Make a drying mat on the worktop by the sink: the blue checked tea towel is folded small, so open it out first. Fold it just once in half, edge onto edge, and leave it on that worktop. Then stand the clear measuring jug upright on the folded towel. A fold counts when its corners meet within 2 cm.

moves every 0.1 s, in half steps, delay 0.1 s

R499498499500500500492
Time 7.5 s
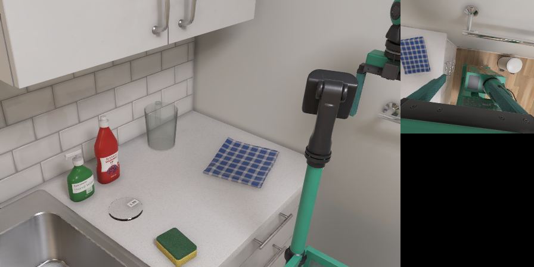C529 R622614482500600500577500436128e646563383

R486506511
R464518529501498501500
R446530545503494503500
R436536554503494503500
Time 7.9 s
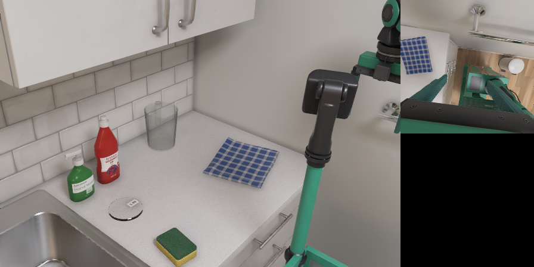C529 R615619489499600501578501438120e647562391

R431536559503496503500
R430536557504496504500
R430536557504494504500
R426540559506494503500
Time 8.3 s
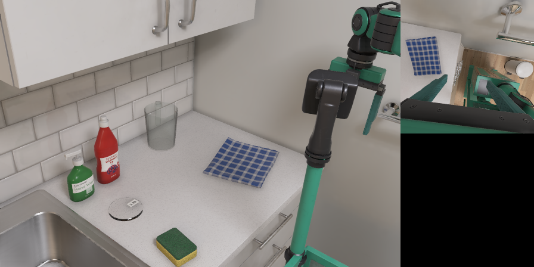C529 R601627502497600502580504441120e645561406

R423542559506494503500
R430538554504494504500e444508569
R433540554504494504500
R426546564506494506500
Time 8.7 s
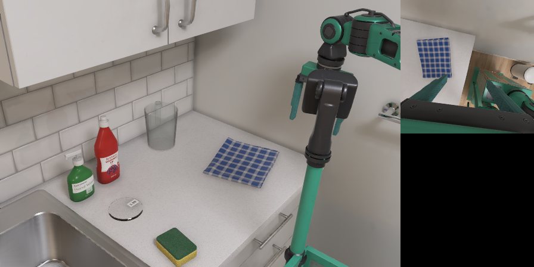C529 R586635515495600505583507444120e634563418

R427550563504494504500
R433544554504492504500
R436556554503492503500
R440560550503492503500
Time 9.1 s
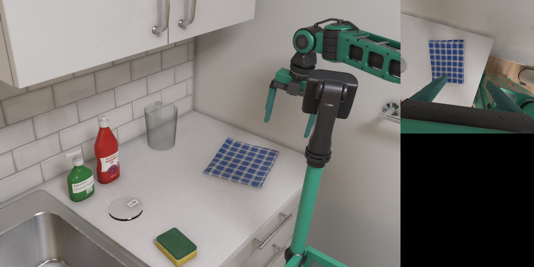C529 R571647528493600506585509449120e623567433

R439564549503492503500
R441568549504492501500
R443568547504492501500
R443564547504492501500
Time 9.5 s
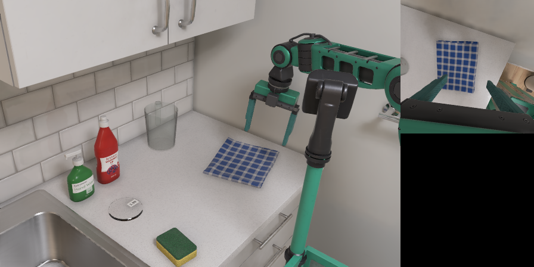C529 R558661539491599507588511455120e613574445

R443566547504492501500
R446566542504492504500
R461562529500494500500
R477558517494496491500
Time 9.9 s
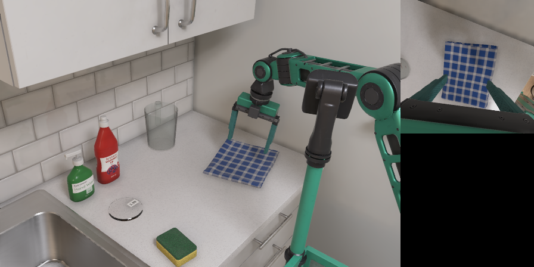C529 R548676549490599508591512460120e604582456

R489552506490498487500
R496548501489500486500
R499534499492500489500
R499516496
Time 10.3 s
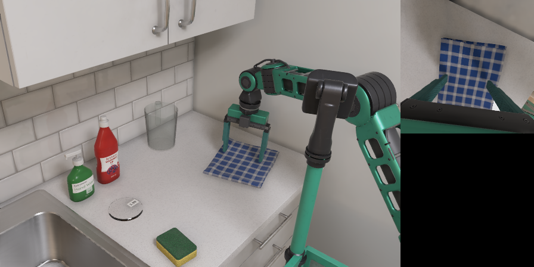C529 R546687550500600500592500460120e597591464

hold
hold
hold
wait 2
R497498497
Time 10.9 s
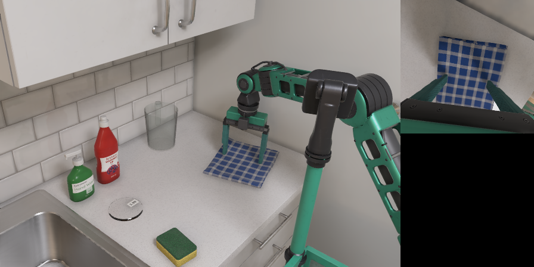C529 R546687550500600500592500460120e597591464

hold
R497498497
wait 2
R499500499
R499506499
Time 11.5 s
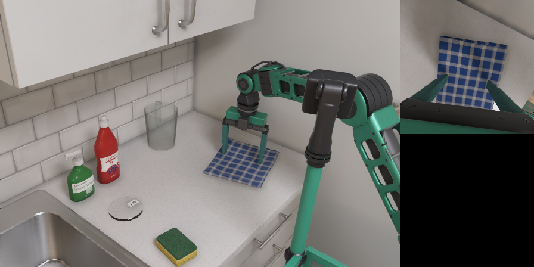C529 R546687550500600500592500460120e597591464

R500510497
R500510497
R499510499
R499510499
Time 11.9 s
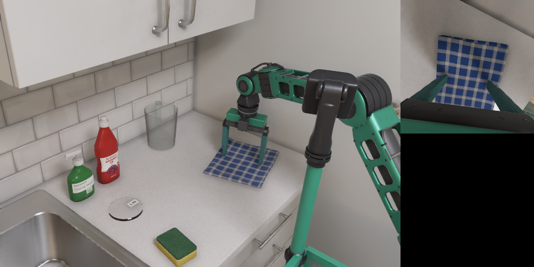C529 R546689549500600500592500460120e596591464

R499510499
R499510499
R499498499
hold
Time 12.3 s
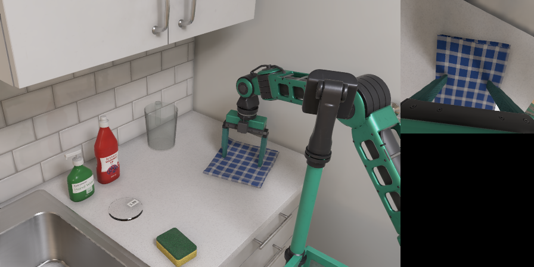C529 R546690550500600500592500460120e596591464

hold
hold
hold
hold
R501500496
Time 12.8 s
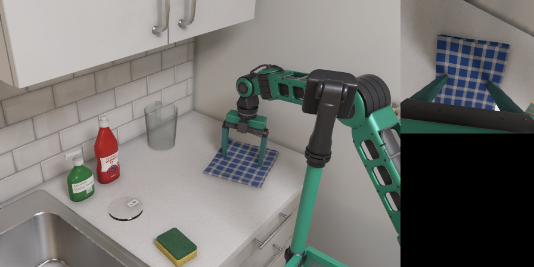C529 R546690550500600500592500460120e596591464

R514502483500508500500
R531502466500516500500
R541502457500518500500
R546502455501520499500
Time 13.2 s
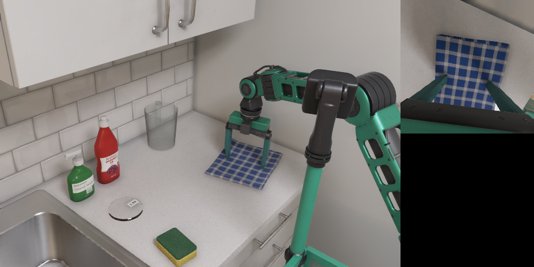C529 R551690545500600500588500453120e600586459

R546502455501520499500
R547502454500520500500
R543502458500520500500
R534502464500516500500
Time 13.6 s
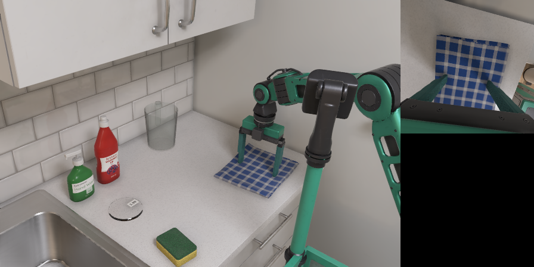C529 R561690536500600501580500441120e606578450

R520502478499510499500
R506502492
hold
hold
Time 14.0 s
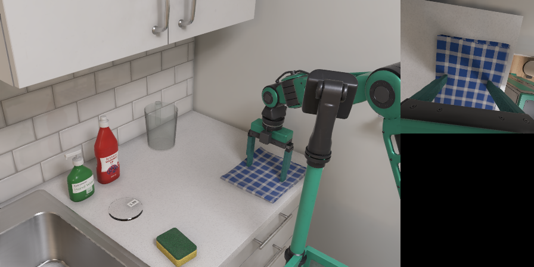C529 R565690532500600500577500436120e608577448

R498478513500500500460
R500456534500500500490
R501458564500500500460
R499470591500500500460
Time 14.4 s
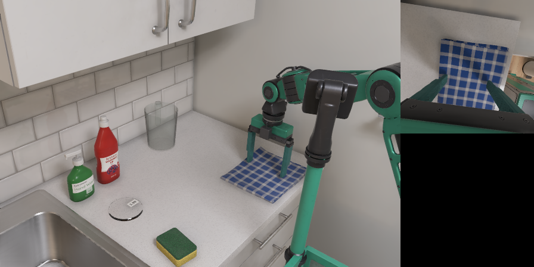C529 R565684538500600500577500436120e608578452

R500480600500500500460
R499482596500500500460
R501484581501500501460
R499488559501500501460
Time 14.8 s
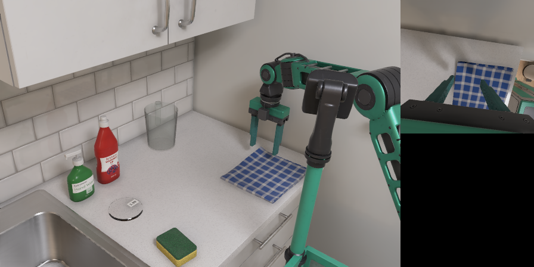C529 R565680559500600500577499436077e607589468

R500492531501500499472
hold
R497498497501500501500
hold
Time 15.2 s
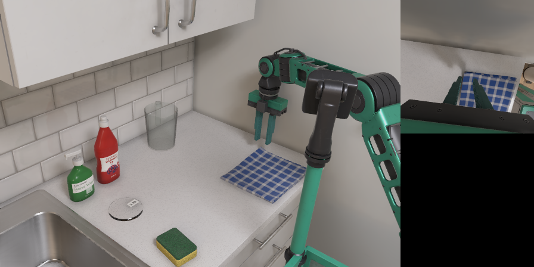C529 R565679565500600500577500436034e607592472

hold
hold
hold
R499512499
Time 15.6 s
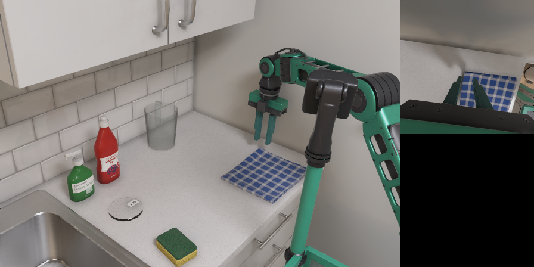C529 R565679565500600500577500436034e607591472

R497528500
R499534501
R499532501
R500530500
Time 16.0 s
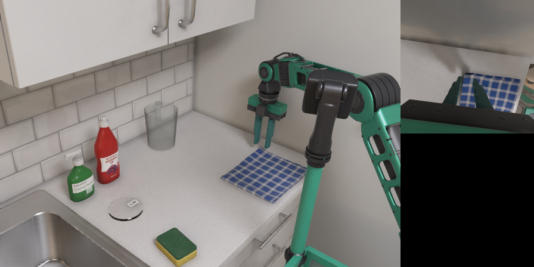C529 R565685565500600500577500436034e606593473

R499528499
R499514499
hold
hold
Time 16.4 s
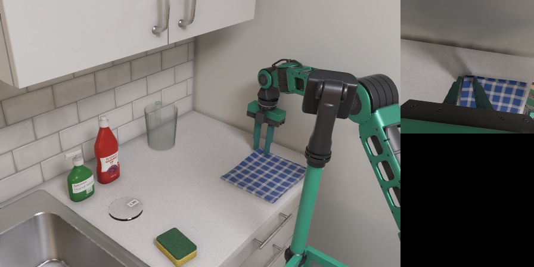C529 R565689566500600500577500436034e605593473

R499498499500500500466
hold
hold
R499500496
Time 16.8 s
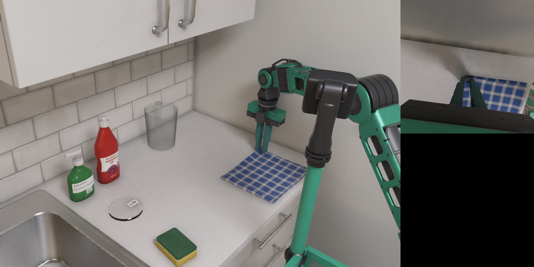C529 R565689566500600500577500436002e605593473

hold
R499502499
hold
hold
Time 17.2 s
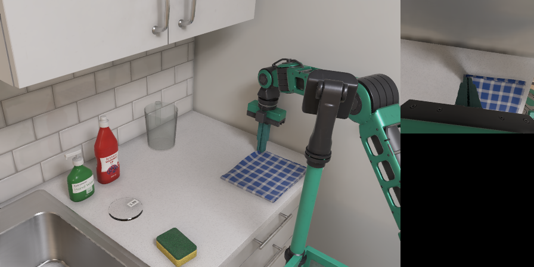C529 R565689566500600500577500436002e605593473

R496484496506502506500
R493464490511506514500
R492446486514508520500
R489440486515508521500e548460469
R489436486517508523500e547462465
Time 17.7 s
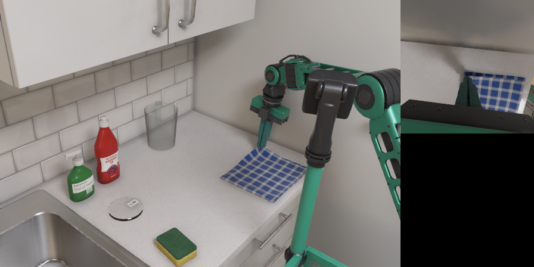C529 R564681564489599509573514433002e613584464

R489438486515508524500
R492452489512506521500
R492464491510504516500
R494480494
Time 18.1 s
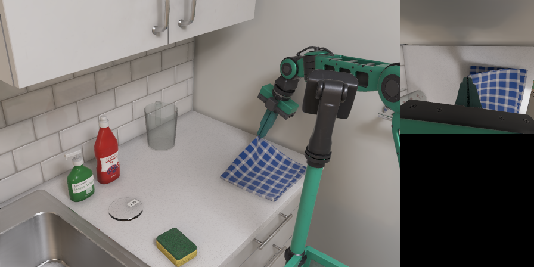C529 R562669562474594520566533432002e621576455

R497492497501502501500
hold
hold
hold
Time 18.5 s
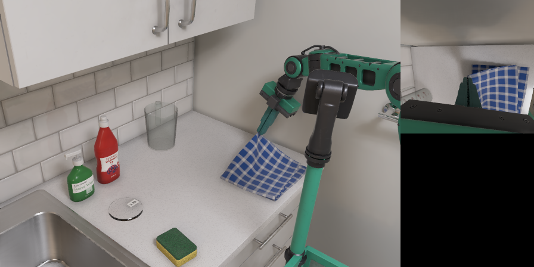C529 R562667561473594522564535432002e621576454

R499500499
Re514508523
hold
R493486490500502503500e522504517
R479458476501506507500
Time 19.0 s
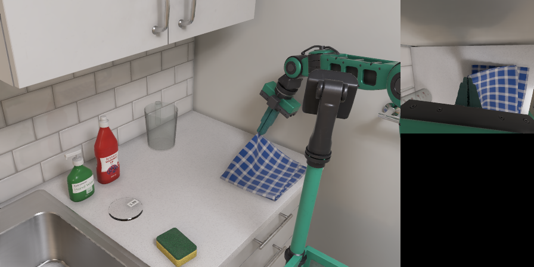C529 R562667561472594522564535432002e623575454

R469434463500508511500
R457422447497510511500
R451424439494512511500
R444430434490512510500
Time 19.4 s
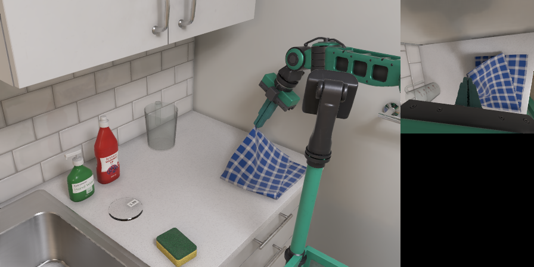C529 R555653552467592523556539427002e627571446

R441438429487512510500
R437450424487510510500
R433460420486510508500
R432470416484510510500
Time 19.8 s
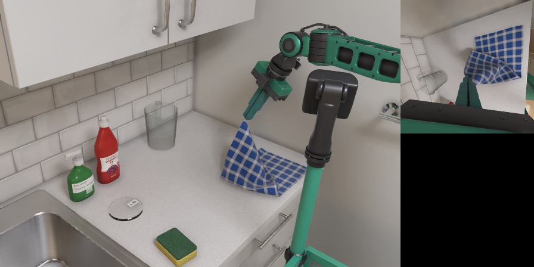C529 R542641537462591518547535419002e628569440

R430482414484510510500
R430492414486510508500
R427504414486510508500
R429514416487510507500
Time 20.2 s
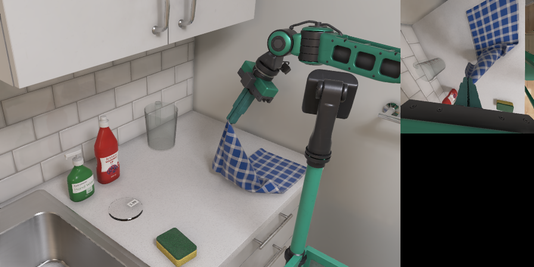C529 R526637518457590511538529412002e627568437

R430526417487510507500
R433536417489512506500
R437546424491512503500e484502496
R441554429493512501500
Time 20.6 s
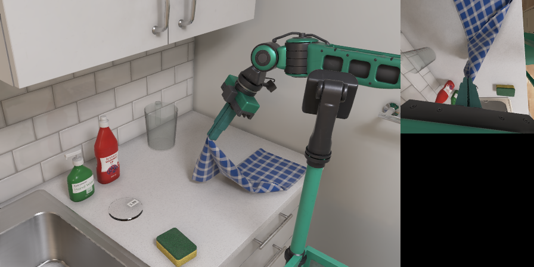C529 R512644500454589507529522407002e624568435

R446564433494512500500
R450574440494514497500
R454584447492514489500
R462590456488512479500
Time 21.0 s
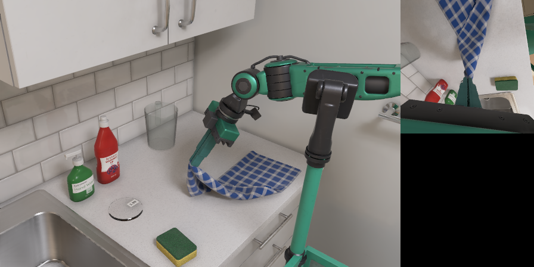C529 R500659486457590506520517403002e615570437

R469596463485512473500
R478600471485512467500
R483596480488512470500e424554554
R487576487492510474500e443548545
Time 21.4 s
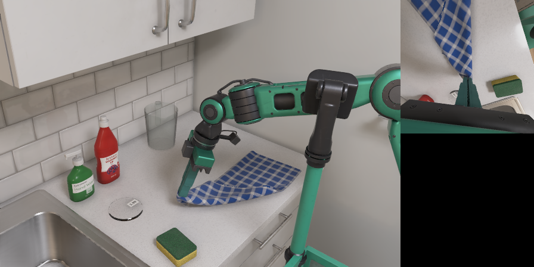C529 R494681479477597499513502401002e597580446

R493550493495506483500
R496520496
R499506499
hold
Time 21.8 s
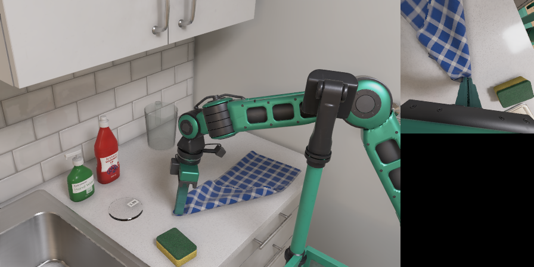C529 R493689478486599496510497401002e591585448

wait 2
R499506501500500500526
R499504501
R500502500
R499502499
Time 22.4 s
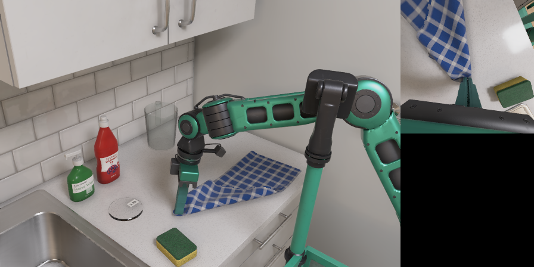C529 R493689478487599496510497401002e591585448

R497500500
Re518500521
R500494500
R500486500
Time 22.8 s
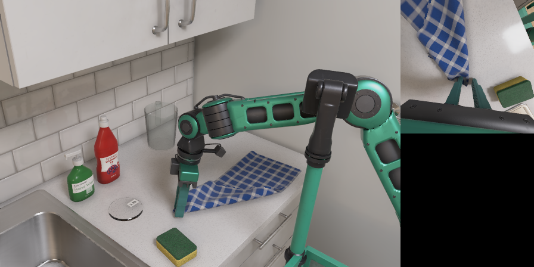C529 R494689478486599496510497400028e591585449

R501474501
R513458513500496500500
R529446527503490500500
R549454544504480501500
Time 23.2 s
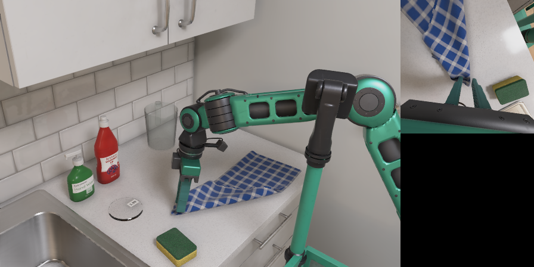C529 R496682480486599496512498401028e595582448

R563470556504474501500
R573476563504472501500
R571478562504470501500
R574482564506470500500
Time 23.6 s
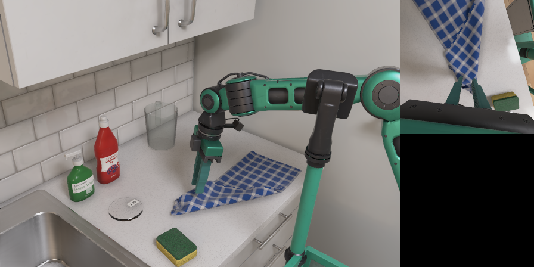C529 R511675493485599497531502405028e607577448

R573490563506470497500
R574498562504470493500
R577508562504468490500
R579510563504468490500
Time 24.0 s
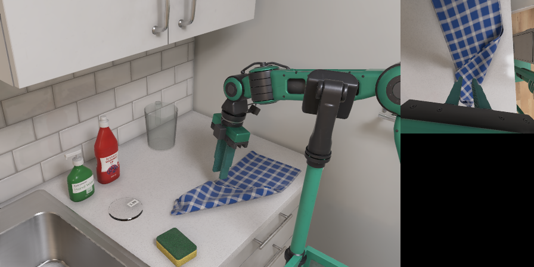C529 R528674507489599497553504415028e612575448

R577512562504468490500
R576512563504468490500
R574510562506468489500
R562508549504474490500
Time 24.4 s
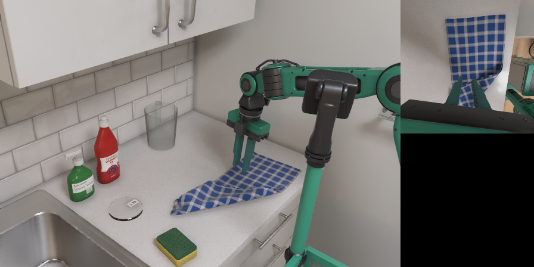C529 R545676521496600498572502431028e613575449

R543506533504482493500
R521502519503490497500
hold
hold
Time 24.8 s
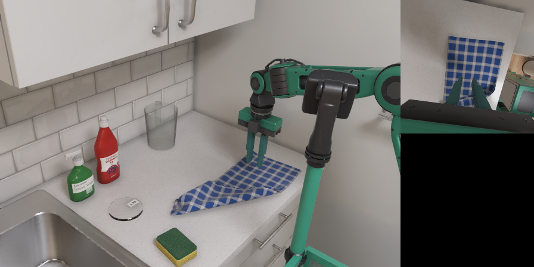C529 R553677528499600500580500440028e613576449

R497500497
hold
hold
R514512509501502499540
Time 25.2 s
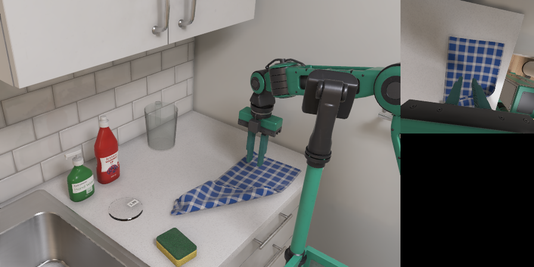C529 R553678527500600500580500440028e612576449

R527524519501502499540
R527530519499502499540
R517530511500502500540
R508532506500502500535
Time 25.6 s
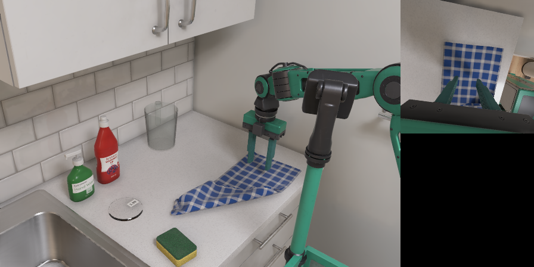C529 R559684531500600500579500439068e613577452

R501528501500500500500
R499528499
R499524499
R499514499
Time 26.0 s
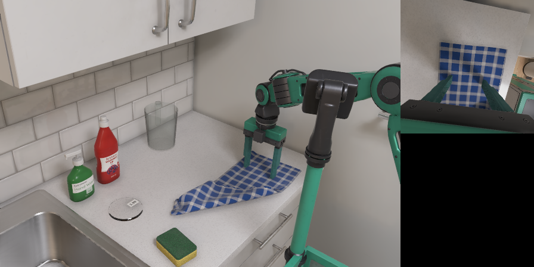C529 R559690532500600500579500439090e613578454

R499502499
hold
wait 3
R499500499
R499502499
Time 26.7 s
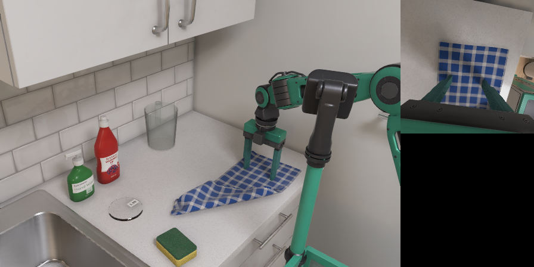C529 R559691532500600500579500439090e613578454

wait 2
R507502504500502500500
R523502512500504500500
R535502516500506500500
R534502515500506500500
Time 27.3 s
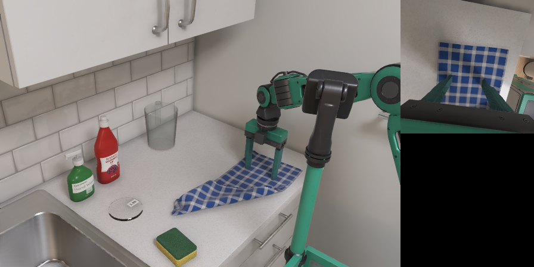C529 R562691533500600500578500437090e615578455

R524502510
R511502506
R503502500
hold
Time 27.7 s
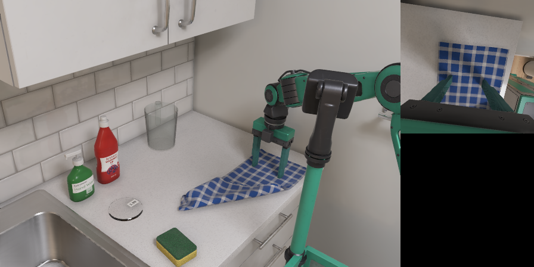C529 R567691535500600500576500436090e616577455

hold
R493474496500500500490
R482450493500502500490
R449450482501506499460
R420470475501512499460
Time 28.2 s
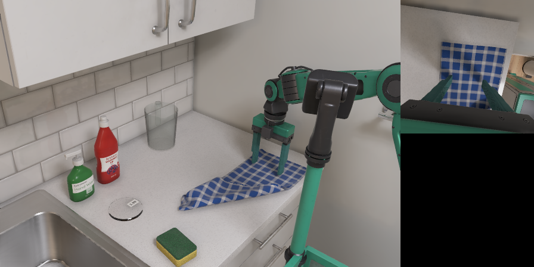C529 R564684534500600500575500434090e615577453

R407480471500514500460
R403480469500514500500
R406480469500514500500
R404482471500514500500
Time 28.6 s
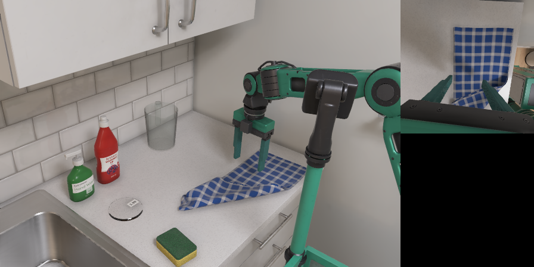C529 R543679528500600500568500427087e605580453

R407488468500514500460
R406494464500516500476
R407502462501518501500
R414512461500518500500
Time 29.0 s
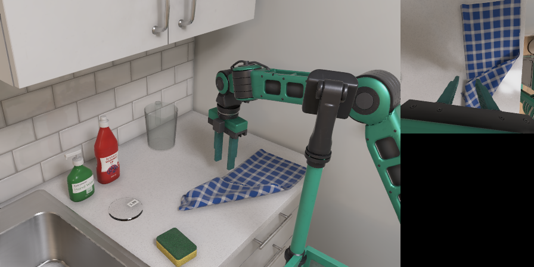C529 R523677521500600500559500419042e593586453

R431512467500514500500
R451510475500510500500
R472504486
hold
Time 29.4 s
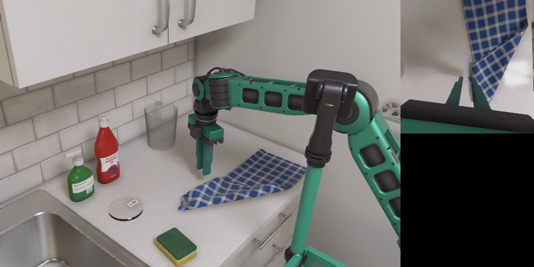C529 R509679515501600500550499414026e585591453

R499498499501500501500
hold
hold
hold
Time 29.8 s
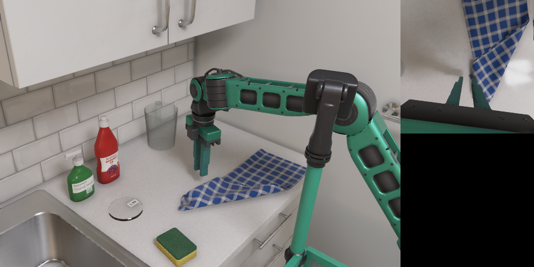C529 R509679515500600500550500414026e585590453

hold
R499500501
hold
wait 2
R496518501497486497496
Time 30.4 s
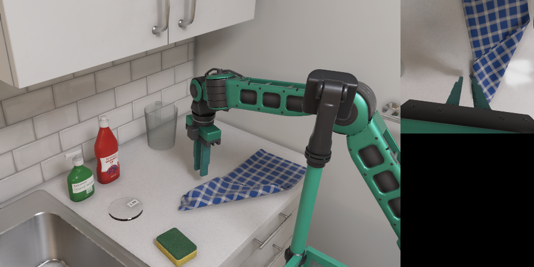C529 R509680515500600500550500414026e585590453

R494538506496472496500
R496540504497476497500
R497530500499484499500
R500524497
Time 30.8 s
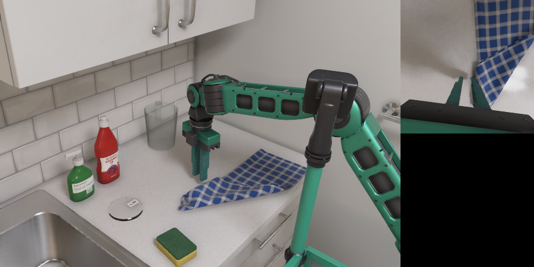C529 R509686516502600498563497422022e582594455

R504520493
R510508487
R511502483
R511500483
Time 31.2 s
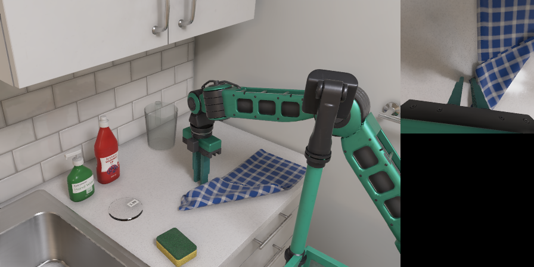C529 R510690514502600498564497424022e585592455

R511500483
R506498489
hold
hold
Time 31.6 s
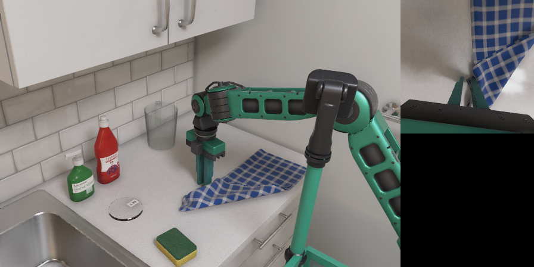C529 R512690512502600498564497423022e587590454

hold
R506498492
R513498485
R516498482
R514498483
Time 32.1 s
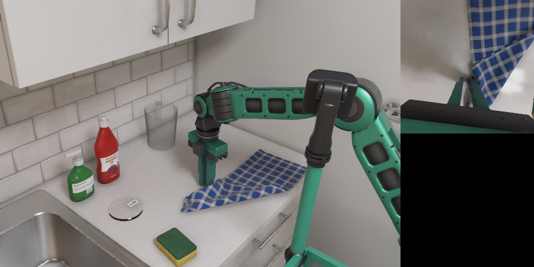C529 R515690509502600498564497424022e589588453

hold
R501500496
R499500499
hold
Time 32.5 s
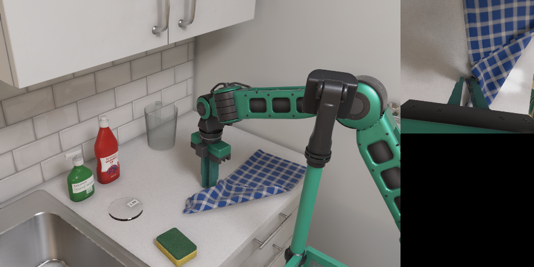C529 R516690508502600498564497423022e591587453

hold
R499500499
R499502499
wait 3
R499500499500500500478
hold
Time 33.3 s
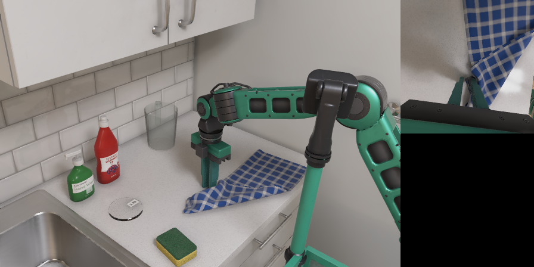C529 R516690508502600498564497423022e591587453

hold
R496500499
hold
hold
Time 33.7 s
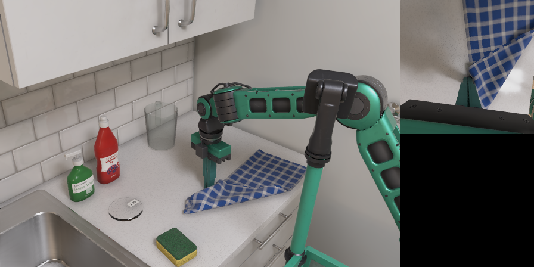C529 R516690508502600498564497423001e591587453

hold
R500500500
hold
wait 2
R497478500
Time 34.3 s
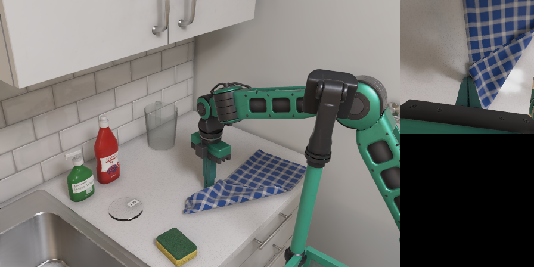C529 R516690508502600498564497424001e591587453

R494458500
R493452501
R496462501
R497476500
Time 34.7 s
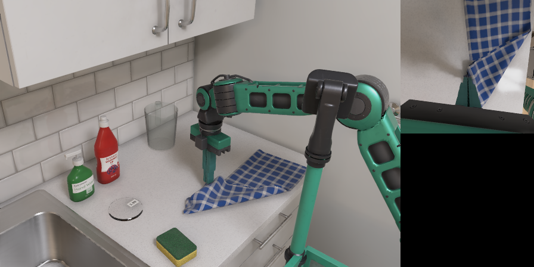C529 R515681508502600498564497424001e591586450

R497492500500500500500
hold
hold
hold
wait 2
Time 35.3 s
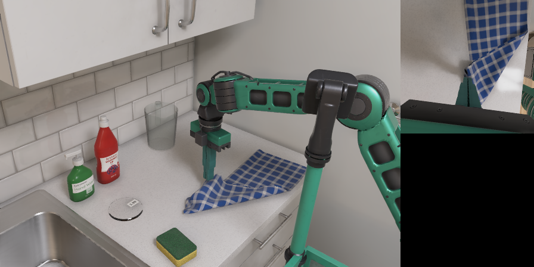C529 R515681509502600498564497424001e591586450

R497470491506504511500
R495438483514510523500e582450484
R495416472514516528500e596442470
R491414456507518527500
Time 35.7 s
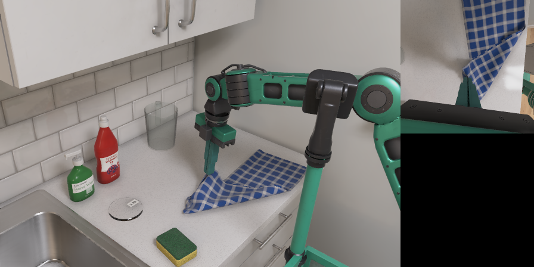C529 R514670505488599505558511420001e603577445

R495418441495522524500
R498432424484522515500
R508454411476524507500
R511480400470524498500
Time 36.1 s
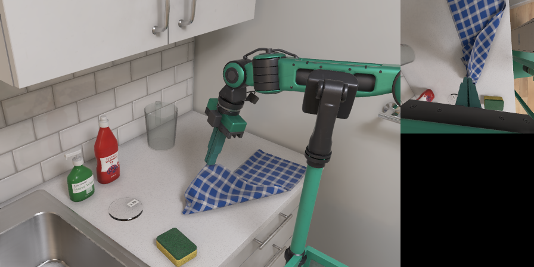C529 R515655489477597500542510410001e617570439

R518506398469524491500
R521526398472524488500
R524548410478522486500
R522562420483518483500
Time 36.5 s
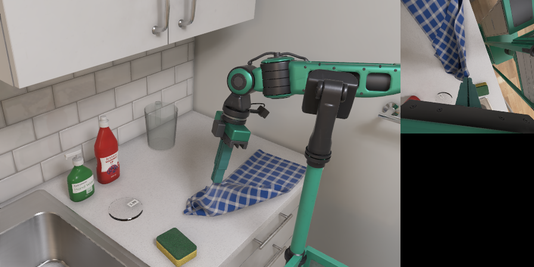C529 R520660468483597485525490404001e622570441

R519572428486518480500
R519576437490516482500
R518584444496514484500
R515584452500512486500
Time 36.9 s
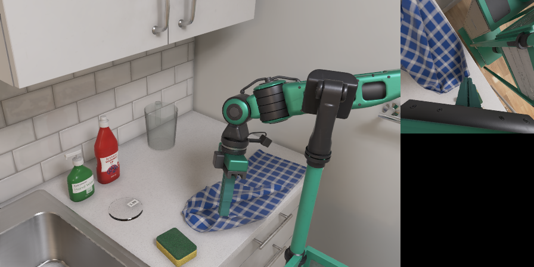C529 R524677454493598480511481403001e619572444

R510570468503510489500
R506550480504508493500
R503528489
R500508497
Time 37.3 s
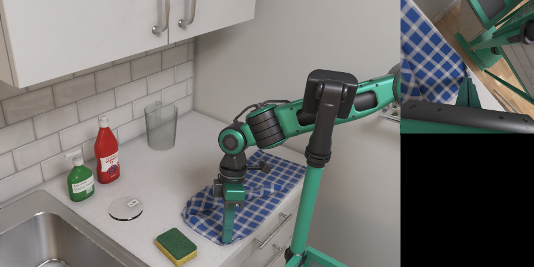C529 R526689449498598482504482402001e615573446

hold
hold
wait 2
Re517506526
Re518512538
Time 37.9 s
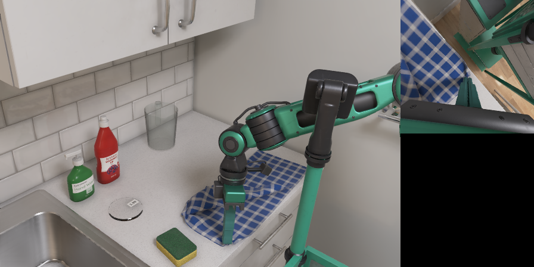C529 R526689449498598482504482402001e615574447

R497500500e518514541
R497500497500500500521e518514538
Re518508527
R499500496
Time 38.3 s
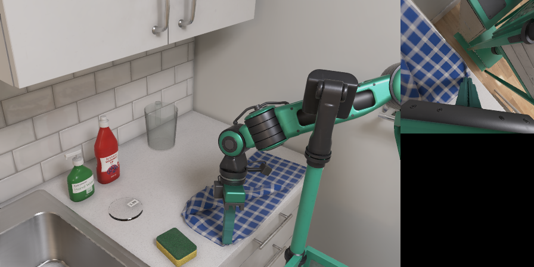C529 R526689449498598482504482402016e616577453

R500500486
R500498480
R500478483
R497454494
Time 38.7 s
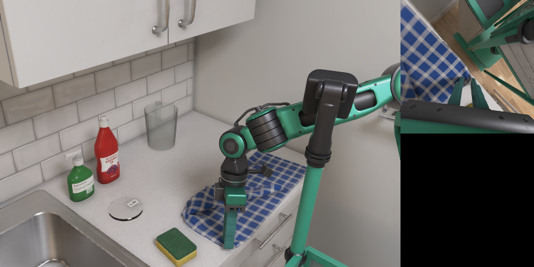C529 R527687446498598482504482402022e617576452

R488450528503490506500
R477458565503480511500
R471466585504474513500e514498503
R471472590506472514500e510502507
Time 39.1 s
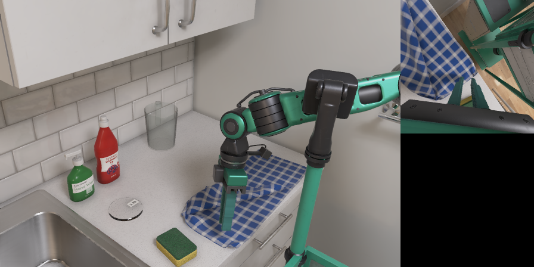C529 R523677458493598483518485403022e618574449

R472480592507474513500
R473488596507474507500
R473498596510474502500
R475508597511476497500
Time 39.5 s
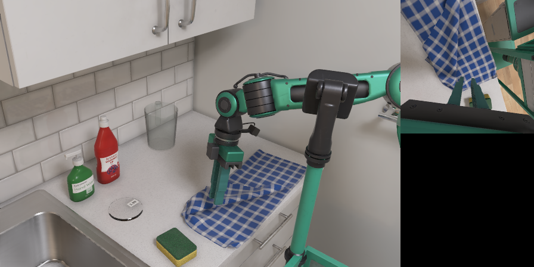C529 R518675479490599487538491408022e612577452

R475512594513478493500
R475514597513478493500
R476512596514478494500
R478512595514478494500
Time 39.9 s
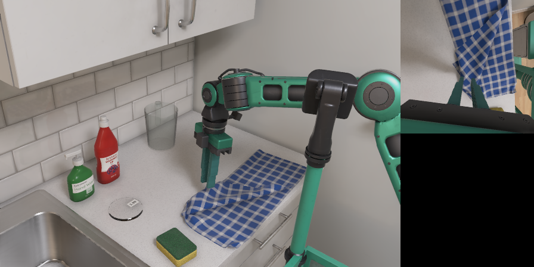C529 R513677501496600494553497415022e596584453

R481510575511482494500
R485508556509488494500
R491502528506494497500
R496502510
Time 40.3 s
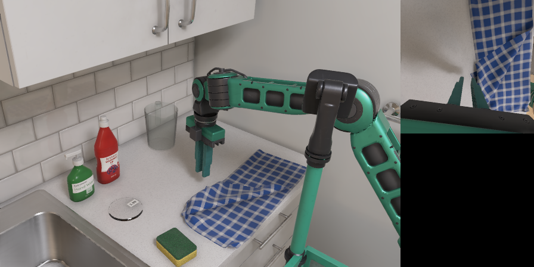C529 R510679513500600499562499421022e586590453

R499498501
hold
R499500499
R507516496499502499500
R516534490499504499500
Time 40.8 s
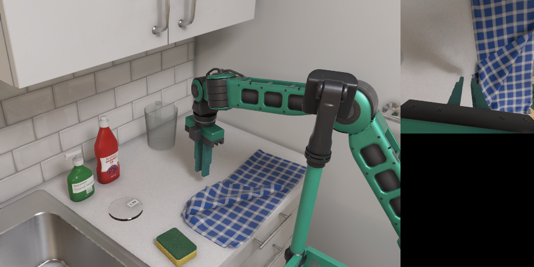C529 R511681513500600499561499421022e587590453

R514540489499504499500
R509532492499504499500
R506526494
R504520493
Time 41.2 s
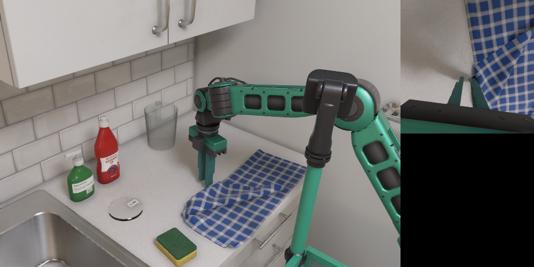C529 R514688512501600498559498419022e589590456

R504512490
R506508489
hold
hold
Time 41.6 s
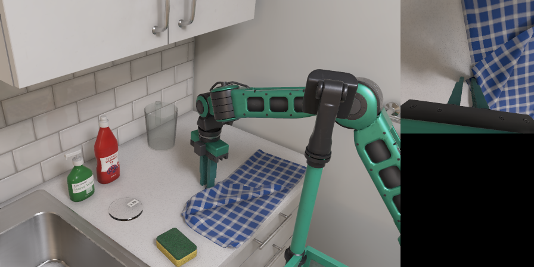C529 R515690510501600498559498419022e591589456

hold
R499500499
hold
R499500499
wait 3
R499500499
hold
hold
R497500500500500500478
hold
hold
R497500497
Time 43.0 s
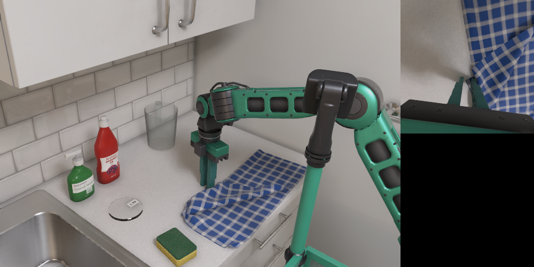C529 R515691510501600498559498419022e591589456

hold
hold
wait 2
R500500500
hold
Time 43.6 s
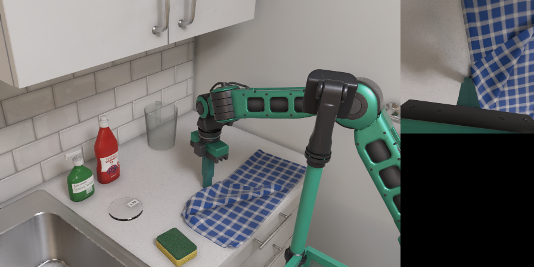C529 R515691510501600498559498419000e591589456

hold
hold
R497496500499504499526
R497492500499506499500
R497492500499504499500
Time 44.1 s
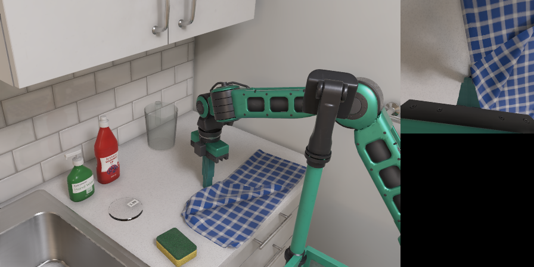C529 R515690510501600497558497418000e590589456

R496494501
hold
R496498501
hold
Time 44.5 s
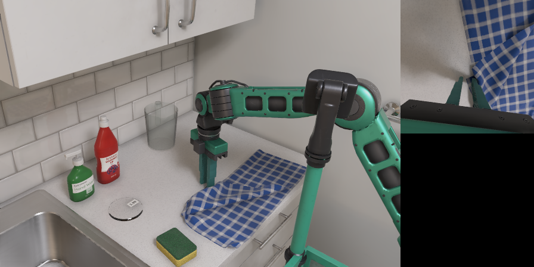C529 R514689511502600497557496418026e589590456

hold
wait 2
R503502494503498500500
R507504487504494501500
R504504490
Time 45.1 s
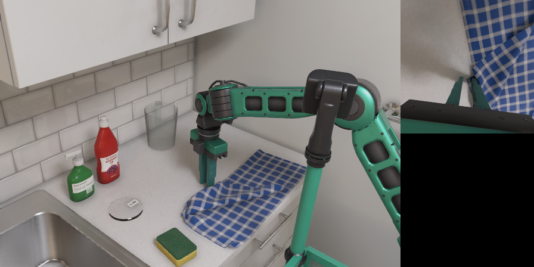C529 R515690510502600498558498418026e591588455

R501506496
R499506499
hold
hold
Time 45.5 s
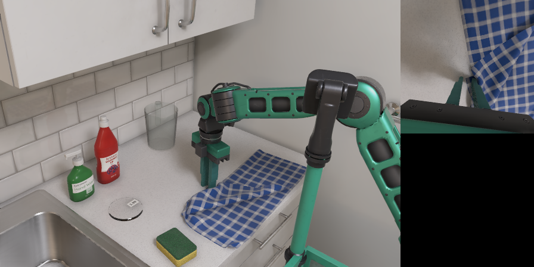C529 R515691509501600499559498419026e591588456

hold
hold
hold
hold
hold
R499502499
hold
hold
R499502499500500500474
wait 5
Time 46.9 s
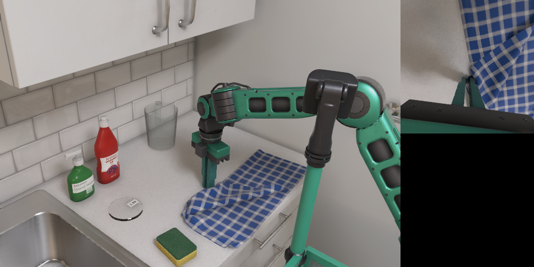C529 R515691509501600499559498419001e592588456

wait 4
R491472503507494507500
R483440505513488516500
R475422503515482521500
R467424501515478524500
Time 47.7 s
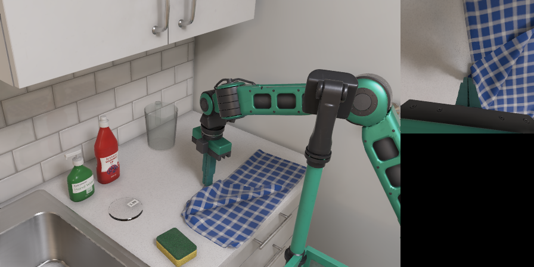C529 R513683510493600504563508423001e598583452

R460430497518474527500
R453440495520470526500
R448450492518468524500
R442460492517466520500
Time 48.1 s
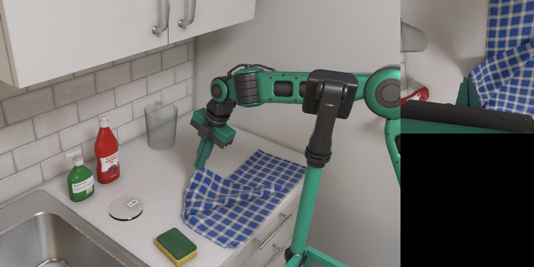C529 R504668510473595514574531440001e607577448

R431472492515462513500
R420484486514460509500
R420496489515460507500
R420504489514458506500
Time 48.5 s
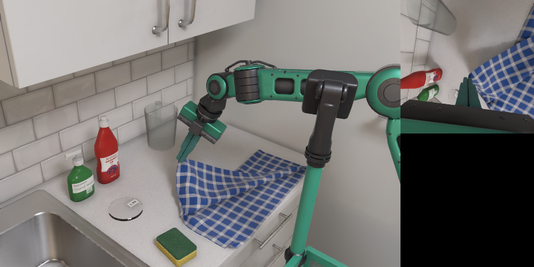C529 R489663508459590515584543468001e602579449

R418518488513458499500
R418534488513460493500
R421546488511462492500
R429556491511462489500
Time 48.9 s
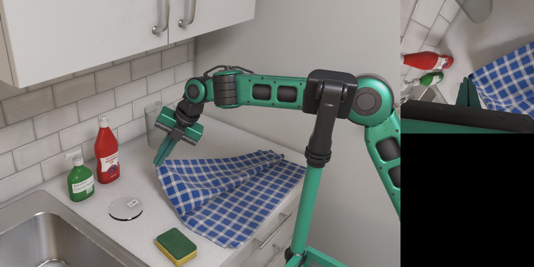C529 R471668505458590510591542500001e587589453

R435568491511464486500
R445572492510470487500
R462566495507478487500
R477552497506486492500
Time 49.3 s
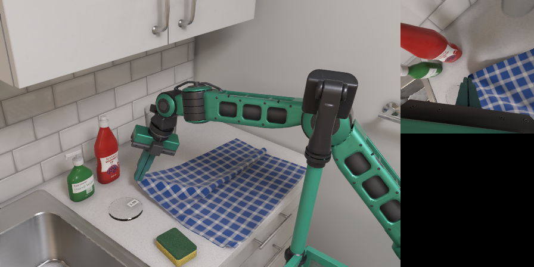C529 R459683504465593507591532526001e570603453

R489530497
R497506500501498499500
hold
hold
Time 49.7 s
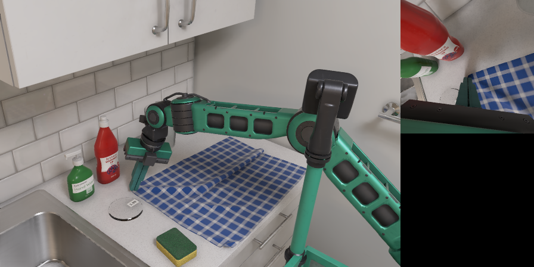C529 R457689503468594507591529531001e568605452

hold
hold
R496498499500500500522
R493498499
R483496497
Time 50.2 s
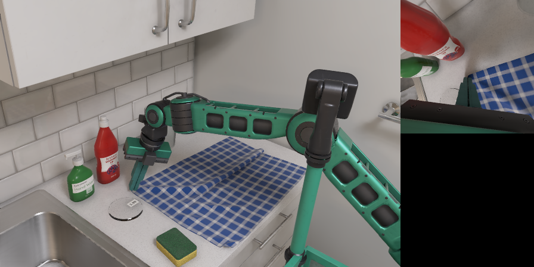C529 R456688503468594507591529531001e567606452

R475492497
R484468498500502500500
R507444504500506500500
R547444513499514501500
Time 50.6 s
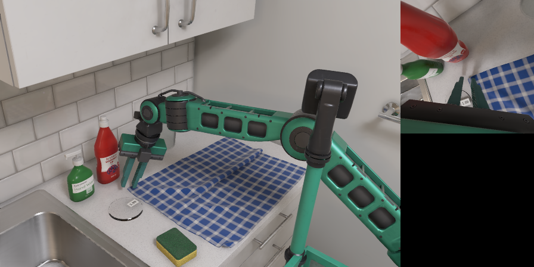C529 R454681504468594507591529529023e566607451

R580464522496524501500
R596470527494526503500
R596474524496526501500e596432512
R600476531494528500500e589442508
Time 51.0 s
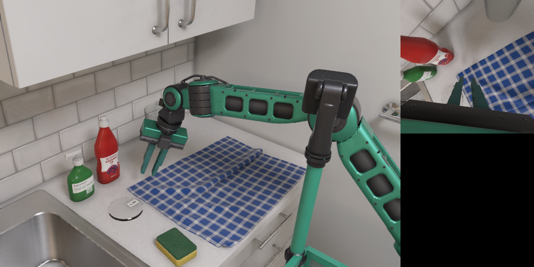C529 R474675509467594511594532510023e583591452

R594482534494528497500
R598492546494530494500
R591500545492528491500
R594502551490528490500
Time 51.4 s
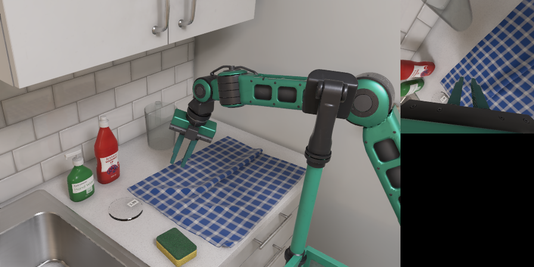C529 R496673518473595513595529488023e596584452

R593502552493528490500
R593502549493528490500
R591502548493528490500
R596502552493528490500
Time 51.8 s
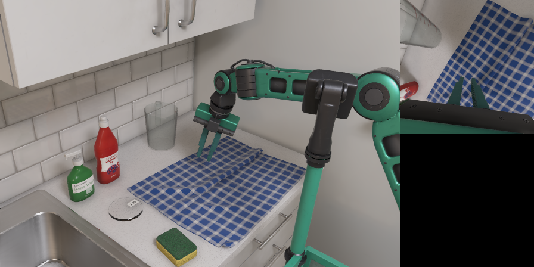C529 R517673530482598512592521466023e603582454

R594504551490528490500
R588508556490526490500
R586516562490524487500
R579522563489522486500
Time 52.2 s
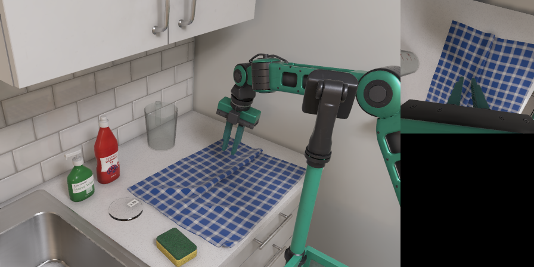C529 R537675542491599507584511447023e607583460

R574522562489520486500
R562520552490516490500
R542514537493512493500
R524506521
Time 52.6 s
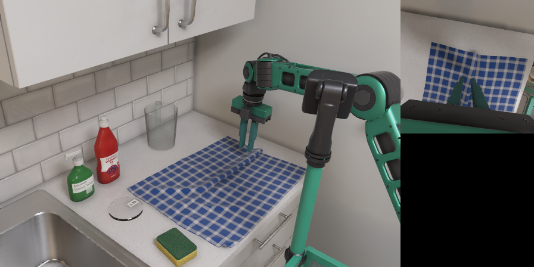C529 R551680554499600500577501436023e605590468

hold
R500498497501500499500
hold
R497500497501500499540
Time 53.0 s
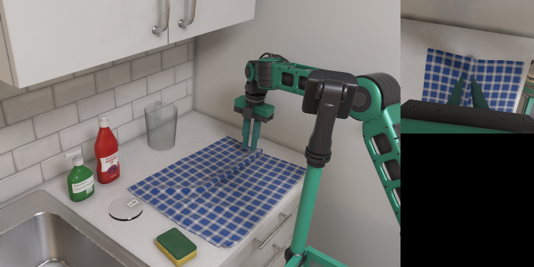C529 R552680555500600500577500436023e604590469

R497506497500502500540
R497516497500502500540
R500520500499502499540
R497520500499502499540
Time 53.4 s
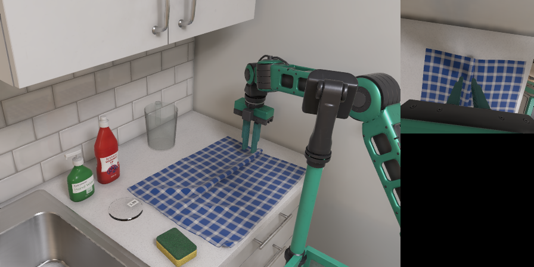C529 R552683554500600500576499435056e604591469

R497526500500500500510
R497528497
R500526497
R499522499
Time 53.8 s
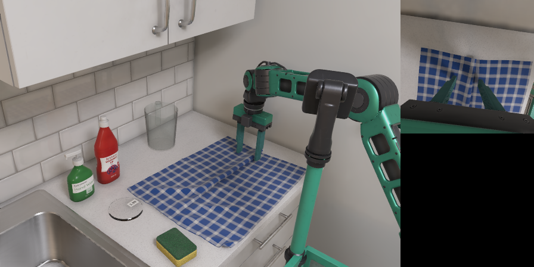C529 R552689554500600499576499435066e604592471

R499514499
hold
hold
R497500500501500499540
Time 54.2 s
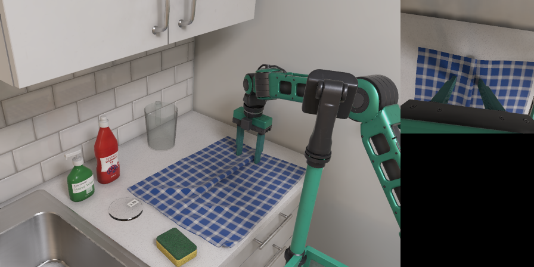C529 R552691555500600500576500435066e604592471

R496500501501500499540
R490500504500500500540
R486500508500500500540
R483500511500500500540
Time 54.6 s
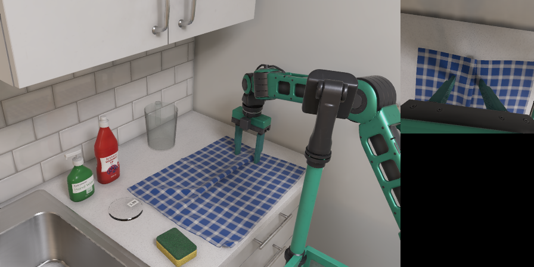C529 R550691556500600500576500435102e603594472

R484500510499500499512
R490500507
hold
hold
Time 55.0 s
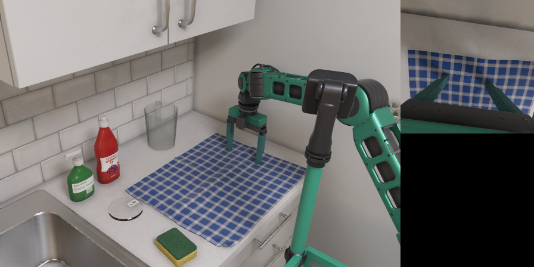C529 R548691558501600500576499435114e600596474

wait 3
Re512518527
Re512524533
Re511530540
Re511536545
Re507536541
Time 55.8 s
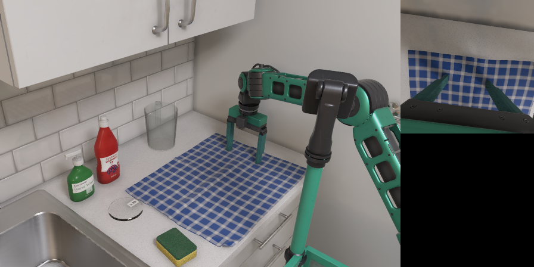C529 R548691558500600500576500435114e601598476

Re501534535
Re498542541
Re497550548
R499494496500500500490e492554549
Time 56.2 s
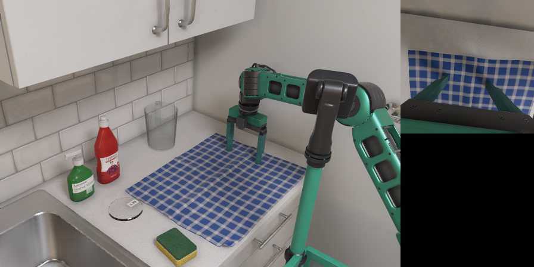C529 R548691558500600500576500435114e601599477

R497468489500502500490
R499446470497502500460
R491452436497502500460
R488476408497502500460
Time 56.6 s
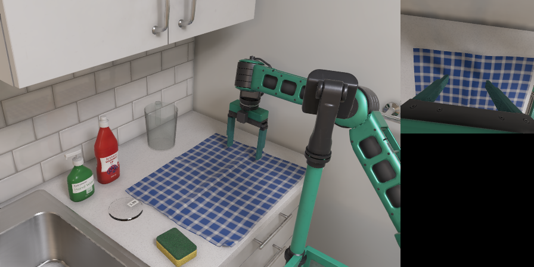C529 R547683551499600499575500434081e601599477

R487484395497504500460
R486484391497504503460
R484486392497504503460
R486486394496504501460
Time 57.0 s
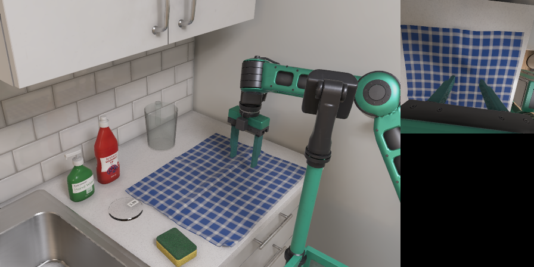C529 R545680529498600498573500432050e614590473

R481486392494502503475
R486488394494502503500
R484488392496504504500
R481490395496504501500
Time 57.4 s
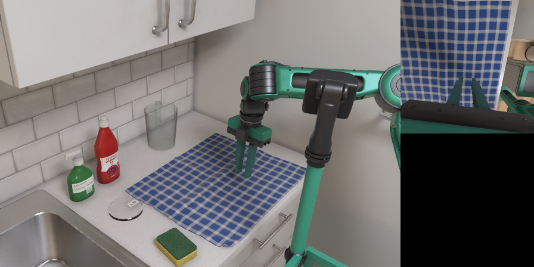C529 R541678505496600496572500430025e623584469

R479494395496504501500
R474502396497506500500e524504513
R473508401497508500500
R470510401497508500500
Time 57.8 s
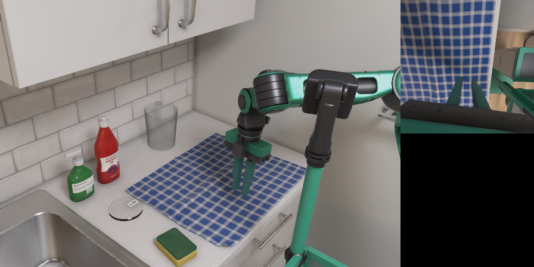C529 R536678483495600495568499427025e625583468

R469510399497506500500
R469512399499506499500
R467516403503504497500
R468520408504502496500e470512504
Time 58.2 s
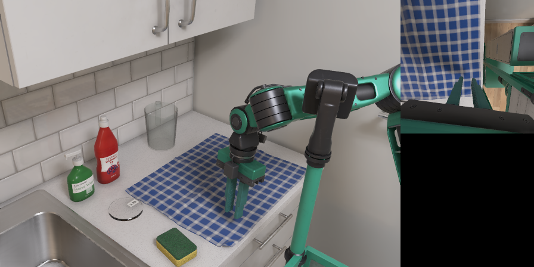C529 R530681461496600495565499424025e618584467

R474518425504502496500e472516508
R481516449e481518515
R488508473501500499500e498514518
hold
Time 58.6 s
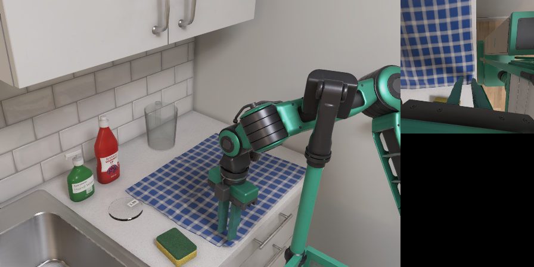C529 R526684449498600498564500423025e609587467

hold
R499502499
R503510492503496500500
R509518486504494499500
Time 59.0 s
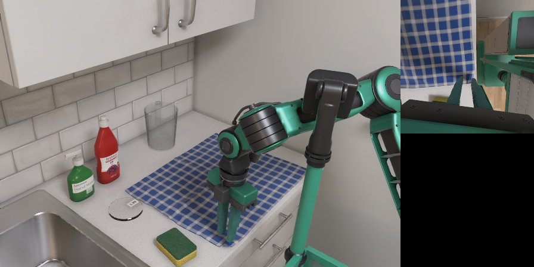C529 R526685449498600499565500424025e609587467

R507520487504496499500
R506522492503498500500
R503520494
R499518499
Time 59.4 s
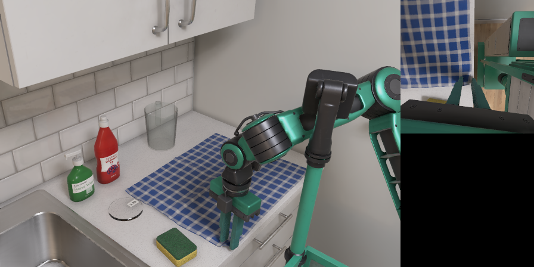C529 R528689447498600501567502426025e608588468

R497510500
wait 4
R499502499
hold
hold
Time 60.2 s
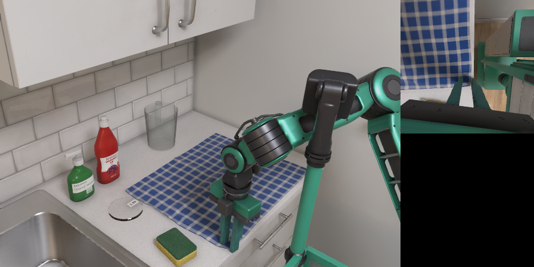C529 R528691447498600501567502426025e608588468

R496502499501498499475
hold
R497502497
hold
hold
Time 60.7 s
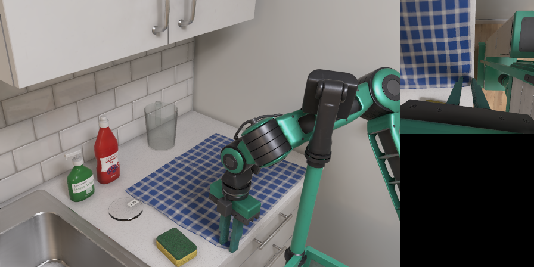C529 R528691447498600502567502426017e608588468

hold
hold
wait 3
R491474503487504507500
R483442508476506515500
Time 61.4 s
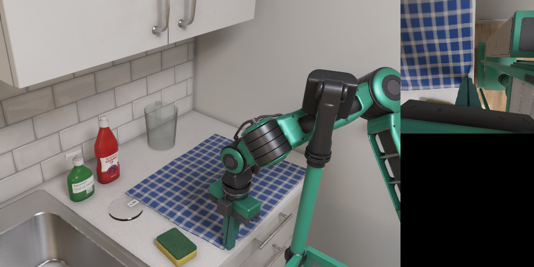C529 R527690447498600500567502426002e610588469

R474422520476502524500e596514555
R466412525481500529500e597516553
R460412534485500534500e594520548
R456416538493498535500e583522542
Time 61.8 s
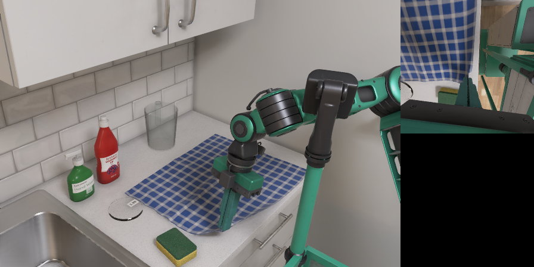C529 R522673452479597485565502424002e626590477

R446424547500498534500
R436432552508498531500
R429442553512500530500
R426448556515500530500
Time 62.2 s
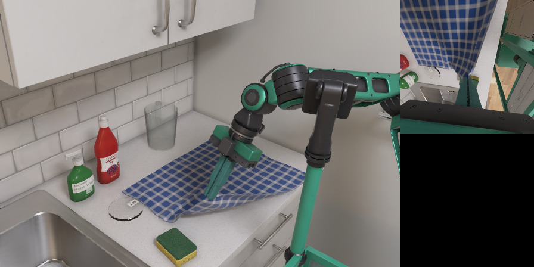C529 R510657462457589486564519426002e631591479

R422462560517500526500
R416474560517500520500e484514513
R417492558515500510500e465516510
R416506557516500504500e450514504
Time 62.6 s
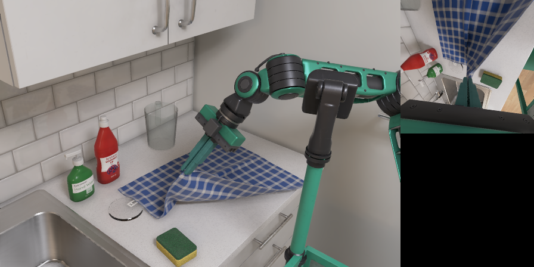C529 R493649476443582495560537429002e624591478

R417518553516500502500e446518502
R420528553514498500500
R423540550514498497500
R426550547511500494500
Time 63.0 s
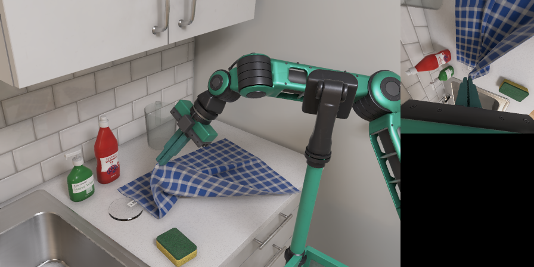C529 R476653488443582502561544435002e606595476

R429560544510500493500
R436564540510500490500
R440576533509498486500
R452576525506498483500
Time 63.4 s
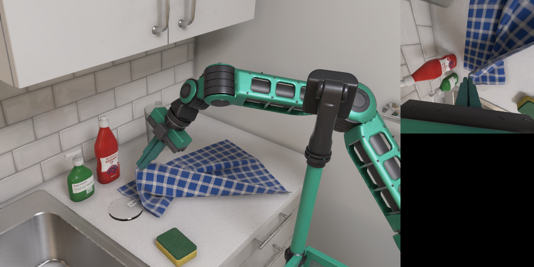C529 R461667498448585507565544438002e586604471

R466568519503498486500
R474552511503498489500
R487526507
hold
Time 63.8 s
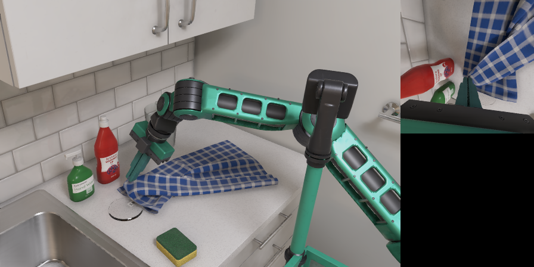C529 R455680502457590508570539440002e573611466

R500500500
hold
hold
R496498499
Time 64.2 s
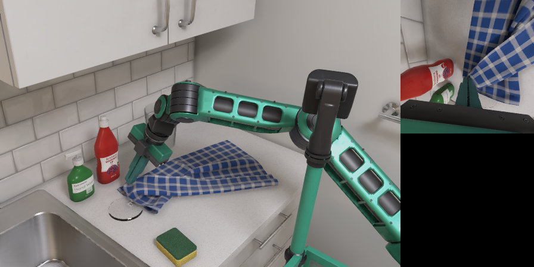C529 R455680502457590508570539440002e573611466

hold
R493506501501498499500
R483522505
R474536508501500496500
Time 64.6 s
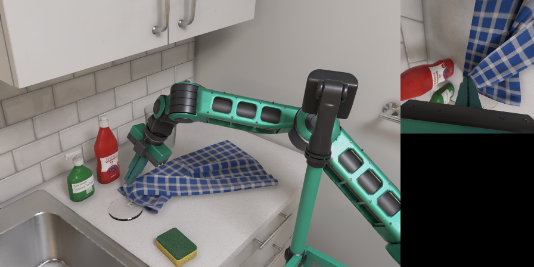C529 R453682502457590508571539441002e571613466

R473538510503502494500
R479528504503500494500
R489516503503500497500
hold
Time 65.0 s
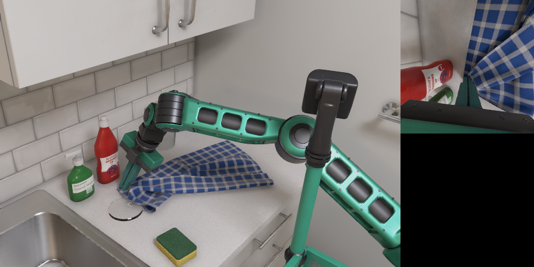C529 R450689504460591510572537441002e564618462

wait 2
R497498500500500500521
R496496501
R494496503
R490496504
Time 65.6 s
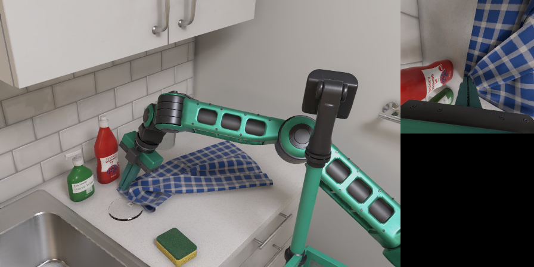C529 R450688504460591510571538441022e563618462

R481494513
R476488515
R493466513499502499500e483514489
R520444509499504499500
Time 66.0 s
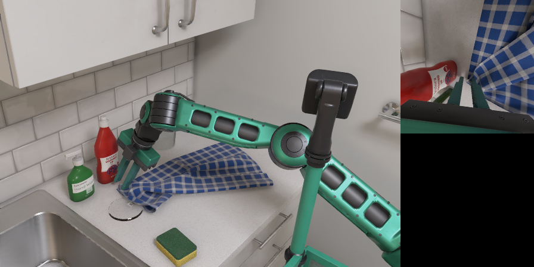C529 R447686507460591510571537441023e557623456

R556448512499510499500
R588462512496514499500
R600466511494514497500
R603466508494514497500
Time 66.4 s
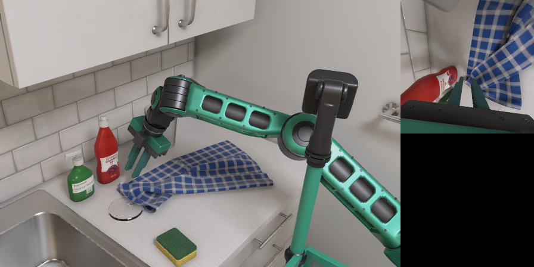C529 R461676509462592511567536434023e574609466

R603474511494514494500
R604482515493516493500
R604494515492516489500
R609500520493516484500
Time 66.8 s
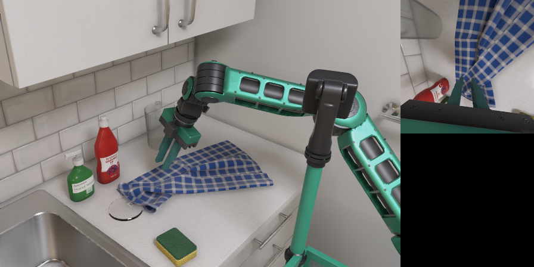C529 R485671512466593512559531426023e594599473

R609504520493518482500
R607504521492518483500e561474508
R607504521492516483500
R610502521492518483500
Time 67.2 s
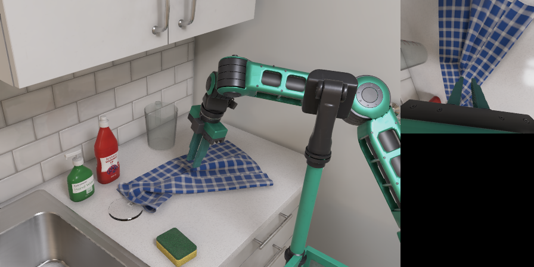C529 R509672517479597510552520417023e606593473

R609502520492518483500e552474493
R609504520493518482500e551474492
R604512518493518484500e557486506
R604524518492518489500
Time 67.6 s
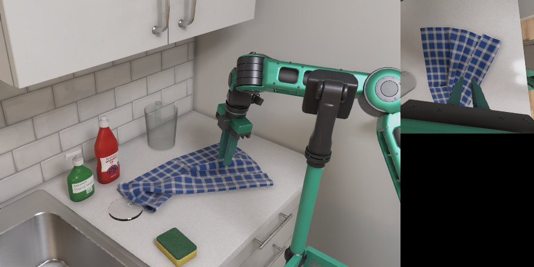C529 R533673521492599507542510410023e616587471

R600528517492518491500
R596528515493516493500
R580522514493514493500
R562516509494512494500
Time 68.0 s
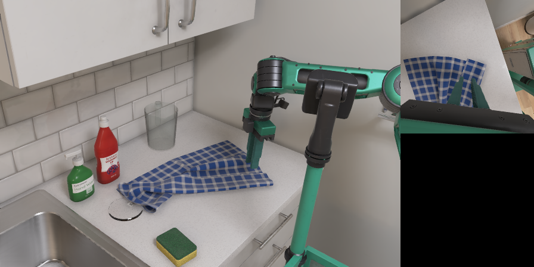C529 R556679525498600502530502405023e629586473

R531508503
hold
hold
hold
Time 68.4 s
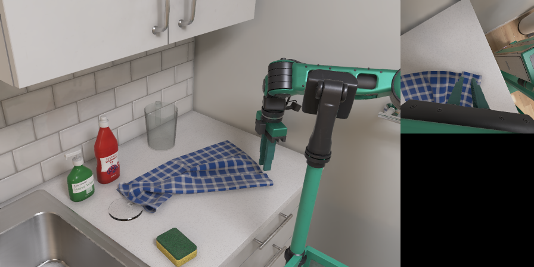C529 R562681526500600500526500404023e632586474

R499500499
hold
R482496498501498499539
R451490498501496499500
R424486496500494500500e434514501
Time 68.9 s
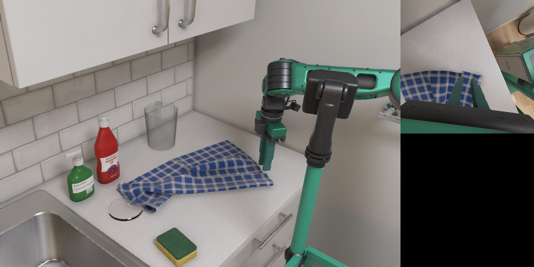C529 R559680526500600500527500404023e627587473

R407486496500494500500e414518495
R395486496500492500500e401522488
R394492497500492500500e397530486
R397498497500494500500
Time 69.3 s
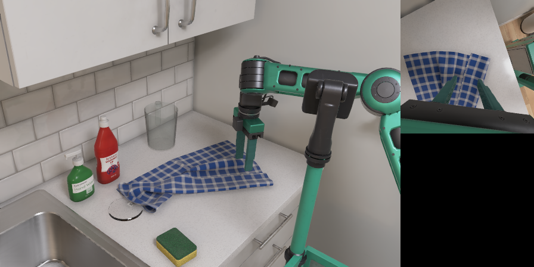C529 R539677526500600499532499405062e603591469

R394506497500494500500
R400512500501494499500
R398514499500494500500
R408512498500494500500
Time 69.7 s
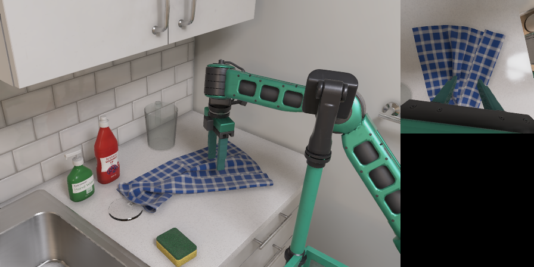C529 R516679525501600499537499407062e576604462

R431510501501496499500
R453506501
hold
hold
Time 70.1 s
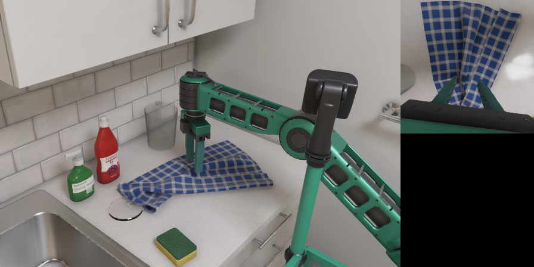C529 R503681525501600499539498408062e566612458

R499498501
hold
R497506500
R499518499
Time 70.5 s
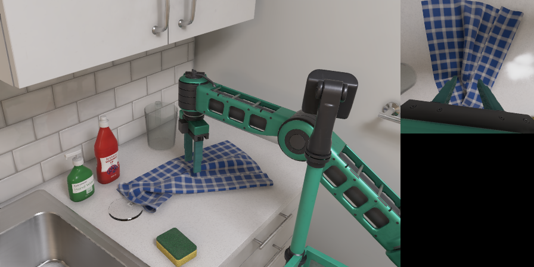C529 R503681525501600499539499408062e566612458

R499528499
R499530499
R499530499
R499526499500498500500
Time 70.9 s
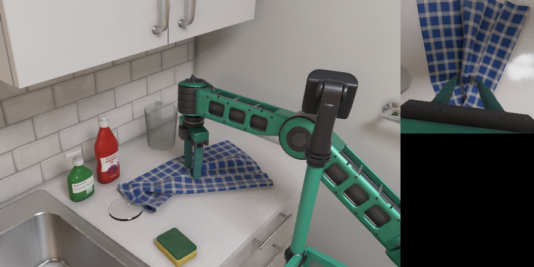C529 R503688525501600499539499408062e567613461

R499520499
R499508499
hold
hold
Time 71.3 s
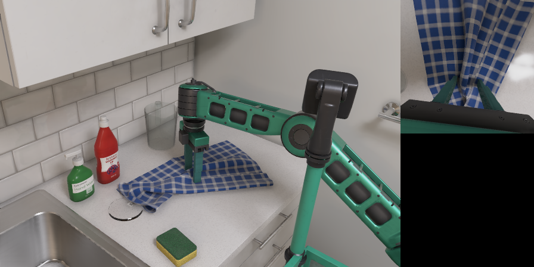C529 R503691525501600499540499408062e568613463

hold
R499500496500500500540
R500500494500500500540
R504502487499500499540
R507502479499500499540
R510500473500500500533e549470525
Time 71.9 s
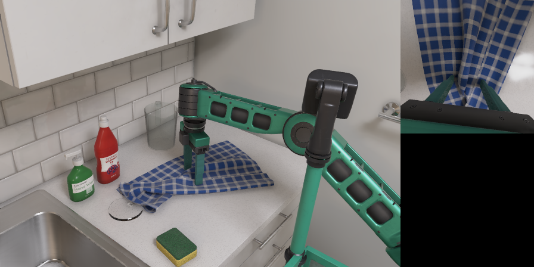C529 R504690523501600499540499408104e571611463

R510500470e552468525
R509500475
R504500482
R503500489
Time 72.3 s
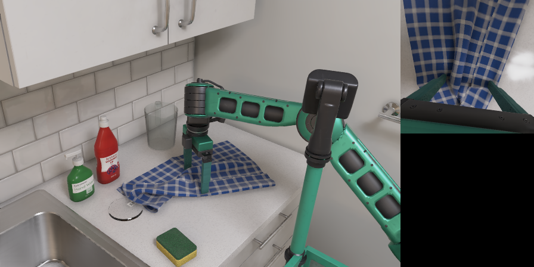C529 R506691518501600500540499408128e577605465

hold
hold
hold
hold
R499500499500500500500
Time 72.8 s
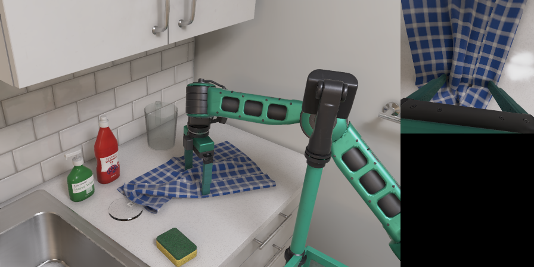C529 R506691517501600499540499408128e578605465

R499500499504502501500
R501502493504500501500
R509502483
R516502476501498501500
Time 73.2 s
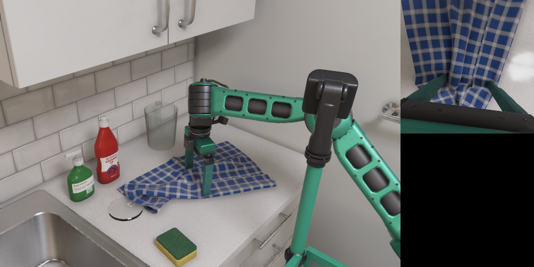C529 R508690516500600501540501408128e582602466

R522502471501496501500
R523502469
R523502466503496500500
R523502466503496500500
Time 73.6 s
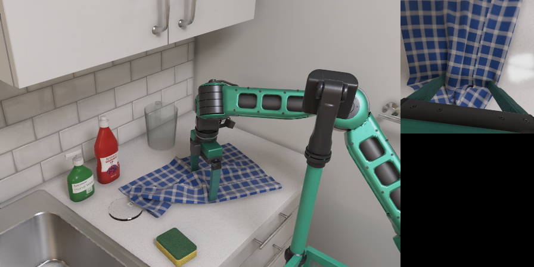C529 R513690509499600501542501409128e591597468

R523502469501496501500
R514502480
R504502490
hold
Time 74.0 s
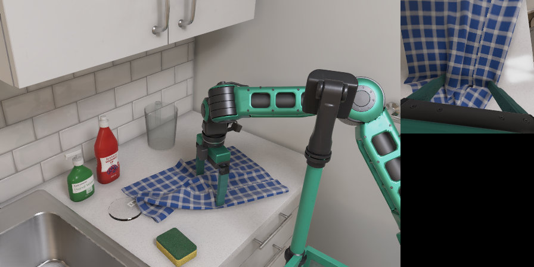C529 R516690504499600501544502410128e597594469

hold
R497500500
R497484500
R499466499
R499458499
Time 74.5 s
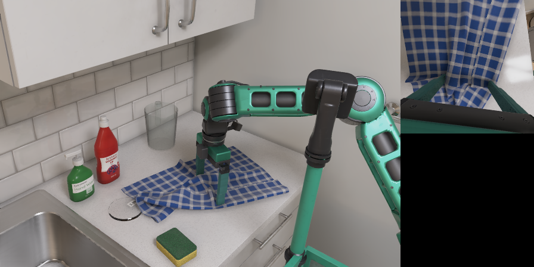C529 R517687504499600502544502410128e597593467

R499466501
R497480500
hold
hold
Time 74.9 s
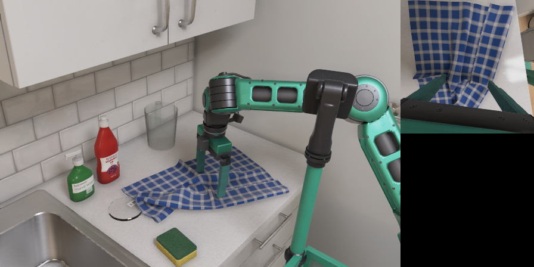C529 R517682505499600502544502410128e596591464

R497500497
hold
hold
R477498514499490499460
R456498529497482497460
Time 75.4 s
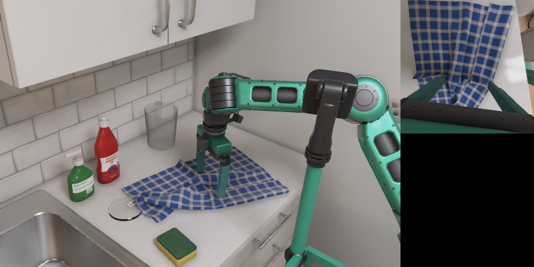C529 R516682505499600502545502411128e594592464

R452498531497480497460
R459496526499484499500
R476496515501492499460
R491498506501498499468
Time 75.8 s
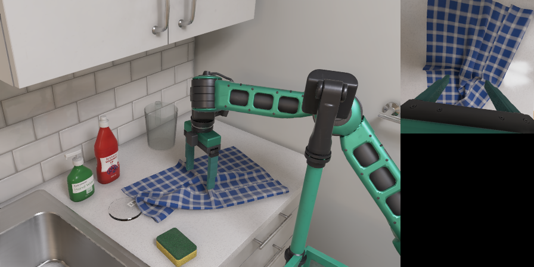C529 R507682511500600499556499417088e579599459

hold
hold
hold
hold
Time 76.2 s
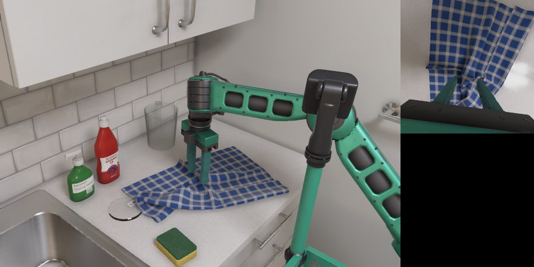C529 R507682511501600500556500417060e579599459

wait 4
R497510497
R497522497
R499526499
R499528496
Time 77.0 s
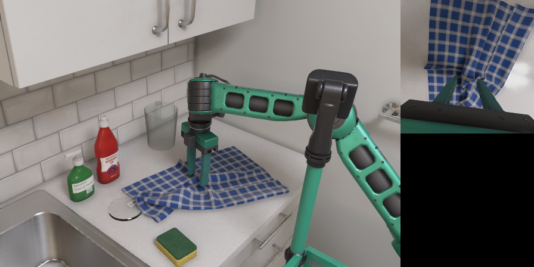C529 R507685511501600500556499417060e581600461

R499526499
R497522497501498501500
R499512499
hold
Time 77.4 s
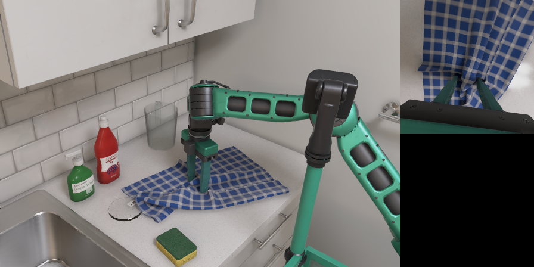C529 R507690511500600500557500418060e583600465

hold
R497500500
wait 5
R497502500
hold
hold
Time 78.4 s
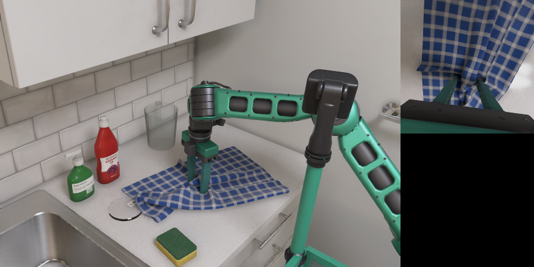C529 R507691511500600500557500418060e583600465

hold
R497502500500500500500
hold
hold
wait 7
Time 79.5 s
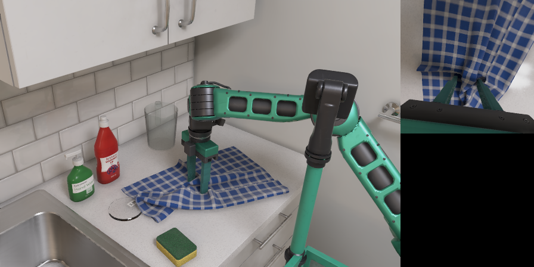C529 R507691511500600500557500418060e583600465

hold
hold
R497504500
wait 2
R499504499500500500540
R499504499500500500540
R499504499503500500540
R499506499503500500540
R497506500500500500540
R497506500500500500540
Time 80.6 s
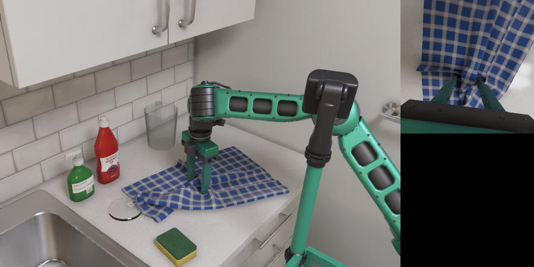C529 R507691511500600500557500418095e583600465

R499506499500500500528
hold
hold
hold
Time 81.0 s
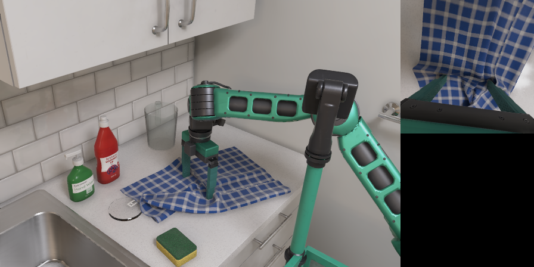C529 R507691511500600499557500418127e583600465

R499506499
R500506497
R501506496
R501506493
R500506494501500499500
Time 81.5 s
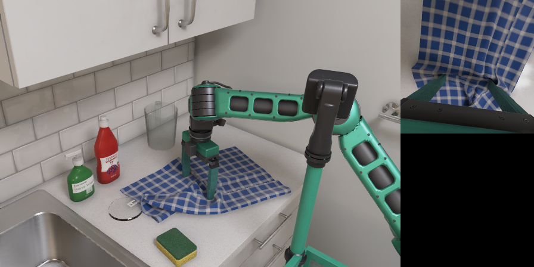C529 R508691510500600499557500418128e584600465

R500506497
R500506497
hold
hold
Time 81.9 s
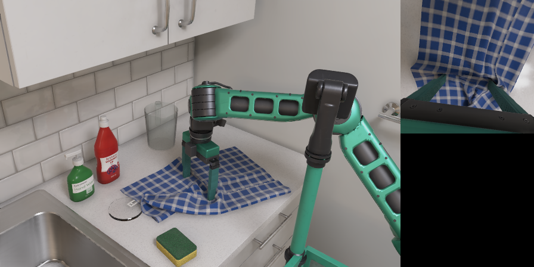C529 R508691510500600500557500418127e584600465

hold
R500474500
R504446504
R524444527501502501500
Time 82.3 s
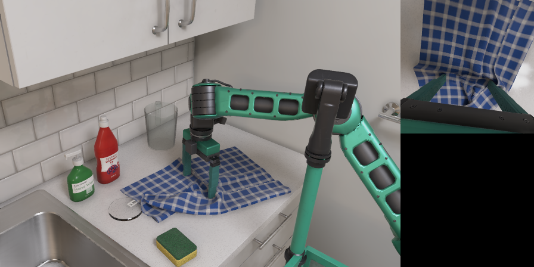C529 R509685510500600500557500418128e583598462

R549464556500504500500
R566484570500506500500
R567498571501506499500
R571502576501506499500
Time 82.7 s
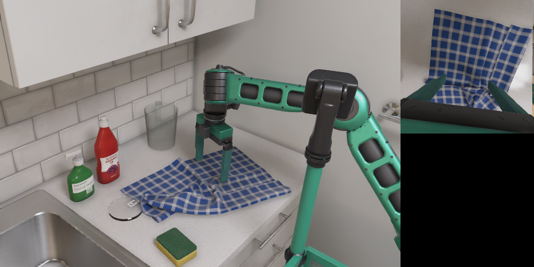C529 R522681524500600500553500415128e591595465

R566504570500504500500
R563506567500504500500
R552512556500504500500
R531522534
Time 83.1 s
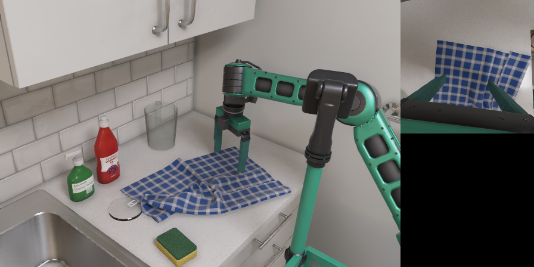C529 R536683539500600500551500414128e598596471

R514534517
R503536506
R500534500
R497520497
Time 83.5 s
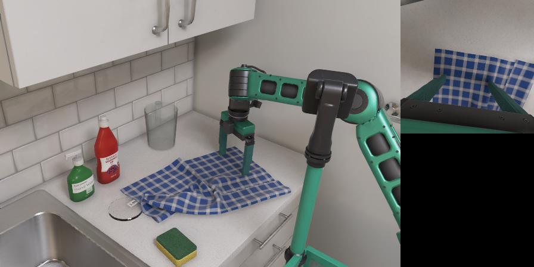C529 R538690541500600500550500414128e601598476

hold
hold
hold
R500502508500498500500
R503504525501494499500
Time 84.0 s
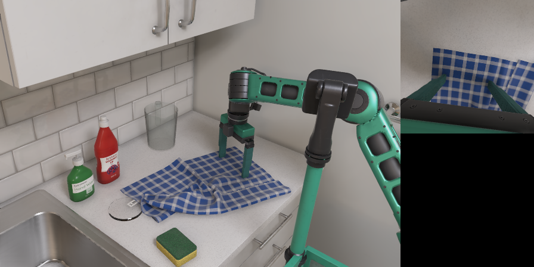C529 R538691542500600500551500414128e601598476

R504504538501490499500
R502504542500488500500
R504504544500490500500
R504504538500490500500
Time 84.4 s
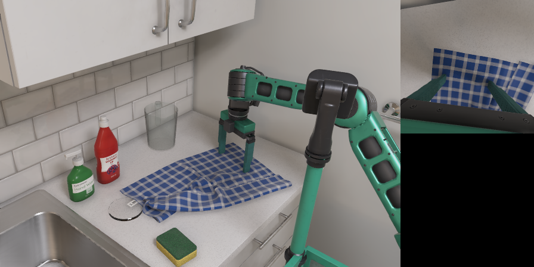C529 R539691550500600500557500418128e596602477

R504506527501492499500
R501506513
hold
hold
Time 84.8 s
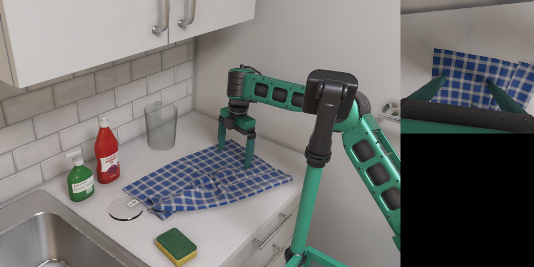C529 R539691554500600500560500420128e594604478

hold
R500482500
R500462500
R497454497
R497462497
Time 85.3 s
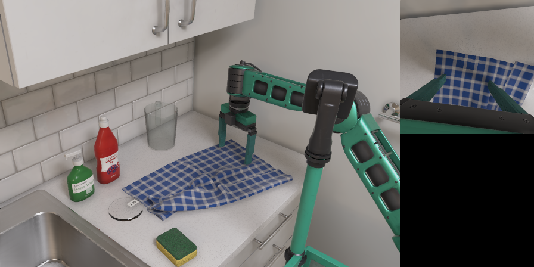C529 R539685554500600500560500420128e592603475

R499478499
R497490497
R499498499
hold
R503500497500500500460
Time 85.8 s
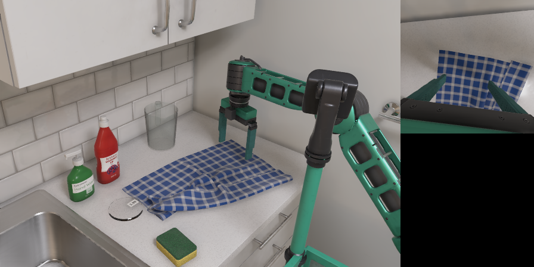C529 R539682554500600500560500420128e591603474

R523500483500502500460
R547500471500504500460
R564496460500504500500
R573498454500504500460
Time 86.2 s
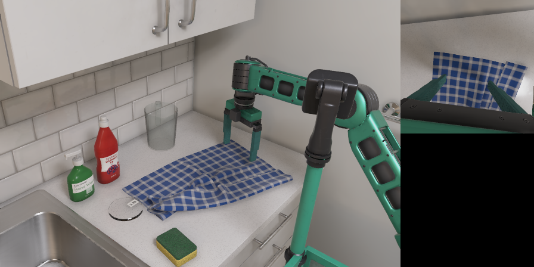C529 R547682550500600501559500419098e604594474

R575498451499504501460
R580500450499506501460
R580500450500506500460
R574498453499504499460
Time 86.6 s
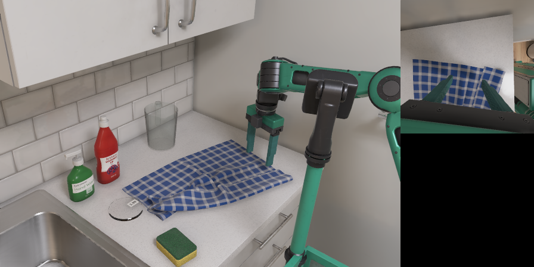C529 R564682540500600501555501417064e628584470

R561498460497504500474
R541500471
R521500485
hold
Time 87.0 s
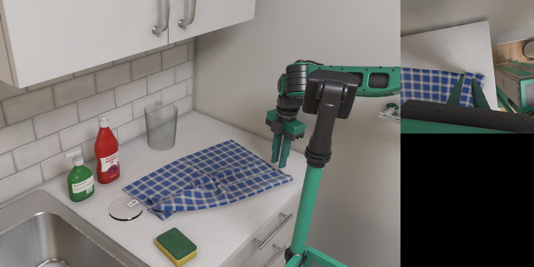C529 R576682532500600501553501416023e638579465

hold
hold
hold
hold
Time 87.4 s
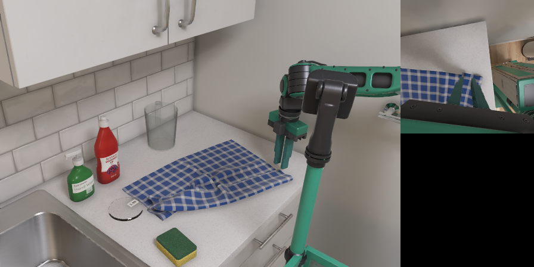C529 R576682532500600500554500416023e638579465

R499516501500506500500
R499532501500510500500
R500538503500510500500
R499532501501508499500
R499518501
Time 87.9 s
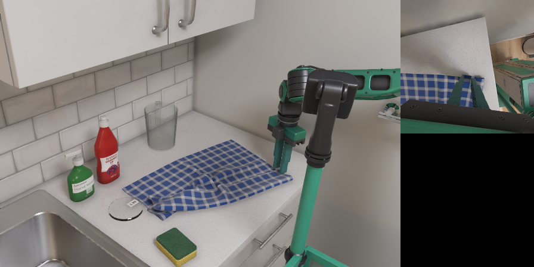C529 R576689533500600500548500412023e639582469

hold
R499500499
hold
R499500499500500500490
R499500499500500500490
R497500497500500500490
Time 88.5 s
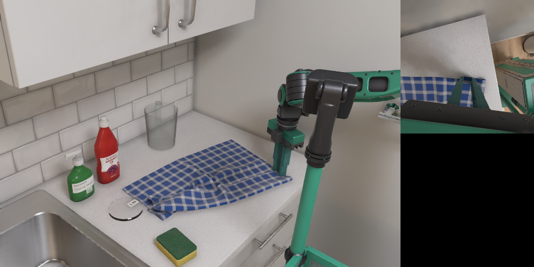C529 R576690533500600500547500412013e638582469

R497500497500500500493
R499500499500500500494
R499500499500500500494
hold
hold
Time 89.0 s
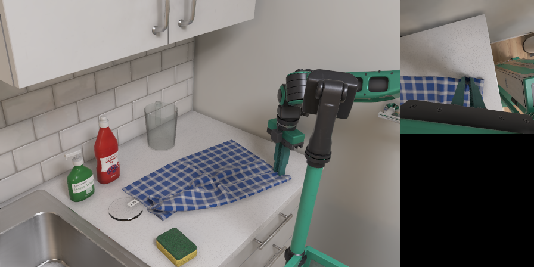C529 R576690533500600500547500412004e638582469

R499500499500500500495
hold
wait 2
R500500500
hold
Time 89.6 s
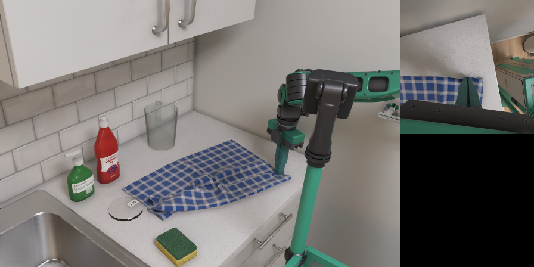C529 R576690533500600500547500412002e638582469

hold
hold
R496482504501498501500
R490462510503498503500
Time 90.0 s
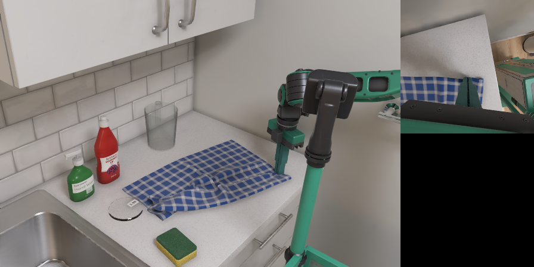C529 R576689534500600500548501412002e638582469

R489456511503498503500
R491464508503498503500
R493478504
hold
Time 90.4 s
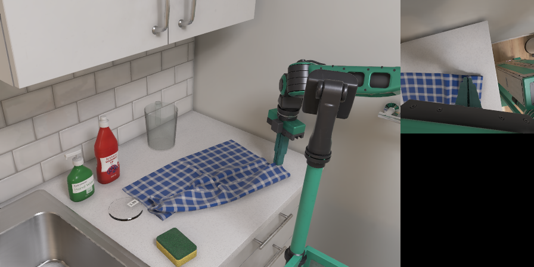C529 R574682536497600502549503413002e638580466

hold
hold
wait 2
R496468504504498504500
R493436513508498509500
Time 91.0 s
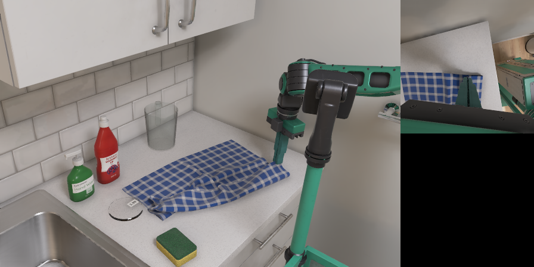C529 R574680537496600503549504413002e638580465

R490414518510498513500
R486412525511498514500
R474412534517496517500
R464418543522494520500
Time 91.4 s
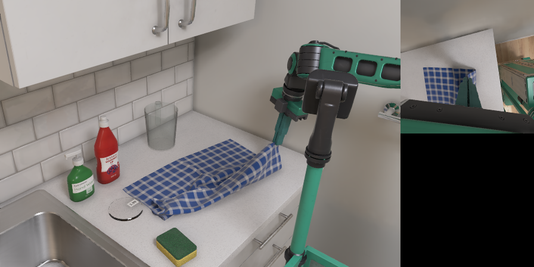C529 R570661542485598512550518415002e641575458

R454442559525494520500
R444468569524494519500e522524543
R441500571520494514500
R441524571515496510500
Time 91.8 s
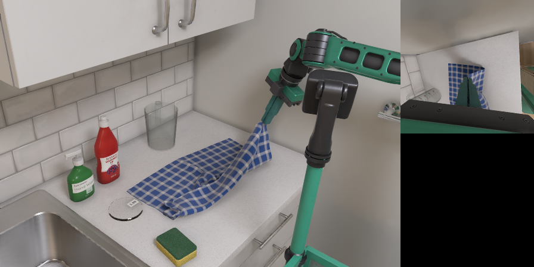C529 R560653557472592527550538422002e643578463

R444542563510496504500
R450556557503496497500
R454564553500496494500
R454568550499496493500
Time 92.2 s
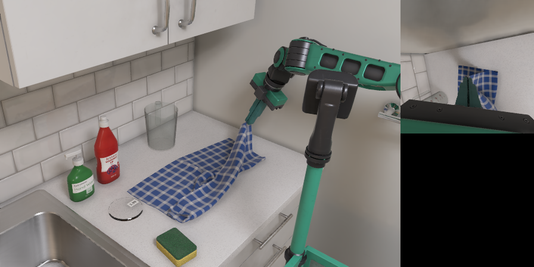C529 R549665570472592528553540425002e632588476

R461570546496496487500
R467572538492496483500
R471564528490498484500
R480548520493498487500
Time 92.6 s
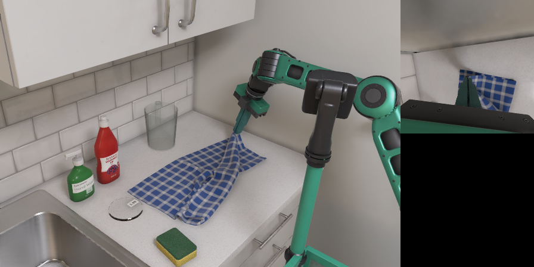C529 R542680579480596522558529424002e611601484

R487524510
hold
R500498497
hold
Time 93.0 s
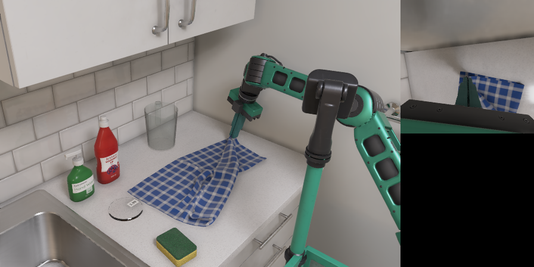C529 R540683580483596521559527424002e606605485

hold
R493508510499500499500
R486520520497500497500
R486528517496500496500
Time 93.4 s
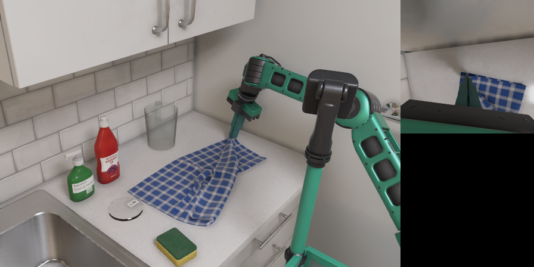C529 R539686583484597519560525424002e602609487

R491524511
R496514507
R499504501501498499500
hold
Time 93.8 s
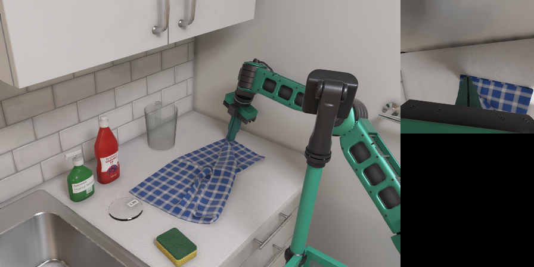C529 R538689585485597518560523424002e598613488

R497498497
R499500499500502500524
R499498499
R499496499
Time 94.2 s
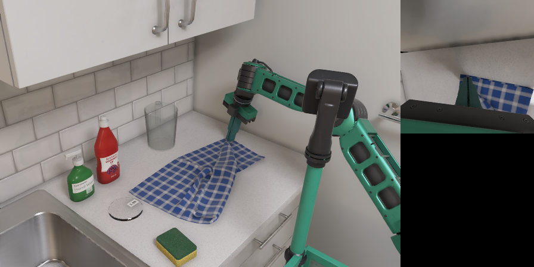C529 R538689585486597519560523423002e598613488

R499494499
R499492499
R499482499
R496470496500498500500
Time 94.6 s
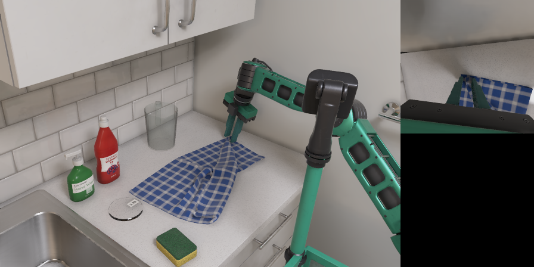C529 R538687585486597519560523423026e597613487

R488456473497496497500
R482450447496494496500
R475462421493492496500
R474480405492492494500
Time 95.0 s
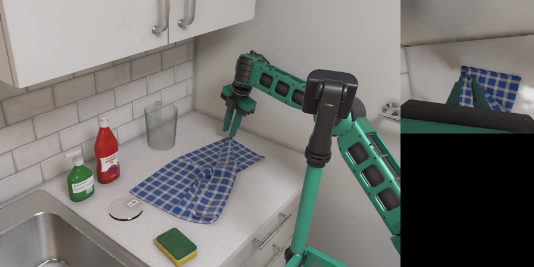C529 R535678575487598515564520425026e594608481

R469488394492490494500
R469490396492488494500
R464494398492488491500
R457500402492486491500
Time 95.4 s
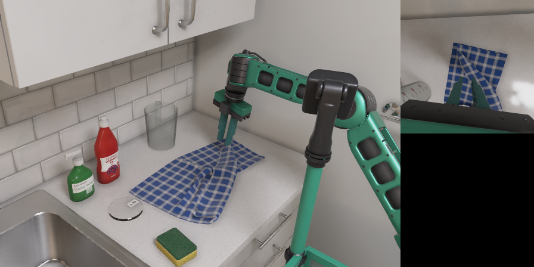C529 R528676552491599508570512430026e594599472

R452504405493486493500
R452508408494486491500
R447508406493484490500
R449510410493484490500
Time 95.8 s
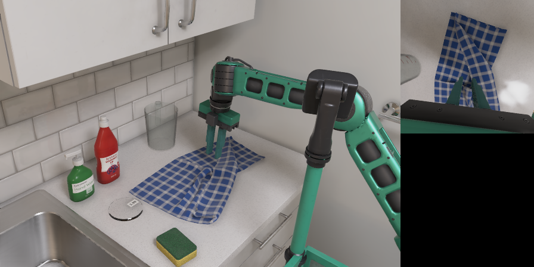C529 R517678532496600503578505438026e587596464

R458508426494486494500
R471504447496490496500
R483500472
hold
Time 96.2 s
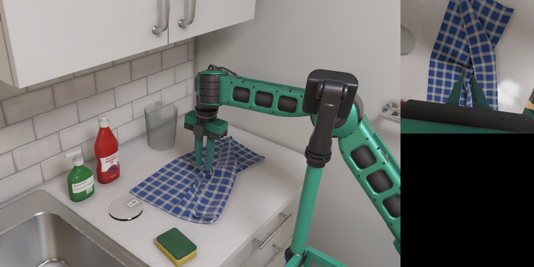C529 R510679520500600500583500445026e581597458

hold
hold
R499506501500498500514
R497514503
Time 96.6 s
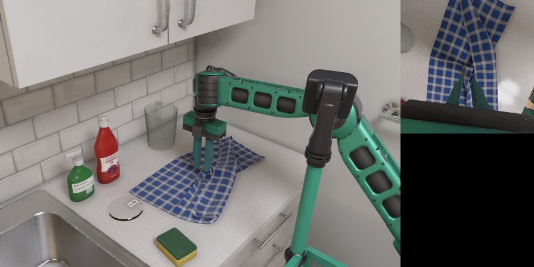C529 R510680520500600500583500445026e582597459

R499518504
R500518503500498500500
R499524501
R497532500
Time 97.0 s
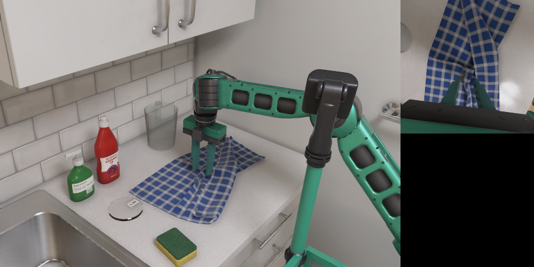C529 R511684521500600500584500446040e583598461

R497536500
R500532500
R499518499
hold
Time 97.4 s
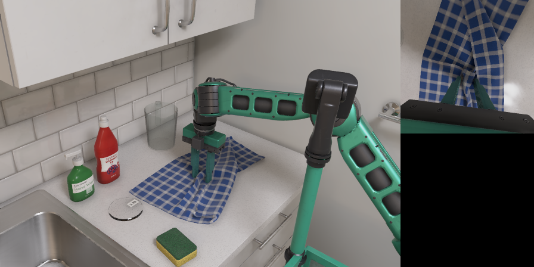C529 R511691521500600500584500446040e584599464

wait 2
R499502499500500500540
R504504496500500500540
R510504490500500500540
R521506482500500500540
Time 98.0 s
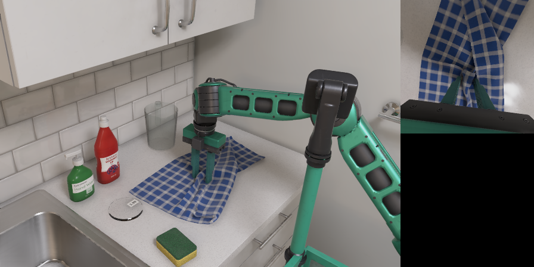C529 R511691521500600500584500446058e585598464

R530506476500500500535
R534504475
R536506474
R531506478
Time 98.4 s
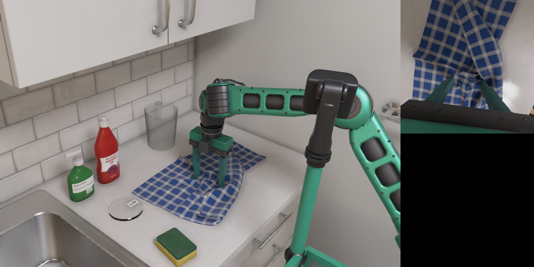C529 R518691516500600500584499446107e594592465

R524506482
R513506487
hold
hold
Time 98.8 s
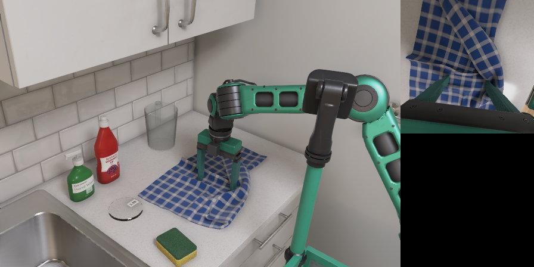C529 R522691513500600500584499446107e598590465

hold
R499482499
R499458499
R499450499
R497458500
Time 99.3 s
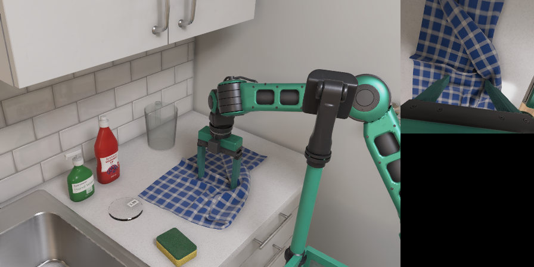C529 R523685513500600499584500446108e598588462

R499474499
hold
hold
R496500499
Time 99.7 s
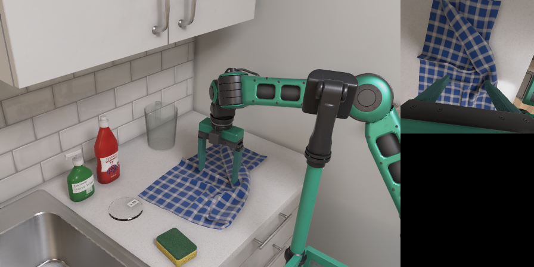C529 R523681513500600499584500446108e598587460

R497500494500500500460
R505498476501500499460
R512496455503502500460
R518494438501504501500
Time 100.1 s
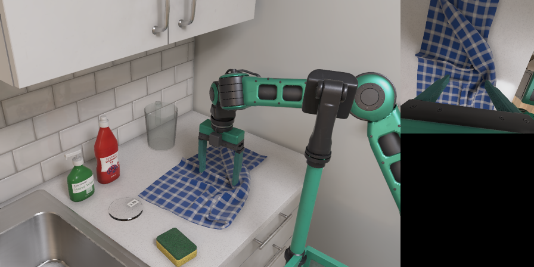C529 R524681508500600501584500445081e601585459

R522494431500504500460
R516496439499502499460
R509498458499502499460
R504498479500502500460
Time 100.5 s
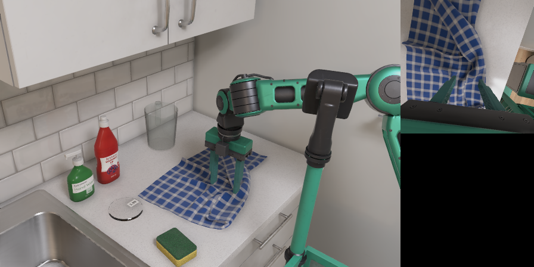C529 R528680496500600501582500443068e609580456

R500498492
R499500499497500500478
hold
R497498500500500500500
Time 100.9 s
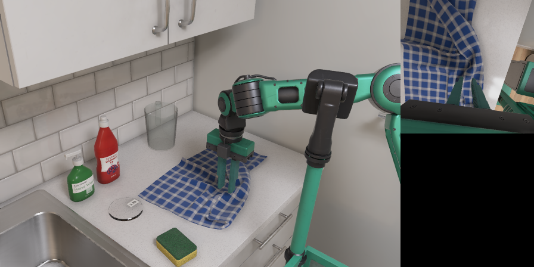C529 R528680495500600500582500443025e610580456

hold
hold
hold
R504516513500504500500
R508532523500506500500
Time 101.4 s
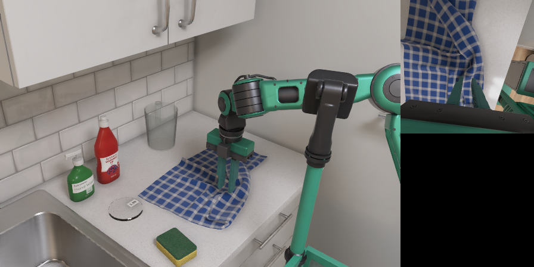C529 R528681496500600500581500442025e610580457

R507536518
R501530507500502500500
R500528503
R499526501
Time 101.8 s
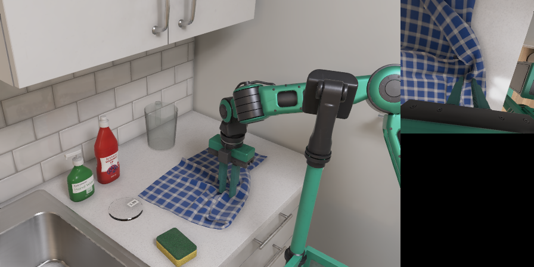C529 R530689498500600500580500440025e610583461

R499514499
hold
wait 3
R497502500
hold
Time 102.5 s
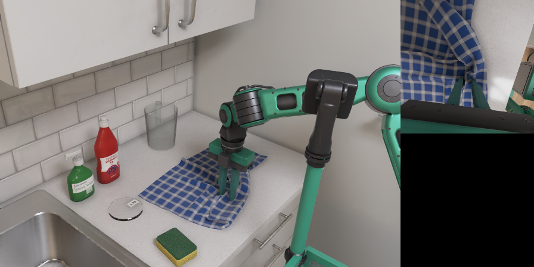C529 R530691498500600500580500440025e610583462

R499500499
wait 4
R499500499500500500490
R499500499500500500490
R497500497500500500490
hold
R497500500501500499492
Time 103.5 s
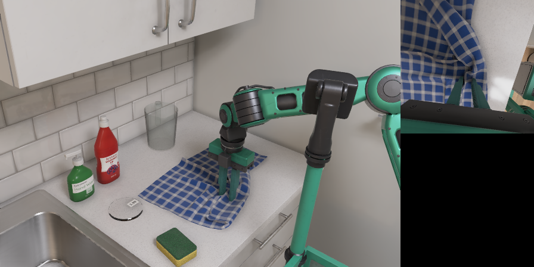C529 R530691498500600500580500440015e610583462

R497500500501500499493
R497502500500500500495
hold
R499500499
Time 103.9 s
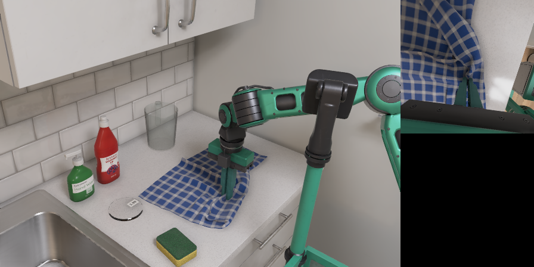C529 R530691498500600500580500440006e610583462

hold
hold
hold
hold
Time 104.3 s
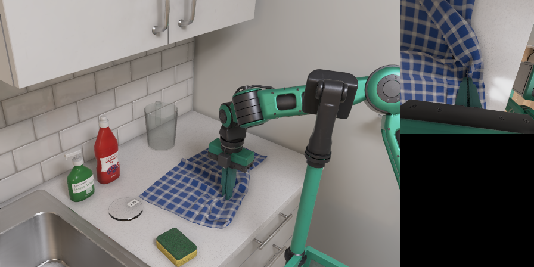C529 R530690498500600500580500440003e610583462

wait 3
R501476499501500501500
R503452497503500503500
R501446496504500504500
R501454496
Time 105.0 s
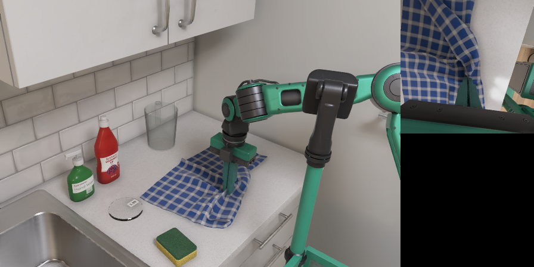C529 R530683498498600502580503440003e613580457

R500472497501500501500
hold
hold
hold
R499520496499502499500
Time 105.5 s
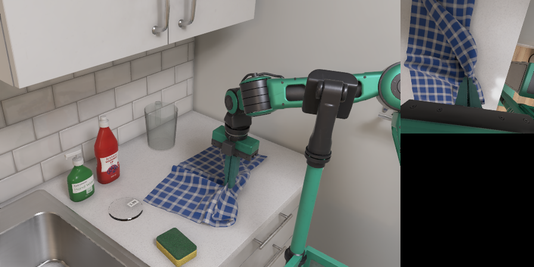C529 R531679498497600502580504440003e614578456

R500540494497502497500
R500548494497500494500
R499540493
R499524496499500499500
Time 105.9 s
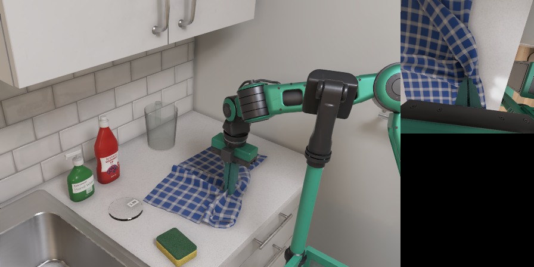C529 R531688497500600501580500440003e611581460

hold
hold
hold
hold
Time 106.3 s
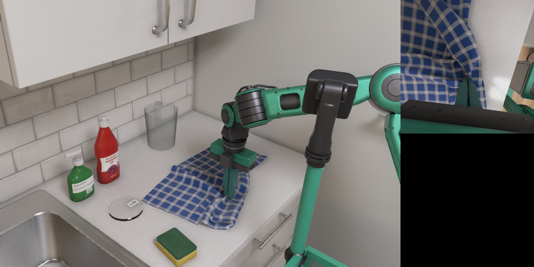C529 R531689496500600500580500440003e612582460

R499498499500500500523
R499496499
hold
R497492500
R497476500
R493460499
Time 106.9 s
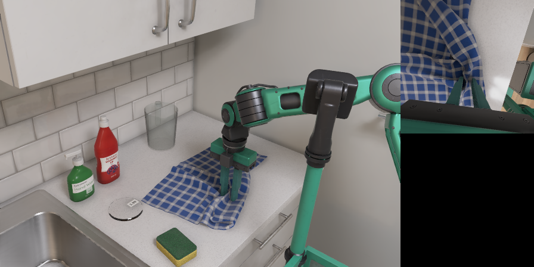C529 R531688497500600500580500440026e612581459

R470454501500496500500
R441456505499490501500
R414474509497486503500
R401490510497486503500
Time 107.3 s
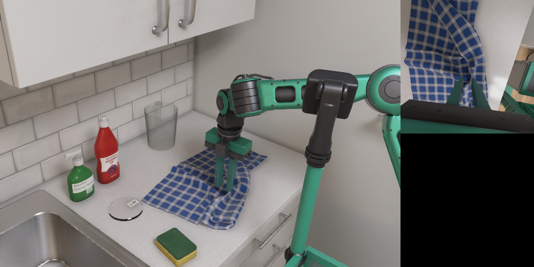C529 R522679498499600499583501444026e602583456

R398500510497486503500
R398502510497484503500
R416502509499486501500
R441500505500492503500
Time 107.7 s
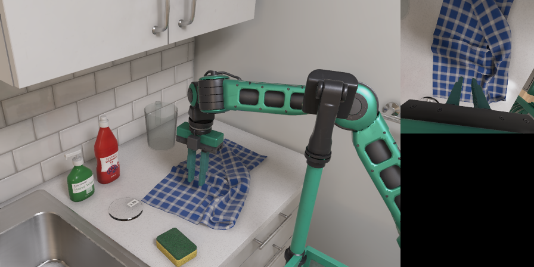C529 R501679500497600496589501454026e580595453

R469500505500496503500
R489500503
hold
hold
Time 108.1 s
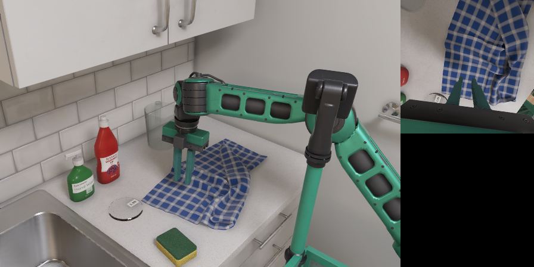C529 R495679501496600495590501457026e577597453

R497502497501502499540
R496506496503504497540
R494508494503504497540
R494506494504504496540
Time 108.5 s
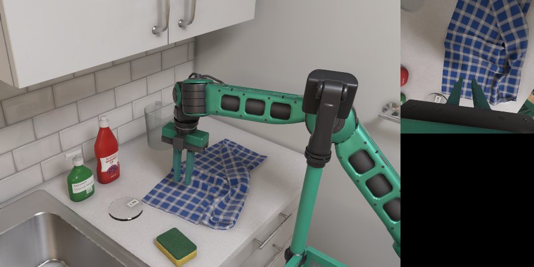C529 R495680500497600497589501455050e576597452

R494506494504504496532
R494508491503504497500
R497512497503504497500
R496516496
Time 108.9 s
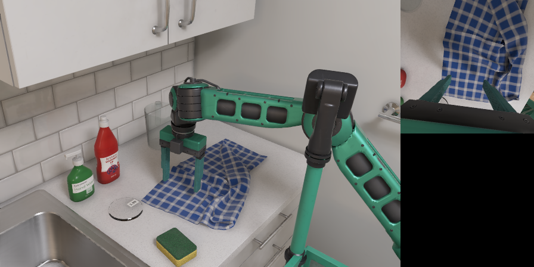C529 R494681499499600499588500452096e574598450

R496526496501500499500
R497532497
R499534499
R499530501
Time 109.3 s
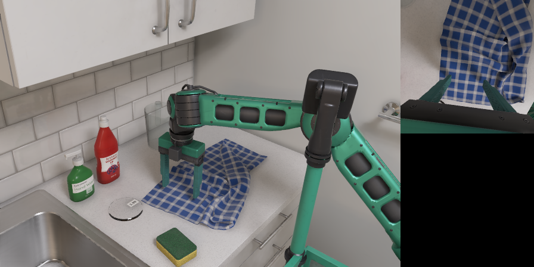C529 R494688499500600500588500452096e574599453

R496518499
hold
hold
hold
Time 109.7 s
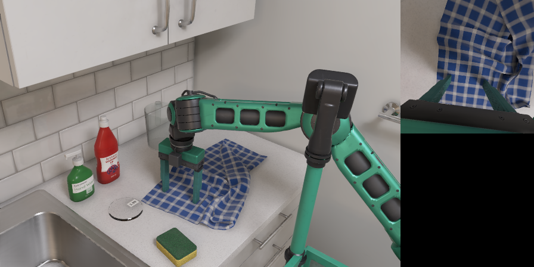C529 R494691498500600500588500452096e574600454

R503502492500504500500
R509504477500508500500
R512504469500512500500
R513504465500514500500
R513504465500514500500
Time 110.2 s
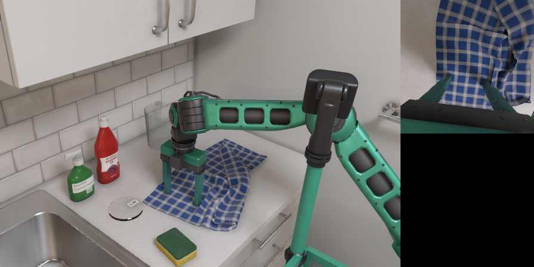C529 R496691494500600500584500446096e579597455

R512504466500512500500
R507504476500508500500
hold
R500504497
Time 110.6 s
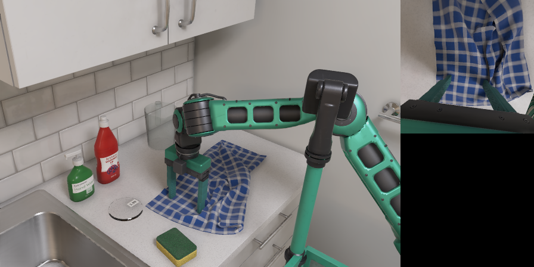C529 R499691488500600500580500440096e582594455

hold
hold
hold
hold
R499470499
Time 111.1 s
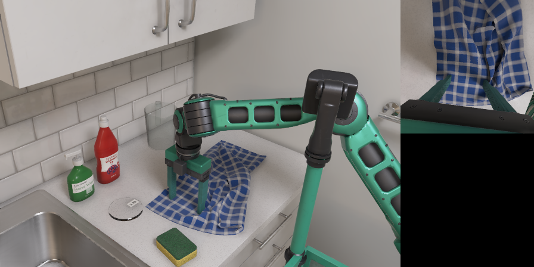C529 R499691488500600500580500440096e582594455

R503440506
R521436530
R539452560
R553470580
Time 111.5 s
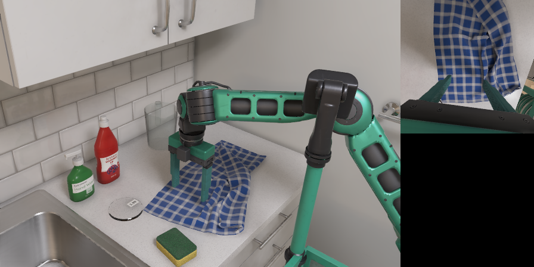C529 R504679495500600500580500440096e584591452

R557486584500498500500
R560492587
R560492587
R560494587
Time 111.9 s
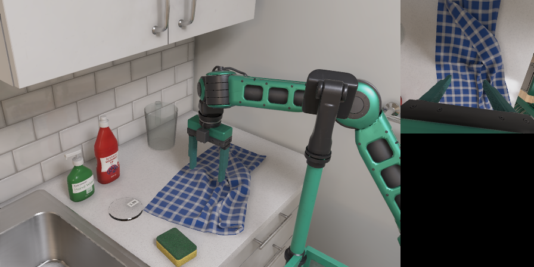C529 R517677514500600500581500441096e592589457

R560496587501498499500
R560500587
R558504585
R561508586500498500500
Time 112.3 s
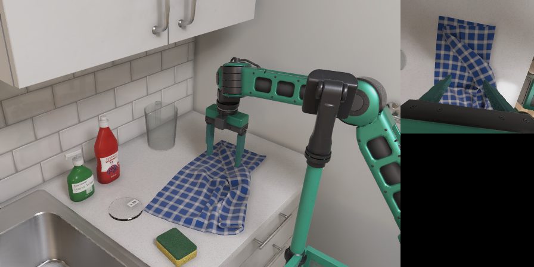C529 R531677534500600500581500442096e596591463

R560508584
R560506587
R557508581
R549516567
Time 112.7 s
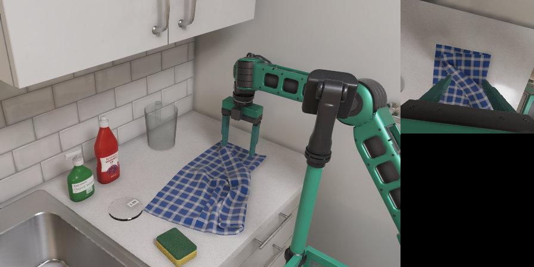C529 R545679552500600499582500442096e598595471

R536522551
R521532530
R506538511
R500540503501498499500
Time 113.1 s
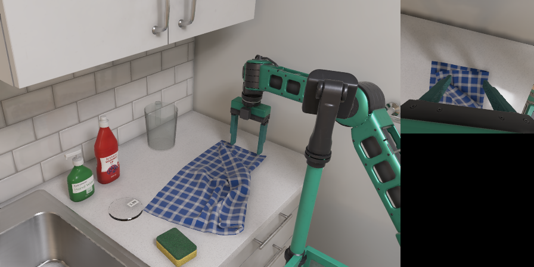C529 R550686560500600500582500442096e600599477

R499536499
R497518497
R499506499
hold
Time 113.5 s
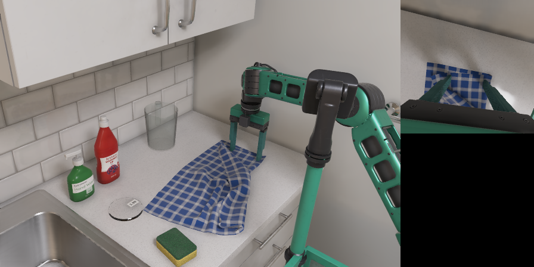C529 R550691560500600500582500443096e601600478

hold
R500502497
R511502497500502500500
R527504496
R537504495
R537504495500502500500
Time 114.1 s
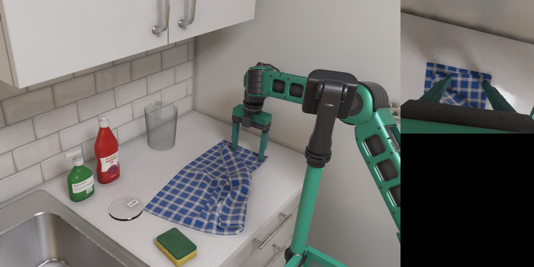C529 R554691560500600500582500442096e606597478

R534504495
R531504495
R521504496
hold
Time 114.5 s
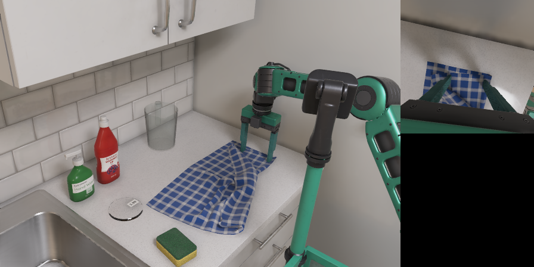C529 R561691559500600500581500442096e612594477

hold
R500478497
R500450497
R499440499
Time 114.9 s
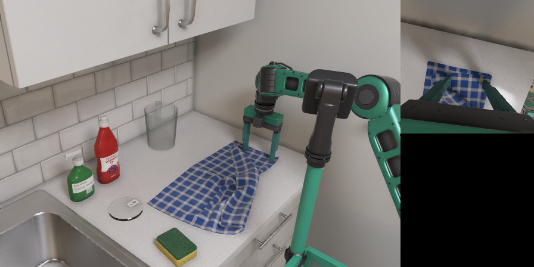C529 R562687559500600500581500442096e611593475

R497452500
R499472499
R497488497
hold
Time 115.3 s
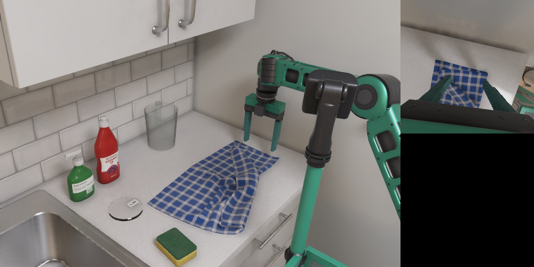C529 R562679559500600500581500442096e609592473

hold
R489496469500498500460
R477494436500496500460
R467488415500494500460
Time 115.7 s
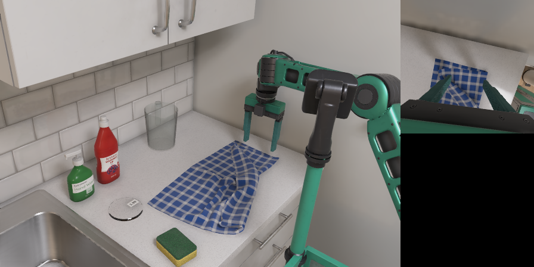C529 R560678555500600500582500442096e611589470

R464490406499494499500
R463488402500494500460
R461490401500494500467
R463490402499492499500
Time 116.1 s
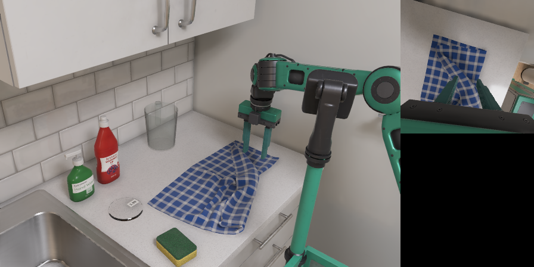C529 R553677534500600501584500446056e615581461

R460494402497492500500
R461496401499492501500
R463502402499492501500
R460506402499492499500
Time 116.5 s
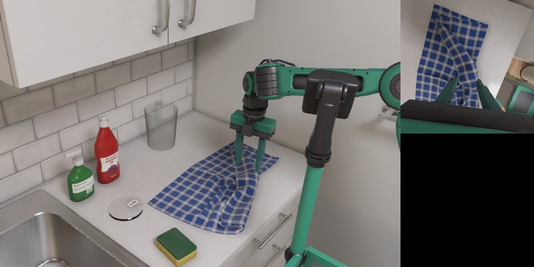C529 R545676513500600500587500451039e618576453

R460510405499492499500
R459510403499492501500
R463510410499492501500
R468508425500494500500
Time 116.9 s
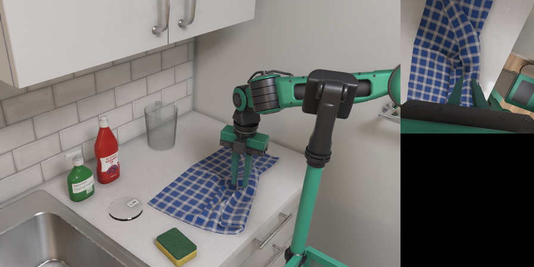C529 R536678492500600500590500457023e617574449

R475506443500496500500
R486504472
hold
hold
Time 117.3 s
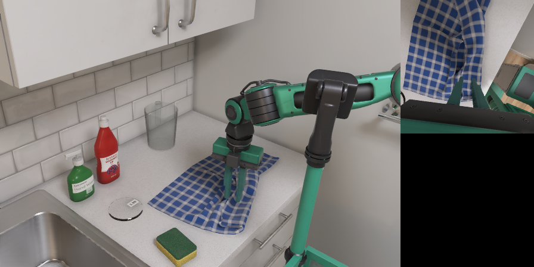C529 R532679482500600500591500459023e616574448

R499498499
R497502497
R497516491500496500500
R499532487
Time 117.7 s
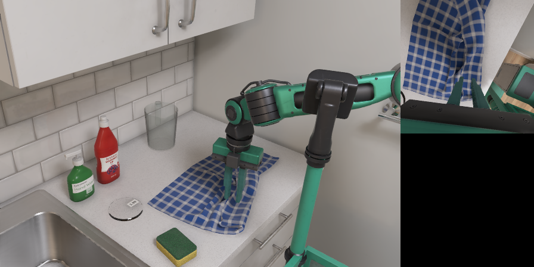C529 R532680482500600500591500459023e616574448

R499536490500498500500
R499534496
R497528497
R499524499
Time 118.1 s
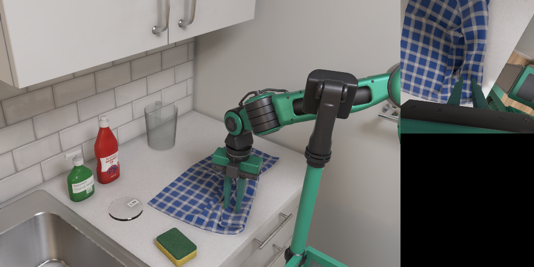C529 R532688480500600500592500461023e615576451

R497514500
R497504500
hold
hold
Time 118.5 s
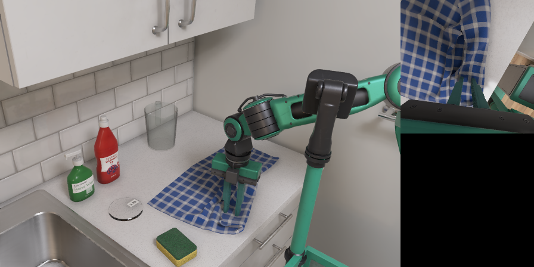C529 R532690480500600500592500461023e615576452

R499500499499500499490
R499500499499500499490
R497500497500500500490
R497498497500500500493
R499498499500500500493
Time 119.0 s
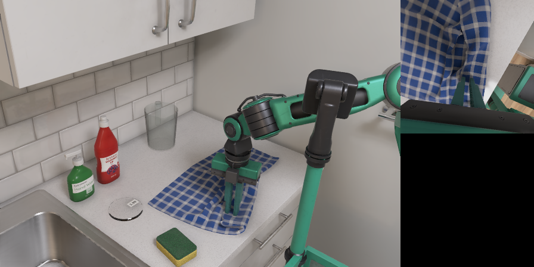C529 R532690480500600499592500461013e614576452

R497500500500500500493
hold
R499500499501500499495
hold
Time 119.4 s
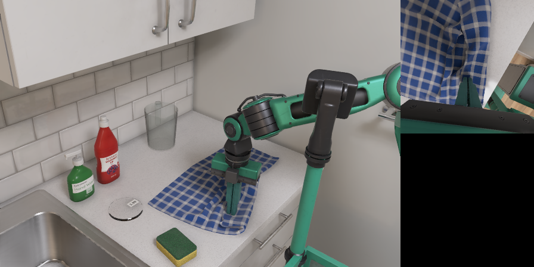C529 R532690480500600499592500461003e614576452

hold
R499500501
hold
hold
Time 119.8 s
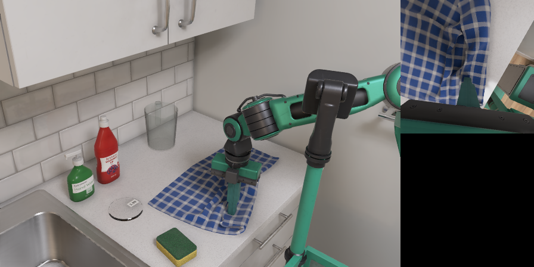C529 R532690480500600500592500461000e614576452

hold
hold
hold
R499498499500500500523
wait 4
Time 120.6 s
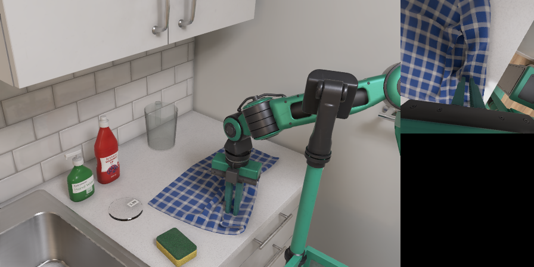C529 R532690480500600500592500461023e614576452

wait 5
R497500500
R497502500
hold
hold
R499500499500500500490
R497500497500500500490
R497500497500500500490
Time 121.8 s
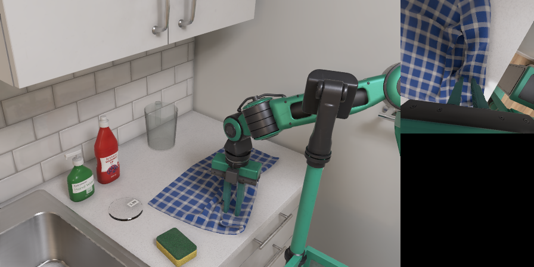C529 R532690480500600500592500461023e614576452

hold
hold
R499500499500500500493
R499500499500500500493
R499500499500500500493
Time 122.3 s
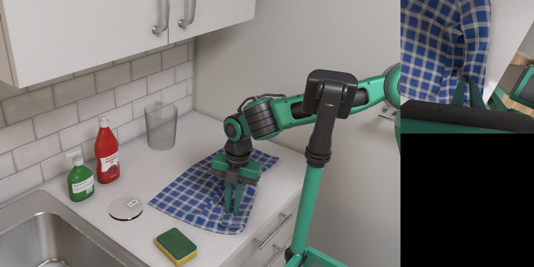C529 R532690480500600500592500461013e615576452

hold
hold
R497500500500500500495
hold
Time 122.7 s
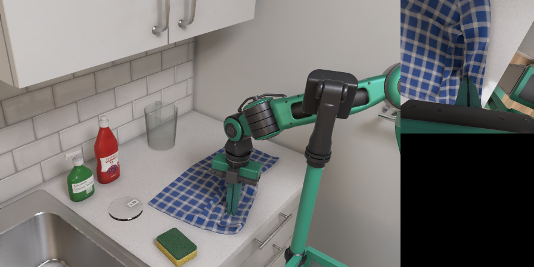C529 R532690480500600500592500461002e615576452

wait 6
R497502500
hold
R499502499
hold
hold
R499486499499500501500
R499472499497498506500
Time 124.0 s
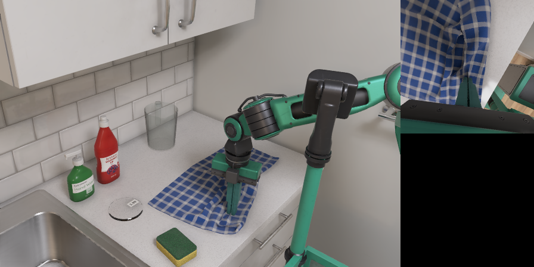C529 R532690480500600499592500461002e615576452

R499468499497498506500
R499472499499500504500
R497482497
R499494499499500501500
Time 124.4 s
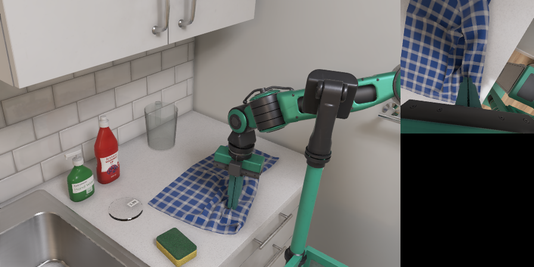C529 R532684480496600498592503462002e619574450

hold
hold
hold
hold
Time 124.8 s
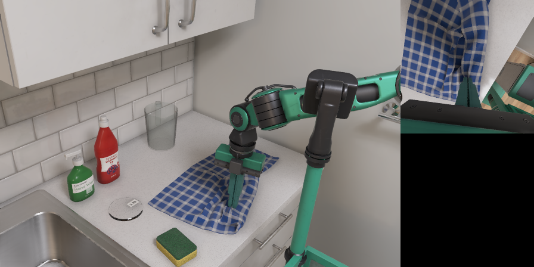C529 R532684480495600497592503462002e620574450

R490470510497502508500
R480440520493504515500
R474426525491504520500
R470422527493504521500
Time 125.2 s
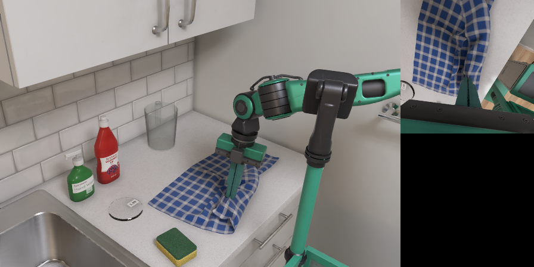C529 R529673484486599493591510459002e625573450

R464420529495506524500e553504523
R459420532501508527500
R450426535505508528500
R444434532507508527500
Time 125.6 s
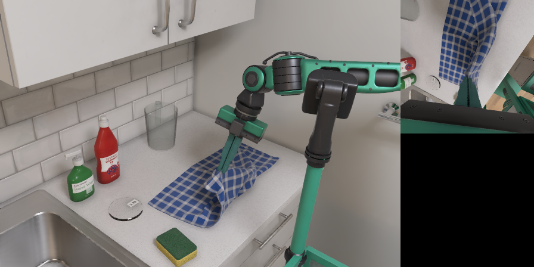C529 R521656491467594495585527455002e632573452

R437458536508510526500
R432492533510510521500
R433526532508510514500
R439552529506508506500
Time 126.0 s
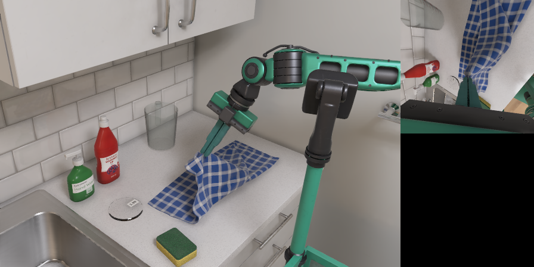C529 R507653499453588503576542451002e630575456

R447566526503506492500
R453572524500504480500
R457574519500502475500
R460574519500502472500
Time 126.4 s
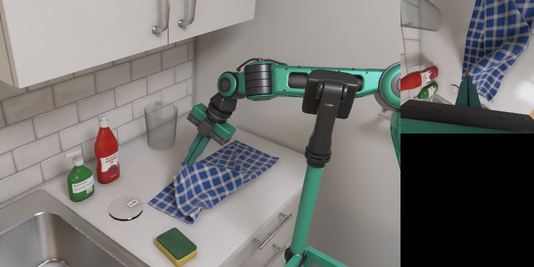C529 R497668504464593504579533449002e611583463

R466570517499504467500
R473568512498504466500
R479560510496502470500
R483550508496502473500
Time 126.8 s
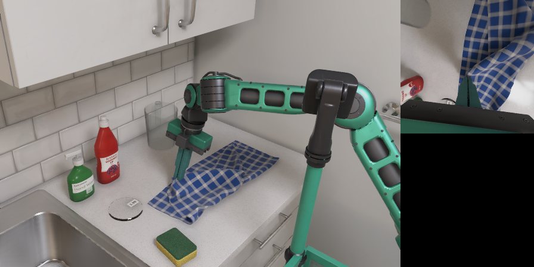C529 R491683508486599501584512447002e583596459

R487530504499502482500
hold
hold
hold
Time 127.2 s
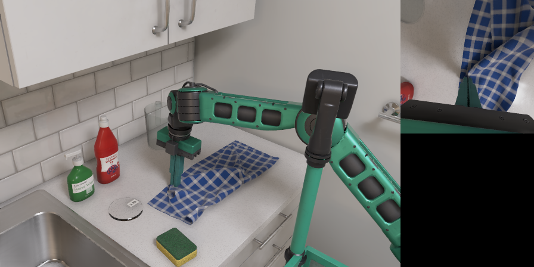C529 R490687508494600501584505446002e573602456

hold
R499474490498500513500
R499450482497500525500
R500434475495500532500
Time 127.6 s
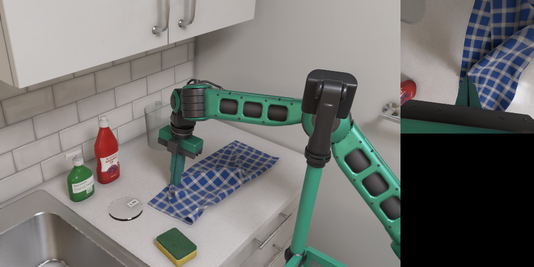C529 R490682507485599500583513446002e583597460

R498436466493500532500e632464566
R500434460490498535500
R499438459487498535500
R498446460486498531500
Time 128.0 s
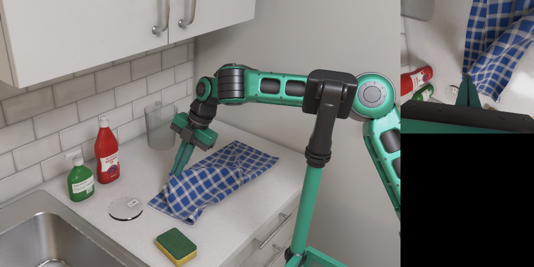C529 R490669499461592495578530445002e607590470

R499456467488498525500
R499476482493498515500
R499490493
R497500497
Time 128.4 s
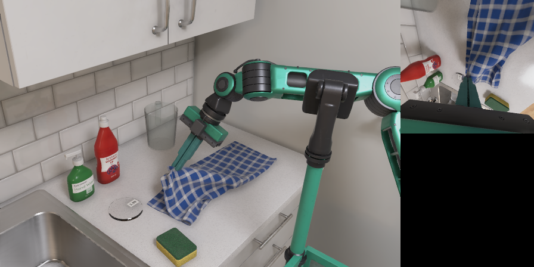C529 R490663494450586489575536444002e618589474

hold
hold
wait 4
R493526504502500490500
R486552508503500477500
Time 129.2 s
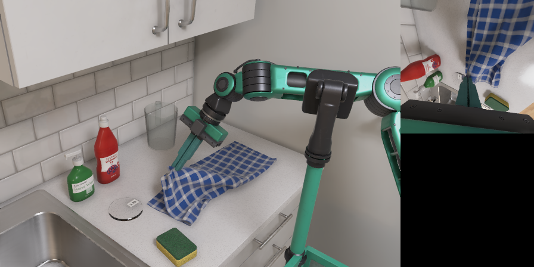C529 R490665495453587489576534444002e616590474

R480566511502500470500
R483566514503500469500
R484568515505500468500
R484562513506500466500
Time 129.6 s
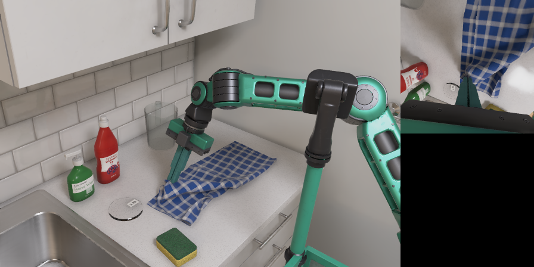C529 R487679498474596490582517445002e593596468

R487552510505500470500
R490538507506500477500
R493522504
R494506500501500496500
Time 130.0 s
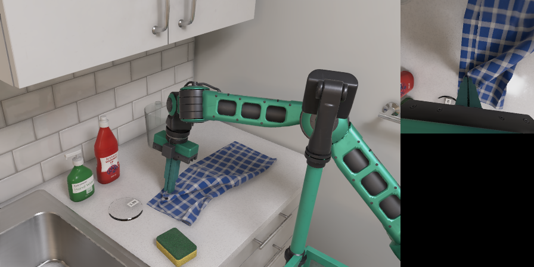C529 R485688500490599493584505446002e574603459

hold
hold
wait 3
R499498499500500500534
R499496499
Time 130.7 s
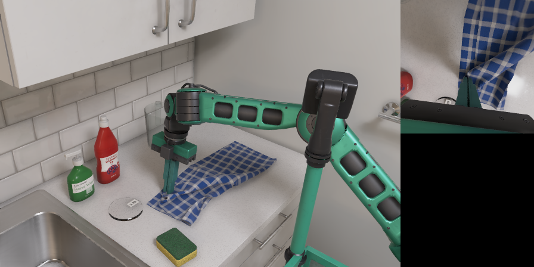C529 R485688500490599493584504446002e574603458

R497494500
R499488499
R506466494
R517448489
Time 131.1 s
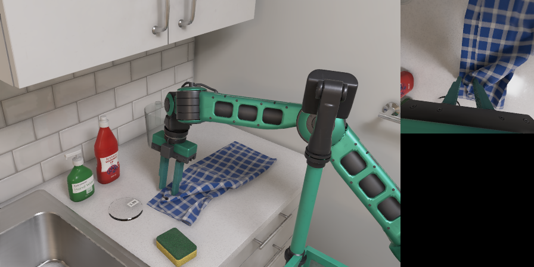C529 R485686500490599493584504445036e574602457

R547456471499498499500
R577476456496498499500
R591484447496498499500
R587486449496498499500
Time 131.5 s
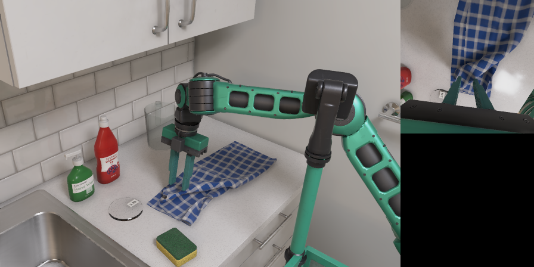C529 R498678493490599491584504446036e592590459

R571488456
R553494468496498499500
R526496480
R506498494
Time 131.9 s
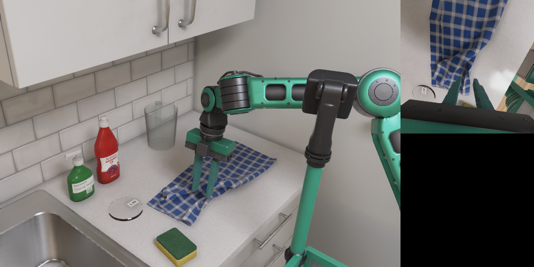C529 R512676484490599489585502447036e605584460

hold
hold
R490524507510500493500
R483544514519500485500
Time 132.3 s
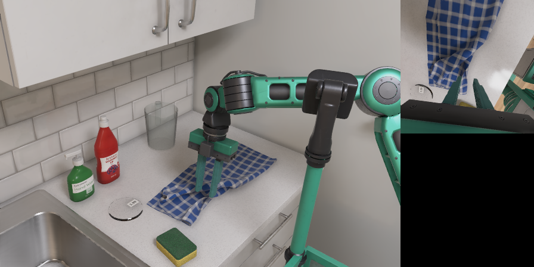C529 R512677485491599489585502447036e603584459

R483546508517500486500
R489540508511502492500
R496532504
R496528499
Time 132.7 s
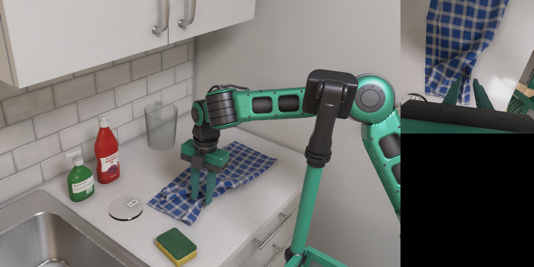C529 R510687487500600499585500447036e593587456

R499514499
R497504500
hold
hold
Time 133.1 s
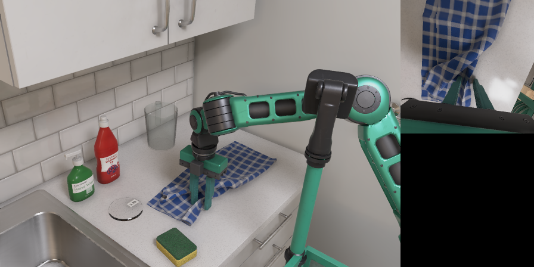C529 R510690487500600500585500447036e593588457

R497500497501498499464
hold
R496498499500500500500
R497498500
hold
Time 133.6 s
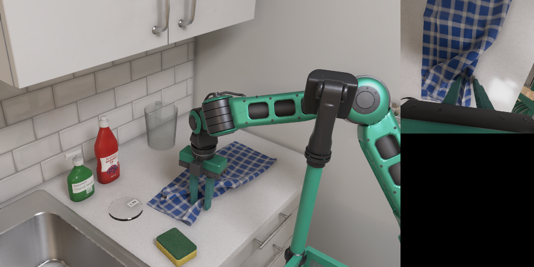C529 R509690487500600500585500447024e593588457

hold
hold
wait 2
R500500500
hold
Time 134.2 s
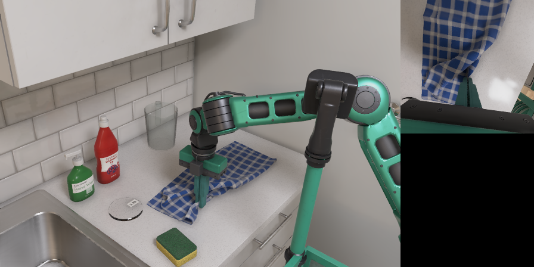C529 R509689487500600500585500447003e593588457

hold
R497500500
hold
hold
R500500497
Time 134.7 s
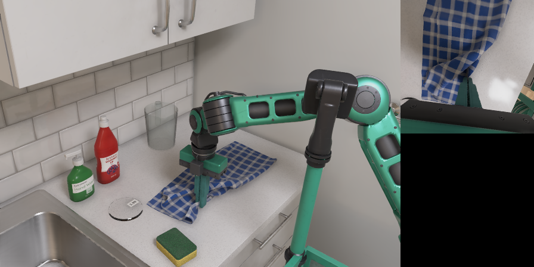C529 R510689487500600500585500447003e593588457

R511498489
R523494480
R530494476
R530498476
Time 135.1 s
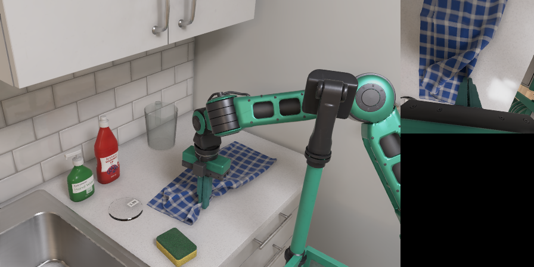C529 R513689484500600500585500447003e598585456

R527500479
R524502482
R514500489
hold
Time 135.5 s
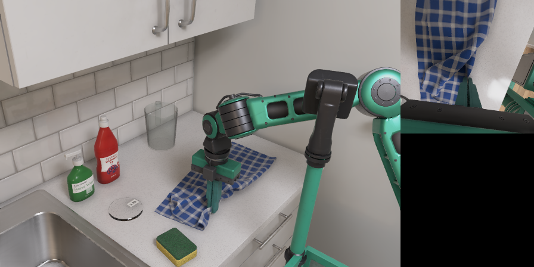C529 R519689480500600500585500447003e604582456

hold
hold
hold
R499500499501500499521
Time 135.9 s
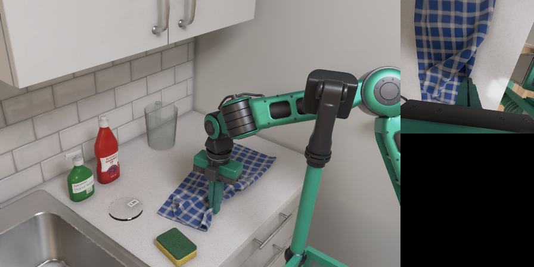C529 R519689480500600500585500447003e604582456

R503500497
R511498492
R519498487
R527494482
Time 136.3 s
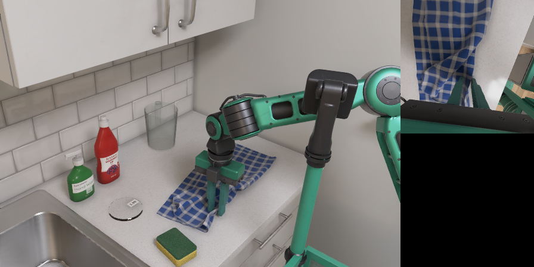C529 R522689478500600501585500447024e606581455

R530488482499500501500
R526470483493496504500
R511456489489488508500
R473454498489476511500
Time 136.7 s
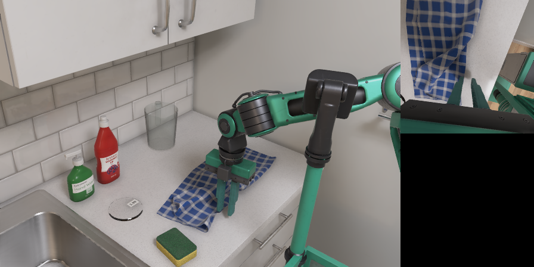C529 R527683475497600496587501451024e616577453

R433462509490464513500
R408476515494456508500
R401490516500454506500
R395494516501454507500
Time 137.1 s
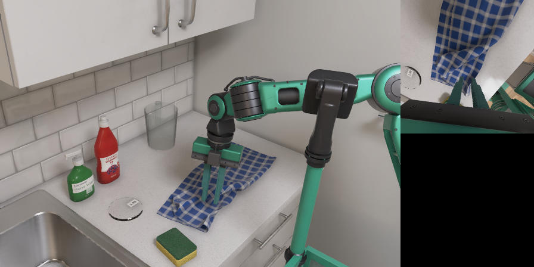C529 R510677478492599490598506480024e603582454

R399496517501458507500
R418496513503466506500
R441496508504474504500
R467498507503486503500
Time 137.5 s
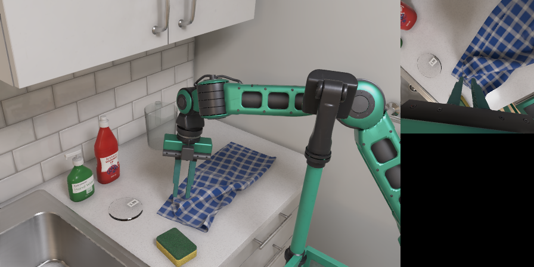C529 R492676481491599488599510507024e586589452

R487500501
hold
hold
hold
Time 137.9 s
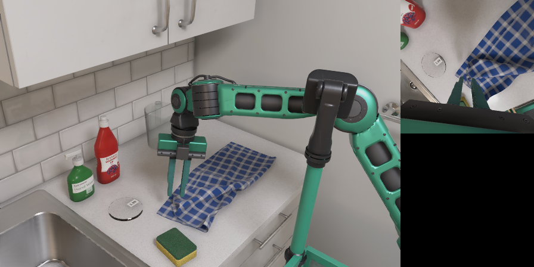C529 R491676481491599489599510509024e585590451

Re511508526
Re507514533
Re504516533
Re502516531
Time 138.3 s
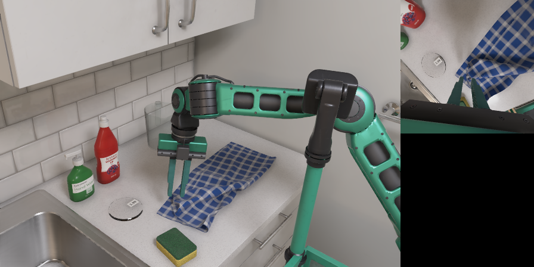C529 R491676481490599489599511509024e584592454

Re501518530
R497498500e498520530
Re497522531
Re498522530
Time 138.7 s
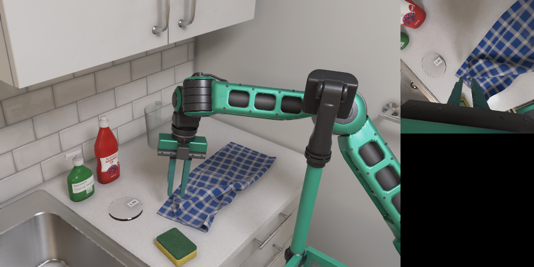C529 R491676481490599489599511509024e581597458

Re495524530
R497498500500500500476e495526530
R496502499501488499500
R496506496506470497500e502490490
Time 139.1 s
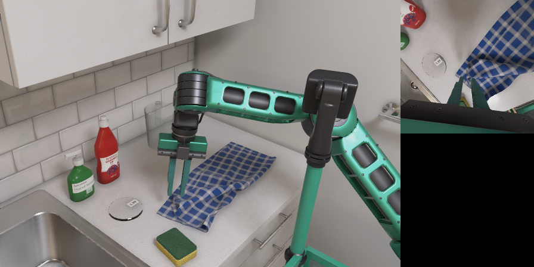C529 R491677482491599489599511512006e577601460

R493508493509454497500e497486477
R494510494510444496500
R493510496510440496500
R492510494511438497500
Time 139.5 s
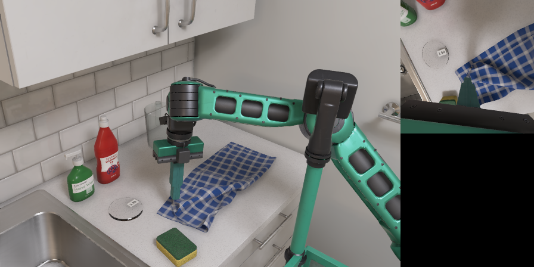C529 R490679480497600493586506551000e573599450

R493512496511440497500e499498496
R493510496511440497500e494508503
R492516497509450497500e501506513
R494522497506466497500e514498520
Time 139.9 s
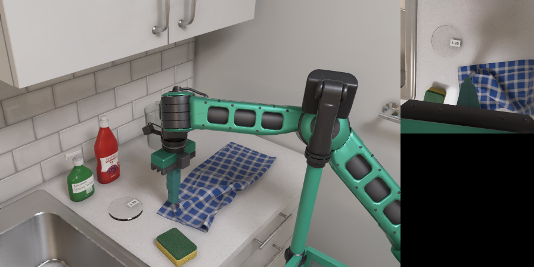C529 R489682479500600500557500582000e570600447

R497528500504482499500e525492526
R500528506e529492536
R501528510
R503524509500500500500
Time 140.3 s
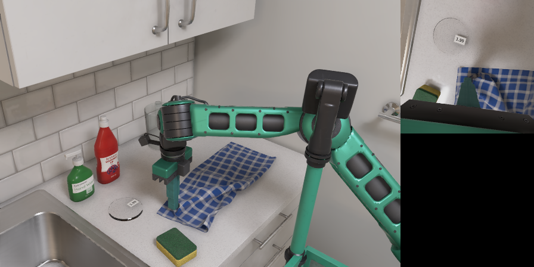C529 R490688481501600502550498587000e571600449

R501514504
R499506501
hold
hold
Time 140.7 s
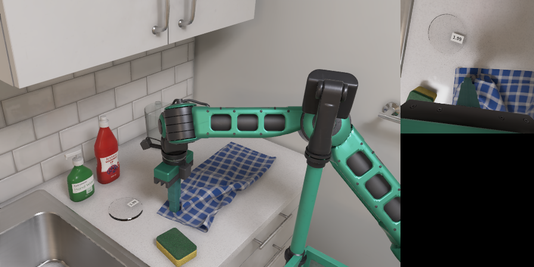C529 R490690481501600502550498587000e572600451

R497500500500500500540
R497500500500500500540
R497500500500500500540
R497500500500500500540
R499500501500500500526
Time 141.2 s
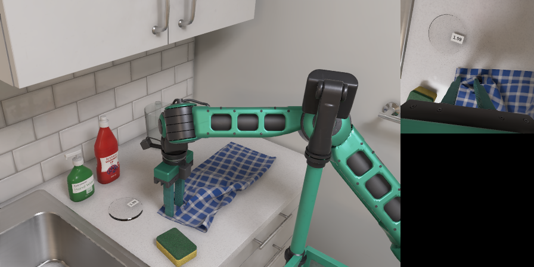C529 R490690481501600502550498587055e572600451

hold
R497500500
R499500501
R500500503
R503500509
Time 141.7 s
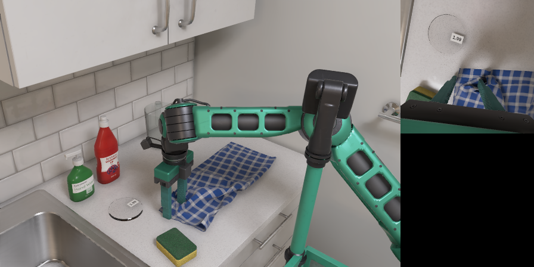C529 R490690482501600502550498587066e573600452

R507500516
R510500521
R510500521
R508500520
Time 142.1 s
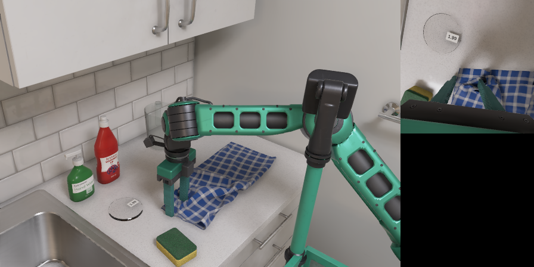C529 R493690485501600502550498587066e574599453

R505500517
R503500511
hold
hold
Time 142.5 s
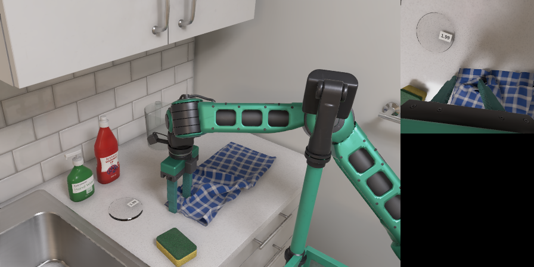C529 R494690488501600502550498587066e575599454

hold
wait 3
R490500484
R479500470
R474500462
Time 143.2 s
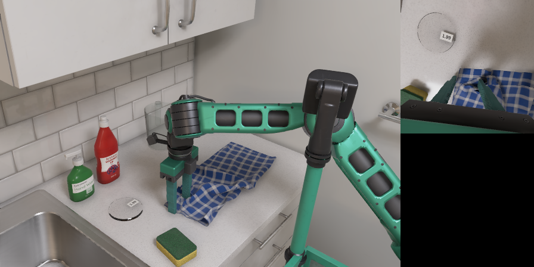C529 R492690485501600502550498587066e574600453

R476500464
R476500464
R479500470
R486500483
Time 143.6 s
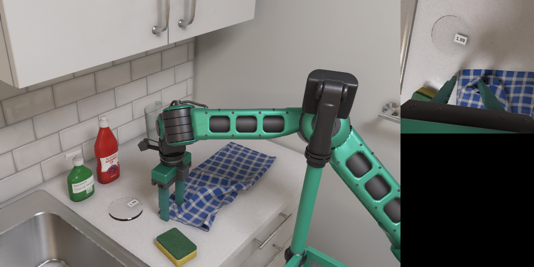C529 R488691478501600502550498587066e570600449

hold
R496500499
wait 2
Re510506527
Re508512531
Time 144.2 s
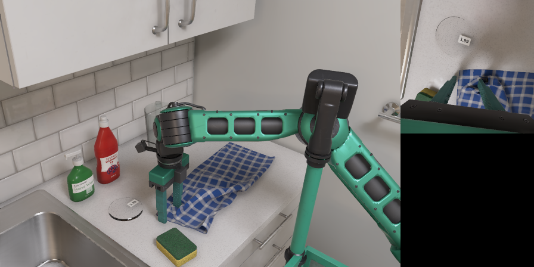C529 R487691477501600502550498587066e570601449

Re505516534
R497478500e504508518
R497446503e494502497
R499444504497526500500e497496489
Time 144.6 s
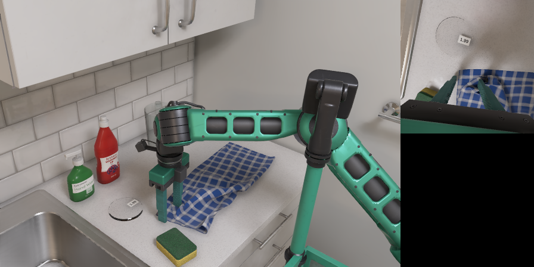C529 R487687477501600501550498587066e568602447

R499458507494564500500e503498500
R498476513492588500500e513498519
R498484510490596501500e525492531
R498488513490600501500e539486543
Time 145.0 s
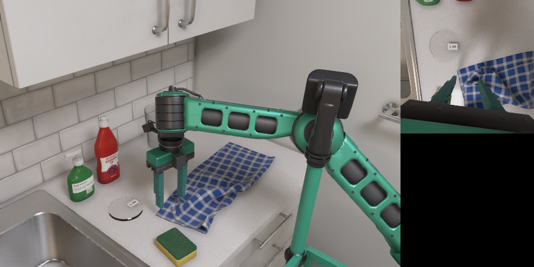C529 R488679479499600497585502553066e567602445

R498488516490600501500e546484550
R497490514492598500500e543486544
R496494513494598497500e534492537
R496496513496600496500e524498530
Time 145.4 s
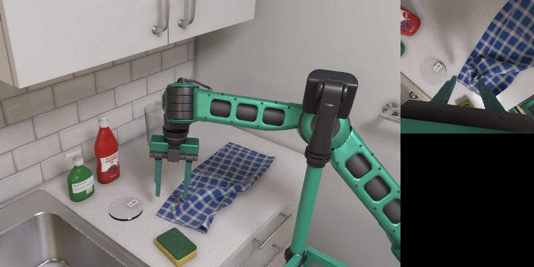C529 R488677483495600493598503480066e572599450

R498496516496602493500e515500524
R498498516496600493500e511500517
R497498514496600493500e508502517
R498500513496586493500e507504516
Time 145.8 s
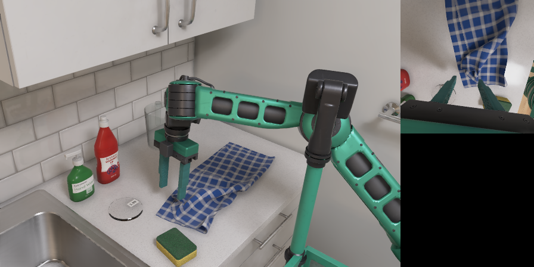C529 R488677486494600494556498417066e571600450

R497500508497564494500e510500516
R497498506499540496500e513498516
hold
R497498500500502500500
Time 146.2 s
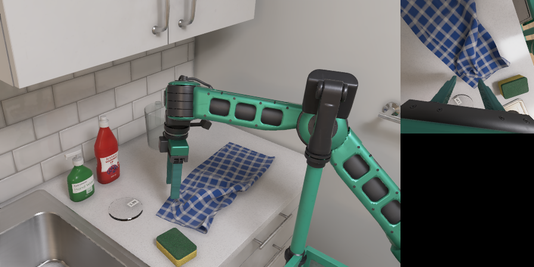C529 R489677488495600494518495402066e571600449

hold
R496498499500500500460
R494508497504488496460
R492520497510474493460
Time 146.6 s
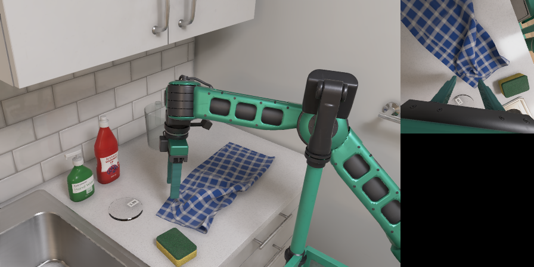C529 R488677488495600494519495402066e570601448

R490526496510474493500
R494524497507484496500
R496524499504492499481
R497522500
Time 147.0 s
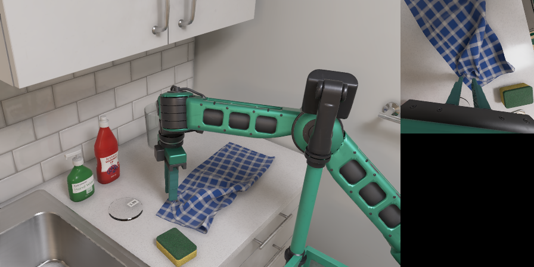C529 R488683487500600500534500406026e568601446

R499524501
R500522500
R501520501
R500516500
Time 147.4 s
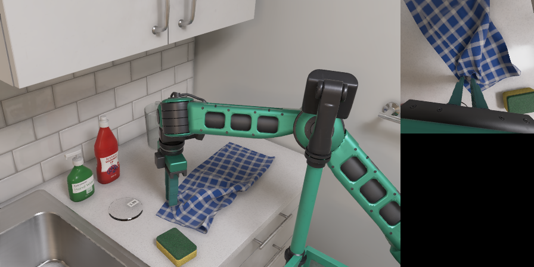C529 R488688487500600500535500406020e569602450

R499510501
R497504500
hold
hold
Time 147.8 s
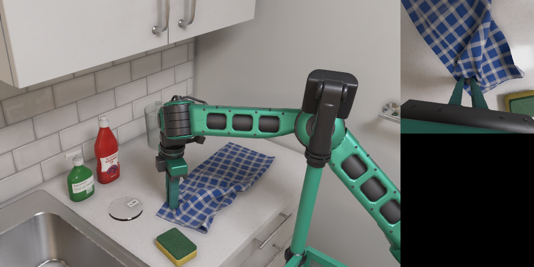C529 R488690487500600500535500406020e570602451

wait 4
R497500500
hold
hold
R499500499
hold
R497500500
hold
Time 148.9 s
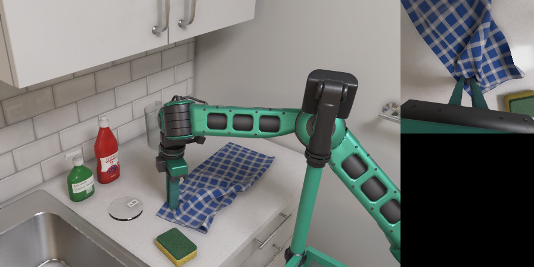C529 R488690487500600500535500406020e570602451

hold
R497500500500500500490
R496500499500500500490
R496500499500500500490
hold
R497500500500500500491
R497500500500500500495
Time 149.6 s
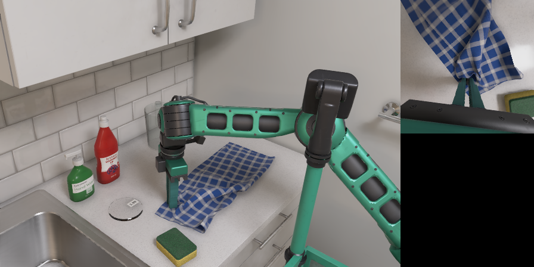C529 R488690487500600500535500406008e570602451

hold
hold
hold
hold
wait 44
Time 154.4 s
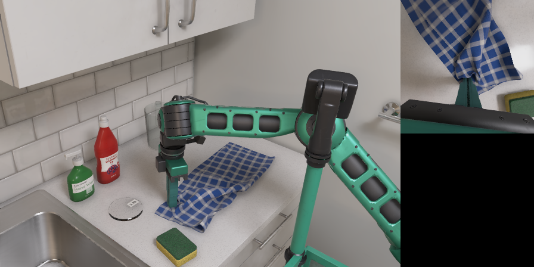C529 R488690487500600500535500406003e570602451

R499484496500494500500
R499470493499486501500
R497466491497480503500
R497474491497474506500
R496476490497472508500
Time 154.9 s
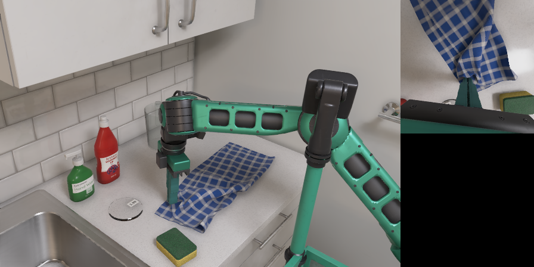C529 R488685486498600499545500411003e573599450

R497476491497474508500
R497478489496476507500
R497482491496480507500
R497488494497488503500
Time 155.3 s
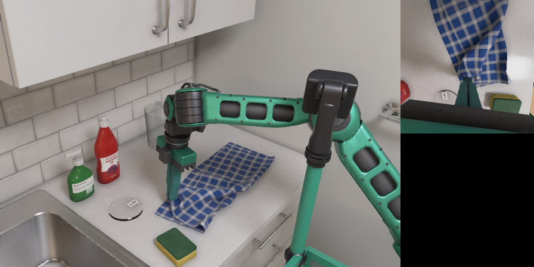C529 R488681484493600495562501421003e579595452

R497494497499496501500
hold
hold
hold
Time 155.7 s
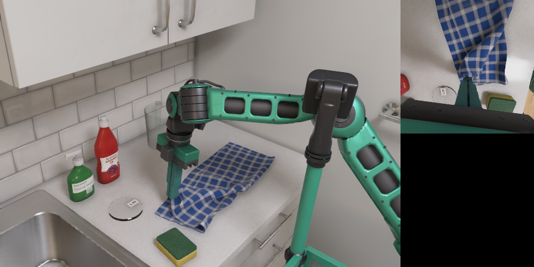C529 R488680483491599494565501424003e580595453

R497500500
R497496497501496501500
R499482487501484507500
R502470479498476513500
R503464475498472516500
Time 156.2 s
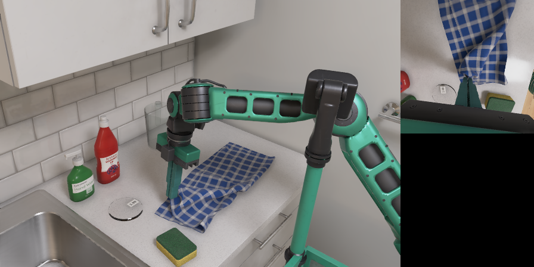C529 R488677481488599493570504429003e585592455

R503464472498468516500
R505460468500466517500
R505460468500470517500
R509454463498470518500
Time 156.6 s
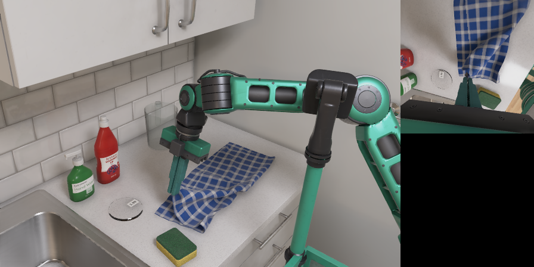C529 R490669475478597489584513447002e597586457

R512454463498470518500
R513456465500474517500
R507470473500482511500
R502484487500492506500
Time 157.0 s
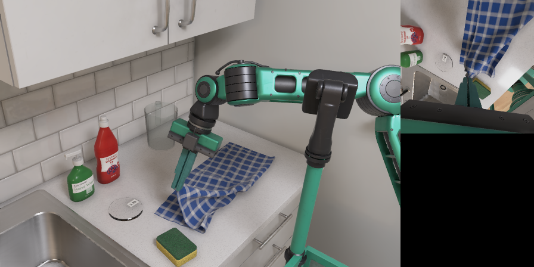C529 R493660468468594484591525465002e610582459

R499496496
hold
hold
hold
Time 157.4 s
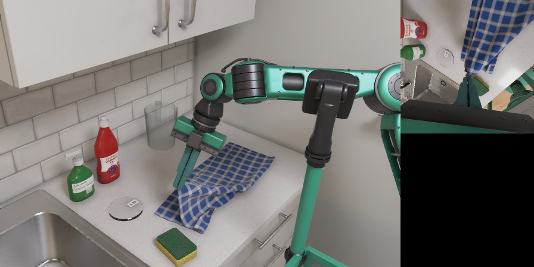C529 R493659467467593483591526467002e610581459

hold
hold
R477516508501500499500
R459532515504500496500
R452542516506500492500
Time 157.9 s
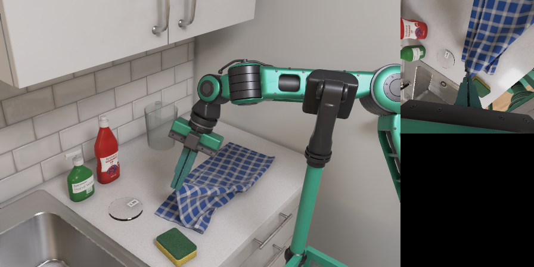C529 R489662469469594484591525467002e605584459

R455544516506500492500
R457552517504500487500
R463554514504500484500
R467556507506498483500
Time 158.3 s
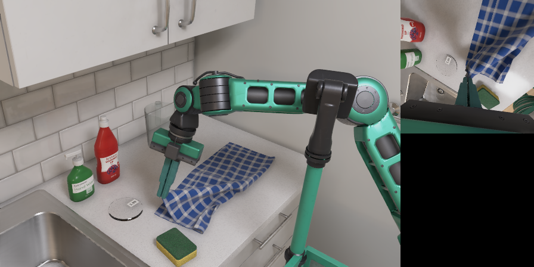C529 R480673472478597487593517468002e587591456

R473560504504498482500
R486562491504498482500
R500554480504498484500
R510536470504496490500
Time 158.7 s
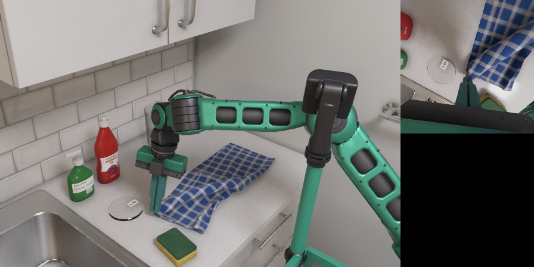C529 R477686471491599489595506470002e573598449

R516518470503494497500
R512504480
R503502492
hold
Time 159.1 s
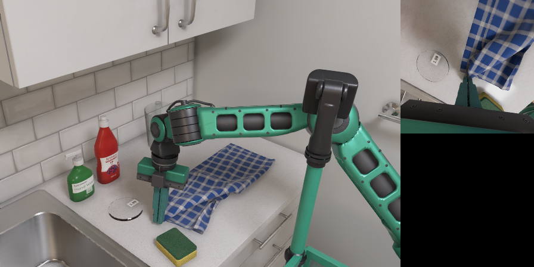C529 R480689467492599490596505473002e575596449

hold
R497498500
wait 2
Re510504521
Re508508526
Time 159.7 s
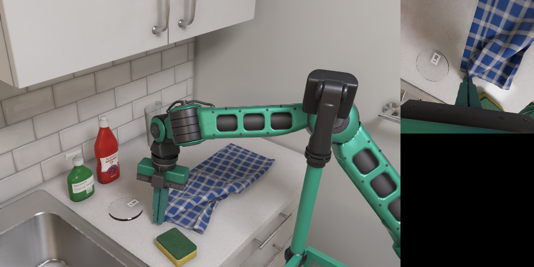C529 R480689467492599490596505473002e575597449

R497500500501500499527e508510528
Re508510528
R497498500
R499494499
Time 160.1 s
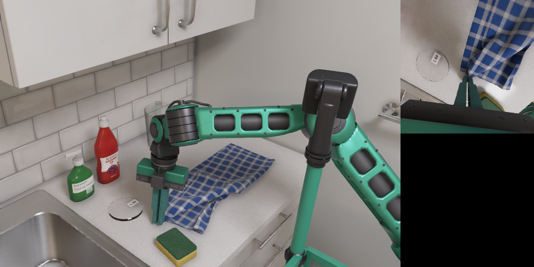C529 R480689467492599491596505473029e574598450

R499494499
R499480499
R500460500e514494509
R520454512500502500500
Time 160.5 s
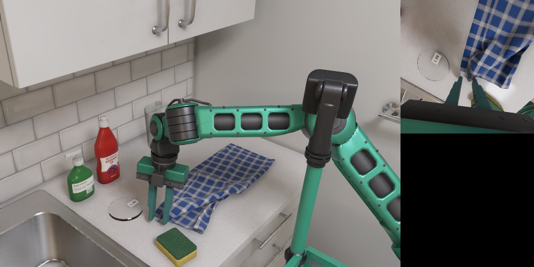C529 R480685467493599491596505473029e573598449

R549464530499506499500
R572474542500508497500
R580484545500510497500
R583488548500510497500
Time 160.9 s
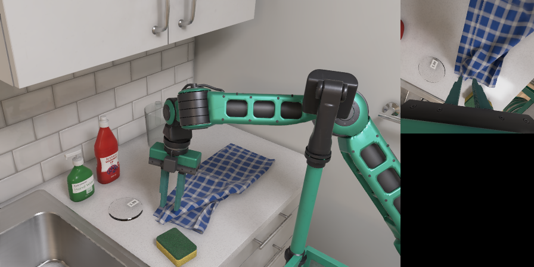C529 R492678473493599491595504469029e586591454

R586490550500510497500
R582490543500508497500
R583490548500508497500
R569492539500508497500
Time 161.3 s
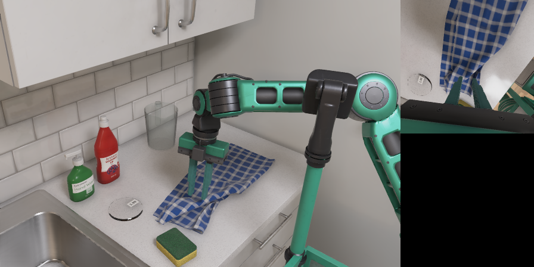C529 R511676484493599492592503462029e603585460

R556494532
R532496519501504499500
R511496506500502500500
R499498499
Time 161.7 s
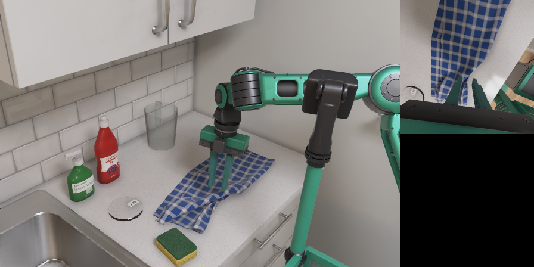C529 R522675490493600493591503458029e611582460

hold
hold
R489506486503500497500
R476516464506500494500
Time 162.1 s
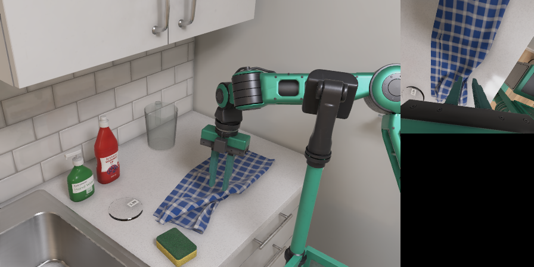C529 R522675490494600492591503458029e610582460

R462522444507500493500e472510500
R457526436509500492500
R460528442509500494500
R475528460507500496500
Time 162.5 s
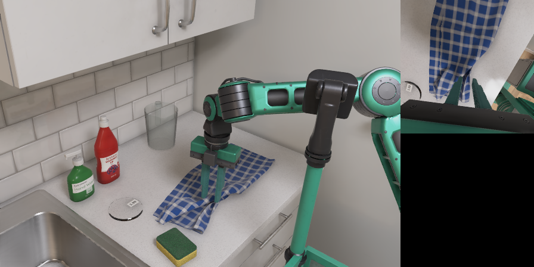C529 R514681478499600498591500458029e599585456

R486530480503500497500
R492528491
R497522500
hold
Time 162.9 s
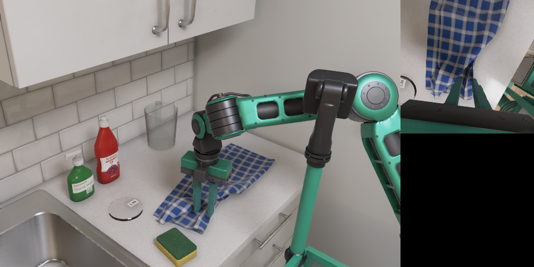C529 R512687474501600500591500458029e596587458

hold
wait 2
R499498499500500500470
hold
R497500497
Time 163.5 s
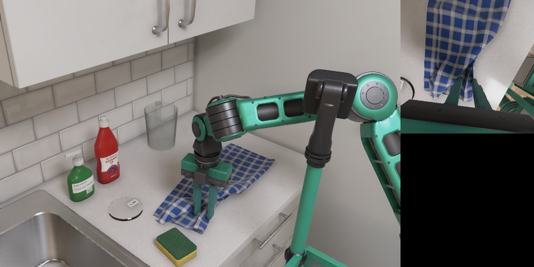C529 R512688474500600500591500458029e596587458

R496500499
hold
hold
hold
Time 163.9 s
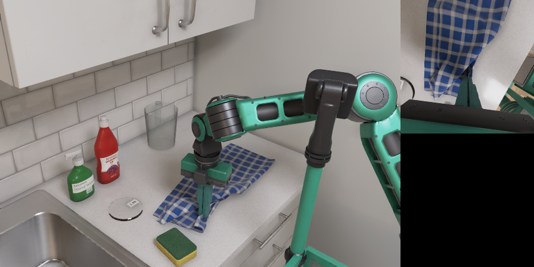C529 R512688474500600500591500458002e596587458

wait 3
R513498493
R528496486
R534496483
R533502482
R531506483
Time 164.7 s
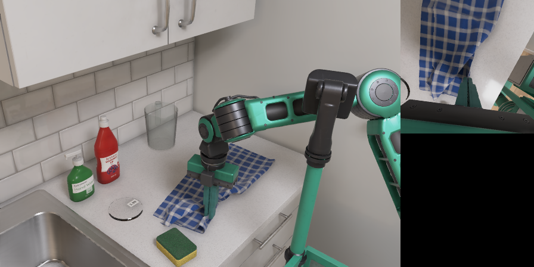C529 R518687471500600500591500458002e604583458

R528508486
R514504492
R501500496
R499500499
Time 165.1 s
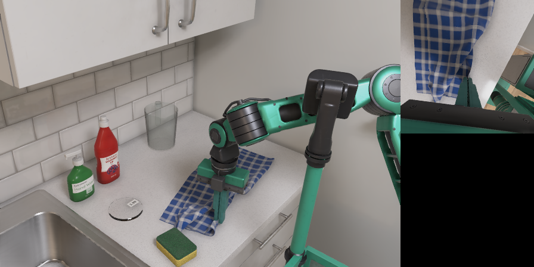C529 R522689469500600500591500458002e607582458

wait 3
R499500499500500500521
R500502497
R503504494
R509504492
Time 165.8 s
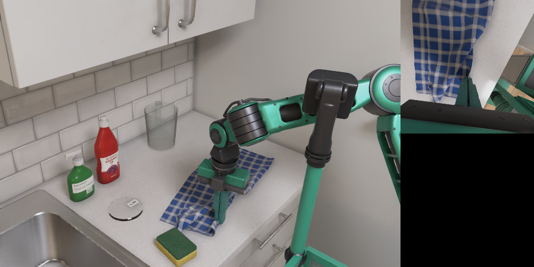C529 R523689469500600500591500458002e608582459

R517502486
R526498480
R523482480497500503500e558488511
R514466489491500506500
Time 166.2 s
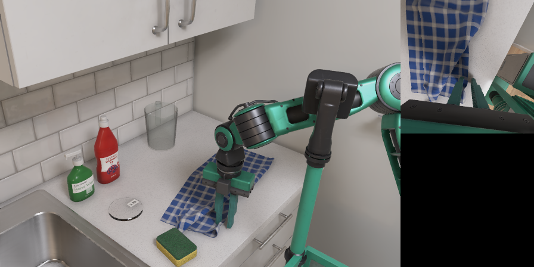C529 R527689466500600500591500458023e614580458

R501452513489500508500
R485448539489498508500
R470468566
R459492584500496500500
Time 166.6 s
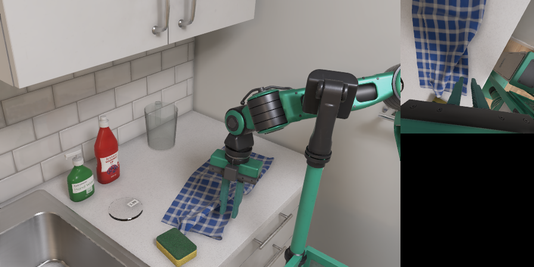C529 R527679471494600492591503459023e618579460

R454500593503496497500
R455498594506498497500
R455500594506498497500
R457500593506496497500
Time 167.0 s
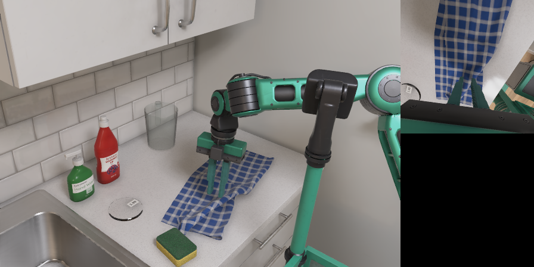C529 R518678492495600494592502461023e602586460

R464500575
R471498553504498499500
R486498528
hold
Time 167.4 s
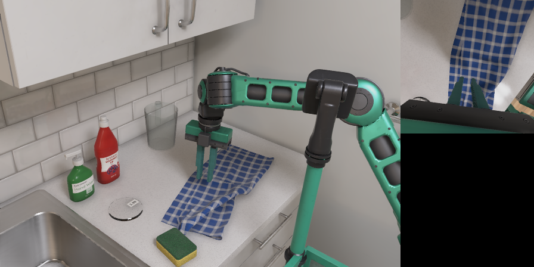C529 R511678506497600495593501463023e590591459

R499498501
hold
R496502499
R496516496501498499500
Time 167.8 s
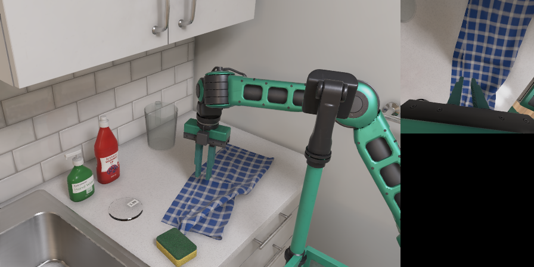C529 R511678507497600496593501463023e590591459

R496530493503494497500
R494536491504494496500
R494538491506494497500
R494534491504494499500
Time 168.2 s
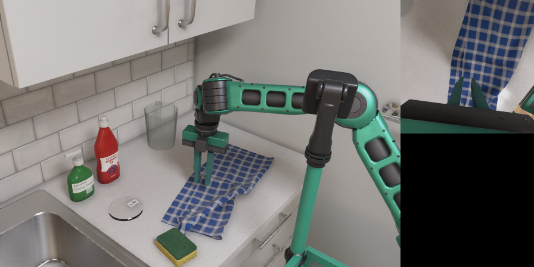C529 R510685505499600498594500466023e589593460

R496528493503494497500
R496518496
hold
hold
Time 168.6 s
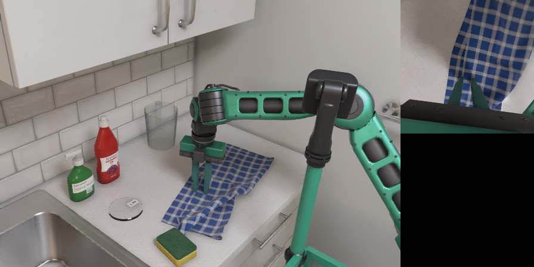C529 R510690504500600500595500469023e589594461

hold
R499500499
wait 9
R499502499
hold
hold
R497500500
hold
hold
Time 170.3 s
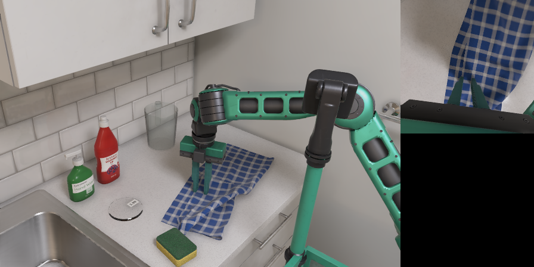C529 R510690504500600500595500469023e589594461

R499500499
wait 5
R499500499500500500490
R497500497500500500490
R497500497500500500490
R499500499500500500493
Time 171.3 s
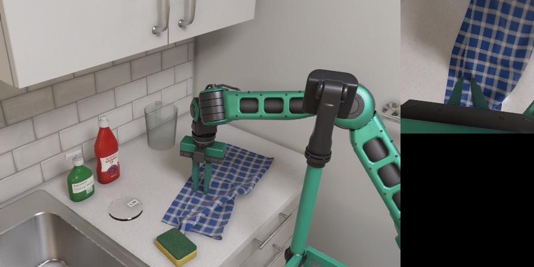C529 R510690504500600500595500469013e589593461

R497500500500500500493
R497500500500500500494
hold
hold
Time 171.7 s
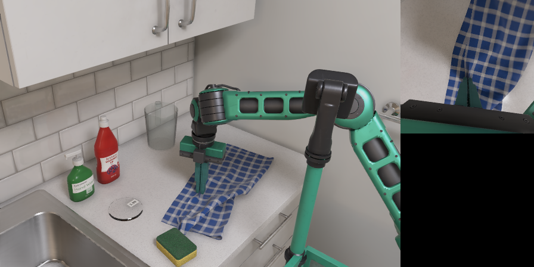C529 R510690504500600500595500469002e589593461

hold
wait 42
R500500500
hold
hold
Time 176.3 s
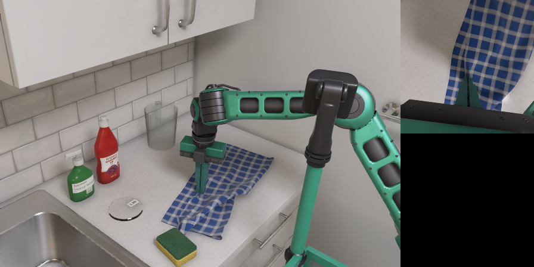C529 R510690504500600500595500469002e589593461

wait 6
R493484507
R486470514
R477476522501502499500
R474492531
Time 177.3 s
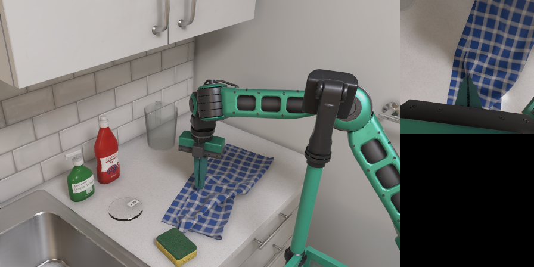C529 R507686508500600500595500469002e585595459

R477510531500504500500
R483520525500504500500
R490516513
R494504503
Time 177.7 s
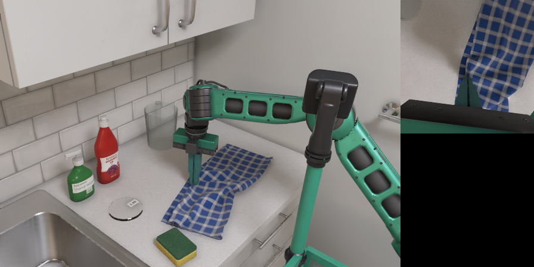C529 R504689513500600500594500467002e579600460

hold
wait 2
R497500500500502500521
R496502501
R494502500
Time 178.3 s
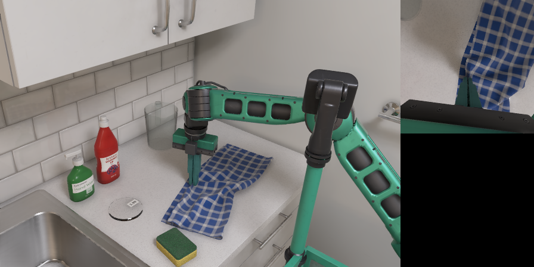C529 R504689513500600500594500466002e579600460

R492500500
R482494504
R473486504
R476466484499498501500
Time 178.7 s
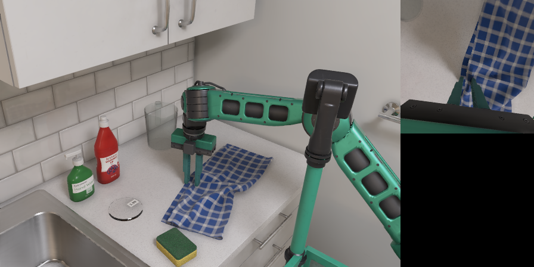C529 R501689514500600500594500466023e575603458

R483450463
R484460432497498503500
R477480402494498506500
R479488395493498507500
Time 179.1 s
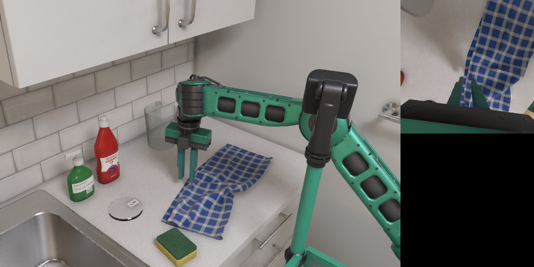C529 R497681503498600498594501467023e577597454

R477488394491498506500
R476488395491498506500e535486522
R476488398491498506500
R480490416493498504500
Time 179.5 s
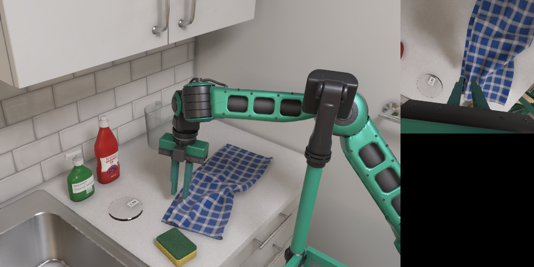C529 R492679480493599493595504469023e583593454

R484492435496498504500
R490496465
R496498490
hold
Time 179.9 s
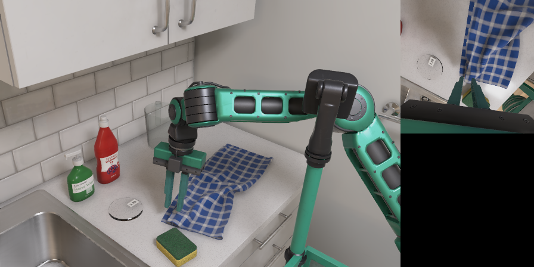C529 R490678468491599490595506469023e584592454

hold
hold
hold
Re512506524
hold
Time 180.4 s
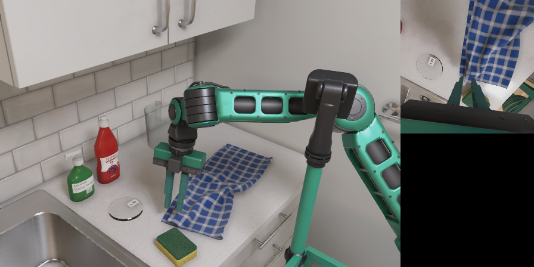C529 R490678468491599490595506469023e584593455

R497500500499500499504e508512528
R493512496507504493500e483516505
R487530493516508485500e452520471
R486532489516508485500
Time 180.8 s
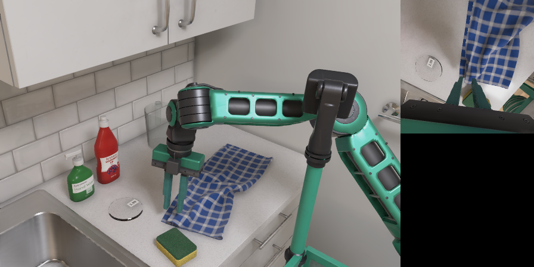C529 R489681468496600495594502467027e576597452

R489532494511504492500
R494528497506502497500
R497526497e518498524
R497518500e521494521
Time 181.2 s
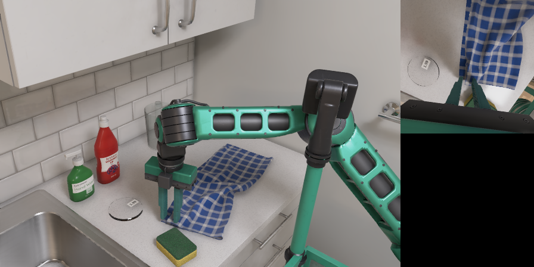C529 R488688467500600500593500464027e572599449

hold
hold
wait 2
R497498500500500500473
hold
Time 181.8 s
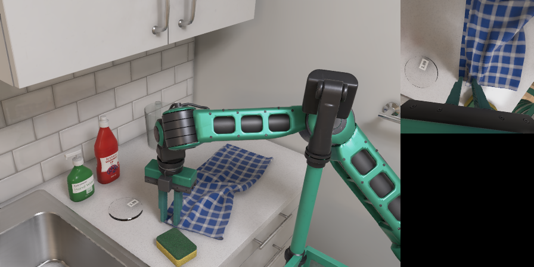C529 R488688467500600500593500464027e573599449

R497500497
hold
hold
hold
hold
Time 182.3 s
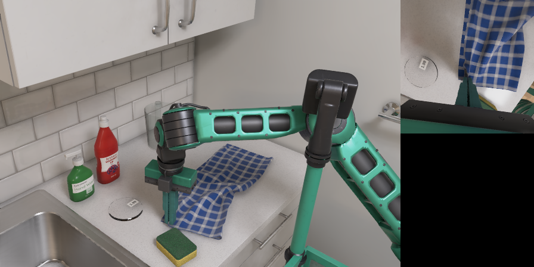C529 R488689467500600500593500464002e573599449

hold
R499498501
hold
R497500500
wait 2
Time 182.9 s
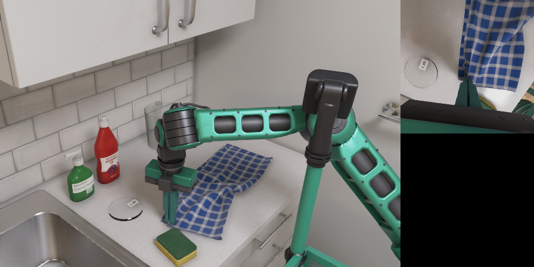C529 R488689467500600500593500464002e573598450

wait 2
R500486503501498499500
R503474506501496499500e517492511
R501480501
R500494503
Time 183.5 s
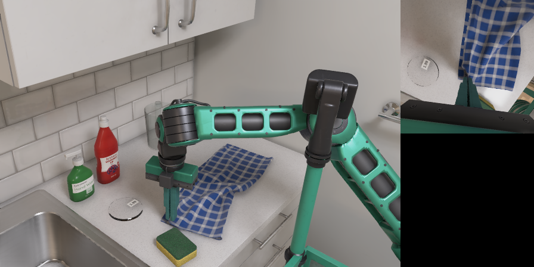C529 R489685468500600500594500466002e573598449

hold
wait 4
R496498501
hold
hold
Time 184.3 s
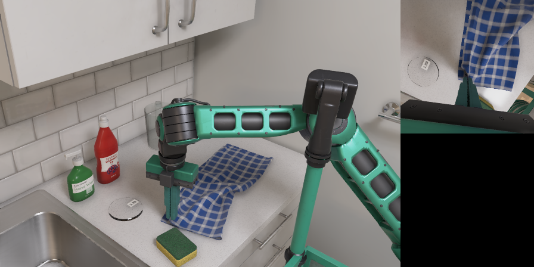C529 R489685468500600500594500466002e572598448

hold
R500510503500498500500
R504520504500496500500
R506520503
R507514499
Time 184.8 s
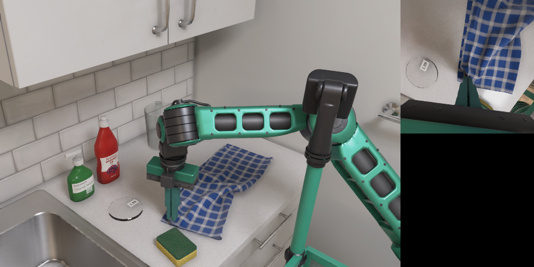C529 R490688469500600500595500468002e574598451

R504512499
R501510499
hold
R499504499
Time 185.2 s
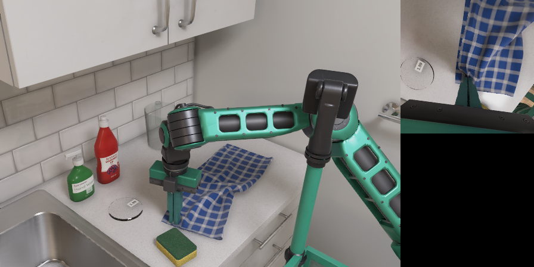C529 R491690469500600500595500468002e576598453

hold
hold
R497504500499500499536
hold
hold
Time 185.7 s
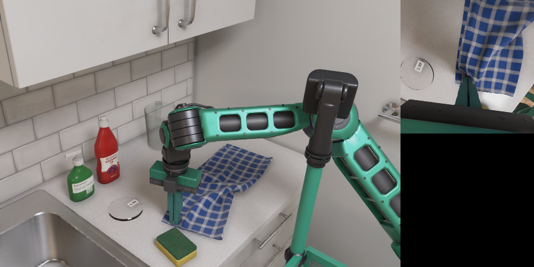C529 R491690469500600500595500468002e575598453

hold
hold
hold
R494502500
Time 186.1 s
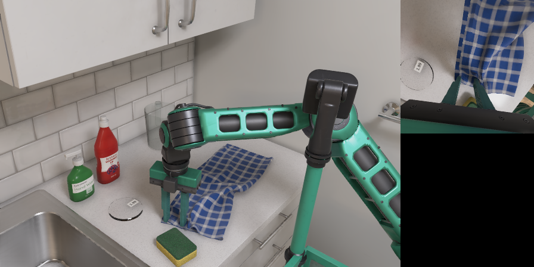C529 R491690469500600500595500468038e575598453

R492504500
R487504501
R483506505
R480506505
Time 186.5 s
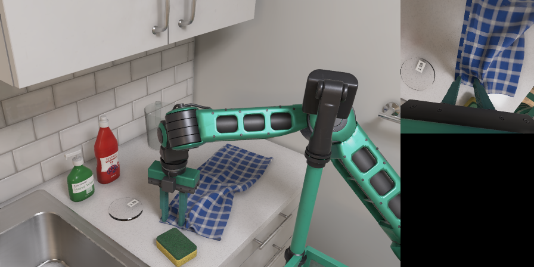C529 R489690469500600500595500468038e573600452

R483504505
R487506504
hold
hold
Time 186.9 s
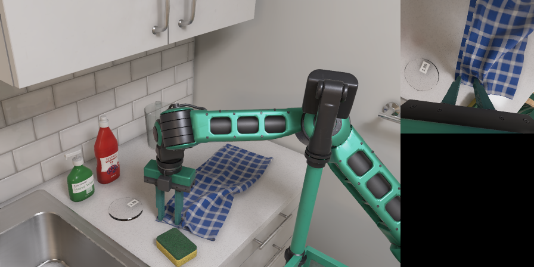C529 R487690470500600500595500468038e571601451

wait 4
Re511510531
Re508516537
R497488500
R496456501
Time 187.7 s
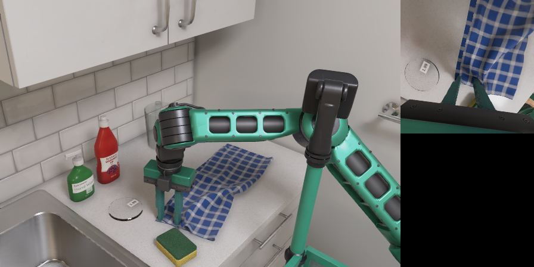C529 R487690470500600500595500468038e570603452

R505436517501502501500
R522438548500504506500e555458513
R536458577499506507500e580454539
R541470585497508508500
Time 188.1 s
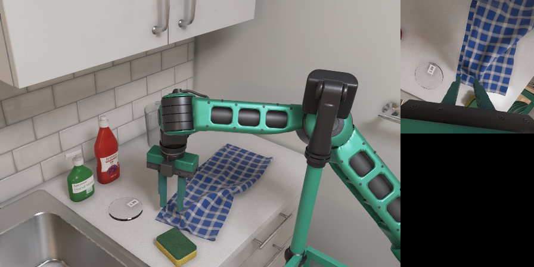C529 R491679478497600500594502466038e577595450

R543480590498510510500
R544482591498510510500
R541484591500508508500
R540492595503506506500
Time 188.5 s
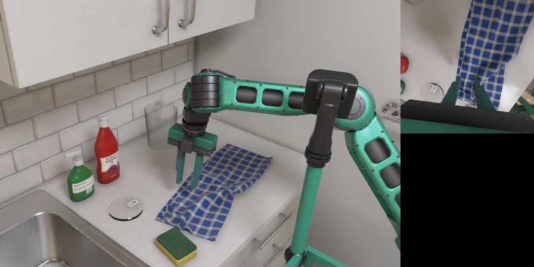C529 R501674497490600499591508459038e590592461

R540500595506506503500
R539504597506506503500
R540504598504506501500
R539504597504504501500
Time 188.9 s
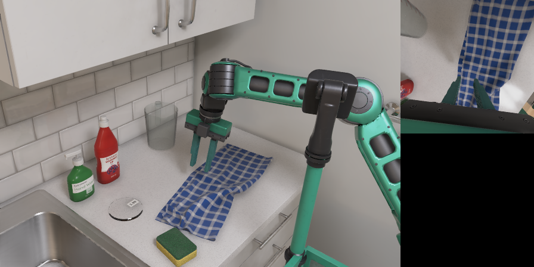C529 R511675519487599502589512455038e596593467

R539504597507504501500
R540506598507506501500
R540506598507506501500
R540506598506506503500
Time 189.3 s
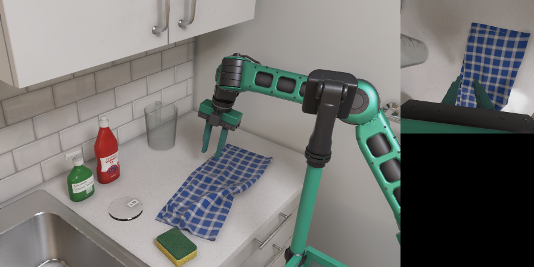C529 R520676541486599506587515452038e597597473

R540504598506506503500
R537504595507506501500
R534504587
R526504567504504501500
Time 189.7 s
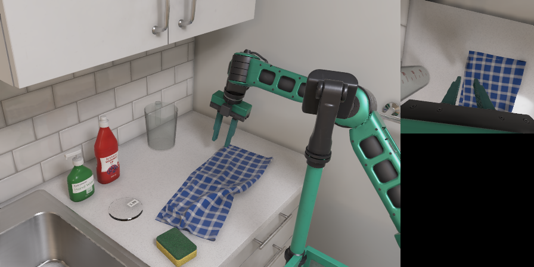C529 R529677562485598511584518450038e596604479

R517502543
R507498518
hold
hold
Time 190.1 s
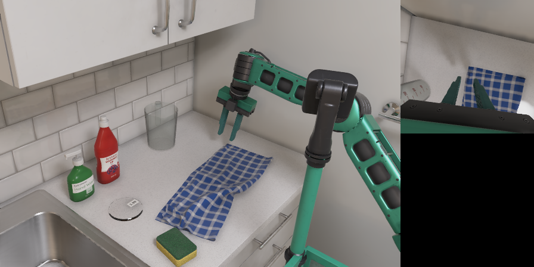C529 R532678570485598512584519449038e596606481

hold
hold
hold
R499500496
hold
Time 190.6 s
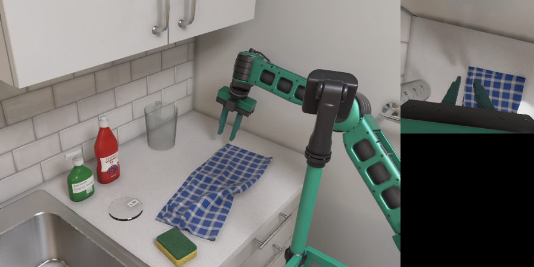C529 R532678570485598512584520449038e596606481

hold
hold
R503524500493504490487
R506544500485506481500
R501546499483504480500
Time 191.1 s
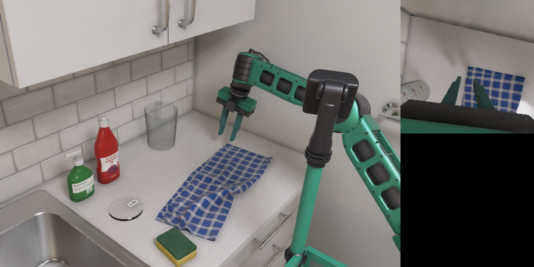C529 R533681570489599509583514446038e588613481

R504534499489502486500
R501530496493500490500
R500526497496500493500
R499514496
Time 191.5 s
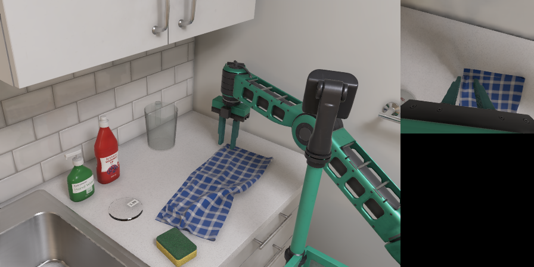C529 R534689570499600501583501445038e580623483

hold
R500498500500500500500
hold
hold
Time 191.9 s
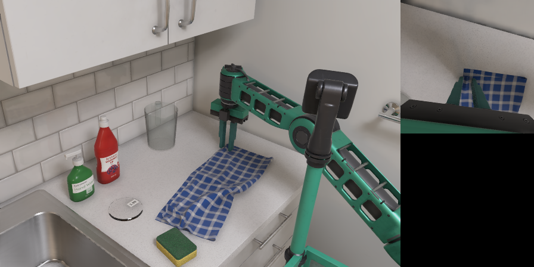C529 R534690570500600500583500445025e580624483

R499498496
hold
hold
hold
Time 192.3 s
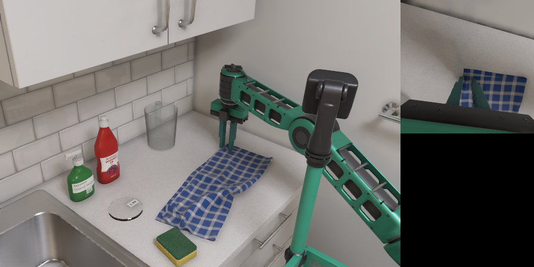C529 R534690570500600500583500445025e580624483

R499500499500500500475
hold
hold
hold
hold
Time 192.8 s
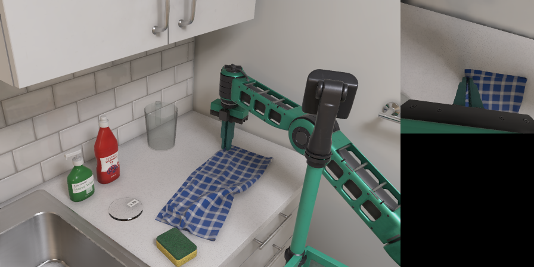C529 R533690570500600500583500445002e580624483

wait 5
R507492501500502500500
R514484506500504500500
R517488509500504500500
R518496507500504500500
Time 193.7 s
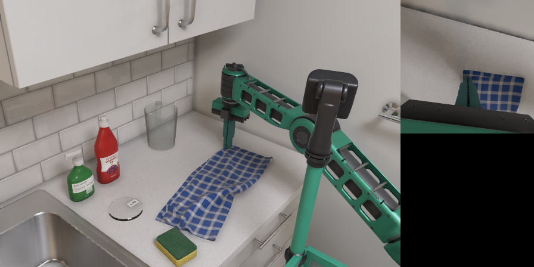C529 R536688571500600500582500443002e581624484

R518502507
R517502506500502500500
R510504504
hold
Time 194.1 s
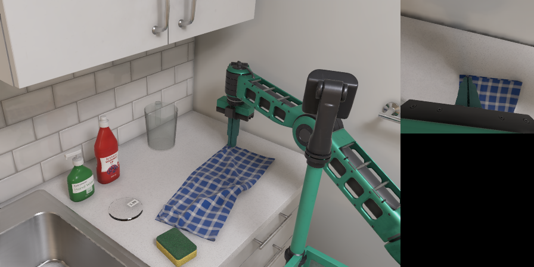C529 R540689573500600500581500441002e583623485

hold
hold
R494500497
R490502498
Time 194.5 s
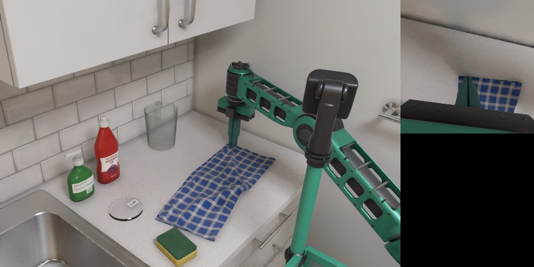C529 R539689573500600500581500442002e583623485

R490506498
R496506499
R497504497
hold
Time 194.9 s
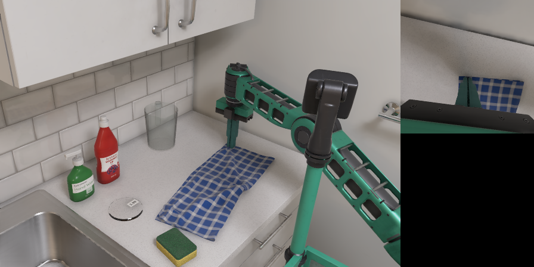C529 R538690573500600500581500441002e582625485

hold
hold
R499500499500500500518
hold
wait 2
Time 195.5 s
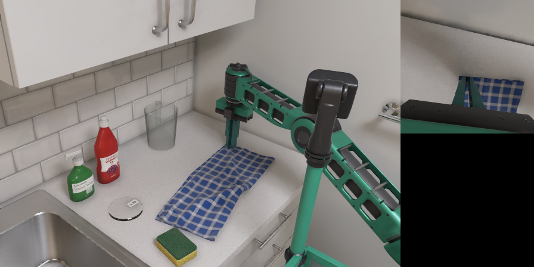C529 R538690573500600500581500441020e582625485

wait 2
R499502499
R494502500
R493502501
R491504503
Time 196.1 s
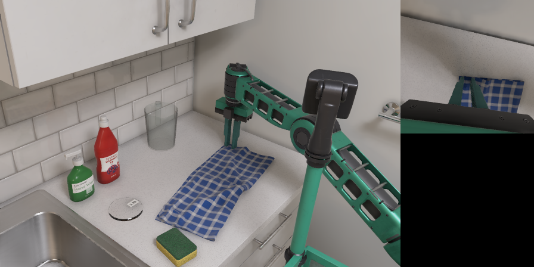C529 R537690574500600500581500442020e581626486

R491504503
hold
hold
hold
R499476499504500504500
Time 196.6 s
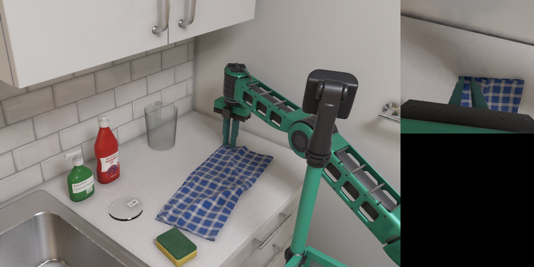C529 R537690575500600500581500441020e581628486

R497448497510498510500
R492432489518488513500
R486438480524476513500
R482442473528468512500
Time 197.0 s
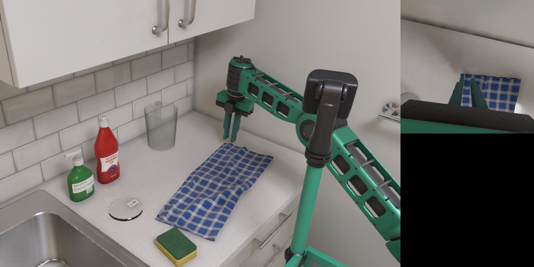C529 R535680573492599509584511447020e590611481

R479450470532464510500e616402481
R472454466532460510500e616414476
R469450463534458512500
R472456466530464510500
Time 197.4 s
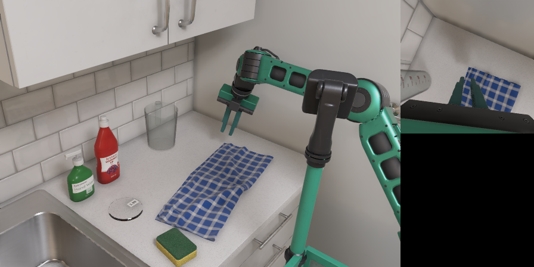C529 R531670567480594528594527477020e612590472

R478466474523472509500
R486482486511484506500
hold
R497498497501498501500
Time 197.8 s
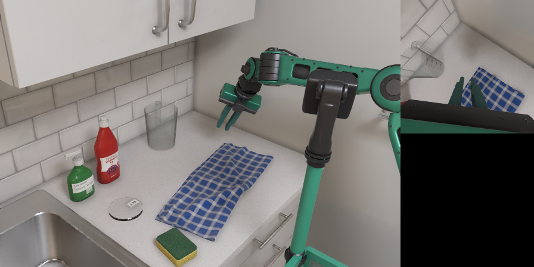C529 R527664562470588537594533498020e619585468

R499500499
hold
hold
hold
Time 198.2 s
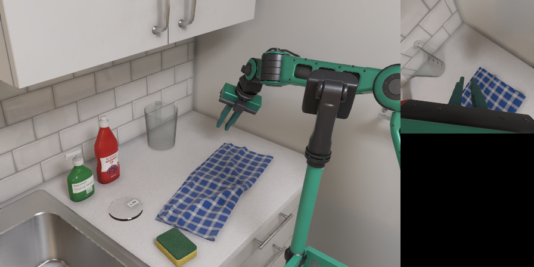C529 R527664562469587537594534499020e620584468

R480496488511492497540
R462494478523482495540
R448490467531476492540
R445492467537472492540
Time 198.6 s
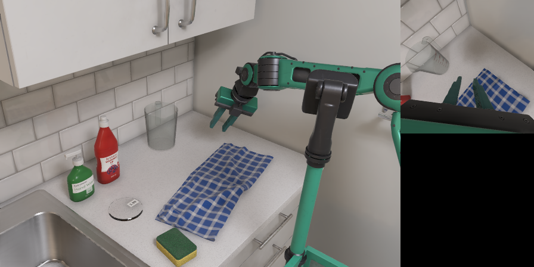C529 R521663559467583546594530514060e618582464

R437490461541468491540
R441490463541470491540
R437488461540470492528
R438490468538472491500
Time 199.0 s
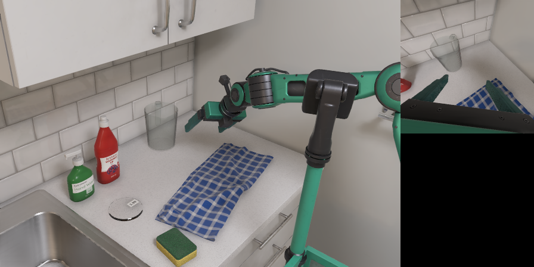C529 R508661551460569561589514543128e614579456

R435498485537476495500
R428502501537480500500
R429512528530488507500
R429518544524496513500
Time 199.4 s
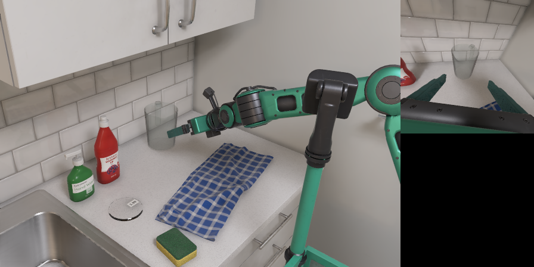C529 R493661551451552570582500558128e606583459

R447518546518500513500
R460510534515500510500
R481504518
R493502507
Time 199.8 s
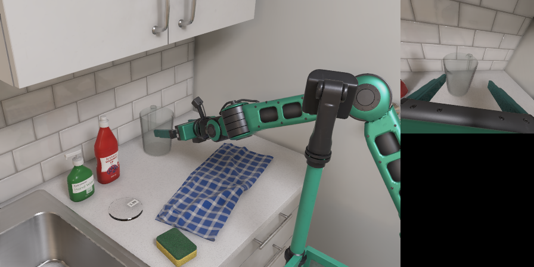C529 R484665559447541574581500558128e599590465

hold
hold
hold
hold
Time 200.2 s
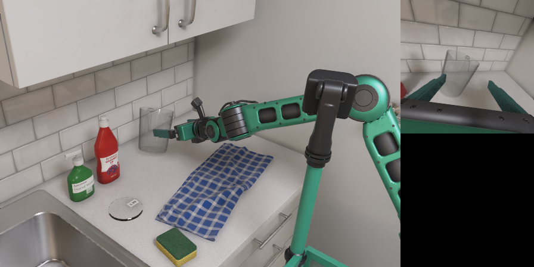C529 R484664559447541574582500558128e599590465

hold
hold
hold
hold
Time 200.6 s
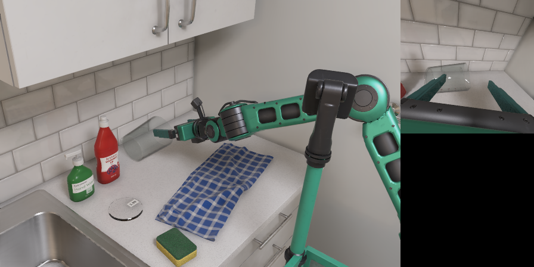C529 R484665559447541575582500558128e599590465

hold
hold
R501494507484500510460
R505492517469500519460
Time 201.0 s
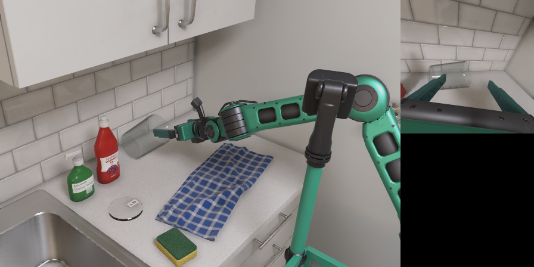C529 R484664560446543573582505557128e600590466

R510488524459500524460e563506547
R504488521454498525500
R505486523456498526460
R507484521456498526460
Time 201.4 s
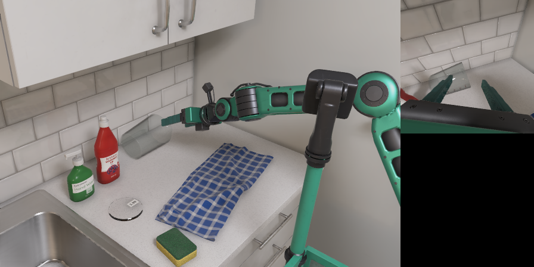C529 R486662565437553557578538550076e611591474

R505486523454500525460
R501488521454500525500
R493490521456498526500
R488492525454498528500
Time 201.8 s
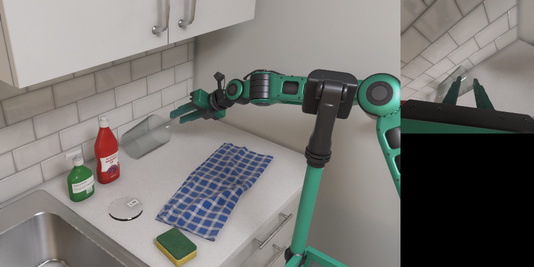C529 R487659570427556539568567532036e619599484

R477494522454498528500
R471496525454500528500
R464498526456500526500
R462500524459500526500
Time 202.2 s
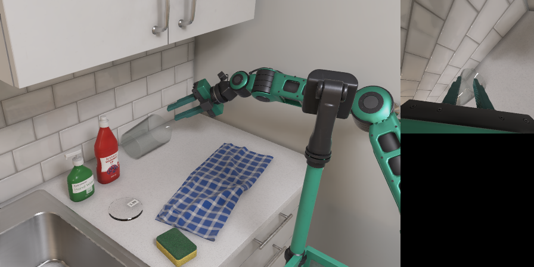C529 R481658576416550520552585505036e619615497

R464502521463500522500
R474502517470500518500
R483500505484500510500
R493500501496500504500
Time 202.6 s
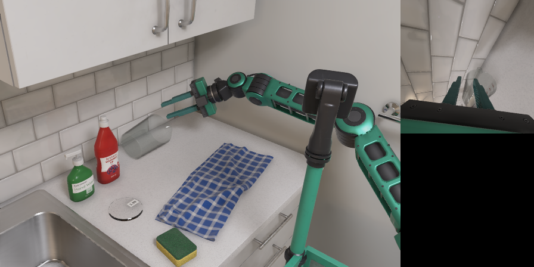C529 R476659580410542510541590485036e614629504

hold
hold
R486506497500500500506
R473512498
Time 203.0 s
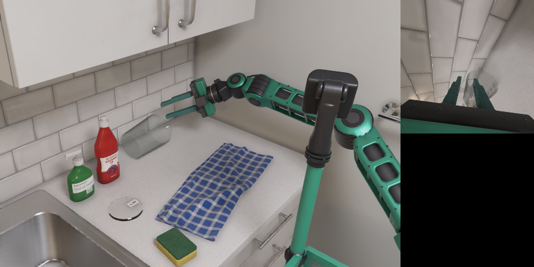C529 R474659580410541510540591485036e613630504

R467516498
R470514498
R470512498
R470512498
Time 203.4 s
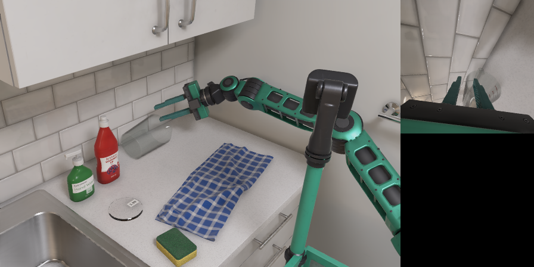C529 R468662580410541509540591485036e606634503

R472514500
R470514498
R470514498
R469514500
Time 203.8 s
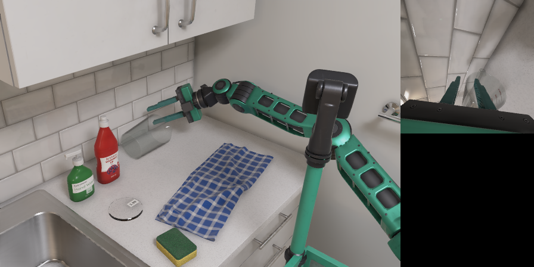C529 R462666580410542509540590485042e598639502

R472512500
R476510498
R484506498
hold
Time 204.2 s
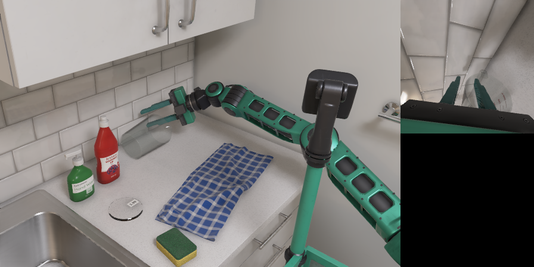C529 R457668581410542510540590485042e591643500

hold
hold
hold
R500498497501500499493
hold
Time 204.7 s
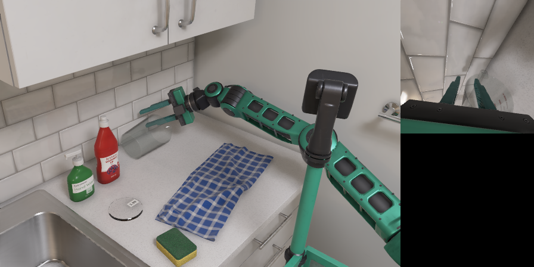C529 R457668581410542510540590486042e591643500

hold
R500500497500500500493
hold
R499500499501500501493
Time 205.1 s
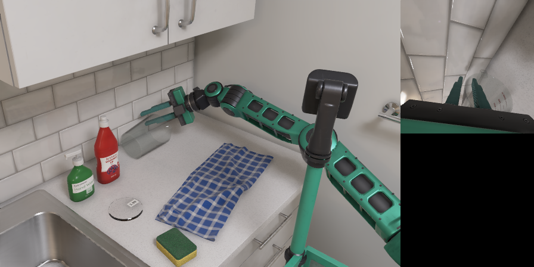C529 R457668581410542510540590486028e591643500

hold
R500498497500500500493
hold
R496498496500500500493
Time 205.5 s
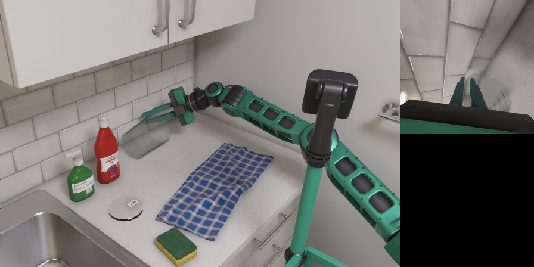C529 R457668581410542510541590486017e591643500

hold
R493500499
hold
R494500500501500504494
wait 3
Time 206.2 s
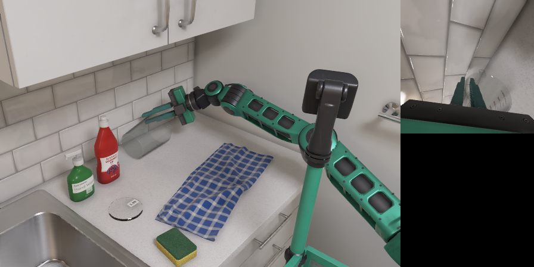C529 R457668580410543509542590485015e591643500

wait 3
R500484494503500503500
R504470490506500503500
R510460487506500500500
R511466486
R507478490
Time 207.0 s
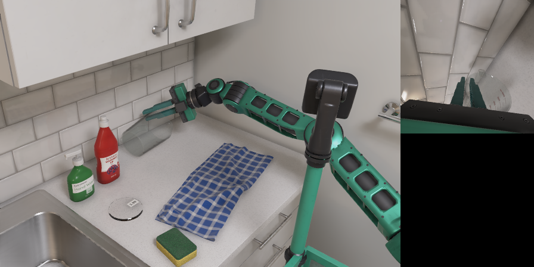C529 R459662579410542511541590489015e596636500

R501492496500498500500
hold
hold
R514478486511500494500
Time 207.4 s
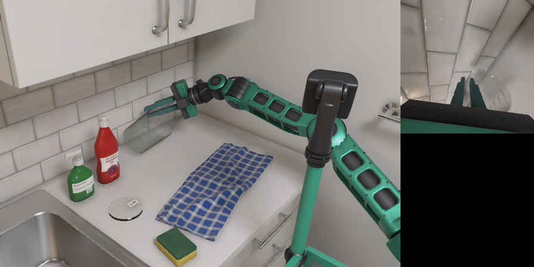C529 R459661578410542510541590489015e596636500

R530458476521498488500
R541448471526498483500
R540460469528498481500
R540468469530496482500
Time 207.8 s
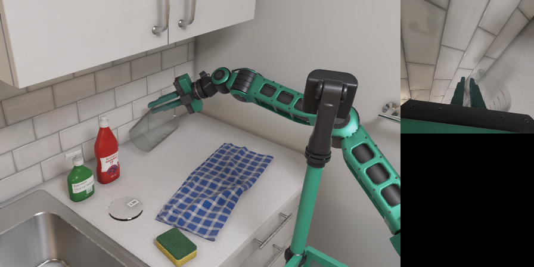C529 R466653574414548517550587505015e605617494

R539476471528496481500
R540480472528496481500
R541480471531496481500
R543484472531498481500
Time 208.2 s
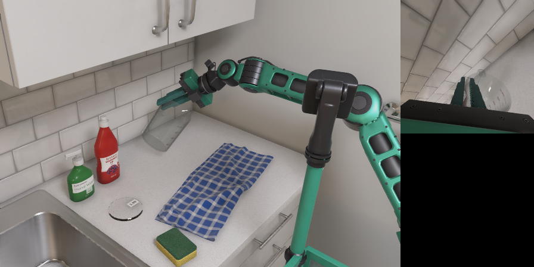C529 R475648568421555527561575525014e612601485

R540484469528498481500e534450464
R540490469528496481500
R541492471530496482500
R543492469530498482500
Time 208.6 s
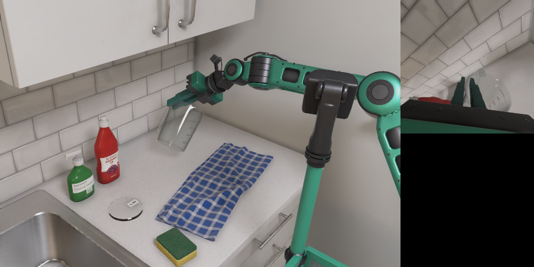C529 R485645562428558539570558543014e617589473

R544494471528498481500
R543494469530496479500
R543496469531496481500
R544498465530498482500
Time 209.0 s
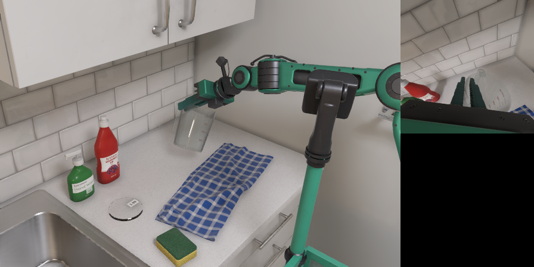C529 R495644556435557551575536556014e620579460

R550500462531498481500
R554504458528498481500
R561512451528498481500
R561518451527498482500
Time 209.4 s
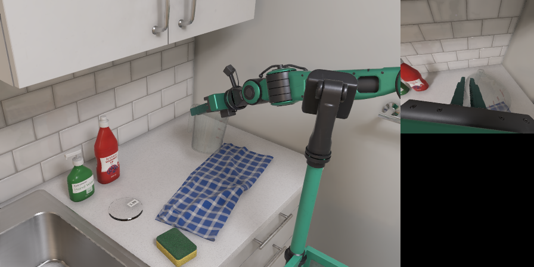C529 R507644547442552562577511563014e625571445

R558524454526498483500
R544530462514498489500
R529532472504500496500
R513522485
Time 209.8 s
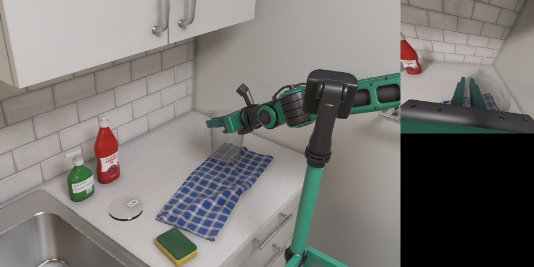C529 R518650538446548569576494564014e627567436

hold
hold
hold
R499500499
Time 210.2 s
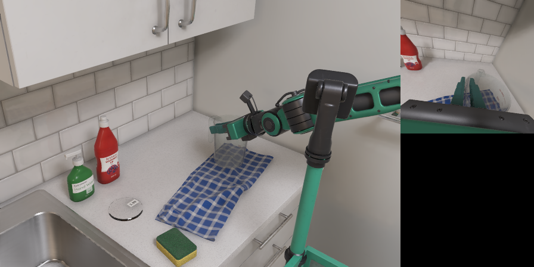C529 R519652537446548569576494564014e628567436

R499504499501500499500
R499506499
R496508499
R496508499
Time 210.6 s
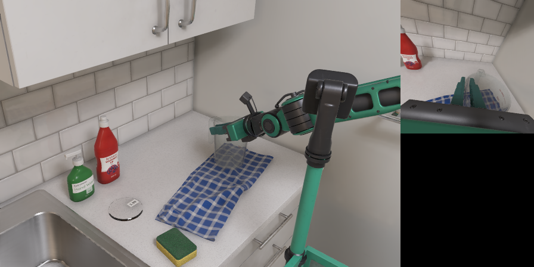C529 R519654537446548569576494564014e627568437

R499510499
R499510499
R497510497
R497510497
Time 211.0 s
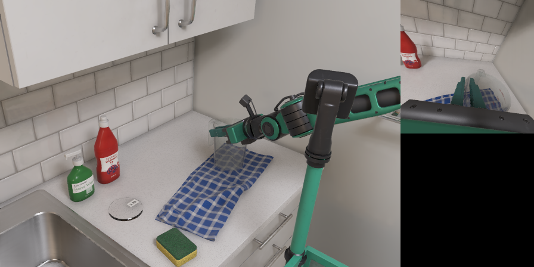C529 R519656538446548569576494564014e627568438

R499508499
R499508499
R497508497
R497510497
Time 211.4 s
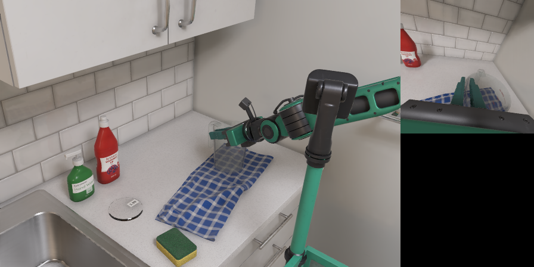C529 R519658537446548569576494564014e626569439

R499508499
R499508499
R499498499
hold
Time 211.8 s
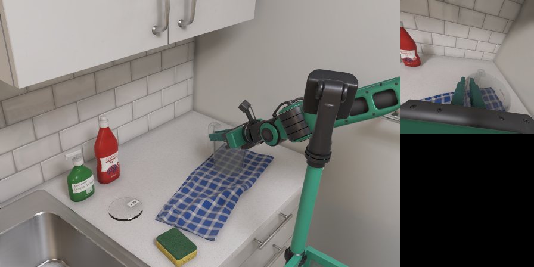C529 R519659537446548569576493564014e626569440

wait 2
R499498499
hold
R499498499500500500522
hold
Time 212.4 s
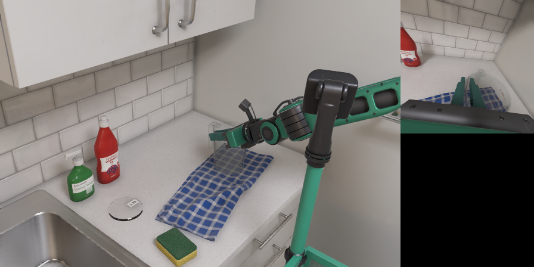C529 R519659537446548569576494564014e626569440

hold
hold
hold
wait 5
R499480496
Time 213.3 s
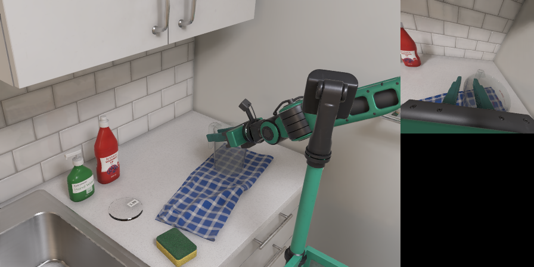C529 R519659537446548569576494564036e626569439

R499462493
R500454489
R502454487
R506452480
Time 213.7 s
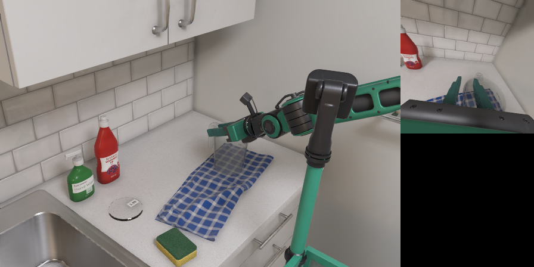C529 R520651536446548569576494564036e628566433

R513452476501500499500
R522452468
R526454461
R529454455
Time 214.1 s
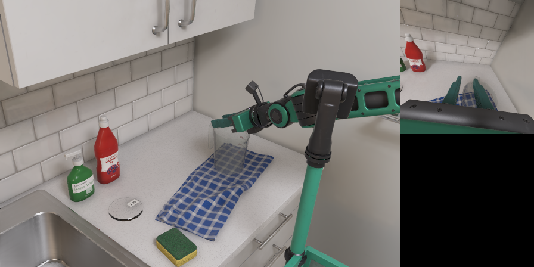C529 R524640530446548569576493564036e633563419

R530456456
R526460461
R520470469
R509484483
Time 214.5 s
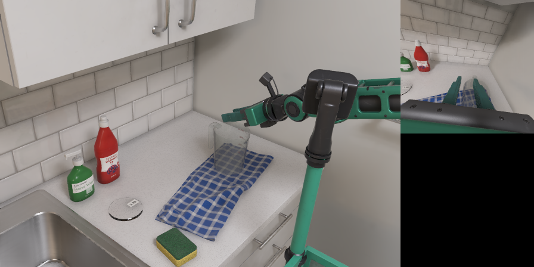C529 R530631521446548569576493564036e637562404

hold
hold
hold
hold
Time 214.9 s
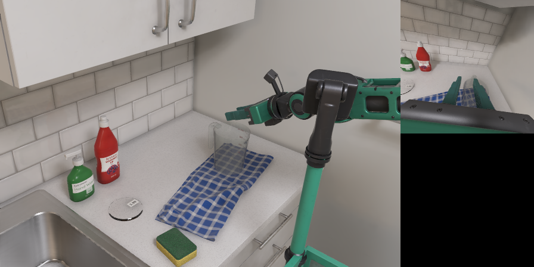C529 R531630520446548569576493564036e637562402

hold
hold
hold
hold
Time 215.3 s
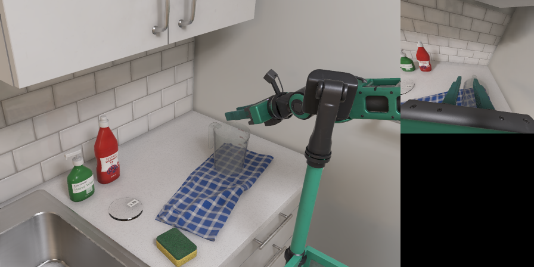C529 R531630520446548569576493564036e637562403

hold
hold
hold
hold
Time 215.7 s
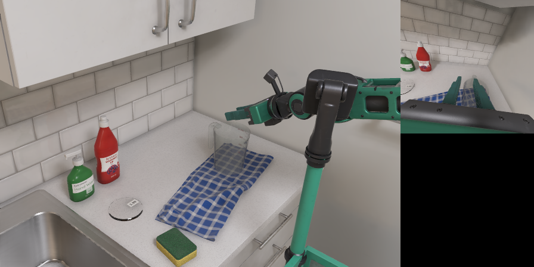C529 R531630520446548569576493564036e637562403

done
